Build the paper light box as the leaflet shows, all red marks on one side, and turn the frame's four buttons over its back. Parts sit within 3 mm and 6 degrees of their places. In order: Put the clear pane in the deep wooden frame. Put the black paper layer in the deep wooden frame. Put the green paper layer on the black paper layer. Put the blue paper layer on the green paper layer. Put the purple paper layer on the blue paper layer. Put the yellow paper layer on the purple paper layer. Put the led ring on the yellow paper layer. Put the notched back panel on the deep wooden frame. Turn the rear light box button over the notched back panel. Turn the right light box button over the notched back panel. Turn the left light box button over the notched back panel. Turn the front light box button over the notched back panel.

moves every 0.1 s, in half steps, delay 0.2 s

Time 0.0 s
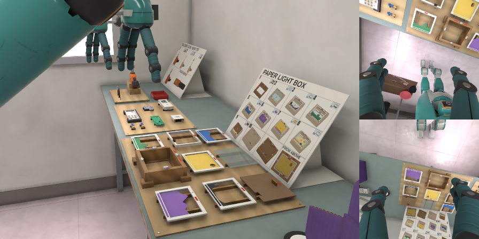C520 R479532421501600501446500584126t500425646i512574647m488574647e473495349 L440541497499600500553501415126t500575645i512426647m488426647e369499513

hold
B503498497
B512492489
B524485479
B535477469
B543471461
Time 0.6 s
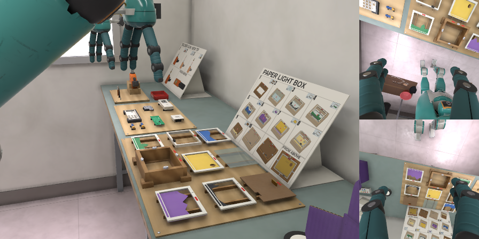C520 R482532419501600501448500585126t500425646i512574647m488574647e475494348 L445541495500600500551500414126t500575645i512426647m488426647e373499513

B548468457
B550467456
B548468457
B543471460
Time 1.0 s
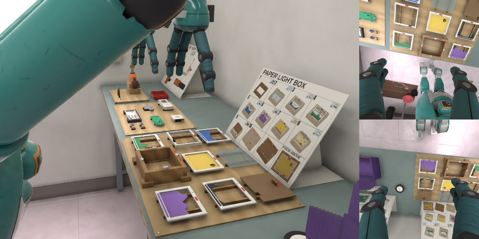C520 R509532403501600501459500591126t500425646i512574647m488574647e491495334 L481541483499600501541501409126t500575645i512426647m488426647e408499510

B536476466
B527482475
B516490486
hold
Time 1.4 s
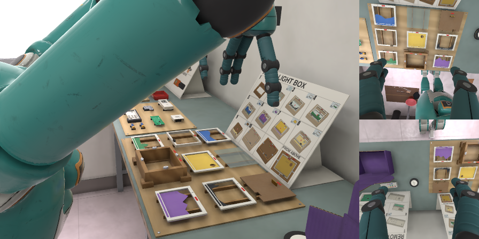C520 R532533384500600501469499595126t500425646i512574647m488574647e506495318 L514542467499600501530501405126t500575645i512426647m488426647e445499502

hold
hold
hold
hold
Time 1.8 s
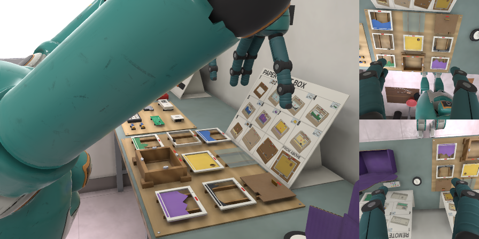C520 R534532382501600500471500596126t500425646i512574647m488574647e509495314 L517541466499600501529501404126t500575645i512426647m488426647e453499500

hold
hold
hold
Lt500503499i500497499m500497499
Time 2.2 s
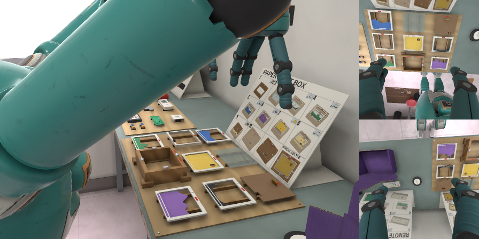C520 R534532382501600500471500596126t500425646i512574647m488574647e509495314 L517541465499600501529501404126t500575645i512426647m488426647e453499500

Lt500512493i500488494m500488494
Lt500521486i500479487m500479487
Lt500523482i500476484m500476484
Lt500517486i500482487m500482487
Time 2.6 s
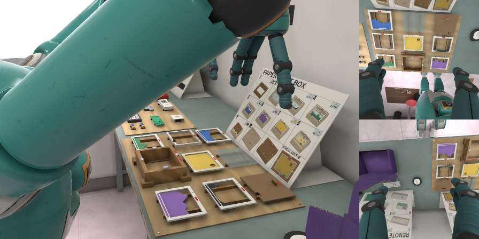C520 R534532382501600500471500596126t500425646i512574647m488574647e509495314 L517541465499600501529501404126t500582642i512419644m488419644e453499500

Lt500508492
hold
hold
L507518504t500498502i500502501m500502501
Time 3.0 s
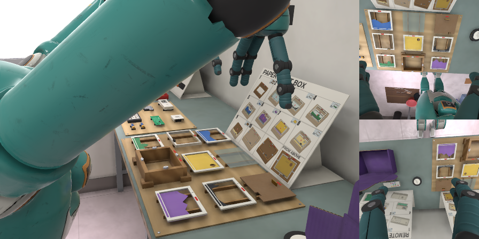C520 R534532382501600500471500596126t500425646i512574647m488574647e509495314 L517541465499600501529501404126t500602626i512398629m488398629e453499500

L514538509t500489509i500512507m500512507
L524564516t500488510i500513508m500513508
L531584520t500488510i500513508m500513508
L535594522t500489508i500511508m500511508
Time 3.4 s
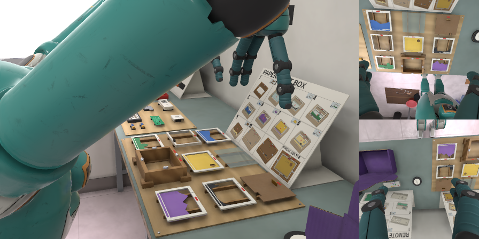C520 R534532382501600500471500596126t500425646i512574647m488574647e509495314 L519547467499600501529501404126t500596631i512405633m488405633e454501500

L536596523e520532506
L536596523t500492504i500507503m500507503
L536596523t500498501i500504502m500504502
L535596525t500498502i500503502m500503502
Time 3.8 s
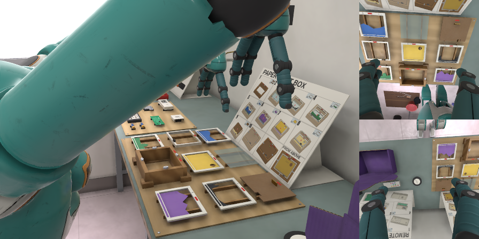C520 R534532382501600500471500596126t500425646i512574647m488574647e509495314 L527568472499600500529501404126t500584640i512417641m488417641e458509502

L536596523
L538592525i500501501m500501501
L542586526t500483506i500513505m500513505e533542488
L550568532500498497500t500499500i500501500m500501500e534536481
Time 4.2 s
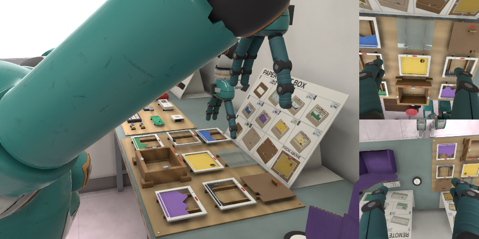C520 R534532382501600500471500596126t500425646i512574647m488574647e509494314 L535589477499600500529501404126t500581642i512420643m488420643e465518502

L553548535i500498499m500498499
L543526528
L528512517t500503499
L514504509
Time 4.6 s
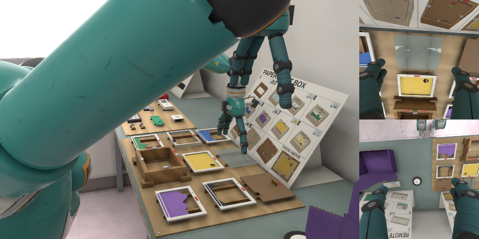C520 R534532382501600500471500596126t500425646i512574647m488574647e509495314 L546603483499600500529500404126t500578643i512423644m488423644e473527498

hold
hold
hold
hold
L500510500
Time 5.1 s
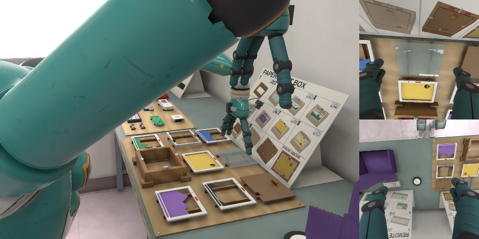C520 R534532382501600500471500596126t500425646i512574647m488574647e509495314 L548603485500600500529500404126t500580643i512421644m488421644e476530496

L500524500
L499538499
L500544500
L501542499
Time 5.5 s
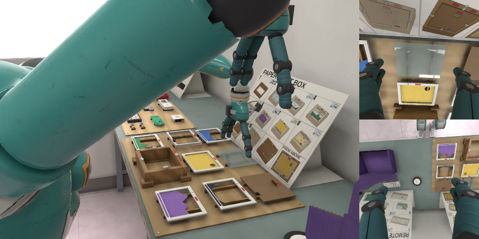C520 R534532382501600500471500596126t500425646i512574647m488574647e509495314 L548607485500600500529500404126t500580643i512421644m488421644e476531496

L500534500
L500522500
L500514500
hold
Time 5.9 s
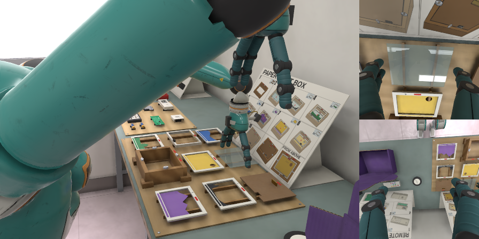C520 R534532382501600500471500596126t500425646i512574647m488574647e509495314 L548615485500600500529500404126t500580643i512421644m488421644e477536496

hold
hold
Lt500491503i500507503m500507503
Li500509503m500509503
Lt500494502
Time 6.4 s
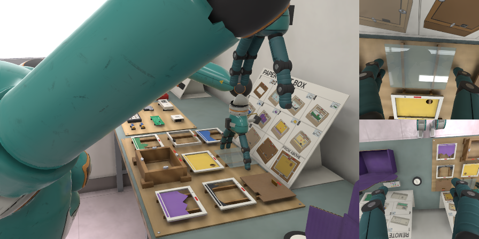C520 R534532382501600500471500596126t500425646i512574647m488574647e509495314 L548616485500600500529500404126t500580643i512422644m488422644e477537496

Lt500500501
Lt500505499
Lt500497502i500505502m500505502
Lt500487505i500512503m500512503
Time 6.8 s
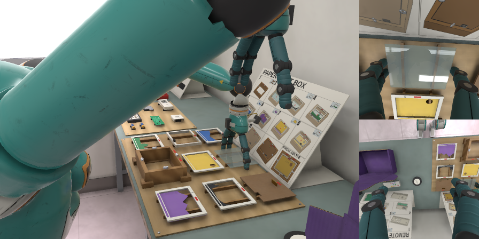C520 R534532382501600500471500596126t500425646i512574647m488574647e509495314 L548616485500600500529500404126t500574645i512429646m488429646e477537496

Lt500482505i500515503m500515503
L500496500
L500492500
L500474500
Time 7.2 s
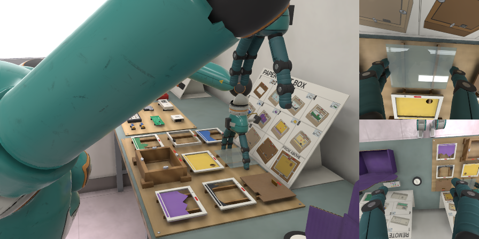C520 R534532382501600500471500596126t500425646i512574647m488574647e509495314 L548616485500600500529500404123t500573646i512433647m488433647e477537496

L499452499
L499436499
L496428499
L483434494497500500500
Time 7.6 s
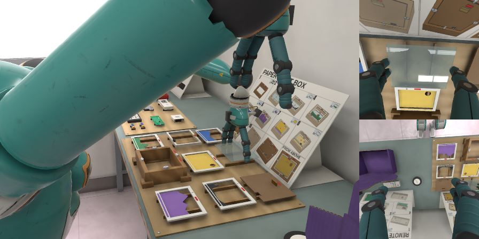C520 R534532382501600500471500596126t500425646i512574647m488574647e509495314 L548609484500600500529500404123t500573646i512433647m488433647e476534496

L461454485493500498500
L438474479489500497500e444466543
L421490473486500497500
L414498469486500497500
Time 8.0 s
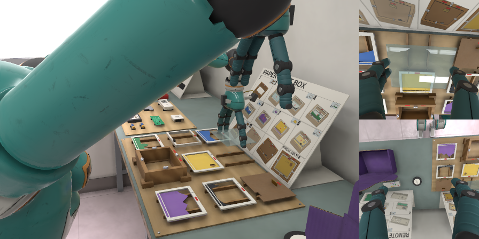C520 R534532382501600500471500596126t500425646i512574647m488574647e509495314 L542597482501600497529497404123t500573646i512433647m488433647e471526500

L413502468485500496500
L413502468485500496500
L410502467486500497500
L410500467484500498500
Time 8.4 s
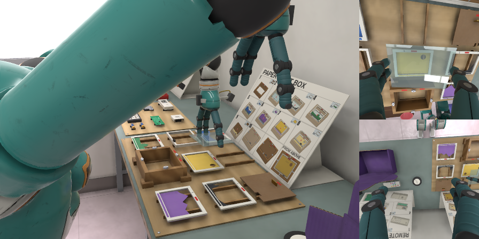C520 R534532382501600500471500596126t500425646i512574647m488574647e509495314 L523596476505599486529485405123t500573646i512433647m488433647e455522511

L411500469483500497500e423498527
L413502468485500496500
L413502468486500497500
L423504472487502498500
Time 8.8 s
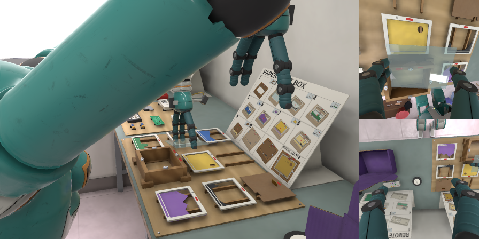C520 R534532382501600501471500596126t500425646i512574647m488574647e509495314 L504596468508597476528474408123t500573646i512433647m488433647e438522519

L441506479489502497500
L465510487493500498500
L485510496
L496506499499500501500
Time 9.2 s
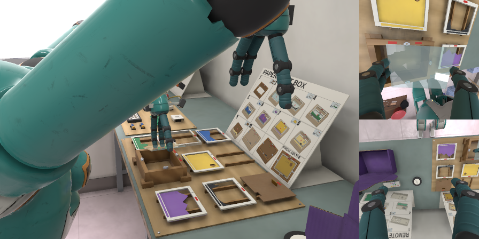C520 R534532382501600500471500596126t500425646i512574647m488574647e509494314 L489597463511594467527466410123t500573646i512433647m488433647e423524522

hold
hold
hold
hold
hold
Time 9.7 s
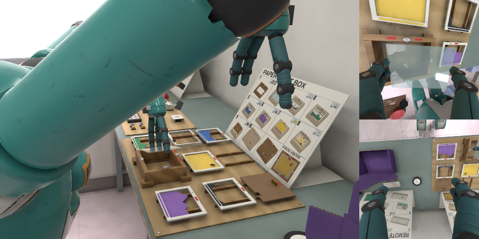C520 R534532382501600500471500596126t500425646i512574647m488574647e509494314 L488598462510594467527465410123t500573646i512433647m488433647e421524522

L501502501
L500504503
L501506504
L501506504
L500512503501502499500
L500516503
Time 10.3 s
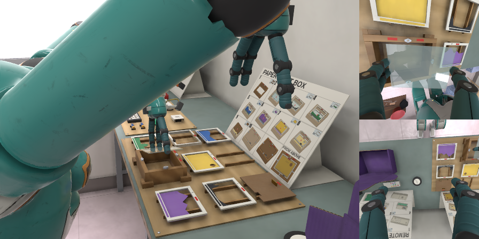C520 R534532382501600500471500596126t500425646i512574647m488574647e509494314 L488599463510594467527465410123t500573646i512433647m488433647e421524523

L500522500
L500528500
L500534500
L500534500
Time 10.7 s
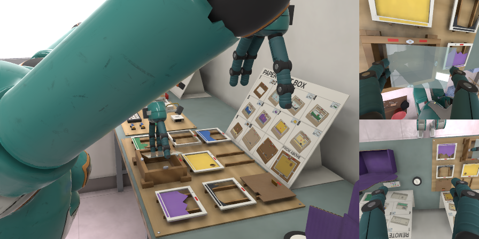C520 R534532382501600500471500596126t500425646i512574647m488574647e509494314 L488603463510594467526465410123t500573646i512433647m488433647e422525523

L500528500
L500520500
hold
hold
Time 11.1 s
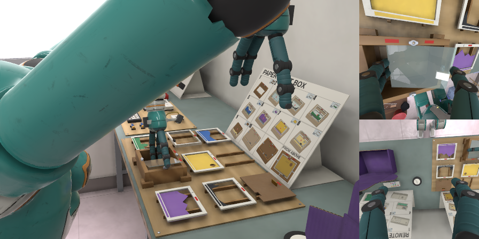C520 R534532382501600500471500596126t500425646i512574647m488574647e509494314 L488610463510594467526465410123t500573646i512433647m488433647e424527523

hold
L501502499t500492502i500506501m500506501
L501502496t500499500i500500501m500500501
L501502496t500501500i500499500m500499500
L501500496500500500500t500502500i500498501m500498501
L500496497507500502500i500499500m500499500e516490493
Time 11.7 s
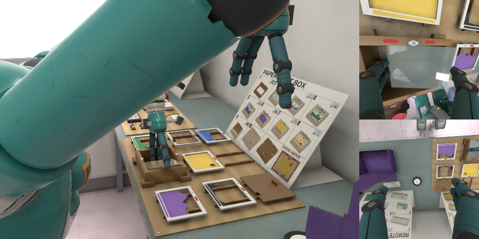C520 R534532382501600500471500596126t500425646i512574647m488574647e509494314 L488610463510594467527466410124t500574645i512432647m488432647e425527523

L499490493515500504500
L497482489522500509500t500499501i500498500m500498500
L495480489528500512500t500498500i500497499m500497499
L493480490531500512500i500497499
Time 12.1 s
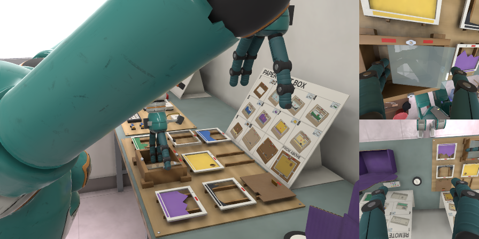C520 R534532382501600500471500596126t500425646i512574647m488574647e509495314 L488609462509596473527472408126t500576645i512431648m488431647e429526522

L492482491530500510500m500498500
L486486503527500507500
L479492515520500506500i500499500m500499500
L480498519511500503500
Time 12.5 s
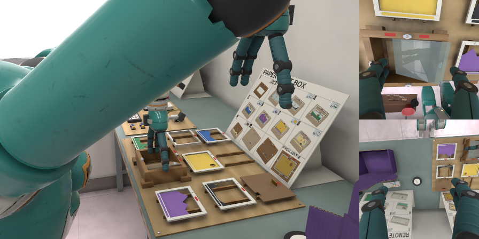C520 R534532382501600500471500596126t500425646i512574647m488574647e509494314 L486605460501600495528495404126t500574645i512427647m488427647e440522518

L487500521
L493500521501500501500
L494500520
L494498517501500501500
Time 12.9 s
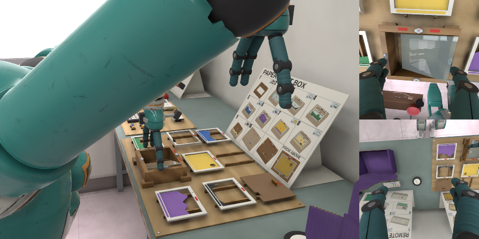C520 R534532382501600500471500596126t500425646i512574647m488574647e509495314 L482604465499600505529505404126t500574645i512426647m488427647e440521518

L496494515
L498486510
L499480504499500499500
L500486500
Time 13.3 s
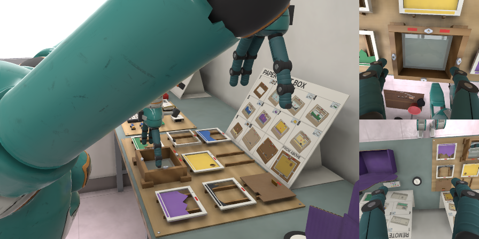C520 R534532382501600500471500596126t500425646i512574647m488574647e509495314 L481604469498600506529506404126t500574645i512426647m488427647e436521519

hold
hold
hold
L513498490t500491500i500508500m500508500e519488490
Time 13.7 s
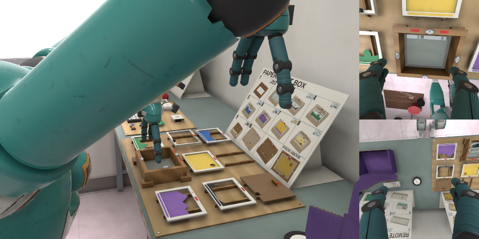C520 R534532382501600500471500596126t500425646i512574647m488574647e509495314 L481601469498600505529505404126t500574645i512426647m488427647e434521519

L531498478t500488500i500512500m500512500e541488485
L554498464497500500500t500489500i500511500m500511500e564490474
L570500454t500492500i500511500m500510500e580496467
L579500449t500494500i500511500m500511500e586496459
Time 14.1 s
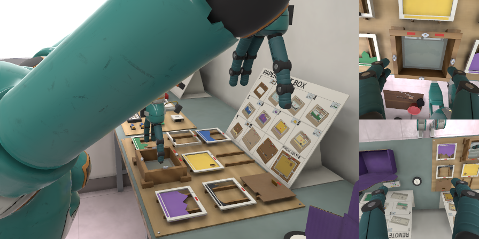C520 R534532382501600500471500596126t500425646i512574647m488574647e509495314 L484601467498600505529505404115t500566646i512434647m488434647e438519518

L581500446499500499500t500494500i500511500m500511500
L581498446497500497500t500494500i500511500m500510500
L581498446t500493500i500504500m500504500
L580500448t500493500i500504500m500504500
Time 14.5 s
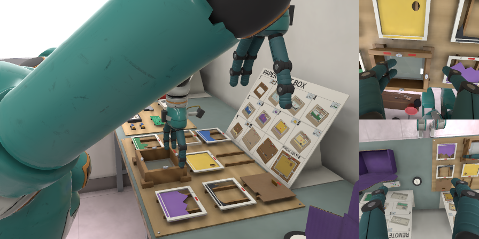C520 R534532382501600500471500596126t500425646i512574647m488574647e509495314 L501601456498600504529504404092t500557646i512447647m488447647e456518509

L580502448497500497500t500492500i500503500m500504500
L579506449t500501500i500504500e559510440
L574510450497500497500t500501500i500502500
L567512454t500498500
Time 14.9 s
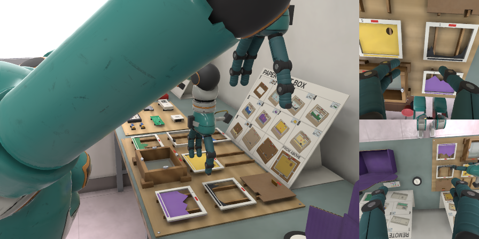C520 R534532382501600500471500596126t500425646i512574647m488574647e509495314 L519601444499600502529502404078t500549646i512454647m488453647e472521497

L557512461499500499500t500495500i500504500m500504500
L540508475t500497500i500500499m500500499
L523504486499500499500t500496500i500503500m500503500
L509502494t500499500i500498500m500498500
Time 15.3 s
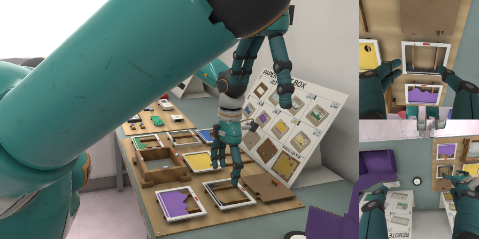C520 R534532382501600500471500596126t500425646i512574647m488574647e509495314 L533603433499600501529501404074t500547646i512456647m488456647e482525484

hold
hold
L501500501
hold
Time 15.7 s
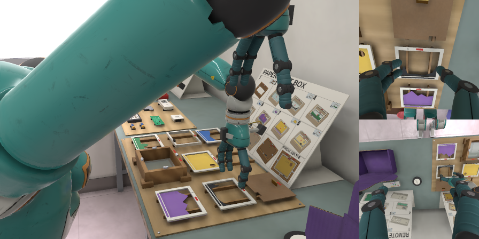C520 R534532382501600500471500596126t500425646i512574647m488574647e509495314 L536604432500600500529500404071t500545646i512456647m488456647e484526482

hold
hold
L500510500
L500522500
L500534500
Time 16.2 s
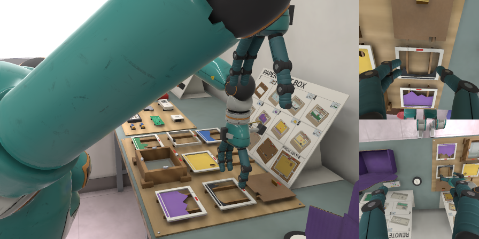C520 R534532382501600500471500596126t500425646i512574647m488574647e509495314 L537604432500600500529500404072t500545646i512456647m488456647e484526482

L500538500
L500536500500498500500
L500530500
L500520500
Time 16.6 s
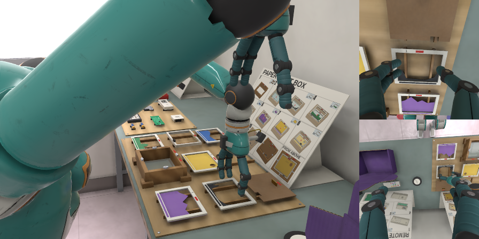C520 R534532382501600500471500596126t500425646i512574647m488574647e509495314 L536610432500600500529500404072t500545646i512456647m488456647e485529482

L500512500
hold
hold
L500500500
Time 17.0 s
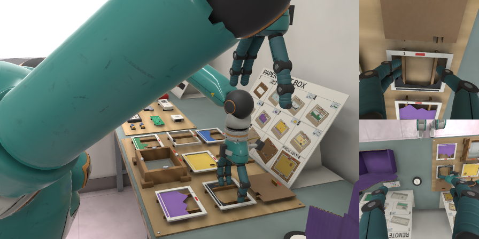C520 R534532382501600500471500596126t500425646i512574647m488574647e509495314 L537615432500600500530500405072t500545646i512456647m488456647e486532481

hold
Lt500509500i500492500m500492500
hold
Lt500510499i500491499m500491499
Lt500518498i500485499m500485499
Lt500521496i500483498m500483498
Li500483498
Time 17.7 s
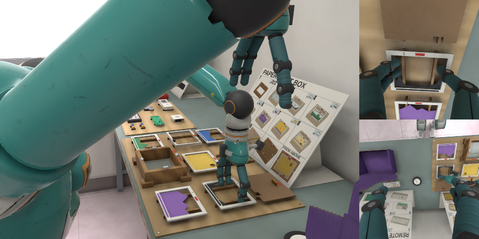C520 R534532382501600500471500596126t500425646i512574647m488574647e509495314 L537615432500600500530500404075t500546646i512454647m488454647e486532481

Lm500483497
hold
Lt500521496i500483497
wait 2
L500498500
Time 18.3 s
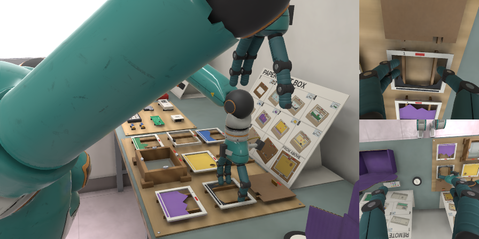C520 R534532382501600500471500596126t500425646i512574647m488574647e509495314 L537615432500600500530500404076t500546645i512452647m488452647e486532481

L500488500
L500464500
L499446501e490466504
L489442508
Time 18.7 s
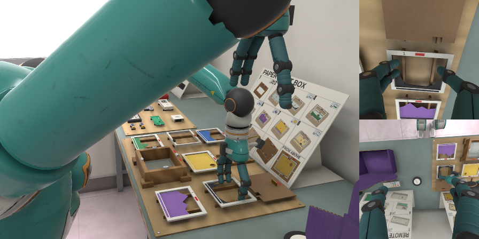C520 R534532382501600500471500596126t500425646i512574647m488574647e509495314 L537613432500600500530500404076t500546644i512452647m488452647e486531481

L474450519
L454470533501500501500
L438488546
L428498553503500503500
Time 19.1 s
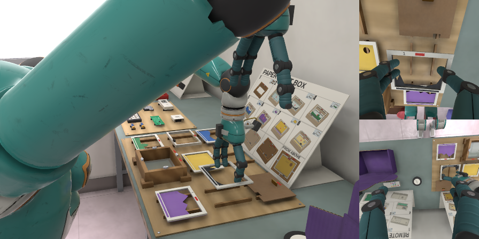C520 R534532382501600500471500596126t500425646i512574647m488574647e509494314 L533601435500600500530500404076t500546644i512452647m488452647e482524485

L426502555
L427502554504500501500e441484554
L427502554e440488550
L427502554e434490550
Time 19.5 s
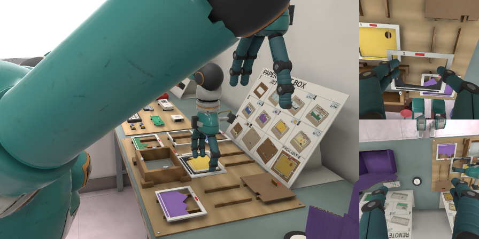C520 R534532382501600500471500596126t500425646i512574647m488574647e509494314 L517601446499600502530502404076t500546644i512452647m488452647e471521497

L426502555503500503500
L426502555
L430504554504502501500
L443506542
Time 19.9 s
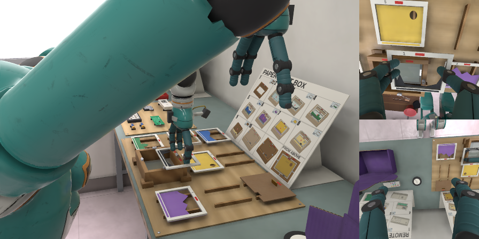C520 R534532382501600501471500596126t500425646i512574647m488574647e509494314 L501601459499600504529504404076t500546644i512452647m488452647e457518509

L460508528
L480510517
L494508506
L500504500501500501500
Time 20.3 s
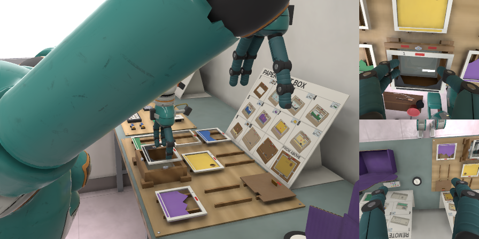C520 R534532382501600500471500596126t500425646i512574647m488574647e509494314 L490602467499600505529506404076t500546644i512452647m488452647e443520516

hold
hold
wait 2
L501502501500498500500
L503504500
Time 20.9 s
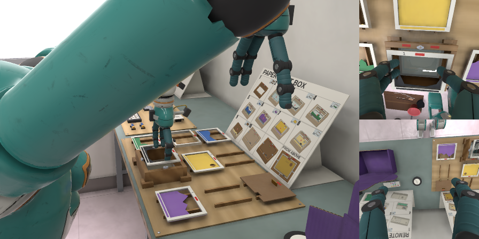C520 R534532382501600500471500596126t500425646i512574647m488574647e509494314 L490603467498600506528506404076t500546644i512452647m488452647e443520516

L503510500500498500500
L500516500
L500522500
L500526500
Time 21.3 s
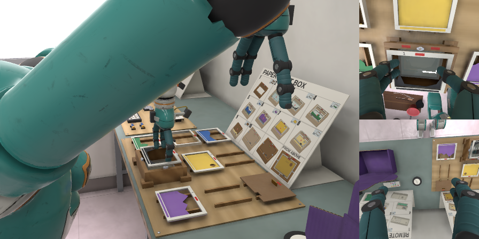C520 R534532382501600500471500596126t500425646i512574647m488574647e509494314 L490605467498600506530506405076t500546644i512452647m488452647e443521516

L500530500
L500532500e511506497
L500526500
L500518500
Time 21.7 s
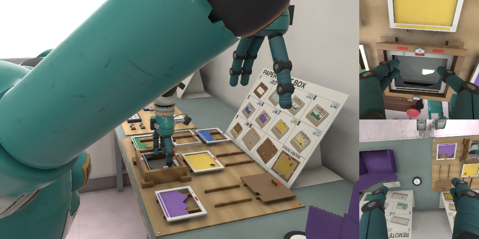C520 R534532382501600500471500596126t500425646i512574647m488574647e509494314 L490611467498600506530506405076t500546644i512452647m488452647e445523516

hold
L500504500
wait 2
Lt500499501i500503500m500503500
L500500500t500489501i500511500m500511500
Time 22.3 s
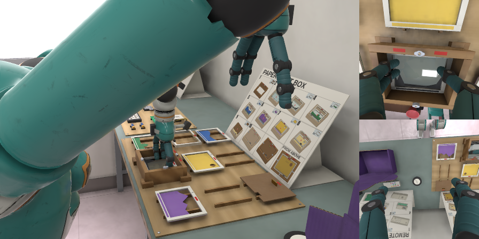C520 R534532382501600500471500596126t500425646i512574647m488574647e509494314 L490614467498600506530506405076t500546644i512452647m488452647e447524516

L500486500t500479499i500519499m500519499
L500468500t500502501i500501500m500501500
L499450504
L496438513
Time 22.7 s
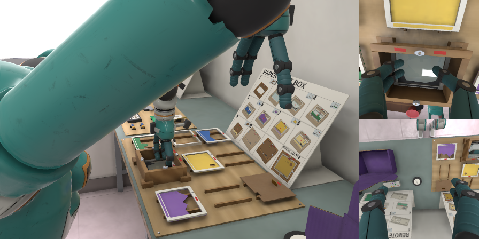C520 R534532382501600500471500596126t500425646i512574647m488574647e509495314 L490612467498600506530506405051t500533644i512464646m488464646e446524516

L487450535497500500500t500505500
L481472558
L475488575497500500500
L473498584
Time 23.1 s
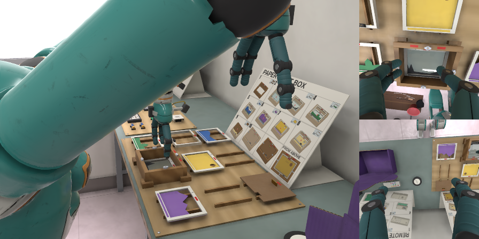C520 R534532382501600501471500596126t500425646i512574647m488574647e509495314 L488601473499600505530505405072t500545646i512456647m488456647e438521518

L470502587497500500500
L470502587
L472504586499502499500
L473508584499502499500
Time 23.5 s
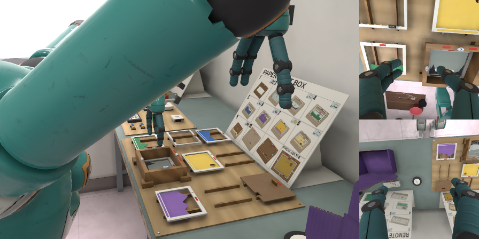C520 R534532382501600500471500596126t500425646i512574647m488574647e509495314 L482600491499600502530503405072t500546646i512456647m488456647e420523522

L473512576497500500500
L479514565
L485512545499500499500
L491508525
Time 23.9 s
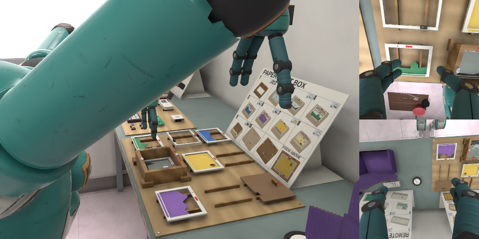C520 R534532382501600500471500596126t500425646i512574647m488574647e509495314 L477602508499600500529500404072t500546646i512456647m488456647e406526523

L496504510
hold
L500500500
hold
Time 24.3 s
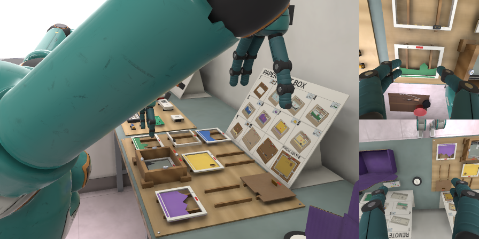C520 R534532382501600500471500596126t500425646i512574647m488574647e509495314 L475604513500600500529500404072t500546646i512456647m488456647e403527522

hold
L501510501
L501520501
L501532501
L501538501
L501536501
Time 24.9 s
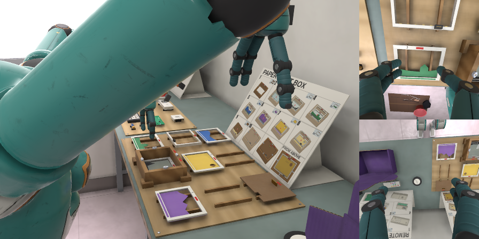C520 R534532382501600500471500596126t500425646i512574647m488574647e509495314 L475607514500600500529500404072t500546646i512456647m488456647e403527522

L500530500
L500520500
L500510500
L500504500
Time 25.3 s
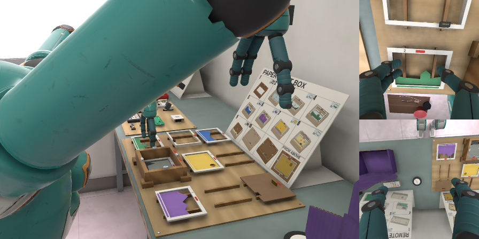C520 R534532382501600500471500596126t500425646i512574647m488574647e509495314 L475614514500600500529500404072t500546646i512456647m488456647e406527523

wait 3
Lt500508500i500491500m500492500
hold
Lt500510500i500490500m500490500
Lt500516498i500485499m500485499
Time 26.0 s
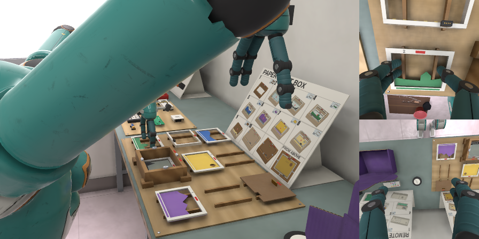C520 R534532382501600500471500596126t500425646i512574647m488574647e509495314 L475615514500600500529500404074t500546646i512455647m488455647e406527523

Lt500521497i500483498m500483498
Li500483498m500483498
Lt500521496
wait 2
L500496500
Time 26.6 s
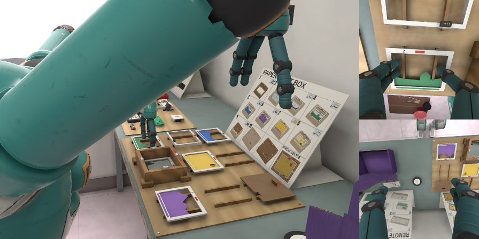C520 R534532382501600500471500596126t500425646i512574647m488574647e509495314 L475615514500600500529500404076t500546645i512453647m488453647e406527523

L500486500
L500466500
L500448497
L503442486
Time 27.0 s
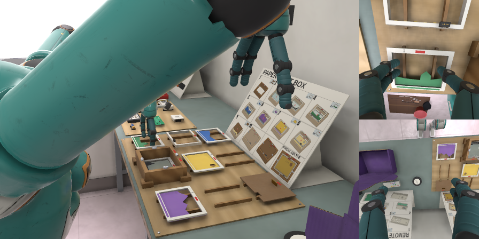C520 R534532382501600500471500596126t500425646i512574647m488574647e509495314 L475612514500600500529500404076t500546645i512453647m488453647e406527523

L510450470501500501500
L518470447
L524490424501500501500
L525500414504500501500
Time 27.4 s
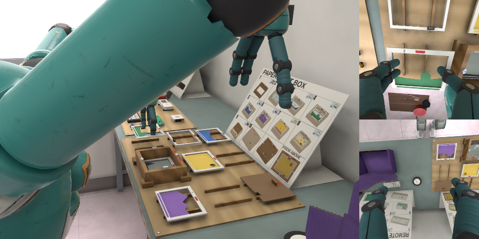C520 R534532382501600500471500596126t500425646i512574647m488574647e509495314 L477601509500600501529501404077t500546645i512453647m488453647e404526522

L525502411
L525502411501500501500e574490495
L525502411501500501500
L528500411503500500500
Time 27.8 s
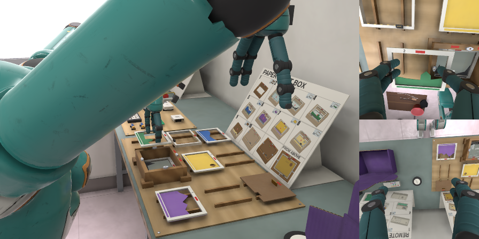C520 R534532382501600500471500596126t500425646i512574647m488574647e509495314 L482601490499600503529503404077t500547645i512453647m488453647e416525523

L525502414
L521506432501500501500
L513510454
L507510476
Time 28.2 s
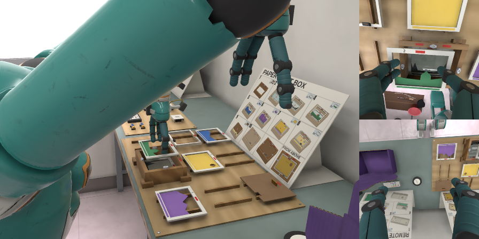C520 R534532382501600500471500596126t500425646i512574647m488574647e509495314 L487601472499600505529505404077t500547645i512453647m488453647e434523520

L503508492
hold
L500502500
hold
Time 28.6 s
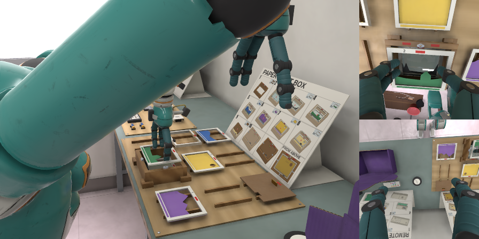C520 R534532382501600500471500596126t500425646i512574647m488574647e509495314 L489603467498600506529506405077t500547645i512453647m488453647e442524518

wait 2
L499502501
L499506501
L500512500
L500518500
L500522500
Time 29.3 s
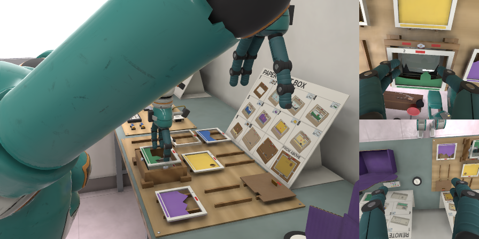C520 R534532382501600500471500596126t500425646i512574647m488574647e509495314 L489604467498600505529506405077t500547645i512453647m488453647e442524518

L500526500
L500528500
L501528501e510502496
L500524500e510502496
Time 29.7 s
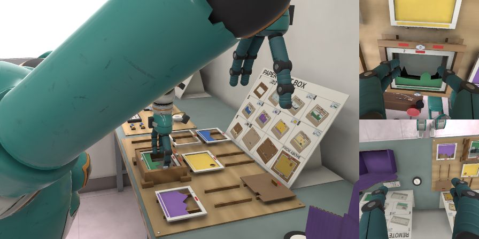C520 R534532382501600500471500596126t500425646i512574647m488574647e509495314 L489609467498600505529506405077t500547645i512453647m488453647e443526518

L500516500
L500510500
hold
hold
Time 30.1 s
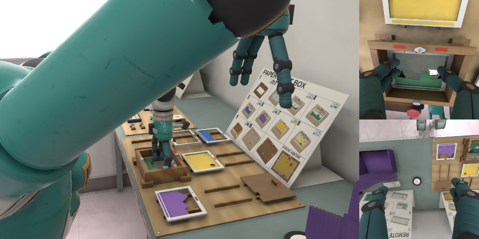C520 R534532382501600500471500596126t500425646i512574647m488574647e509495314 L489614467498600505529506404077t500547645i512453647m488453647e445527518

hold
Lt500499501i500502500m500502500
L500498500t500489500i500509499m500509499
L500486500t500479498i500517498m500517498
L500470500t500474495i500521497m500521497
L500458500t500509500i500495500m500495500
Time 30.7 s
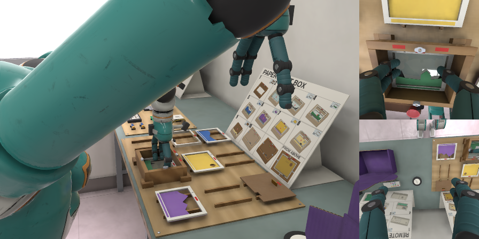C520 R534532382501600500471500596126t500425646i512574647m488574647e509495314 L489614467498600505529506404073t500545645i512455647m488455647e445528518

L500452500t500518502
L500456500
L500464500
L500480500
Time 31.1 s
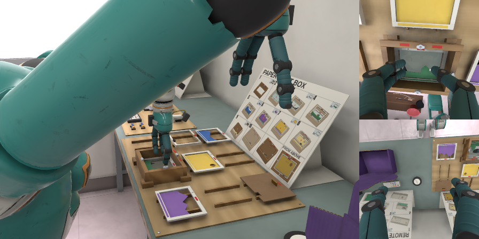C520 R534532382501600500471500596126t500425646i512574647m488574647e509495314 L489606467498600505529506404060t500539645i512461646m488461646e442525518

hold
hold
hold
L510500516t500508500i500492500m500492500
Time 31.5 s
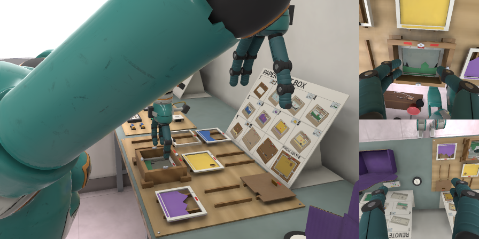C520 R534532382501600500471500596126t500425646i512574647m488574647e509495314 L489601467498600505529506405072t500546645i512456646m488456646e441523518

L522500531t500516500i500483500m500483500
L537500553t500523500i500479500m500479500
L550500572499500499500t500526498i500474498m500474498
L555500580i500481497m500481497e493504504
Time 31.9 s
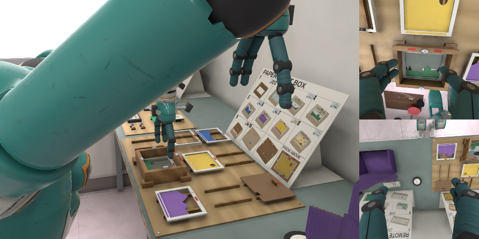C520 R534532382501600500471500596126t500425646i512574647m488574647e509495314 L492601472498600505529506404094t500557646i512445647m488445647e440523518

L557498582499500499500t500510497i500488497m500488497e500498500
L557498582499500499500t500504498
L557498582499500499500
L557498582499500499500
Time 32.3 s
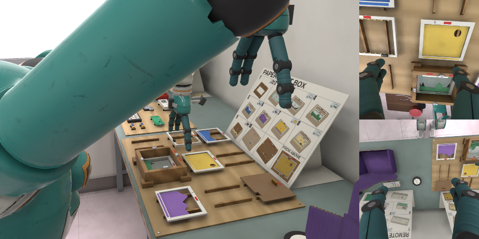C520 R534532382501600500471500596126t500425646i512574647m488574647e509494314 L504601489498600503529504404126t500578643i512423644m488423644e439524519

L557500582
L558502580499500499500
L557504579
L555508577500500497500
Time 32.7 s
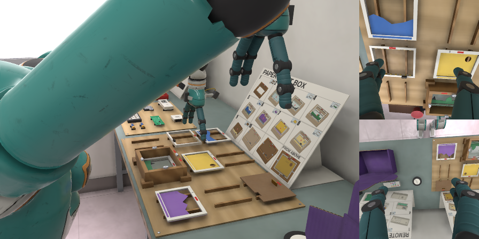C520 R534532382501600500471500596126t500425646i512574647m488574647e509495314 L517600507498600502529502404126t500580642i512422644m488422644e444527518

L553510574500500497500
L546512567
L539510554
L526508539501500499500
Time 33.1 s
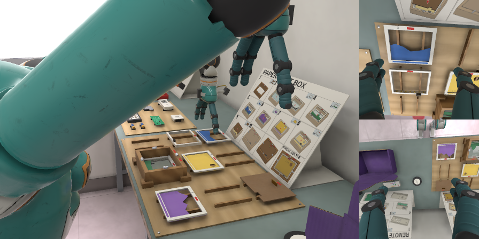C520 R534532382501600500471500596126t500425646i512574647m488574647e509495314 L529602523499600500529500404126t500580642i512422644m488422644e454532514

L515504521
L507502510
hold
hold
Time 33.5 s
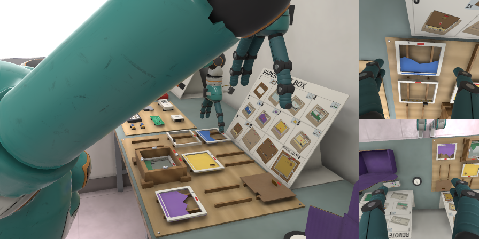C520 R534532382501600500471500596126t500425646i512574647m488574647e509495314 L534604530500600500529500404126t500580642i512422644m488422644e462537510

hold
hold
L501510499
L503522497
L503534497
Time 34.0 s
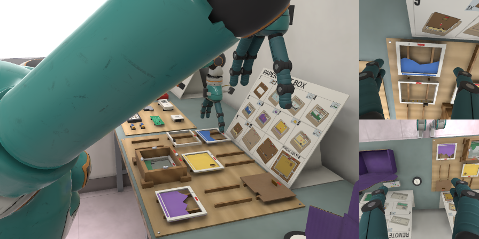C520 R534532382501600500471500596126t500425646i512574647m488574647e509495314 L534604531500600500529500404126t500580642i512422644m488422644e463537509

L503540497
L501538499
L500530500
L500520500
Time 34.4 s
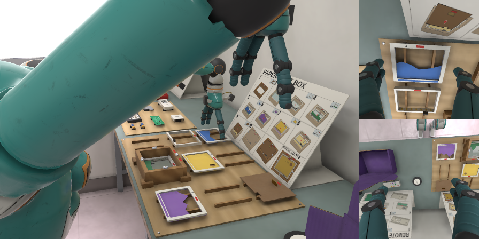C520 R534532382501600500471500596126t500425646i512574647m488574647e509495314 L535612530500600500529500404126t500580642i512422644m488422644e464540509

L500512500e506498497
hold
hold
hold
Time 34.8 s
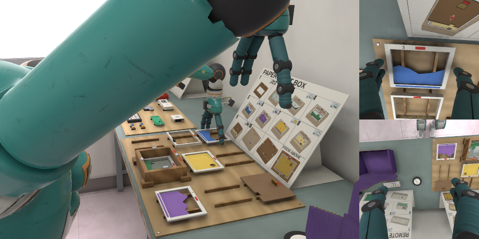C520 R534532382501600500471500596126t500425646i512574647m488574647e509494314 L535616530500600500529500404126t500580642i512422644m488422644e464542509

hold
Lt500493503i500507503m500507503
Li500509503m500509503
hold
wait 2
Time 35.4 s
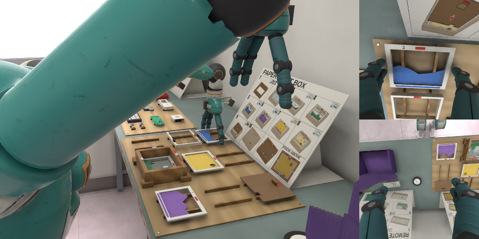C520 R534532382501600500471500596126t500425646i512574647m488574647e509494314 L535616530500600500529500404126t500576644i512427646m488427646e465542509

Lt500501500i500502501m500502501
Lt500495502i500507502m500507502
Lt500488504i500512503m500512503
L500496500t500485505i500512503m500513503
L500490500t500483505i500513502m500513502
L501474499
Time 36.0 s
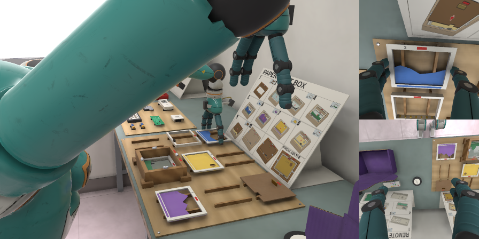C520 R534532382501600500471500596126t500425646i512574647m488574647e509494314 L535615530500600500529500404124t500574646i512433648m488433647e465542509

L501450499
L496434496t500483505
L492430491497500500500t500484505i500511502
L483442474496500499500t500485504m500511502
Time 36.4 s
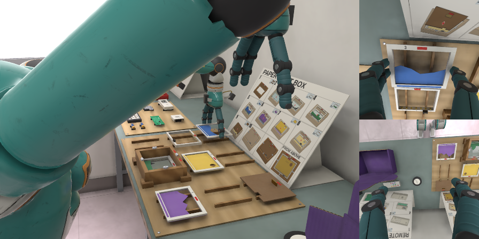C520 R534532382501600500471500596126t500425646i512574647m488574647e509494314 L535607530500600500529500404123t500573646i512433647m488433647e464539509

L467466451494500500500t500486504i500510502m500510502
L453486434493500498500
L447496423492500497500t500487504
L445500420490500498500t500488504i500509502m500509502
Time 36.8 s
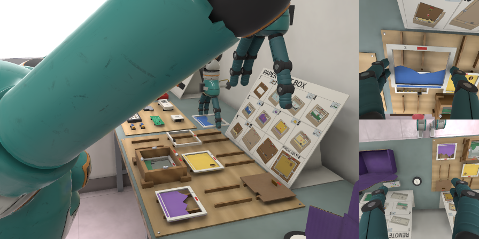C520 R534532382501600500471500596126t500425646i512574647m488574647e509494314 L529597522501600498529497404123t500573646i512433647m488433647e457531513

L443500418490500498500
L443500418489500497500
L446500419489500497500
L445502420490500498500e459490509
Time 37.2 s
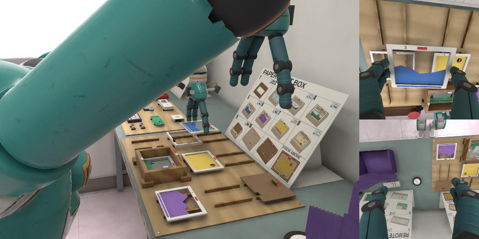C520 R534532382501600500471500596126t500425646i512574647m488574647e509494314 L517597504503600492529491405123t500574646i512433647m488433647e443528518

L443502418490500498500e462488506
L443500418489500500500e465492507
L445500420489500500500e467496507
L445502420490500498500e473496504
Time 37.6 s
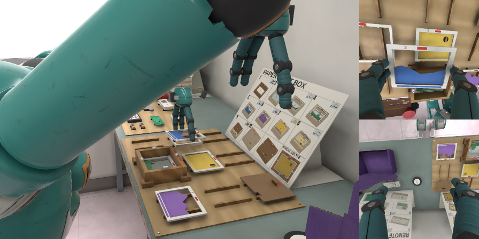C520 R534532382501600500471500596126t500425646i512574647m488574647e509495314 L505597486505599485529484406123t500574646i512433647m488433647e433525521

L445502420490500498500
L452502430490500498500
L463506444493500498500
L477510464496500499500
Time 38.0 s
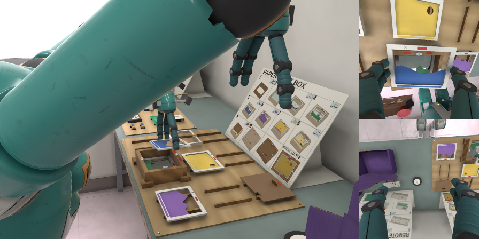C520 R534532382501600500471500596126t500425646i512574647m488574647e509495314 L492597469507597478529477407123t500574646i512433647m488433647e427525522

L490508484497500500500
L497506497
hold
hold
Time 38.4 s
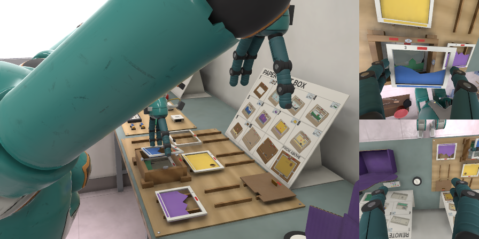C520 R534532382501600500471500596126t500425646i512574647m488574647e509495314 L488599462508597475529474408123t500574646i512433647m488433647e426525522

L500500500
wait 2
L500502500t500487504i500510502m500510502
L500504503
L500506506
L500508506
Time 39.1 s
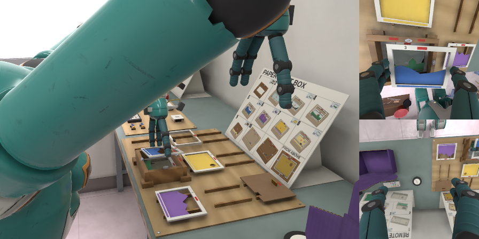C520 R534532382501600500471500596126t500425646i512574647m488574647e509495314 L488599463507597475529474408123t500574646i512433647m488433647e426525522

L500514503
L500520500501502499500
L500526500t500488504i500509502
L500528500500500500500
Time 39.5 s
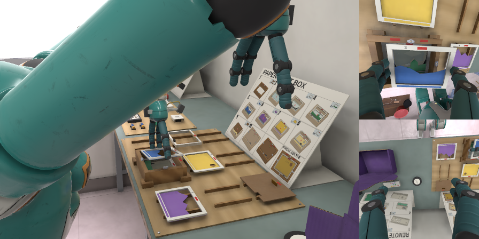C520 R534532382501600500471500596126t500425646i512574647m488574647e509495314 L488602463507597475529474408123t500574646i512434647m488433647e426526522

L500524500
L500518500
L500510500
hold
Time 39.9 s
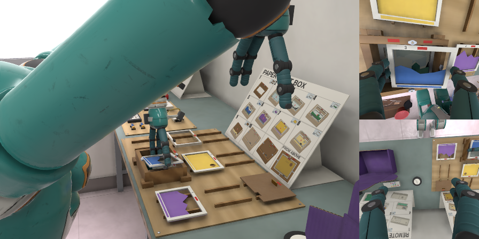C520 R534532382501600500471500596126t500425646i512574647m488574647e509495314 L488607463508597475528474408123t500574646i512434647m488434647e427528523

hold
L501500496t500491503i500507502m500507502
L503500492t500497501i500502501m500502501
Lt500501500i500499500m500499500
L500500497501500501500t500502499i500498500m500498500
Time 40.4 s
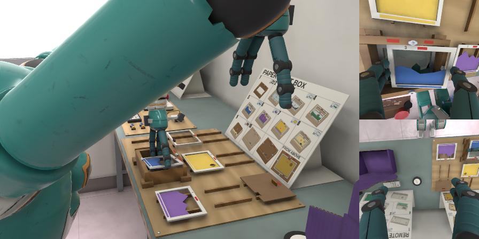C520 R534532382501600500471500596126t500425646i512574647m488574647e509495314 L488608463508597475528474408123t500574646i512434647m488434647e428528523

L497494497508500503500t500502499
L496490493518500505500
L493486490525500509500i500496500m500496500e548482484
L489484489530500510500t500498501
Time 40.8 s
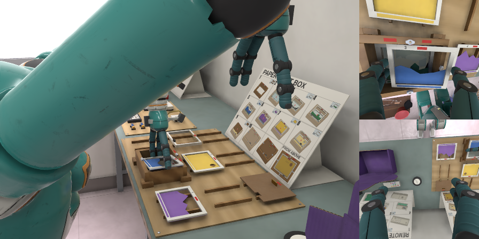C520 R534532382501600500471500596126t500425646i512574647m488574647e509495314 L488608462507597478528477407126t500576645i512431647m488431647e430528522

L483486497530500510500
L477492508524500507500i500499500
L481496515514500503500
L488500520506500503500
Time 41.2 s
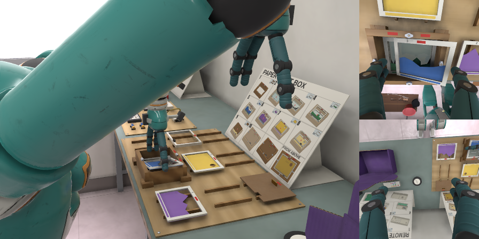C520 R534532382501600500471500596126t500425646i512574647m488574647e509495314 L485605461500600499529499404126t500575645i512427647m488427647e441524518

L491500522
L491500522
L494500520
L494496517503500500500
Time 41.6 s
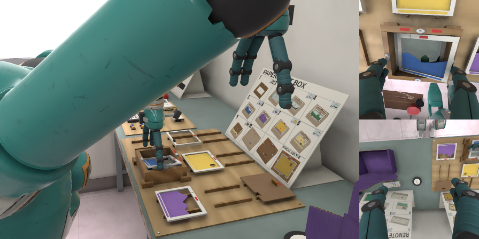C520 R534532382501600500471500596126t500425646i512574647m488574647e509495314 L482604465498600505529505404126t500575646i512426647m488427647e439524519

L497486511
L500478503499500499500
L500484500
hold
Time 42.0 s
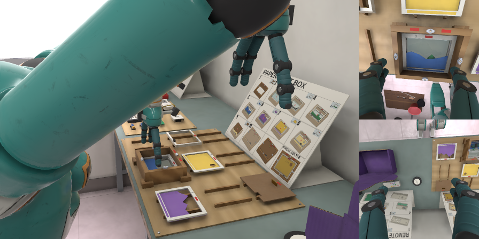C520 R534532382501600500471500596126t500425646i512574647m488574647e509495314 L481603469498600506529507405126t500575646i512426647m488427647e435524520

hold
hold
L507500485t500505497i500495497m500494497
L515500466499500501500
L524498444497500500500
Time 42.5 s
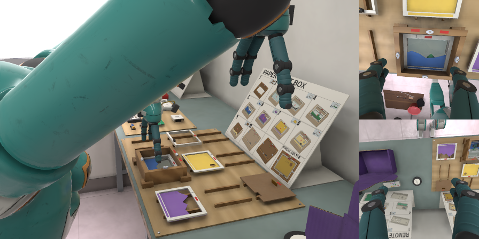C520 R534532382501600500471500596126t500425646i512574647m488574647e509495314 L481601469499600505529505404126t500575646i512426647m488427647e433523520

L532498427t500502499e580490467
L535498419499500499500e588486456
L535498416496500499500e584494452
L537498414e581496446
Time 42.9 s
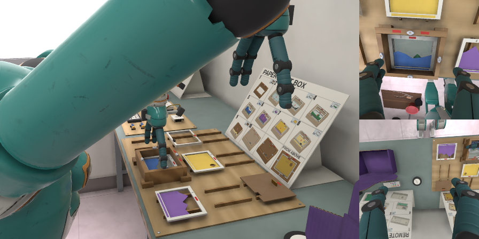C520 R534532382501600500471500596126t500425646i512574647m488574647e509495314 L486600458499600504529504404126t500579643i512422644m488421644e446522515

L535502416
L534506417496500499500
L534508420
L531512428
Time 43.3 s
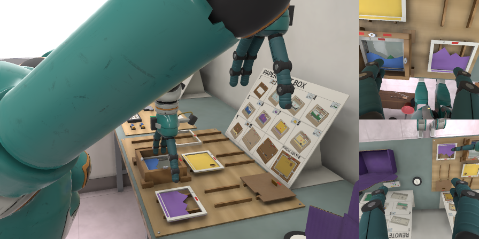C520 R534532382501600500471500596126t500425646i512574647m488574647e509495314 L494600439499600503529503404126t500580643i512422644m488421644e465521503

L526514438499500499500e545506451
L518510458e527500465
L510506476
L503502489497500500500
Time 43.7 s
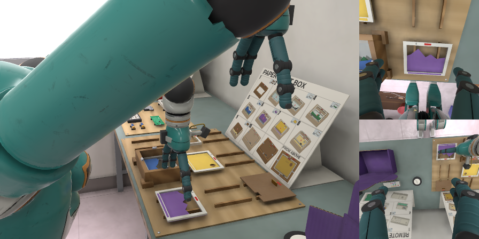C520 R534532382501600500471500596126t500425646i512574647m488574647e509495314 L500603423499600501529501404126t500580643i512422644m488421644e478523491

hold
hold
hold
hold
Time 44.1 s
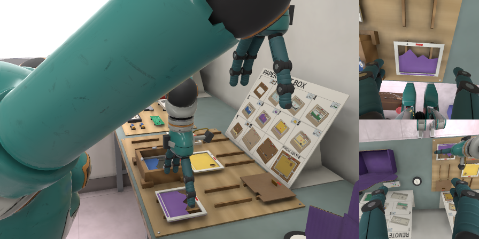C520 R534532382501600500471500596126t500425646i512574647m488574647e509495314 L501604419500600500529500404126t500580643i512422644m488421644e479523488

L501512501
L500524503
L500534503
L500540503
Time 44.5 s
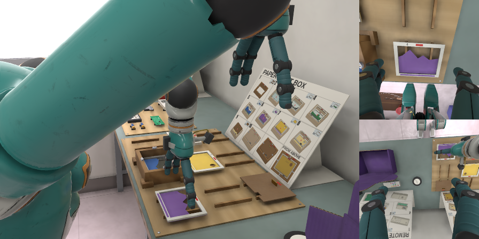C520 R534532382501600500471500596126t500425646i512574647m488574647e509495314 L502605420500600500529500404126t500580643i512422644m488421644e480524488

L500538500
L500532500
L500520500
L500512500
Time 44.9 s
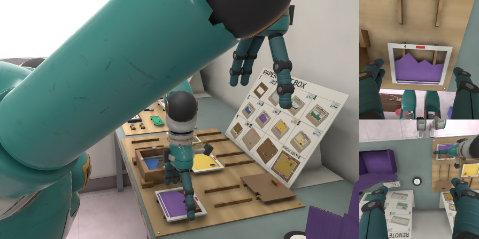C520 R534532382501600500471500596126t500425646i512574647m488574647e509495314 L501613420499600500529500404126t500580643i512422644m488421644e481529488

hold
hold
L500500500
hold
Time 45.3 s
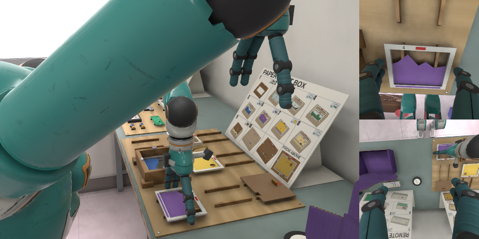C520 R534532382501600500471500596126t500425646i512574647m488574647e509495314 L501616420500600500529500404126t500580643i512422644m488421644e482531488

Lt500492503i500502502m500504503
Li500509503m500505503
Li500507502m500506502
Lt500499501i500504502m500507501
Li500503500m500505500
Lt500499500
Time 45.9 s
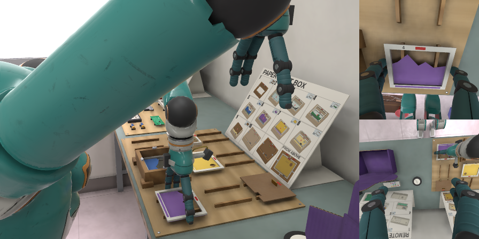C520 R534532382501600500471500596126t500425646i512574647m488574647e509495314 L501616420500600500529500404126t500573645i512428646m488427647e482531488

Li500501500
Lt500493503i500503502m500505502
Lt500487504i500509503m500510503
Lt500484505i500513504m500514504
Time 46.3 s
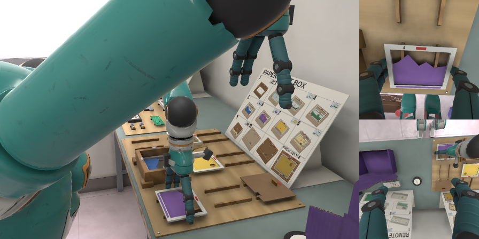C520 R534532382501600500471500596126t500425646i512574647m488574647e509495314 L501616420500600500529500404126t500573645i512429646m488430646e482531488

Lt500484504
L500494500t500484504i500513503m500514503
L500484500i500512503
L500464500
L499446501
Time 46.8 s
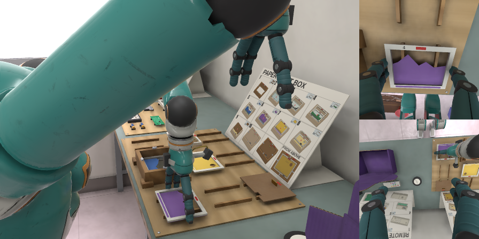C520 R534532382501600500471500596126t500425646i512574647m488574647e509495314 L501615420500600500529500404123t500571646i512431647m488431647e482531488

L497436506e483458505
L496436513499502499500
L488452537496502499500
L481476561492500497500
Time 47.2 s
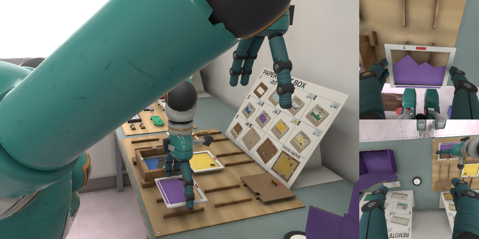C520 R534532382501600500471500596126t500425646i512574647m488574647e509495314 L501604421500600500529500404123t500572646i512431647m488431647e479524489

L475490577489498497500
L472498586489500497500
L470500590489500497500e396506576
L470502590487500498500
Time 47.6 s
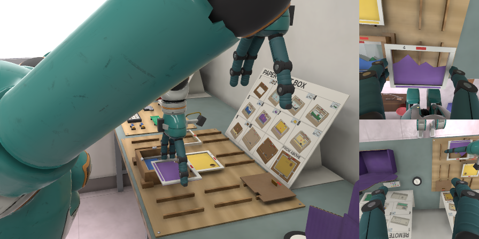C520 R534532382501600500471500596126t500425646i512574647m488574647e509494314 L498597432502600494529493405123t500572646i512431647m488431647e466522503

L470502587489500497500
L472502583489500497500
L479504568492500497500
L485508548494500497500
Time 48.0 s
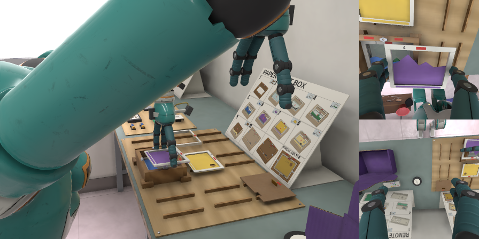C520 R534532382501600501471500596126t500425646i512574647m488574647e509495314 L491598452505599485529484406123t500572646i512431647m488431647e442524518

L491510525497500500500
L497508508
L501504501
hold
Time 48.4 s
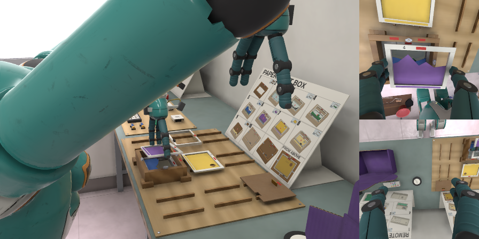C520 R534532382501600500471500596126t500425646i512574647m488574647e509495314 L488599462506598479528478407123t500572646i512431647m488431647e428526522

hold
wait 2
L500502500
L501504501
L501506501
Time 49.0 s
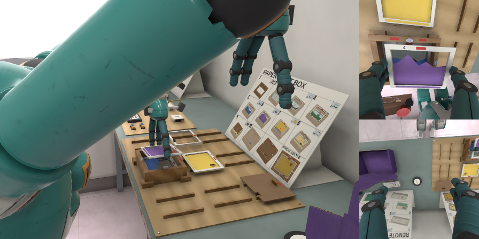C520 R534532382501600500471500596126t500425646i512574647m488574647e509495314 L488600463506598479528479407123t500572646i512431647m488431647e428526522

L501508501503500500500
L501512501
L500516500
L499522501
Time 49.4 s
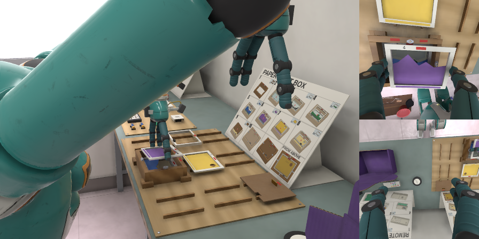C520 R534532382501600500471500596126t500425646i512574647m488574647e509495314 L488601463506598480528480406123t500572646i512431647m488431647e429526522

L499526501
L500522500
L500518500
L500510500
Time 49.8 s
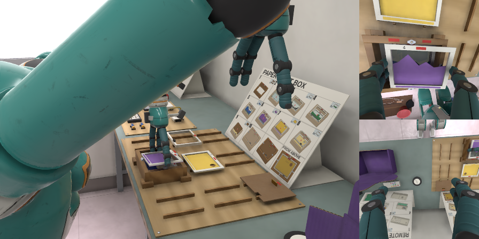C520 R534532382501600500471500596126t500425646i512574647m488574647e509495314 L488606463506598480528480406123t500572646i512431647m488431647e430528522

hold
hold
L501500499t500492502i500506502m500507502
L501500496t500499500i500500501m500500501
Lt500501500i500498500m500498500
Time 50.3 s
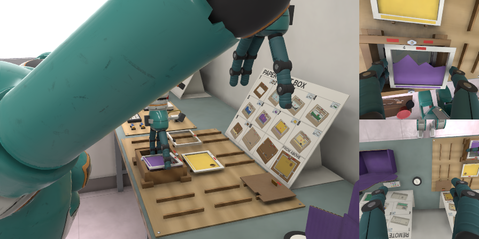C520 R534532382501600500471500596126t500425646i512574647m488574647e509495314 L488608463506598481528480406123t500572646i512431647m488431647e431529522

Lt500501500e503492497
L499494496508500503500
L494490491517500506500
L489486491524500507500
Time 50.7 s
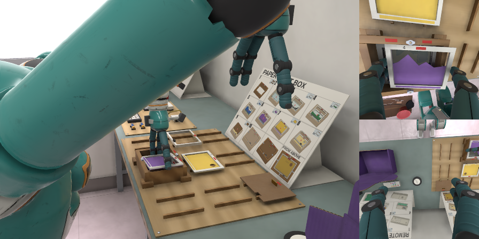C520 R534532382501600500471500596126t500425646i512574647m488574647e509495314 L488608463506598481529481406126t500574646i512429647m488429647e431528522

L485484493527500510500
L482490501524500507500
L480496508517500506500m500498500
L483498517508500503500i500499500
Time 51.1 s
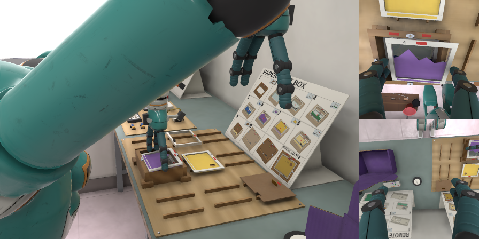C520 R534532382501600500471500596126t500425646i512574647m488574647e509495314 L486605461500600499529499404126t500574646i512429647m488429647e440526519

L491498520t500501500i500498500
L493500521
L494502520
L494498517501500501500
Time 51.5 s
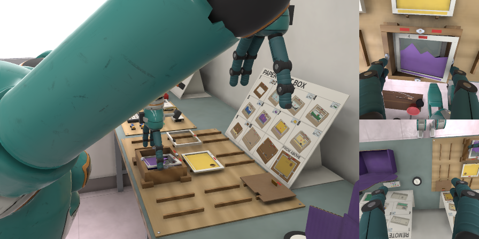C520 R534532382501600500471500596126t500425646i512574647m488574647e509495314 L482604465499600505529505404126t500574646i512427647m488427647e439525519

L496494515i500500499
L497486508
L499480504
L500484500499500499500
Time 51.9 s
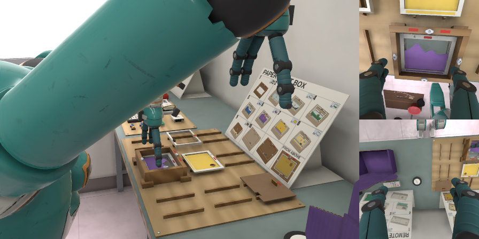C520 R534532382501600500471500596126t500425646i512574647m488574647e509495314 L481603469498600505529506404126t500575646i512427647m488427647e435525520

hold
hold
hold
L517500503t500505497i500494497m500494497
L541500508
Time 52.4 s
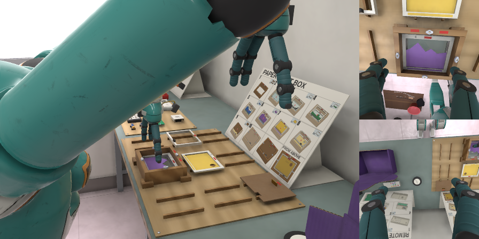C520 R534532382501600500471500596126t500425646i512574647m488574647e509495314 L481601469499600505529505404126t500575646i512427646m488427647e433524521

L568500512497500500500i500495498e537498489
L589498517496500499500t500502499e547500485
L599498521496500499500e554502481
L599504521
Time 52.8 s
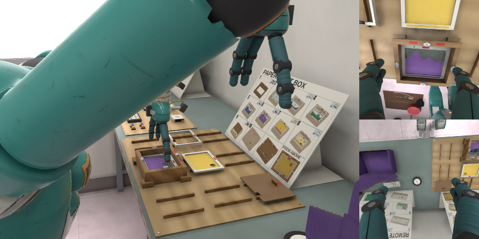C520 R534532382501600500471500596126t500425646i512574647m488574647e509495314 L490601470498600504529504404126t500579643i512422644m488422644e438525519

L593510518497500497500
L582516515
L558514511
L534510506499500499500
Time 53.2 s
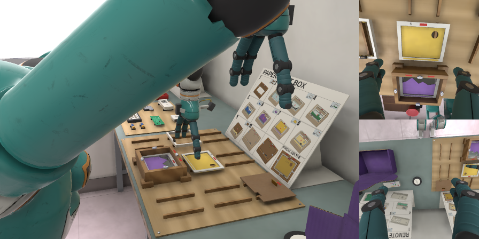C520 R534532382501600500471500596126t500425646i512574647m488574647e509494314 L511602474499600501529501404126t500580643i512421644m488421644e451526515

L515504504
hold
hold
hold
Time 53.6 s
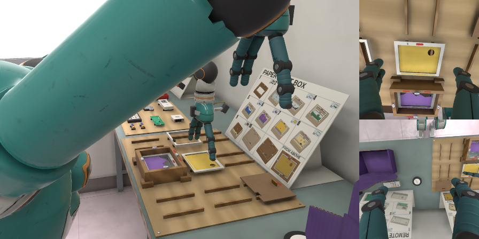C520 R534532382501600500471500596126t500425646i512574647m488574647e509494314 L520604476499600500529500404126t500580643i512421644m488421644e456529512

hold
L500510500
L500522500
L500534500
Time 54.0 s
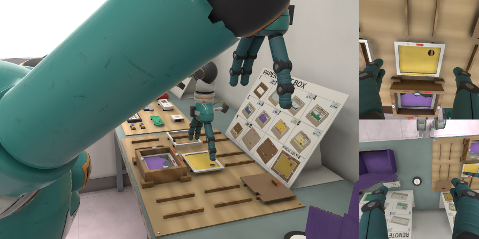C520 R534532382501600500471500596126t500425646i512574647m488574647e509494314 L520604476500600500529500404126t500580643i512421644m488421644e456529512

L501538501
L501536501
L500530500
L500522500
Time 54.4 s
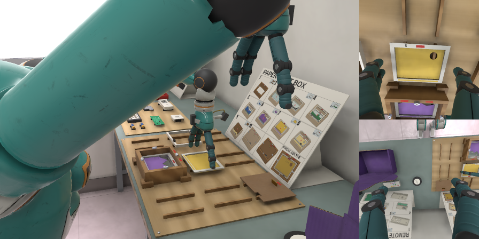C520 R534532382501600500471500596126t500425646i512574647m488574647e509494314 L520611476499600500529500404126t500580643i512421644m488421644e457532512

L500512500
L500504500
hold
hold
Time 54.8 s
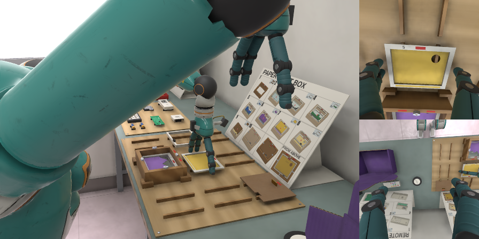C520 R534532382501600500471500596126t500425646i512574647m488574647e509494314 L520615476500600500529500404126t500580643i512421644m488421644e458534512

Lt500492503i500505503m500504503
Li500506503m500505503
Li500506502m500506502
Lt500499501i500506501m500507501
Li500505500
Lt500499500
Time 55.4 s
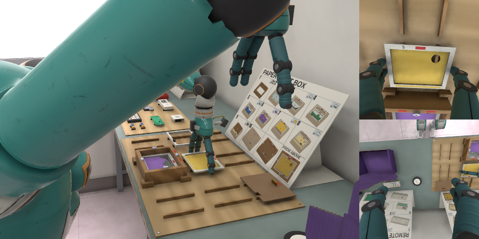C520 R534532382501600500471500596126t500425646i512574647m488574647e509494314 L520616476500600500529500404126t500573645i512426646m488426647e458534512

Lt500499500i500501500
Lt500493503i500504502m500505502
Lt500487504i500510503m500510503
Lt500483505i500513504m500513504
hold
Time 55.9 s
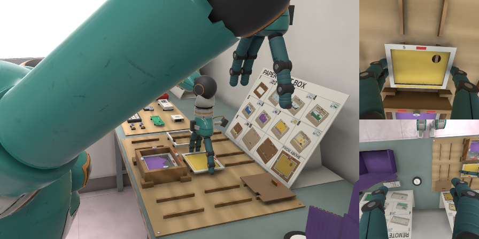C520 R534532382501600500471500596126t500425646i512574647m488574647e509494314 L520615476500600500529500404126t500573646i512430647m488430647e458534512

L500496500t500484504i500513503m500513503
L500486500e500486500
L500464500
L499446499
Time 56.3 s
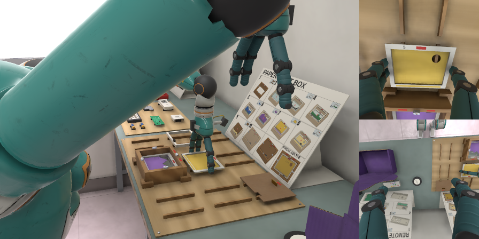C520 R534532382501600500471500596126t500425646i512574647m488574647e509494314 L520615476499600500529500404123t500572646i512432647m488432648e458534512

L493436496
L483438494499500499500
L462458484494500497500
L441478474490500498500
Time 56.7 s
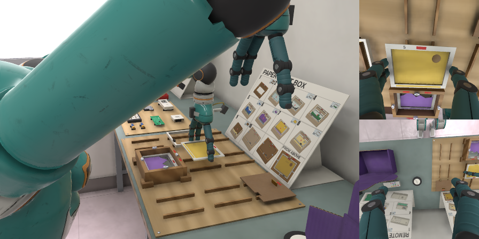C520 R534532382501600500471500596126t500425646i512574647m488574647e509495314 L519603476500600500529500404123t500572646i512432647m488432648e456529512

L426492469487500498500
L418500468486500497500e435490524
L417502466487500496500
L421502465489500497500
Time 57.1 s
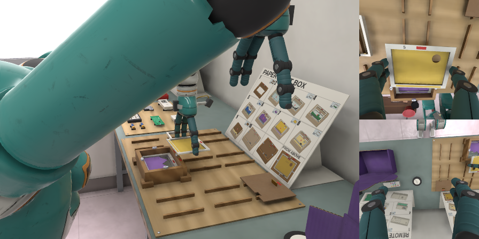C520 R534532382501600500471500596126t500425646i512574647m488574647e509495314 L505598470502600492529492405123t500572646i512432647m488432648e446526517

L437506472490500498500
L455508482492500500500
L476508490
L493508496
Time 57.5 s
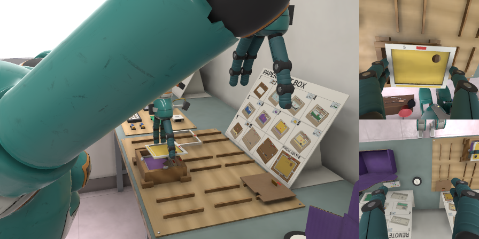C520 R534532382501600500471500596126t500425646i512574647m488574647e509495314 L490599463505599485529484406123t500572646i512432647m488432648e433525521

L500506500
hold
hold
hold
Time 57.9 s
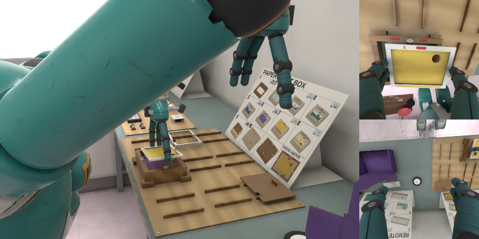C520 R534532382501600500471500596126t500425646i512574647m488574647e509495314 L488600463505598483529483406123t500572646i512432647m488432648e431526522

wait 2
L500504503
L499508504
L499512504
L500518503
L500524500
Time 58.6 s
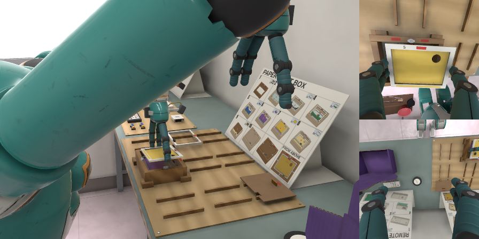C520 R534532382501600500471500596126t500425646i512574647m488574647e509494314 L488602463505598483529483406123t500572646i512432647m488432648e431526522

L500522500
L500518500
L500510500
hold
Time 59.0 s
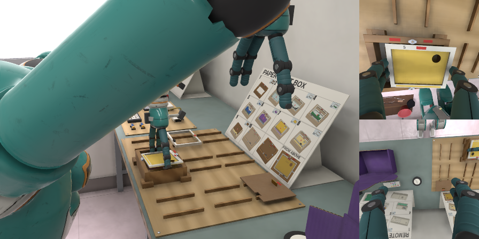C520 R534532382501600500471500596126t500425646i512574647m488574647e509495314 L488606463505598483529483406123t500572646i512432647m488432648e432528522

hold
L501500496t500492503i500506502m500506502
L503500494t500499500i500500501m500500501
Lt500501500i500498500m500499500
L501500499501500501500t500501500m500499500
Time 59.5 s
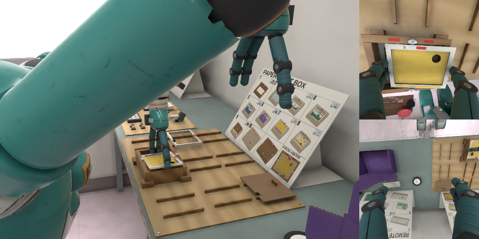C520 R534532382501600500471500596126t500425646i512574647m488574647e509494314 L488607463505598483529483406123t500572646i512432647m488432647e432528522

L496494496508500503500t500501500
L490488493518500505500
L482486493525500506500e540486484
L477488497528500509500i500499500m500499500e543480481
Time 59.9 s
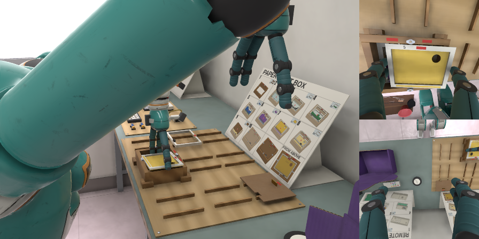C520 R534532382501600500471500596126t500425646i512574647m488574647e509495314 L488607462504599486529486405126t500574646i512430647m488429647e434528521

L480492508520500506500i500498500m500498500e520488489
L486498517508500503500
L488500522i500498500
L490502524501500501500
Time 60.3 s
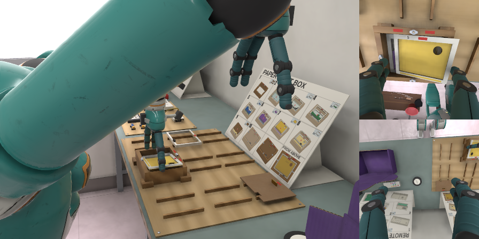C520 R534533382501600500471500596126t500425646i512574647m488574647e509495314 L484604463499600504529504404126t500574646i512428647m488428647e441525518

L493500521
L495494518501500501500
L497484511m500499500
L499478504499500499500m500499499
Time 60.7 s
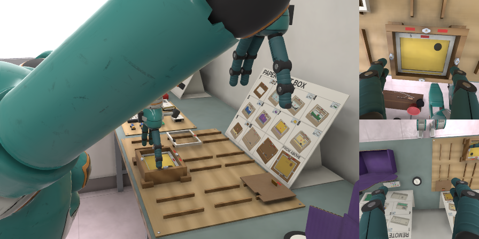C520 R534532382501600500471500596126t500425646i512574647m488574647e509495314 L481604468498600505529505405126t500574646i512426647m488427647e436525520

L500486500i500500499
hold
hold
L500500500
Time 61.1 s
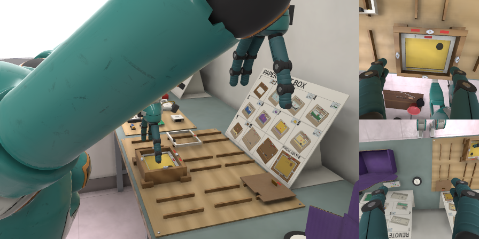C520 R534532382501600500471500596126t500425646i512574647m488574647e509495314 L481601469499600505529505405126t500574646i512427647m488427647e433524521

L500500503t500497499i500504500m500505500
L507498516t500489499i500513500m500512500
L516500534t500489500m500512500
L527500560497500500500t500490500i500511500m500511500
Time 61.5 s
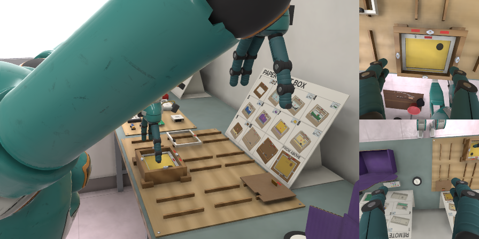C520 R534532382501600500471500596126t500425646i512574647m488574647e509495314 L481601470499600505529505405125t500572646i512429647m488430647e433524521

L536500580t500492500i500512500m500511500
L538498588499500499500t500494500i500512500m500512500
L541498591499500499500t500495500i500511500m500511500
L542498590499500499500t500494500i500505500m500505500
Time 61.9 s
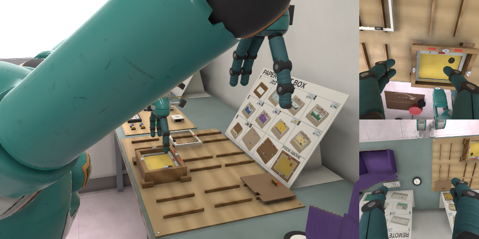C520 R534532382501600500471500596126t500425646i512574647m488574647e509495314 L488601484498600503529503404096t500559646i512446647m488445647e428526522

L540500590499500499500t500492500i500503500m500503500e504498499
L540504590t500496500i500501500m500501500
L540506587499500499500t500499500i500505500m500505500
L534510578t500499500i500501500m500501500
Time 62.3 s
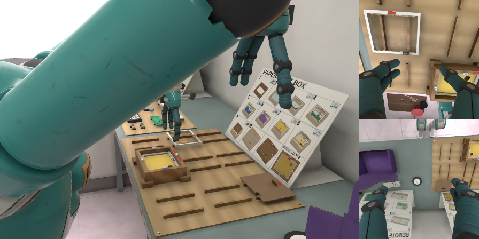C520 R534532382501600500471500596126t500425646i512574647m488574647e509495314 L497600503499600501529501404081t500551646i512453647m488453647e426526522

L531508567t500497500i500502500m500502500
L522506546500500497500t500490500i500506500m500506500
L512504527t500497500i500499500m500499500
L505502511
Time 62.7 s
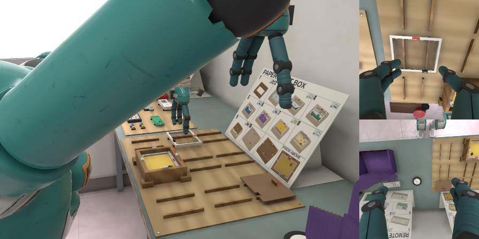C520 R534532382501600500471500596126t500425646i512574647m488574647e509495314 L505602519499600500529500404076t500549646i512455647m488455647e431528522

hold
hold
hold
hold
L501510501
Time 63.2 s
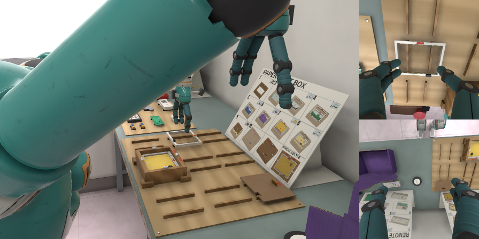C520 R534532382501600500471500596126t500425646i512574647m488574647e509495314 L506603521500600500529500404075t500547646i512455647m488454647e432529522

L503522500
L503532500
L503536500
L501536501
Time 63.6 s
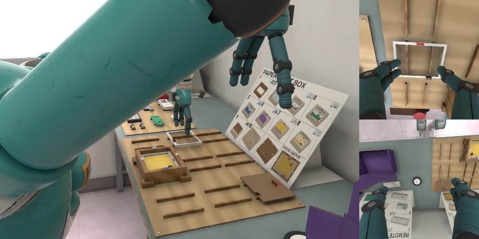C520 R534532382501600500471500596126t500425646i512574647m488574647e509495314 L506606521500600500529500404075t500547646i512455647m488454647e433529522

L500530500
L500520500
L500512500
hold
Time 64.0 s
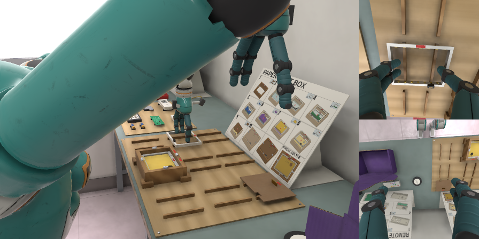C520 R534532382501600500471500596126t500425646i512574647m488574647e509495314 L506613522500600500529500404075t500547646i512455647m488454647e434532522

hold
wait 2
Lt500509500i500491500m500492500
hold
Lm500493500
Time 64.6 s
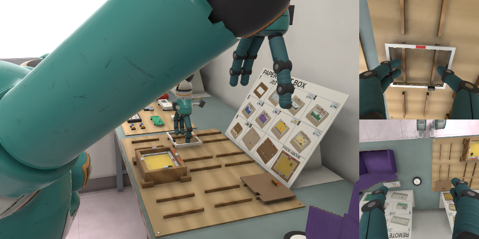C520 R534532382501600500471500596126t500425646i512574647m488574647e509495314 L506614522500600500529500404076t500547646i512454647m488454647e435532522

Lt500512498i500490499m500490499
Lt500518497i500485498m500485498
Lt500521495i500483497m500483497
hold
Li500483497m500483497
hold
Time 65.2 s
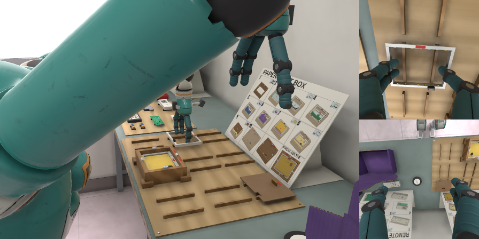C520 R534532382501600500471500596126t500425646i512574647m488574647e509495314 L506614522500600500529500404082t500549646i512450647m488450647e435532522

hold
L500496500
L500484500
L501460499
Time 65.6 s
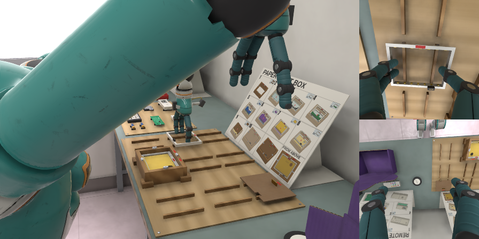C520 R534532382501600500471500596126t500425646i512574647m488574647e509495314 L506613522500600500529500404082t500549645i512450647m488450647e435532522

L499440493
L492440474e486472497
L484454454e484478498
L477476430501500501500e482490501
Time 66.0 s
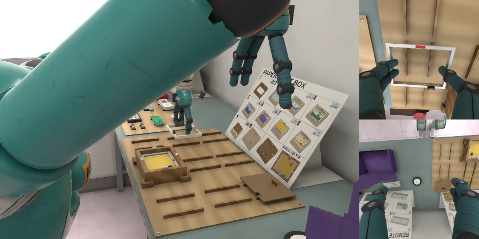C520 R534532382501600500471500596126t500425646i512574647m488574647e509495314 L506604520501600500529500404082t500549645i512450647m488450647e433530522

L470494412e484492501
L466500402501500501500e493490498
L465502400
L466502402
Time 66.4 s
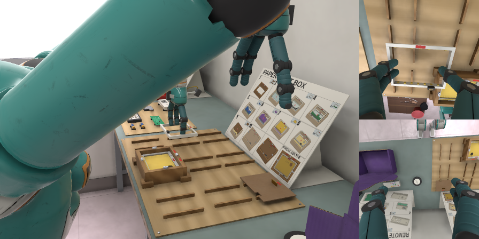C520 R534532382501600500471500596126t500425646i512574647m488574647e509495314 L500599504500600501529501404082t500549645i512450647m488450647e429526522

L466502402500500503500
L466502402
L469504405501500501500
L473506420
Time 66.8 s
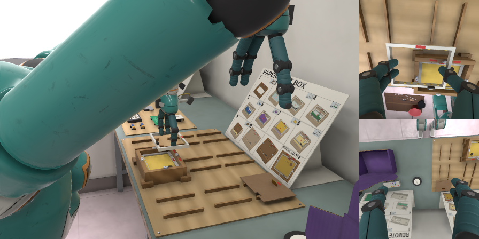C520 R534532382501600500471500596126t500425646i512574647m488574647e509495314 L492600482499600503529503404082t500549645i512450647m488450647e431525521

L480508442e531494489
L489510469
L496508487
hold
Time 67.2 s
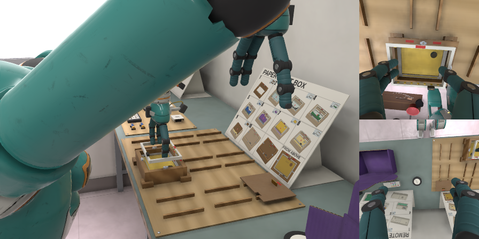C520 R534532382501600500471500596126t500425646i512574647m488574647e509494314 L487601467499600504529504404082t500549645i512450647m488450647e438524519

L500502500
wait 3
L501502501
L501504501
L501508501
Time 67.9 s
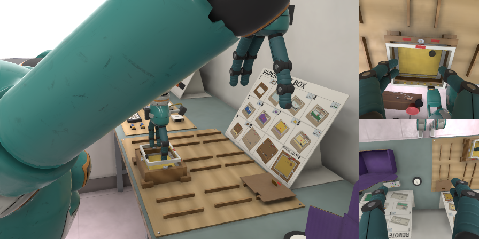C520 R534532382501600500471500596126t500425646i512574647m488574647e509494314 L487602466499600503529503404082t500549645i512450647m488450647e439525519

L503514500
L500520500
L500522500
L500518500
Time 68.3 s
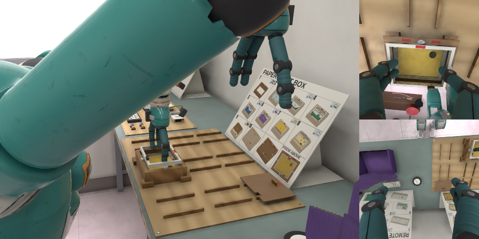C520 R534532382501600500471500596126t500425646i512574647m488574647e509494314 L487604467499600503529503404082t500549645i512450647m488450647e440525519

L500514500
hold
hold
L500500500
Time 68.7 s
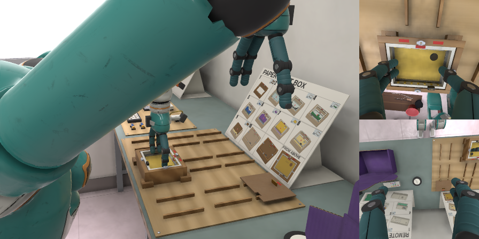C520 R534532382501600500471500596126t500425646i512574647m488574647e509494314 L487608467499600503529503404082t500549645i512450647m488450647e441527519

hold
Lt500498501i500504500m500504500
Lt500497501
L500498500t500486500i500511500m500511500
L500486500t500476497i500519499m500518499
L500472500t500476496i500519498m500519498
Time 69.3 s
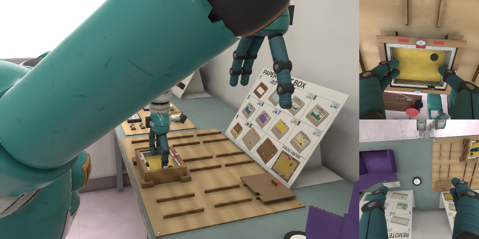C520 R534532382501600500471500596126t500425646i512574647m488574647e509494314 L487608467499600503529503404078t500548646i512452647m488452647e441527519

L500466500t500511500i500494500m500494500
L500468500t500519502
L500480500
hold
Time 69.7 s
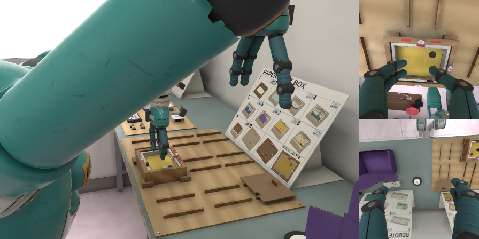C520 R534532382501600500471500596126t500425646i512574647m488574647e509494314 L487603467499600503529503404055t500535645i512463646m488463647e439526519

hold
hold
L517500495t500504500i500496500m500496500
L537500486t500512500i500488500m500488500
L564500477t500517500i500480500m500480500e560494475
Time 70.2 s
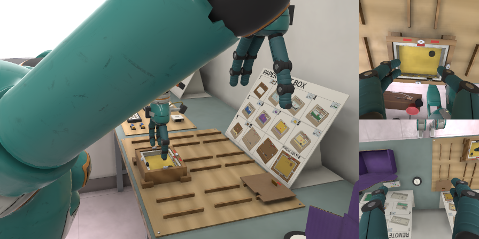C520 R534532382501600500471500596126t500425646i512574647m488574647e509494314 L487601467499600503529503404075t500547645i512454647m488454647e439525519

L584498472t500522500i500479500m500479500
L594498468499502499500t500520498i500480497m500479497
L595498466t500514498i500485497m500486497
L595498466499500499500t500509497
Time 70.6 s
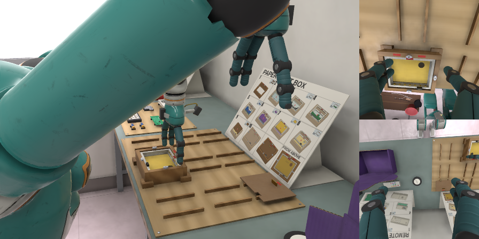C520 R534532382501600500471500596126t500425646i512574647m488574647e509495314 L500601462499600503529503404112t500564646i512436647m488435647e451524514

L595498466t500506498
L597498465t500503498e567510443
L595500466499500499500t500500499e563510439
L594502468t500499500e560512433
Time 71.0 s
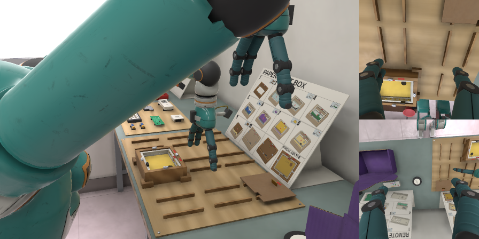C520 R534532382501600500471500596126t500425646i512574647m488574647e509494314 L521600454499600502529502404126t500580643i512421644m488422644e468527503

L592506469
L594506468499500496500
L588512467
L577512473
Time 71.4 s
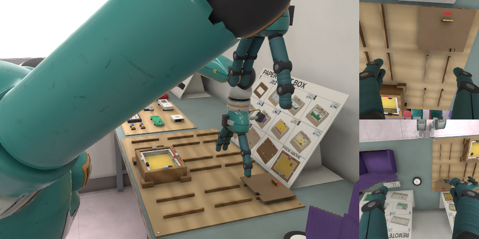C520 R534532382501600500471500596126t500425646i512574647m488574647e509495314 L542601447498600501529502404126t500580642i512421644m488422644e481530488

L565510478
L545508487
L526504492
L511502497
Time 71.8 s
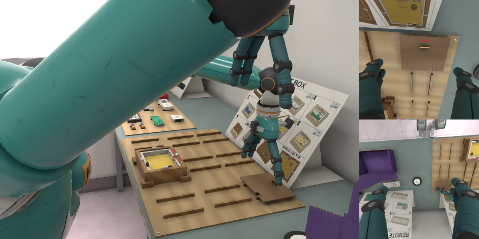C520 R534532382501600500471500596126t500425646i512574647m488574647e509495314 L559603440499600500529500404126t500580642i512421644m488422644e491537471

L503500500499500499500
L501500501
hold
hold
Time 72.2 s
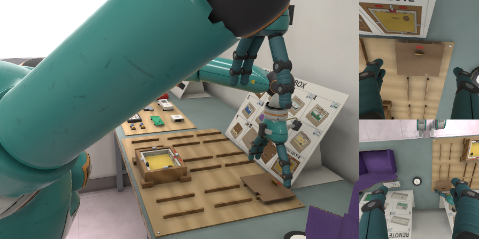C520 R534532382501600500471500596126t500425646i512574647m488574647e509495314 L562604439500600500529500404126t500580642i512421644m488422644e493538466

hold
L500510500
L500522500
L499536499
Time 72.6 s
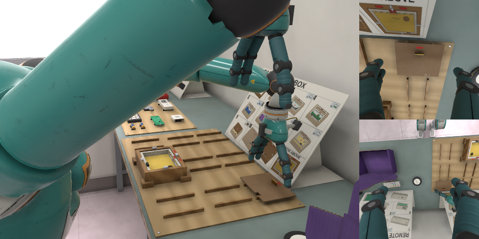C520 R534532382501600500471500596126t500425646i512574647m488574647e509495314 L562604439500600500529500404126t500580642i512421644m488422644e493538466

L497542500
L500540500
L500532500
L500522500
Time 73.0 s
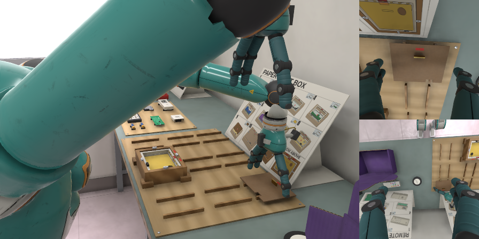C520 R534532382501600500471500596126t500425646i512574647m488574647e509495314 L562612439500600500529500404126t500580642i512421644m488422644e493542466

L500512500
L500506500
hold
hold
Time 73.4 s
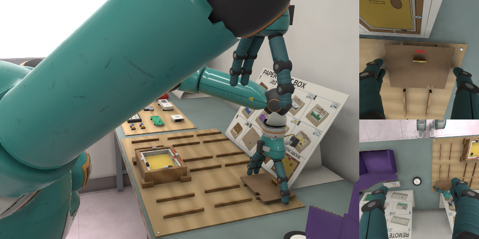C520 R534532382501600500471500596126t500425646i512574647m488574647e509495314 L562616439500600500529500404126t500580642i512421644m488422644e493545466

Lt500496503i500507503m500505503
Lt500495503i500508502m500506502
Lt500495503i500507502m500507502
Lt500496501i500505501m500506501
Lt500497500i500503500m500503500
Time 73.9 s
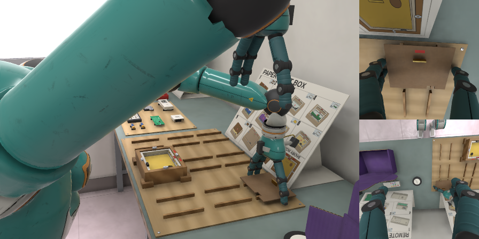C520 R534532382501600500471500596126t500425646i512574647m488574647e509495314 L562616439500600500529500404126t500576645i512427646m488426646e493545466

Lt500497500
Lt500499501i500502501m500502501
Lt500493503i500507502m500507502
Lt500486505i500512504m500512504
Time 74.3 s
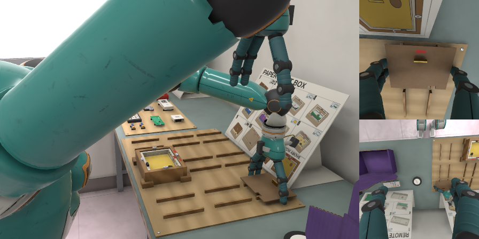C520 R534532382501600500471500596126t500425646i512574647m488574647e509495314 L562616439500600500529500404126t500573645i512430646m488430647e493545466

Lt500484504i500512503m500512503
L500500500t500484505i500513503m500513503
L500494500t500484504m500512502
L500482500
L500458500
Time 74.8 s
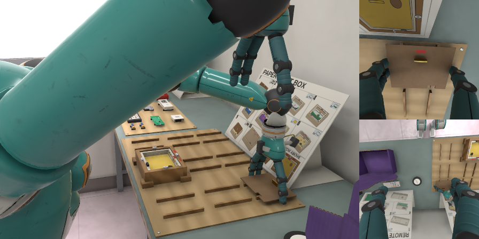C520 R534532382501600500471500596126t500425646i512574647m488574647e509495314 L562616439500600499529500404122t500572647i512433648m488433648e493545466

L497438500
L484434504
L467444509
L442466517497500500500
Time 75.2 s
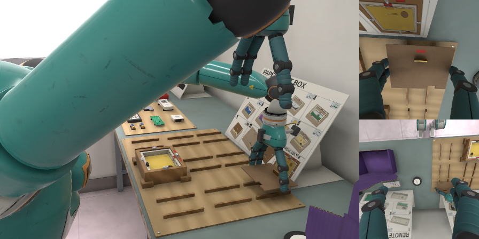C520 R534532382501600500471500596126t500425646i512574647m488574647e509495314 L561606439500600500529500404121t500571647i512433648m488433647e493540467

L418486524496500499500
L405498528494500500500e442470595
L402500528494500500500e438478588
L402502528494500500500e436484581
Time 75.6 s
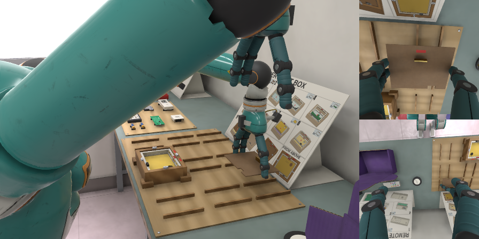C520 R534532382501600500471500596126t500425646i512574647m488574647e509495314 L547600443501600498529498404121t500571647i512433648m488433647e485533482

L402502528494500500500
L403500530494500500500
L401504530496500501500
L402500528496500501500
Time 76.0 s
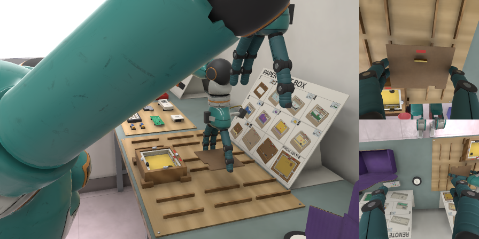C520 R534532382501600501471500596126t500425646i512574647m488574647e509494314 L526600450503600494529494404121t500571647i512433648m488433647e471528500

L403500530494500500500
L403502530494500500500e414492544
L406502527496500501500e412488538
L422504523496500501500
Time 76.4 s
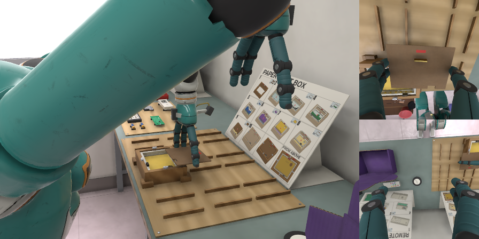C520 R534532382501600501471500596126t500425646i512574647m488574647e509495314 L504600456504600491529490405121t500571647i512433648m488433647e453527513

L443508516
L470508509
L490510504
L499506501
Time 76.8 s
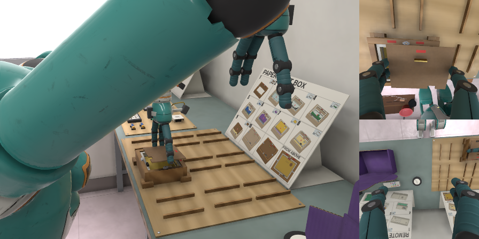C520 R534532382501600500471500596126t500425646i512574647m488574647e509495314 L489601461504599488529488405121t500571647i512433648m488433647e437526520

hold
hold
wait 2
L501500501499500499500
L500500503499500496500
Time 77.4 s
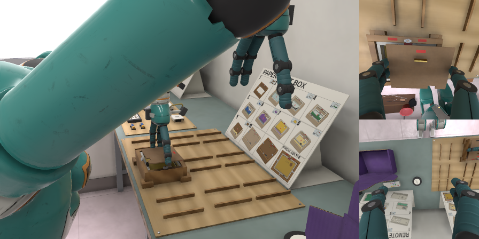C520 R534532382501600500471500596126t500425646i512574647m488574647e509495314 L488602461503599488529488405121t500571647i512433648m488433647e436526520

L499502504500500494500
L496506504500498494500
L497512503
L501516501499500499500
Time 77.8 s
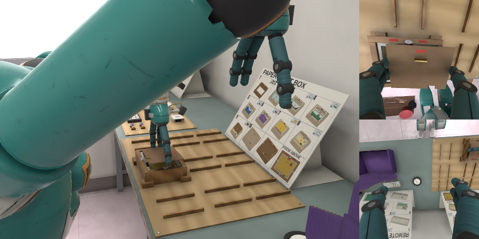C520 R534532382501600500471500596126t500425646i512574647m488574647e509495314 L488602462506599488529487405121t500571647i512433648m488433647e434526521

L500514500
L500512500
hold
Lt500485504i500511502m500513503
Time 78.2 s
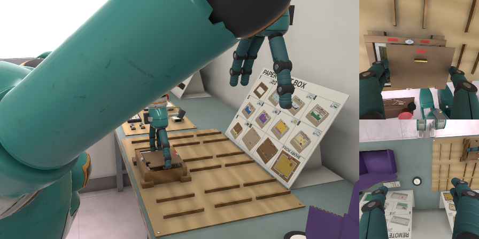C520 R534532382501600500471500596126t500425646i512574647m488574647e509495314 L488605462507599487529486405121t500571647i512433648m488433647e433527521

hold
hold
L502500493t500493502i500506501m500506501
L503500489t500499500i500500501m500499500
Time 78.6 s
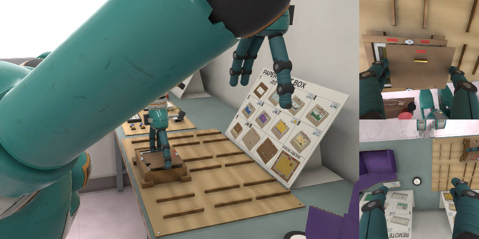C520 R534532382501600500471500596126t500425646i512574647m488574647e509495314 L488606462507599487529486405121t500571647i512433647m488433647e434528521

L503500492t500501500i500498500m500498500
L503498497501500501500t500501500
L506496497507500504500
L510494499514500509500
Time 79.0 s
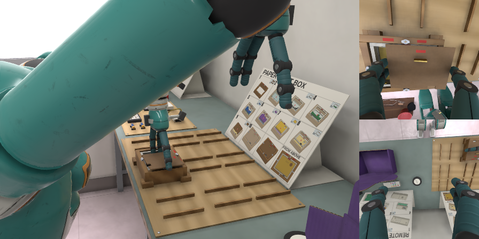C520 R534532382501600500471500596126t500425646i512574647m488574647e509495314 L489606460507599488529486405126t500573646i512430647m488430647e435528521

L515492507520500512500i500500501
L518492516522500512500
L510496521515500507500
L501498521508500503500i500499500m500498500
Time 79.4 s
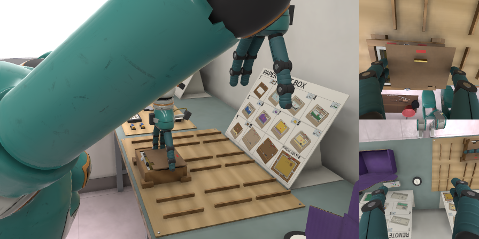C520 R534532382501600500471500596126t500425646i512574647m488574647e509495314 L491604462501600499529499404126t500574646i512430647m488430647e443527518

L497500523
L494500523i500498499m500498500
L493500521
L494500520i500499500
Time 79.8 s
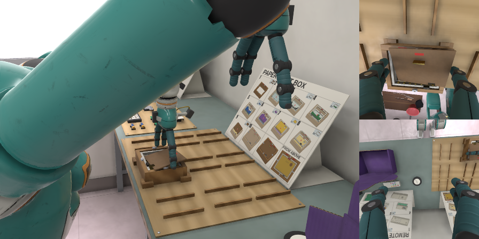C520 R534532382501600500471500596126t500425646i512574647m488574647e509495314 L492604467498600505529505405126t500574646i512429648m488428647e445527518

L493498521503500500500
L493494521t500493503e484488501
L496488515t500489504e486488503
L497482511500500500500t500486506
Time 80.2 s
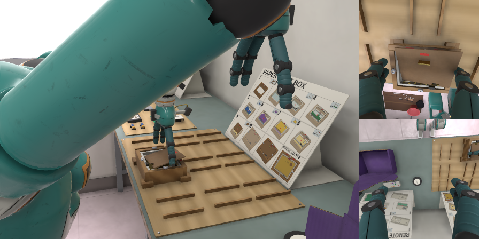C520 R534532382501600500471500596126t500425646i512574647m488574647e509495314 L490603470499600505529505404126t500582642i512427647m488428647e441527519

Lt500484507
L498500507t500483507
L498502507t500482507
L498502507501498501500t500481507
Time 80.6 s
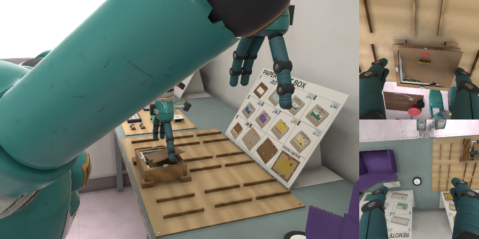C520 R534532382501600500471500596126t500425646i512574647m488574647e509494314 L490600471499600504528504404126t500581643i512428647m488428647e438525519

Lt500481507
Lt500480507
Lt500480506
Lt500479506
Lt500479506
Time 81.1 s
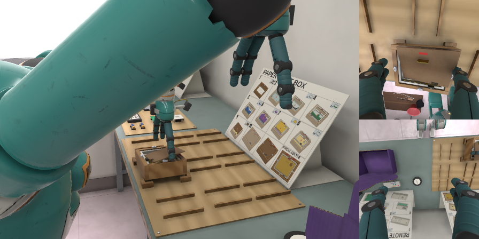C520 R534532382501600501471500596126t500425646i512574647m488574647e509494314 L490600470499600504529504404126t500577645i512428647m488428647e438525519

L496508510t500479506
hold
L497510511t500479506
L497512511
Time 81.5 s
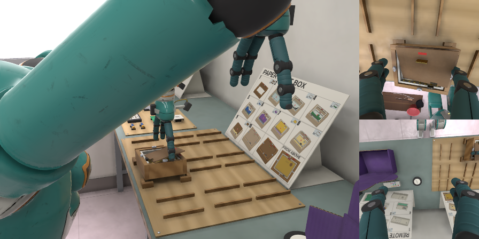C520 R534532382501600501471500596126t500425646i512574647m488574647e509494314 L491600470500600503529503404126t500575645i512428647m488428647e438525519

L496514510t500478506
L496514510
L497512508t500477506
L497512506
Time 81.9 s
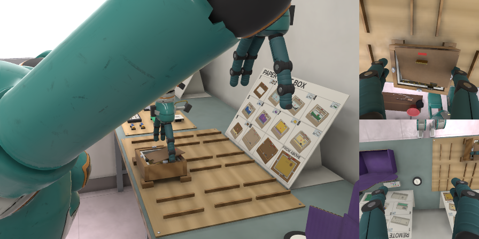C520 R534532382501600501471500596126t500425646i512574647m488574647e509494314 L491601470500600503529503404126t500575645i512428647m488428647e439525519

L497512506t500477506
L499510504
L497510503
L499508501
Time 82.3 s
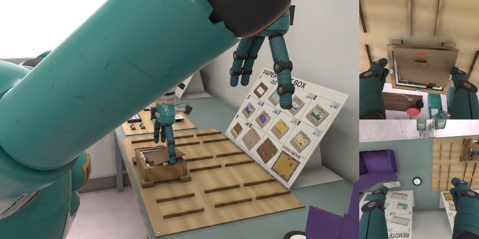C520 R534532382501600501471500596126t500425646i512574647m488574647e509494314 L491602469499600503529503404126t500573646i512428647m488428647e440526519

L500506497
L502502493t500482505
L502492493501500501500t500485504
L501480496499500501500t500489503
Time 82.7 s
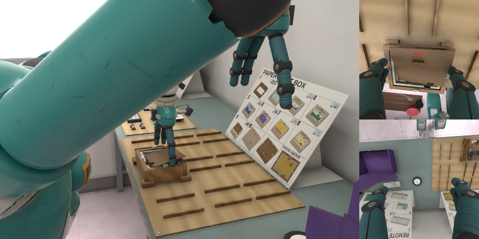C520 R534532382501600500471500596126t500425646i512574647m488574647e509494314 L492603467499600504529504404122t500567648i512428647m488428647e442526518

L500474500497500500500t500493502
L499474501496500499500t500496501
L499484501t500500499
Lt500503499
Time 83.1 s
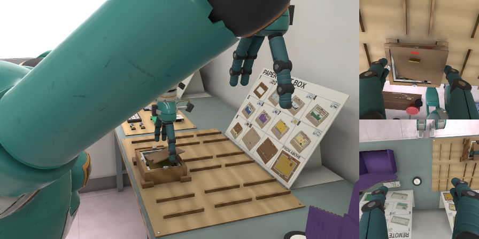C520 R534532382501600500471500596126t500425646i512574647m488574647e509494314 L492599465499600502529502404116t500561650i512428647m488428647e443525518

Lt500506498
Lt500509498
Lt500509497
Lt500508497i500499499m500499499
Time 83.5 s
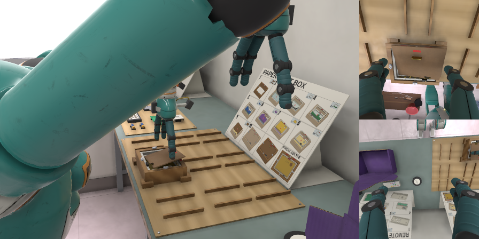C520 R534532382501600500471500596126t500425646i512574647m488574647e509494314 L492597466499600501529502404119t500564649i512428647m488428647e441524518

Lm500499500
Lt500503499
hold
Lt500496500i500504500m500504500
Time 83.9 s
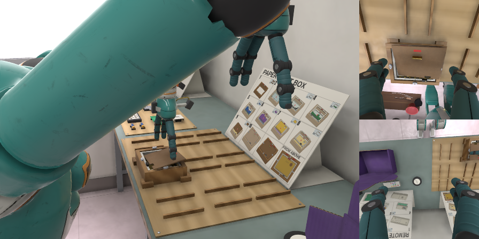C520 R534532382501600500471500596126t500425646i512574647m488574647e509494314 L492597465499600501529502404126t500573646i512427647m488427647e441524518

L501498501500504500500t500489500i500512500m500512500
L501498501501510499500t500489500i500512500
L500496500500518497500t500491499i500511499m500510499
L500496500501524496500t500493499i500511499m500510499
L500496500501526496500t500494500i500512500m500511500
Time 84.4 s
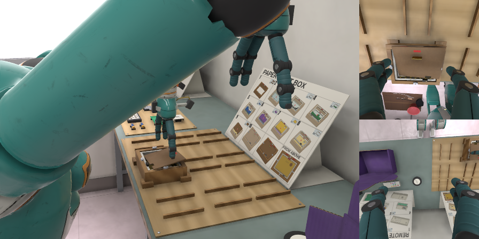C520 R534532382501600500471500596126t500425646i512574647m488574647e509494314 L492597466500600502525502403110t500565646i512437647m488437647e441524518

L500494500503526497500t500494500i500513500m500512500e494490500
L501494499503526497500t500493500i500513500m500512500
L501494499501526496500t500492500i500512500m500512500
L501496501500526497500t500492500i500512500m500512500
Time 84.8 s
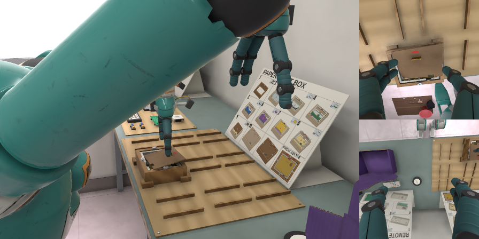C520 R534532382501600500471500596126t500425646i512574647m488574647e509495314 L492596466503600503506502400089t500557646i512451646m488449647e440524518

L501496501500528497500t500491500i500512500m500512500
L500498500501528496500t500491500i500512500m500512500
L500498500501526496500t500491500i500512500m500512500
L501500501503526497500t500489500i500512500m500512500
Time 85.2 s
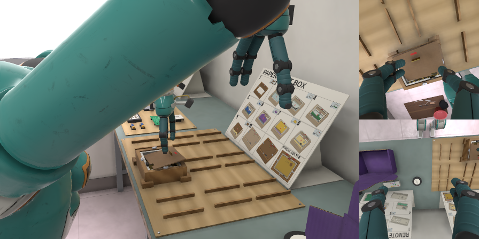C520 R534532382501600500471500596126t500425646i512574647m488574647e509495314 L493595466506600502486503401065t500547646i512466646m488464647e439523519

L501500501503526497500t500488500i500512500m500512500
L500500500501528496500t500488500i500505500m500511500
L500500500501528496500t500487500i500505500m500506500
L500500500501526496500t500487500i500503500m500504500
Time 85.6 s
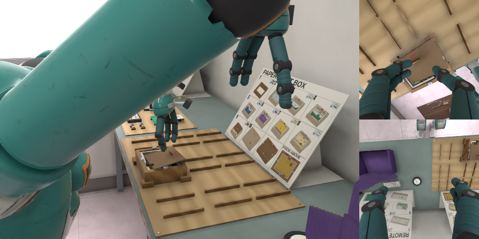C520 R534532382501600500471500596126t500425646i512574647m488574647e509495314 L493595466509600502466505406038t500534646i512480647m488478647e438524519

L503500500500526497500t500498499i500502500m500503499
L503500500500526497500t500493497i500508498m500507498
L501500501501526496500t500498500i500501500m500501500
L500500500503528497500t500490497i500505498m500505498
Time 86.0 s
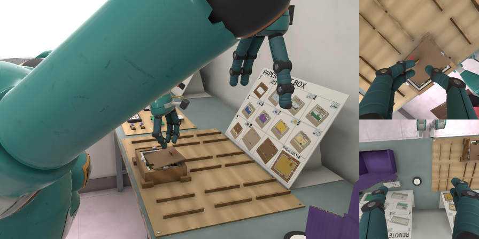C520 R534532382501600500471500596126t500425646i512574647m488574647e509495314 L493595466512599501448507415019t500521646i512484647m488485647e436524520

L500500500503528497500t500486495i500508496m500509496e493494501
L501500501501526496500t500501501i500499501m500499501
L501500501501526496500t500499500i500501500m500501500
L500502500501526496500t500506504i500494503m500493503
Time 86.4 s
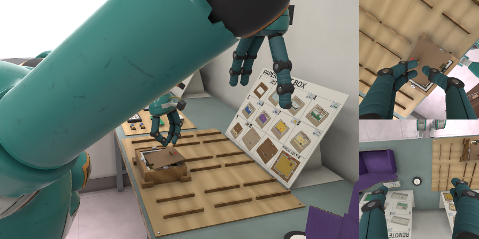C520 R534532382501600500471500596126t500425646i512574647m488574647e509494314 L493595466515599499431510428004t500512642i512491644m488491644e434524520

L500500500501526496500
L501500501501528496500
L501500501500528497500
L503500500501526499500i500499500
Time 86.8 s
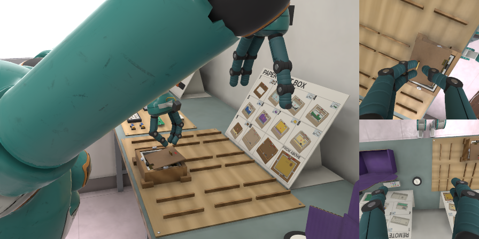C520 R534532382501600500471500596126t500425646i512574647m488574647e509494314 L494595466518598497419513443010t500515645i512488646m488488646e432524521

L501500499503524497500
L500500500501520496500
L499500501500514497500
hold
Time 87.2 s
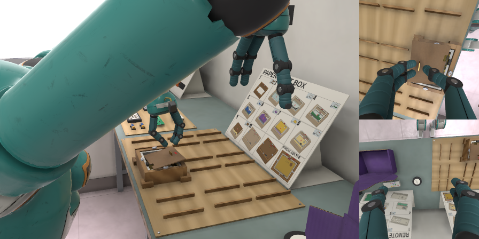C520 R534532382501600500471500596126t500425646i512574647m488574647e509494314 L494595466519598495409515461013t500516646i512486647m488486647e431525521

hold
hold
hold
hold
hold
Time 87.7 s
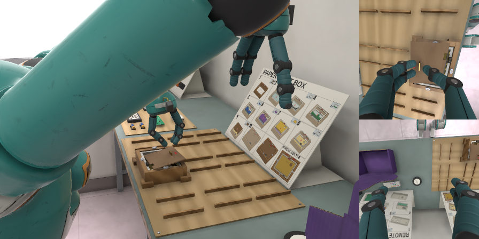C520 R534532382501600500471500596126t500425646i512574647m488574647e509494314 L494595466520598493407517466013t500516646i512486647m488486647e429525522

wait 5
L500508503
L500516508
L500524511
L500530511
L501528507
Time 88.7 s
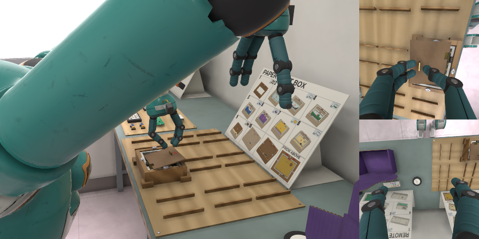C520 R534532382501600500471500596126t500425646i512574647m488574647e509494314 L494597467520598493407516466013t500516646i512486647m488486647e429526522

L503522503
L501514499
L501508499
hold
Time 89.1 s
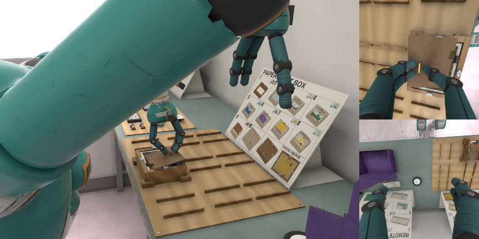C520 R534532382501600500471500596126t500425646i512574647m488574647e509494314 L494603468520598493407516466013t500516646i512486647m488486647e429528522

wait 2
L500504500t500494500i500505500m500505500
L501506499
Lt500494500i500505500m500506500
Lt500494500i500505500m500503500
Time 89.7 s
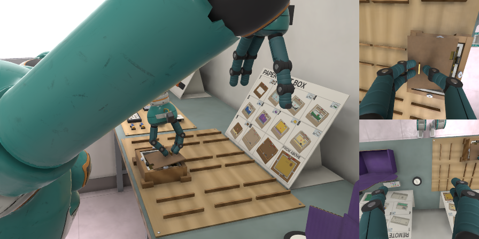C520 R534532382501600500471500596126t500425646i512574647m488574647e509494314 L494603468520598493407517466011t500515646i512487647m488487647e430528522

Lt500494499i500500499m500501499
L501506501t500496498i500503498m500504498
Lt500491495i500508496m500509496
Lt500487493i500513495m500513495
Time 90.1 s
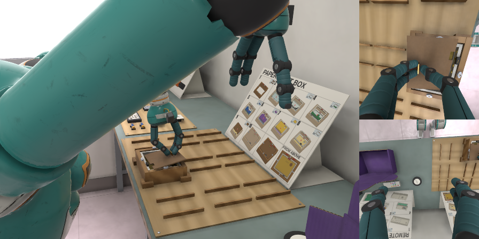C520 R534532382501600500471500596126t500425646i512574647m488574647e509494314 L494603468520598493407516466002t500509646i512490647m488490647e430528522

Lt500486492m500514494
Li500512495m500513495
Lt500486493
hold
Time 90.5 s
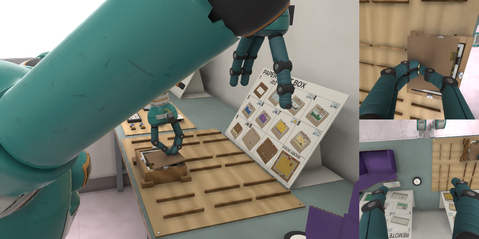C520 R534532382501600500471500596126t500425646i512574647m488574647e509494314 L495604468520598493407517466000t500507644i512492646m488492646e430528522

hold
L500500500500502503500
L501498499503502506500
L503494497503502509500e517488495
L501492499504502513500
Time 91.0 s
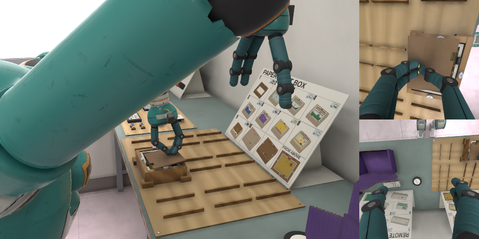C520 R534532382501600500471500596126t500425646i512574647m488574647e509494314 L494604468519598493407516467000t500507644i512492646m488492646e431528522

L499490499507502516500
L499492499507504516500
L494498500504504513500
L490502501503502509500
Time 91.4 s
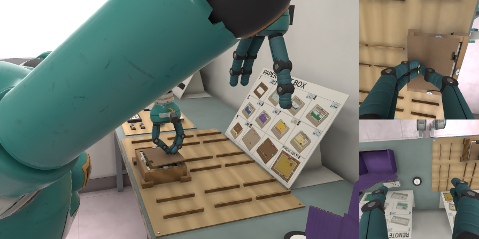C520 R534532382501600500471500596126t500425646i512574647m488574647e509495314 L494602468510599497405509469000t500507644i512492646m488492646e436526520

L489502503
L491502503
L496500501
hold
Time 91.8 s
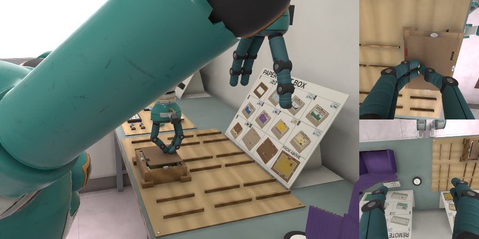C520 R534532382501600500471500596126t500425646i512574647m488574647e509495314 L493602468504600499404503471000t500507644i512492646m488492646e438526520

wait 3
L500502500
L501504499503500500500
L501506499
L500506500
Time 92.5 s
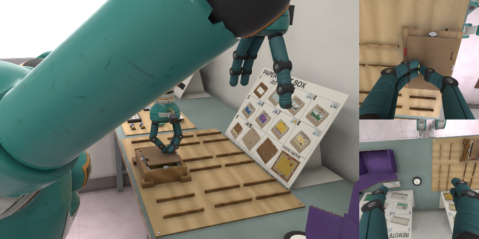C520 R534532382501600500471500596126t500425646i512574647m488574647e509495314 L492602468504600499404503471000t500507644i512492646m488492646e438526520

L499508499
L499510499
L500510500
L500508500
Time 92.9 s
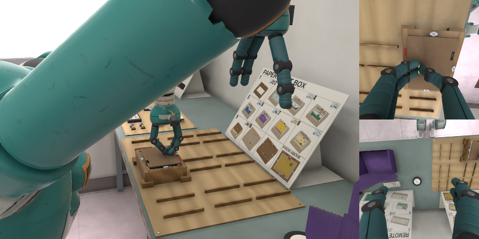C520 R534532382501600500471500596126t500425646i512574647m488574647e509495314 L492604468504600500404504471000t500507644i512492646m488492646e439527520

L500508500
L500506500
L500506500t500488494m500513494
hold
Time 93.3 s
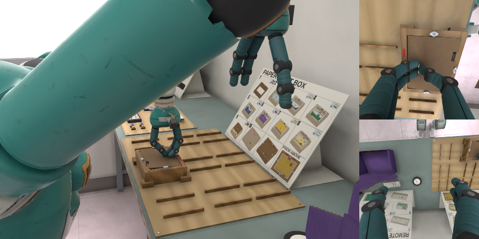C520 R534532382501600500471500596126t500425646i512574647m488574647e509495314 L492605468504600500404504471000t500507644i512492646m488492647e439527520

hold
L501504501
L503502503
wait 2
L500504500
L500506500
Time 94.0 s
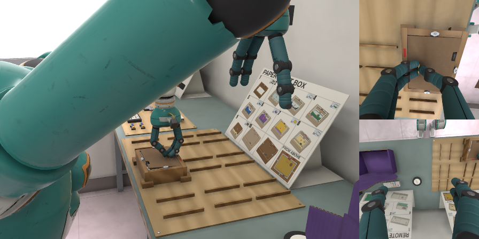C520 R534532382501600500471500596126t500425646i512574647m488574647e509495314 L492605468504600500404504471000t500507644i512492646m488492647e439528520

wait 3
L499504501
L500502503
hold
L499504501
hold
L500504500
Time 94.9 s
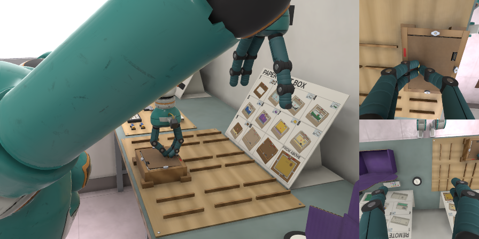C520 R534532382501600500471500596126t500425646i512574647m488574647e509495314 L492605468503600500404503471000t500507644i512492646m488492646e439528520

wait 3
Lt500494497i500506497m500507497
Lt500499500i500501500m500501500
Lt500501500i500498500m500498500
Lt500503500i500497500m500497500
Lt500504500i500496500m500496500
Lt500509500i500492500m500491500
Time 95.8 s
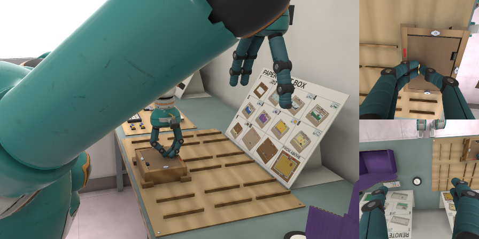C520 R534532382501600500471500596126t500425646i512574647m488574647e509495314 L492606468504600501404504471000t500508645i512491646m488492647e439528520

Lt500521501i500485500m500481500
Lt500532500i500478500m500470499
Lt500541499i500474501m500468499
Lt500546495i500468500m500468499
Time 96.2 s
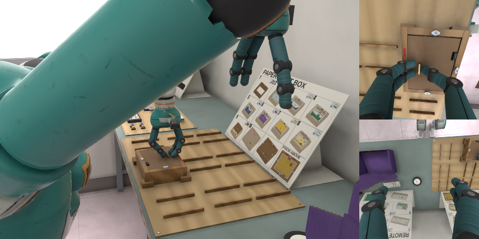C520 R534532382501600500471500596126t500425646i512574647m488574647e509495314 L492606468504600500404504471015t500516644i512483646m488483646e439528520

Lt500546492i500457499m500463499
Lt500528497i500455495m500470499
Lt500512503i500469496m500479500
Lt500505504i500489500m500491501
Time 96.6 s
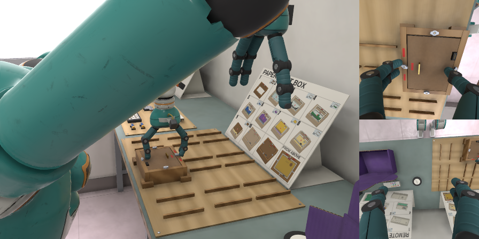C520 R534532382501600500471500596126t500425646i512574647m488574647e509495314 L492606468504600500404504471101t500567641i512450647m488446646e439528520

Lt500503502i500501502
Li500505503
L493506498501500499500t500503499
hold
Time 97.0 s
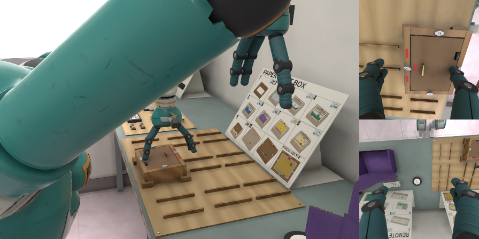C520 R534532382501600500471500596126t500425646i512574647m488574647e509495314 L493605468503600500404503471126t500572647i512423645m488426646e439528520

Lt500504498
hold
Lt500506497
hold
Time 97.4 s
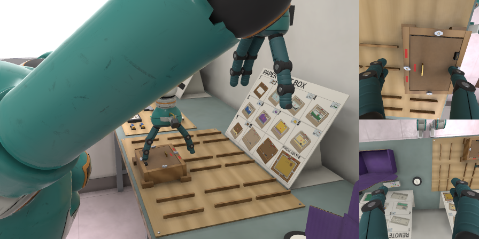C520 R534532382501600500471500596126t500425646i512574647m488574647e509495314 L493605468503600500404503471126t500571647i512426647m488427646e440528520

L496504499
L494498500t500506497
L494490500t500506498
L496478499
L496474499500496500500
L497478500500492500500t500503499
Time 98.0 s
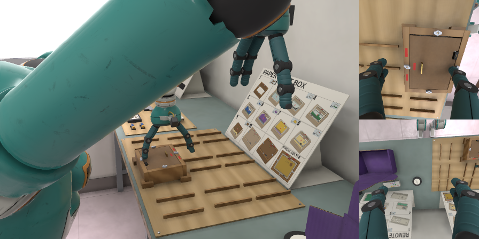C520 R534532382501600500471500596126t500425646i512574647m488574647e509495314 L493604469504600501404504471126t500571646i512426647m488427646e439527520

L499484501500484500500t500499501
L501488501500478500500t500498501
L500492500500474500500
L499496501500472500500
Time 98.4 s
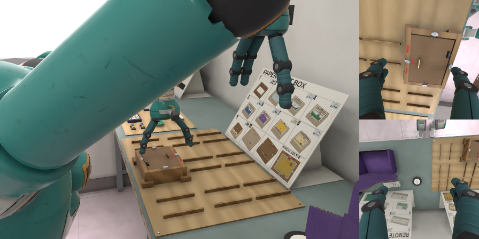C520 R534532382501600500471500596126t500425646i512574647m488574647e509495314 L492599469504600501407504462126t500576645i512426647m488427646e438526520

L497498503500472500500
L497498503500472500500
L499500501500472500500
L499500501500474500500
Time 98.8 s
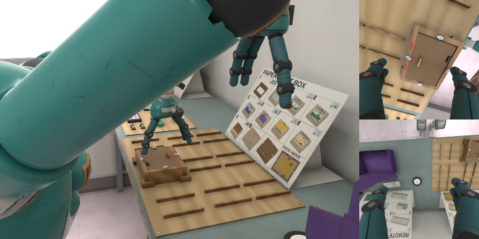C520 R534532382501600500471500596126t500425646i512574647m488574647e509495314 L492598469503600502417504444126t500575646i512426647m488427646e437526520

L500500503500474500500e501490496
L500500503500472500500
L499500501500472500500
L499500501501472501500
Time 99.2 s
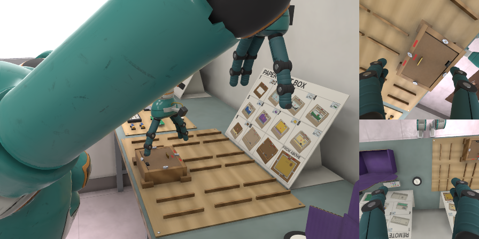C520 R534532382501600500471500596126t500425646i512574647m488574647e509495314 L492598470503600503431504428126t500575646i512426647m488427646e437525520

L499500501501474501500
L499500501500474500500
L499500501500472500500
L499500501500472500500
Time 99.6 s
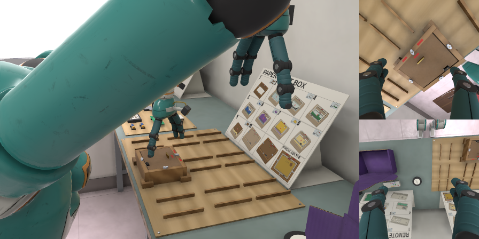C520 R534532382501600500471500596126t500425646i512574647m488574647e509495314 L491598470502600504447504415126t500575646i512426647m488427646e438524519

L499502501500474500500
L499502504500474500500
L499500504500472500500
L499498501500472500500
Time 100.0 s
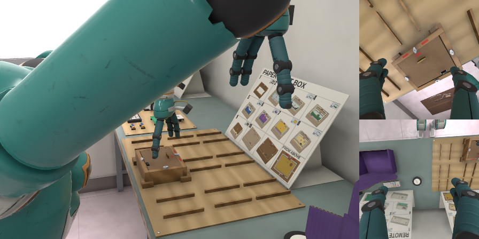C520 R534532382501600500471500596126t500425646i512574647m488574647e509495314 L491598470501600504466504406126t500575646i512426647m488427646e438525519

L499500501500472500500
L499500501500472500500
L499500501500474500500
L500500503501474499500
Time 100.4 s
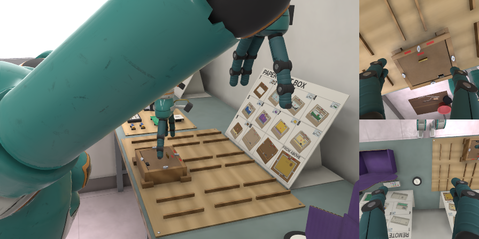C520 R534532382501600500471500596126t500425646i512574647m488574647e509495314 L491598471500600504487504401126t500575646i512426647m488427646e437525520

L500502503500472500500
L499506501500472500500
L499508501500474500500e503496497
L499508501500474500500
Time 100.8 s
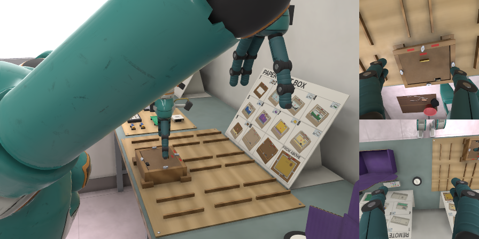C520 R534532382501600500471500596126t500425646i512574647m488574647e509495314 L490599471500600504508504400126t500575646i512426647m488427646e437525520

L499506501500476500500
L499506501500484500500
L500504500500490500500
L500502500
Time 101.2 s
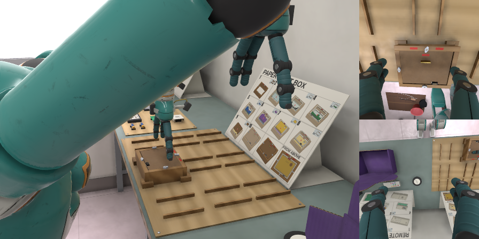C520 R534532382501600500471500596126t500425646i512574647m488574647e509495314 L490600472499600505526505404126t500575646i512426647m488427646e438525519

hold
hold
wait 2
L500502489503500506500
L500504477503502511500
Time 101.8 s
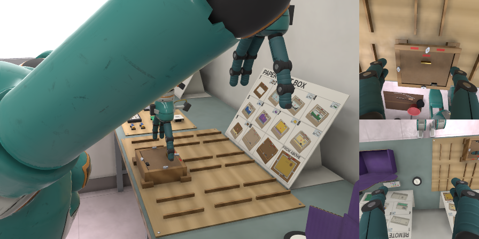C520 R534532382501600500471500596126t500425646i512574647m488574647e509495314 L490601472499600504529505404126t500575646i512426647m488427646e438525519

L500504472504502513500
L500504475504500513500
L500510486
L500516500500500503500
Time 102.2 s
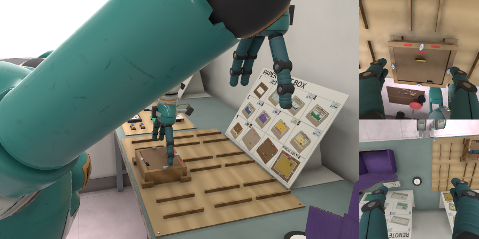C520 R534532382501600500471500596126t500425646i512574647m488574647e509495314 L490601467491599507528509404126t500575646i512426647m488427646e444525517

L497512511
L497504517
L496502515
L494502514
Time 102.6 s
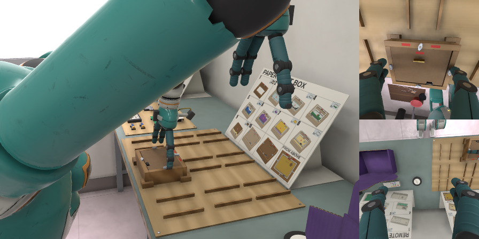C520 R534532382501600500471500596126t500425646i512574647m488574647e509495314 L489604467489599507528510404126t500575645i512426647m488427646e447526516

L491502511
L490500507
L493500504t500499500
L496498501
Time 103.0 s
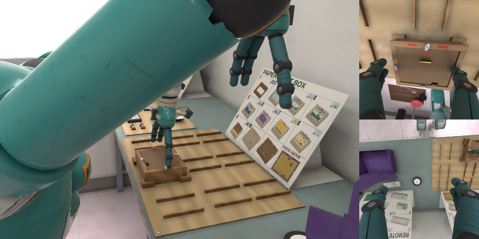C520 R534532382501600500471500596126t500425646i512574647m488574647e509495314 L488604470489599507528510405126t500575645i512426647m488427646e444526518

L497490500t500498501
L501482507
L511486540t500498501
L520496578t500499500e466498511
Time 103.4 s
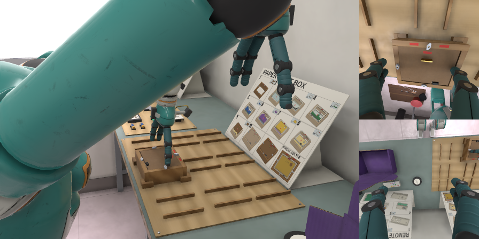C520 R534532382501600500471500596126t500425646i512574647m488574647e509495314 L488602471489599507528510405126t500574646i512426647m488427646e443526518

L521502594t500501500e463498511
L521502588
L512508553
L503514514
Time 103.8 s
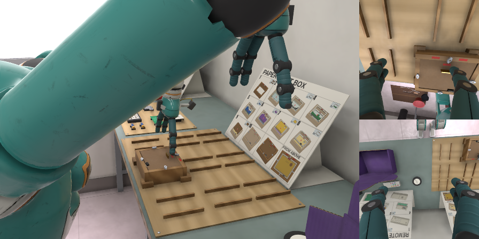C520 R534533382501600500471500596126t500425646i512574647m488574647e509495314 L492602487488599507528510404126t500574646i512426647m488427646e437525520

L496512493
L495506486
L496502487
L499498493t500501499
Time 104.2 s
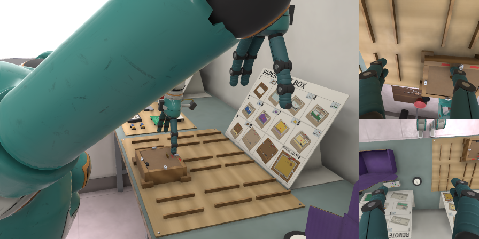C520 R534532382501600500471500596126t500425646i512574647m488574647e509495314 L492604490488599507528510404126t500574646i512426647m488427646e435527521

L499490499
L493482507
L464486529t500502499
L434496550
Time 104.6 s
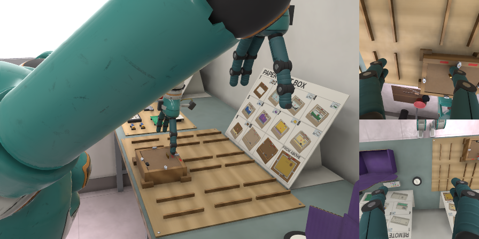C520 R534532382501600500471500596126t500425646i512574647m488574647e509495314 L492602489489599507528510404126t500574646i512426647m488427646e435526521

L418502560
L421502554
L451508530t500499500
L484514507
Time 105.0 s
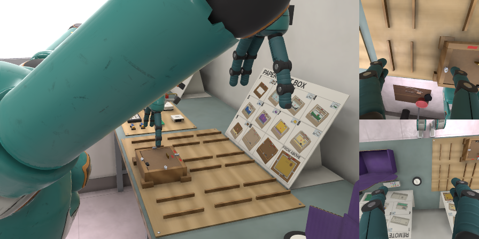C520 R534532382501600500471500596126t500425646i512574647m488574647e509495314 L478601500489599507528510404126t500575645i512426647m488427646e419526523

L500512492
L504504485
L506500483
L509500486t500501500
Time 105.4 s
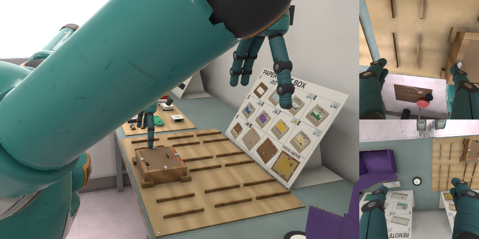C520 R534532382501600500471500596126t500425646i512574647m488574647e509495314 L474603501489599507527510404126t500574645i512426647m488427646e412526523

L510502490
L510502493
L507500496
L504498499
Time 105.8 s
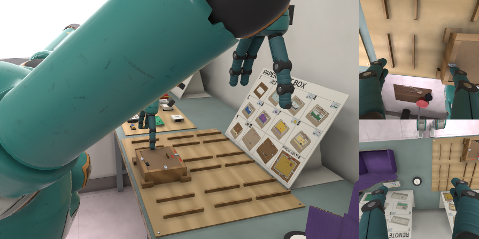C520 R534532382501600500471500596126t500425646i512574647m488574647e509495314 L475604499488599507527510404126t500575645i512426647m488427646e415527523

L500490500
L496484493
L482488459497498508500
L471498425494500517500
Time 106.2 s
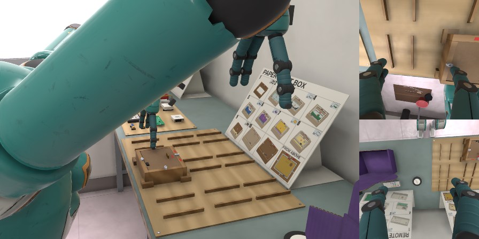C520 R534532382501600500471500596126t500425646i512574647m488574647e509495314 L476602498489599507527510404126t500575645i512426647m488427646e416526523

L466502410494500520500e551492495
L467504415494500520500
L481508446
L496516482499500504500
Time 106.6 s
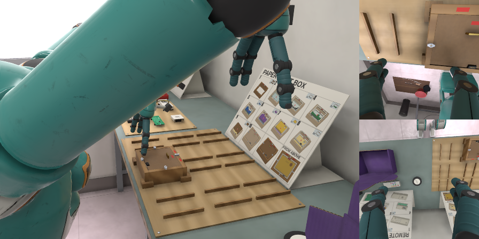C520 R534532382501600500471500596126t500425646i512574647m488574647e509495314 L469601482477597504527510404126t500575645i512426647m488427646e422526523

L510512499
L517506503
L517502506
L514500509
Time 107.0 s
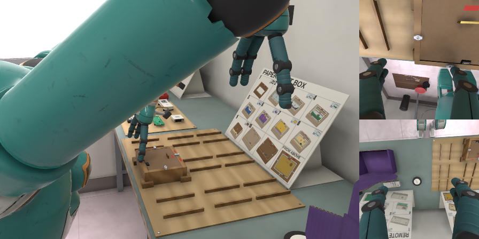C520 R534532382501600500471500596126t500425646i512574647m488574647e509495314 L469604478474597503526510404126t500575645i512426647m488427646e428526522

L510500510
L508500511t500498501
hold
hold
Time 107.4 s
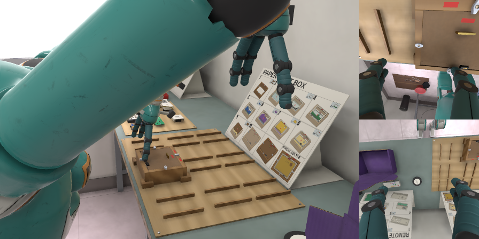C520 R534532382501600500471500596126t500425646i512574647m488574647e509494314 L472604479474597503526510404126t500576645i512426647m488427646e430526522

hold
Lt500497501
L501496501
L501484501
L507466504500500497500t500497501
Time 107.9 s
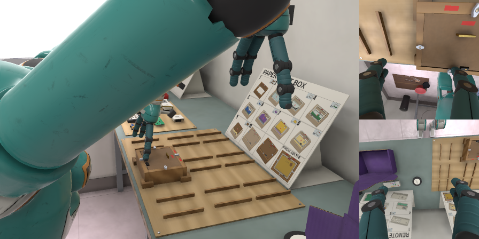C520 R534532382501600500471500596126t500425646i512574647m488574647e509494314 L472604480474597503526510404126t500576645i512426647m488427646e430526522

L517450509499500490500t500499500
L527440513499498484500t500501500
L535436516497498480500
L538438516496500479500
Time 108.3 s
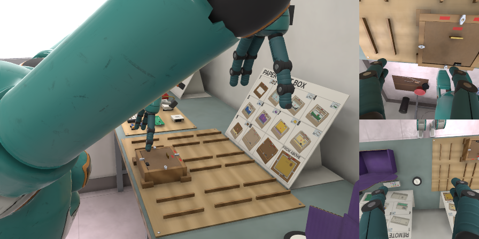C520 R534532382501600500471500596126t500425646i512574647m488574647e509494314 L475595481479598502527508404126t500573646i512426647m488427646e427525522

L539438518499500479500
L532448516499498482500
L524462510499498487500
L514478506500500492500
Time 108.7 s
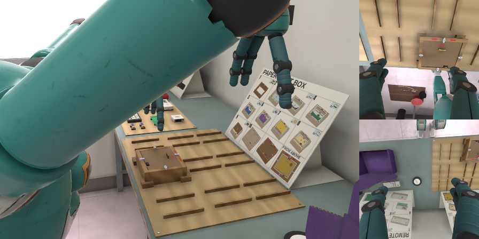C520 R534532382501600500471500596126t500425646i512574647m488574647e509495314 L484581485495600501528502404126t500574646i512426647m488427646e422522522

hold
L501498501
hold
hold
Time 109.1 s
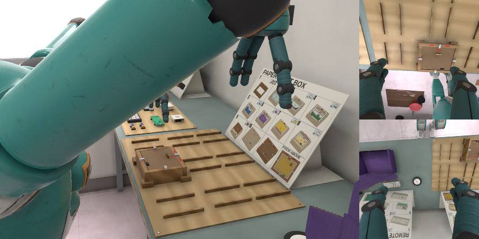C520 R534532382501600500471500596126t500425646i512574647m488574647e509495314 L486577486500600500529500404126t500574646i512426647m488427646e420521522

hold
hold
hold
hold
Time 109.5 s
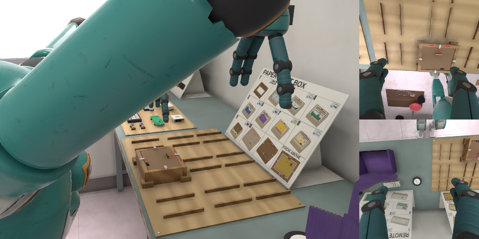C520 R534532382501600500471500596126t500425646i512574647m488574647e509494314 L486577486500600500529500404126t500574646i512426647m488427646e420521522

hold
hold
hold
hold
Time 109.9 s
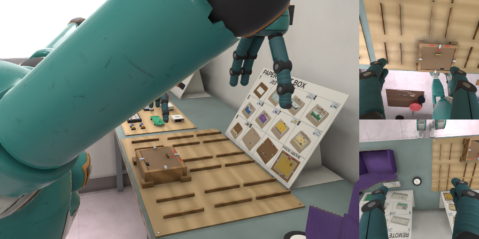C520 R534532382501600500471500596126t500425646i512574647m488574647e509494314 L486577486500600500529500404126t500574646i512426647m488427646e420521522

done
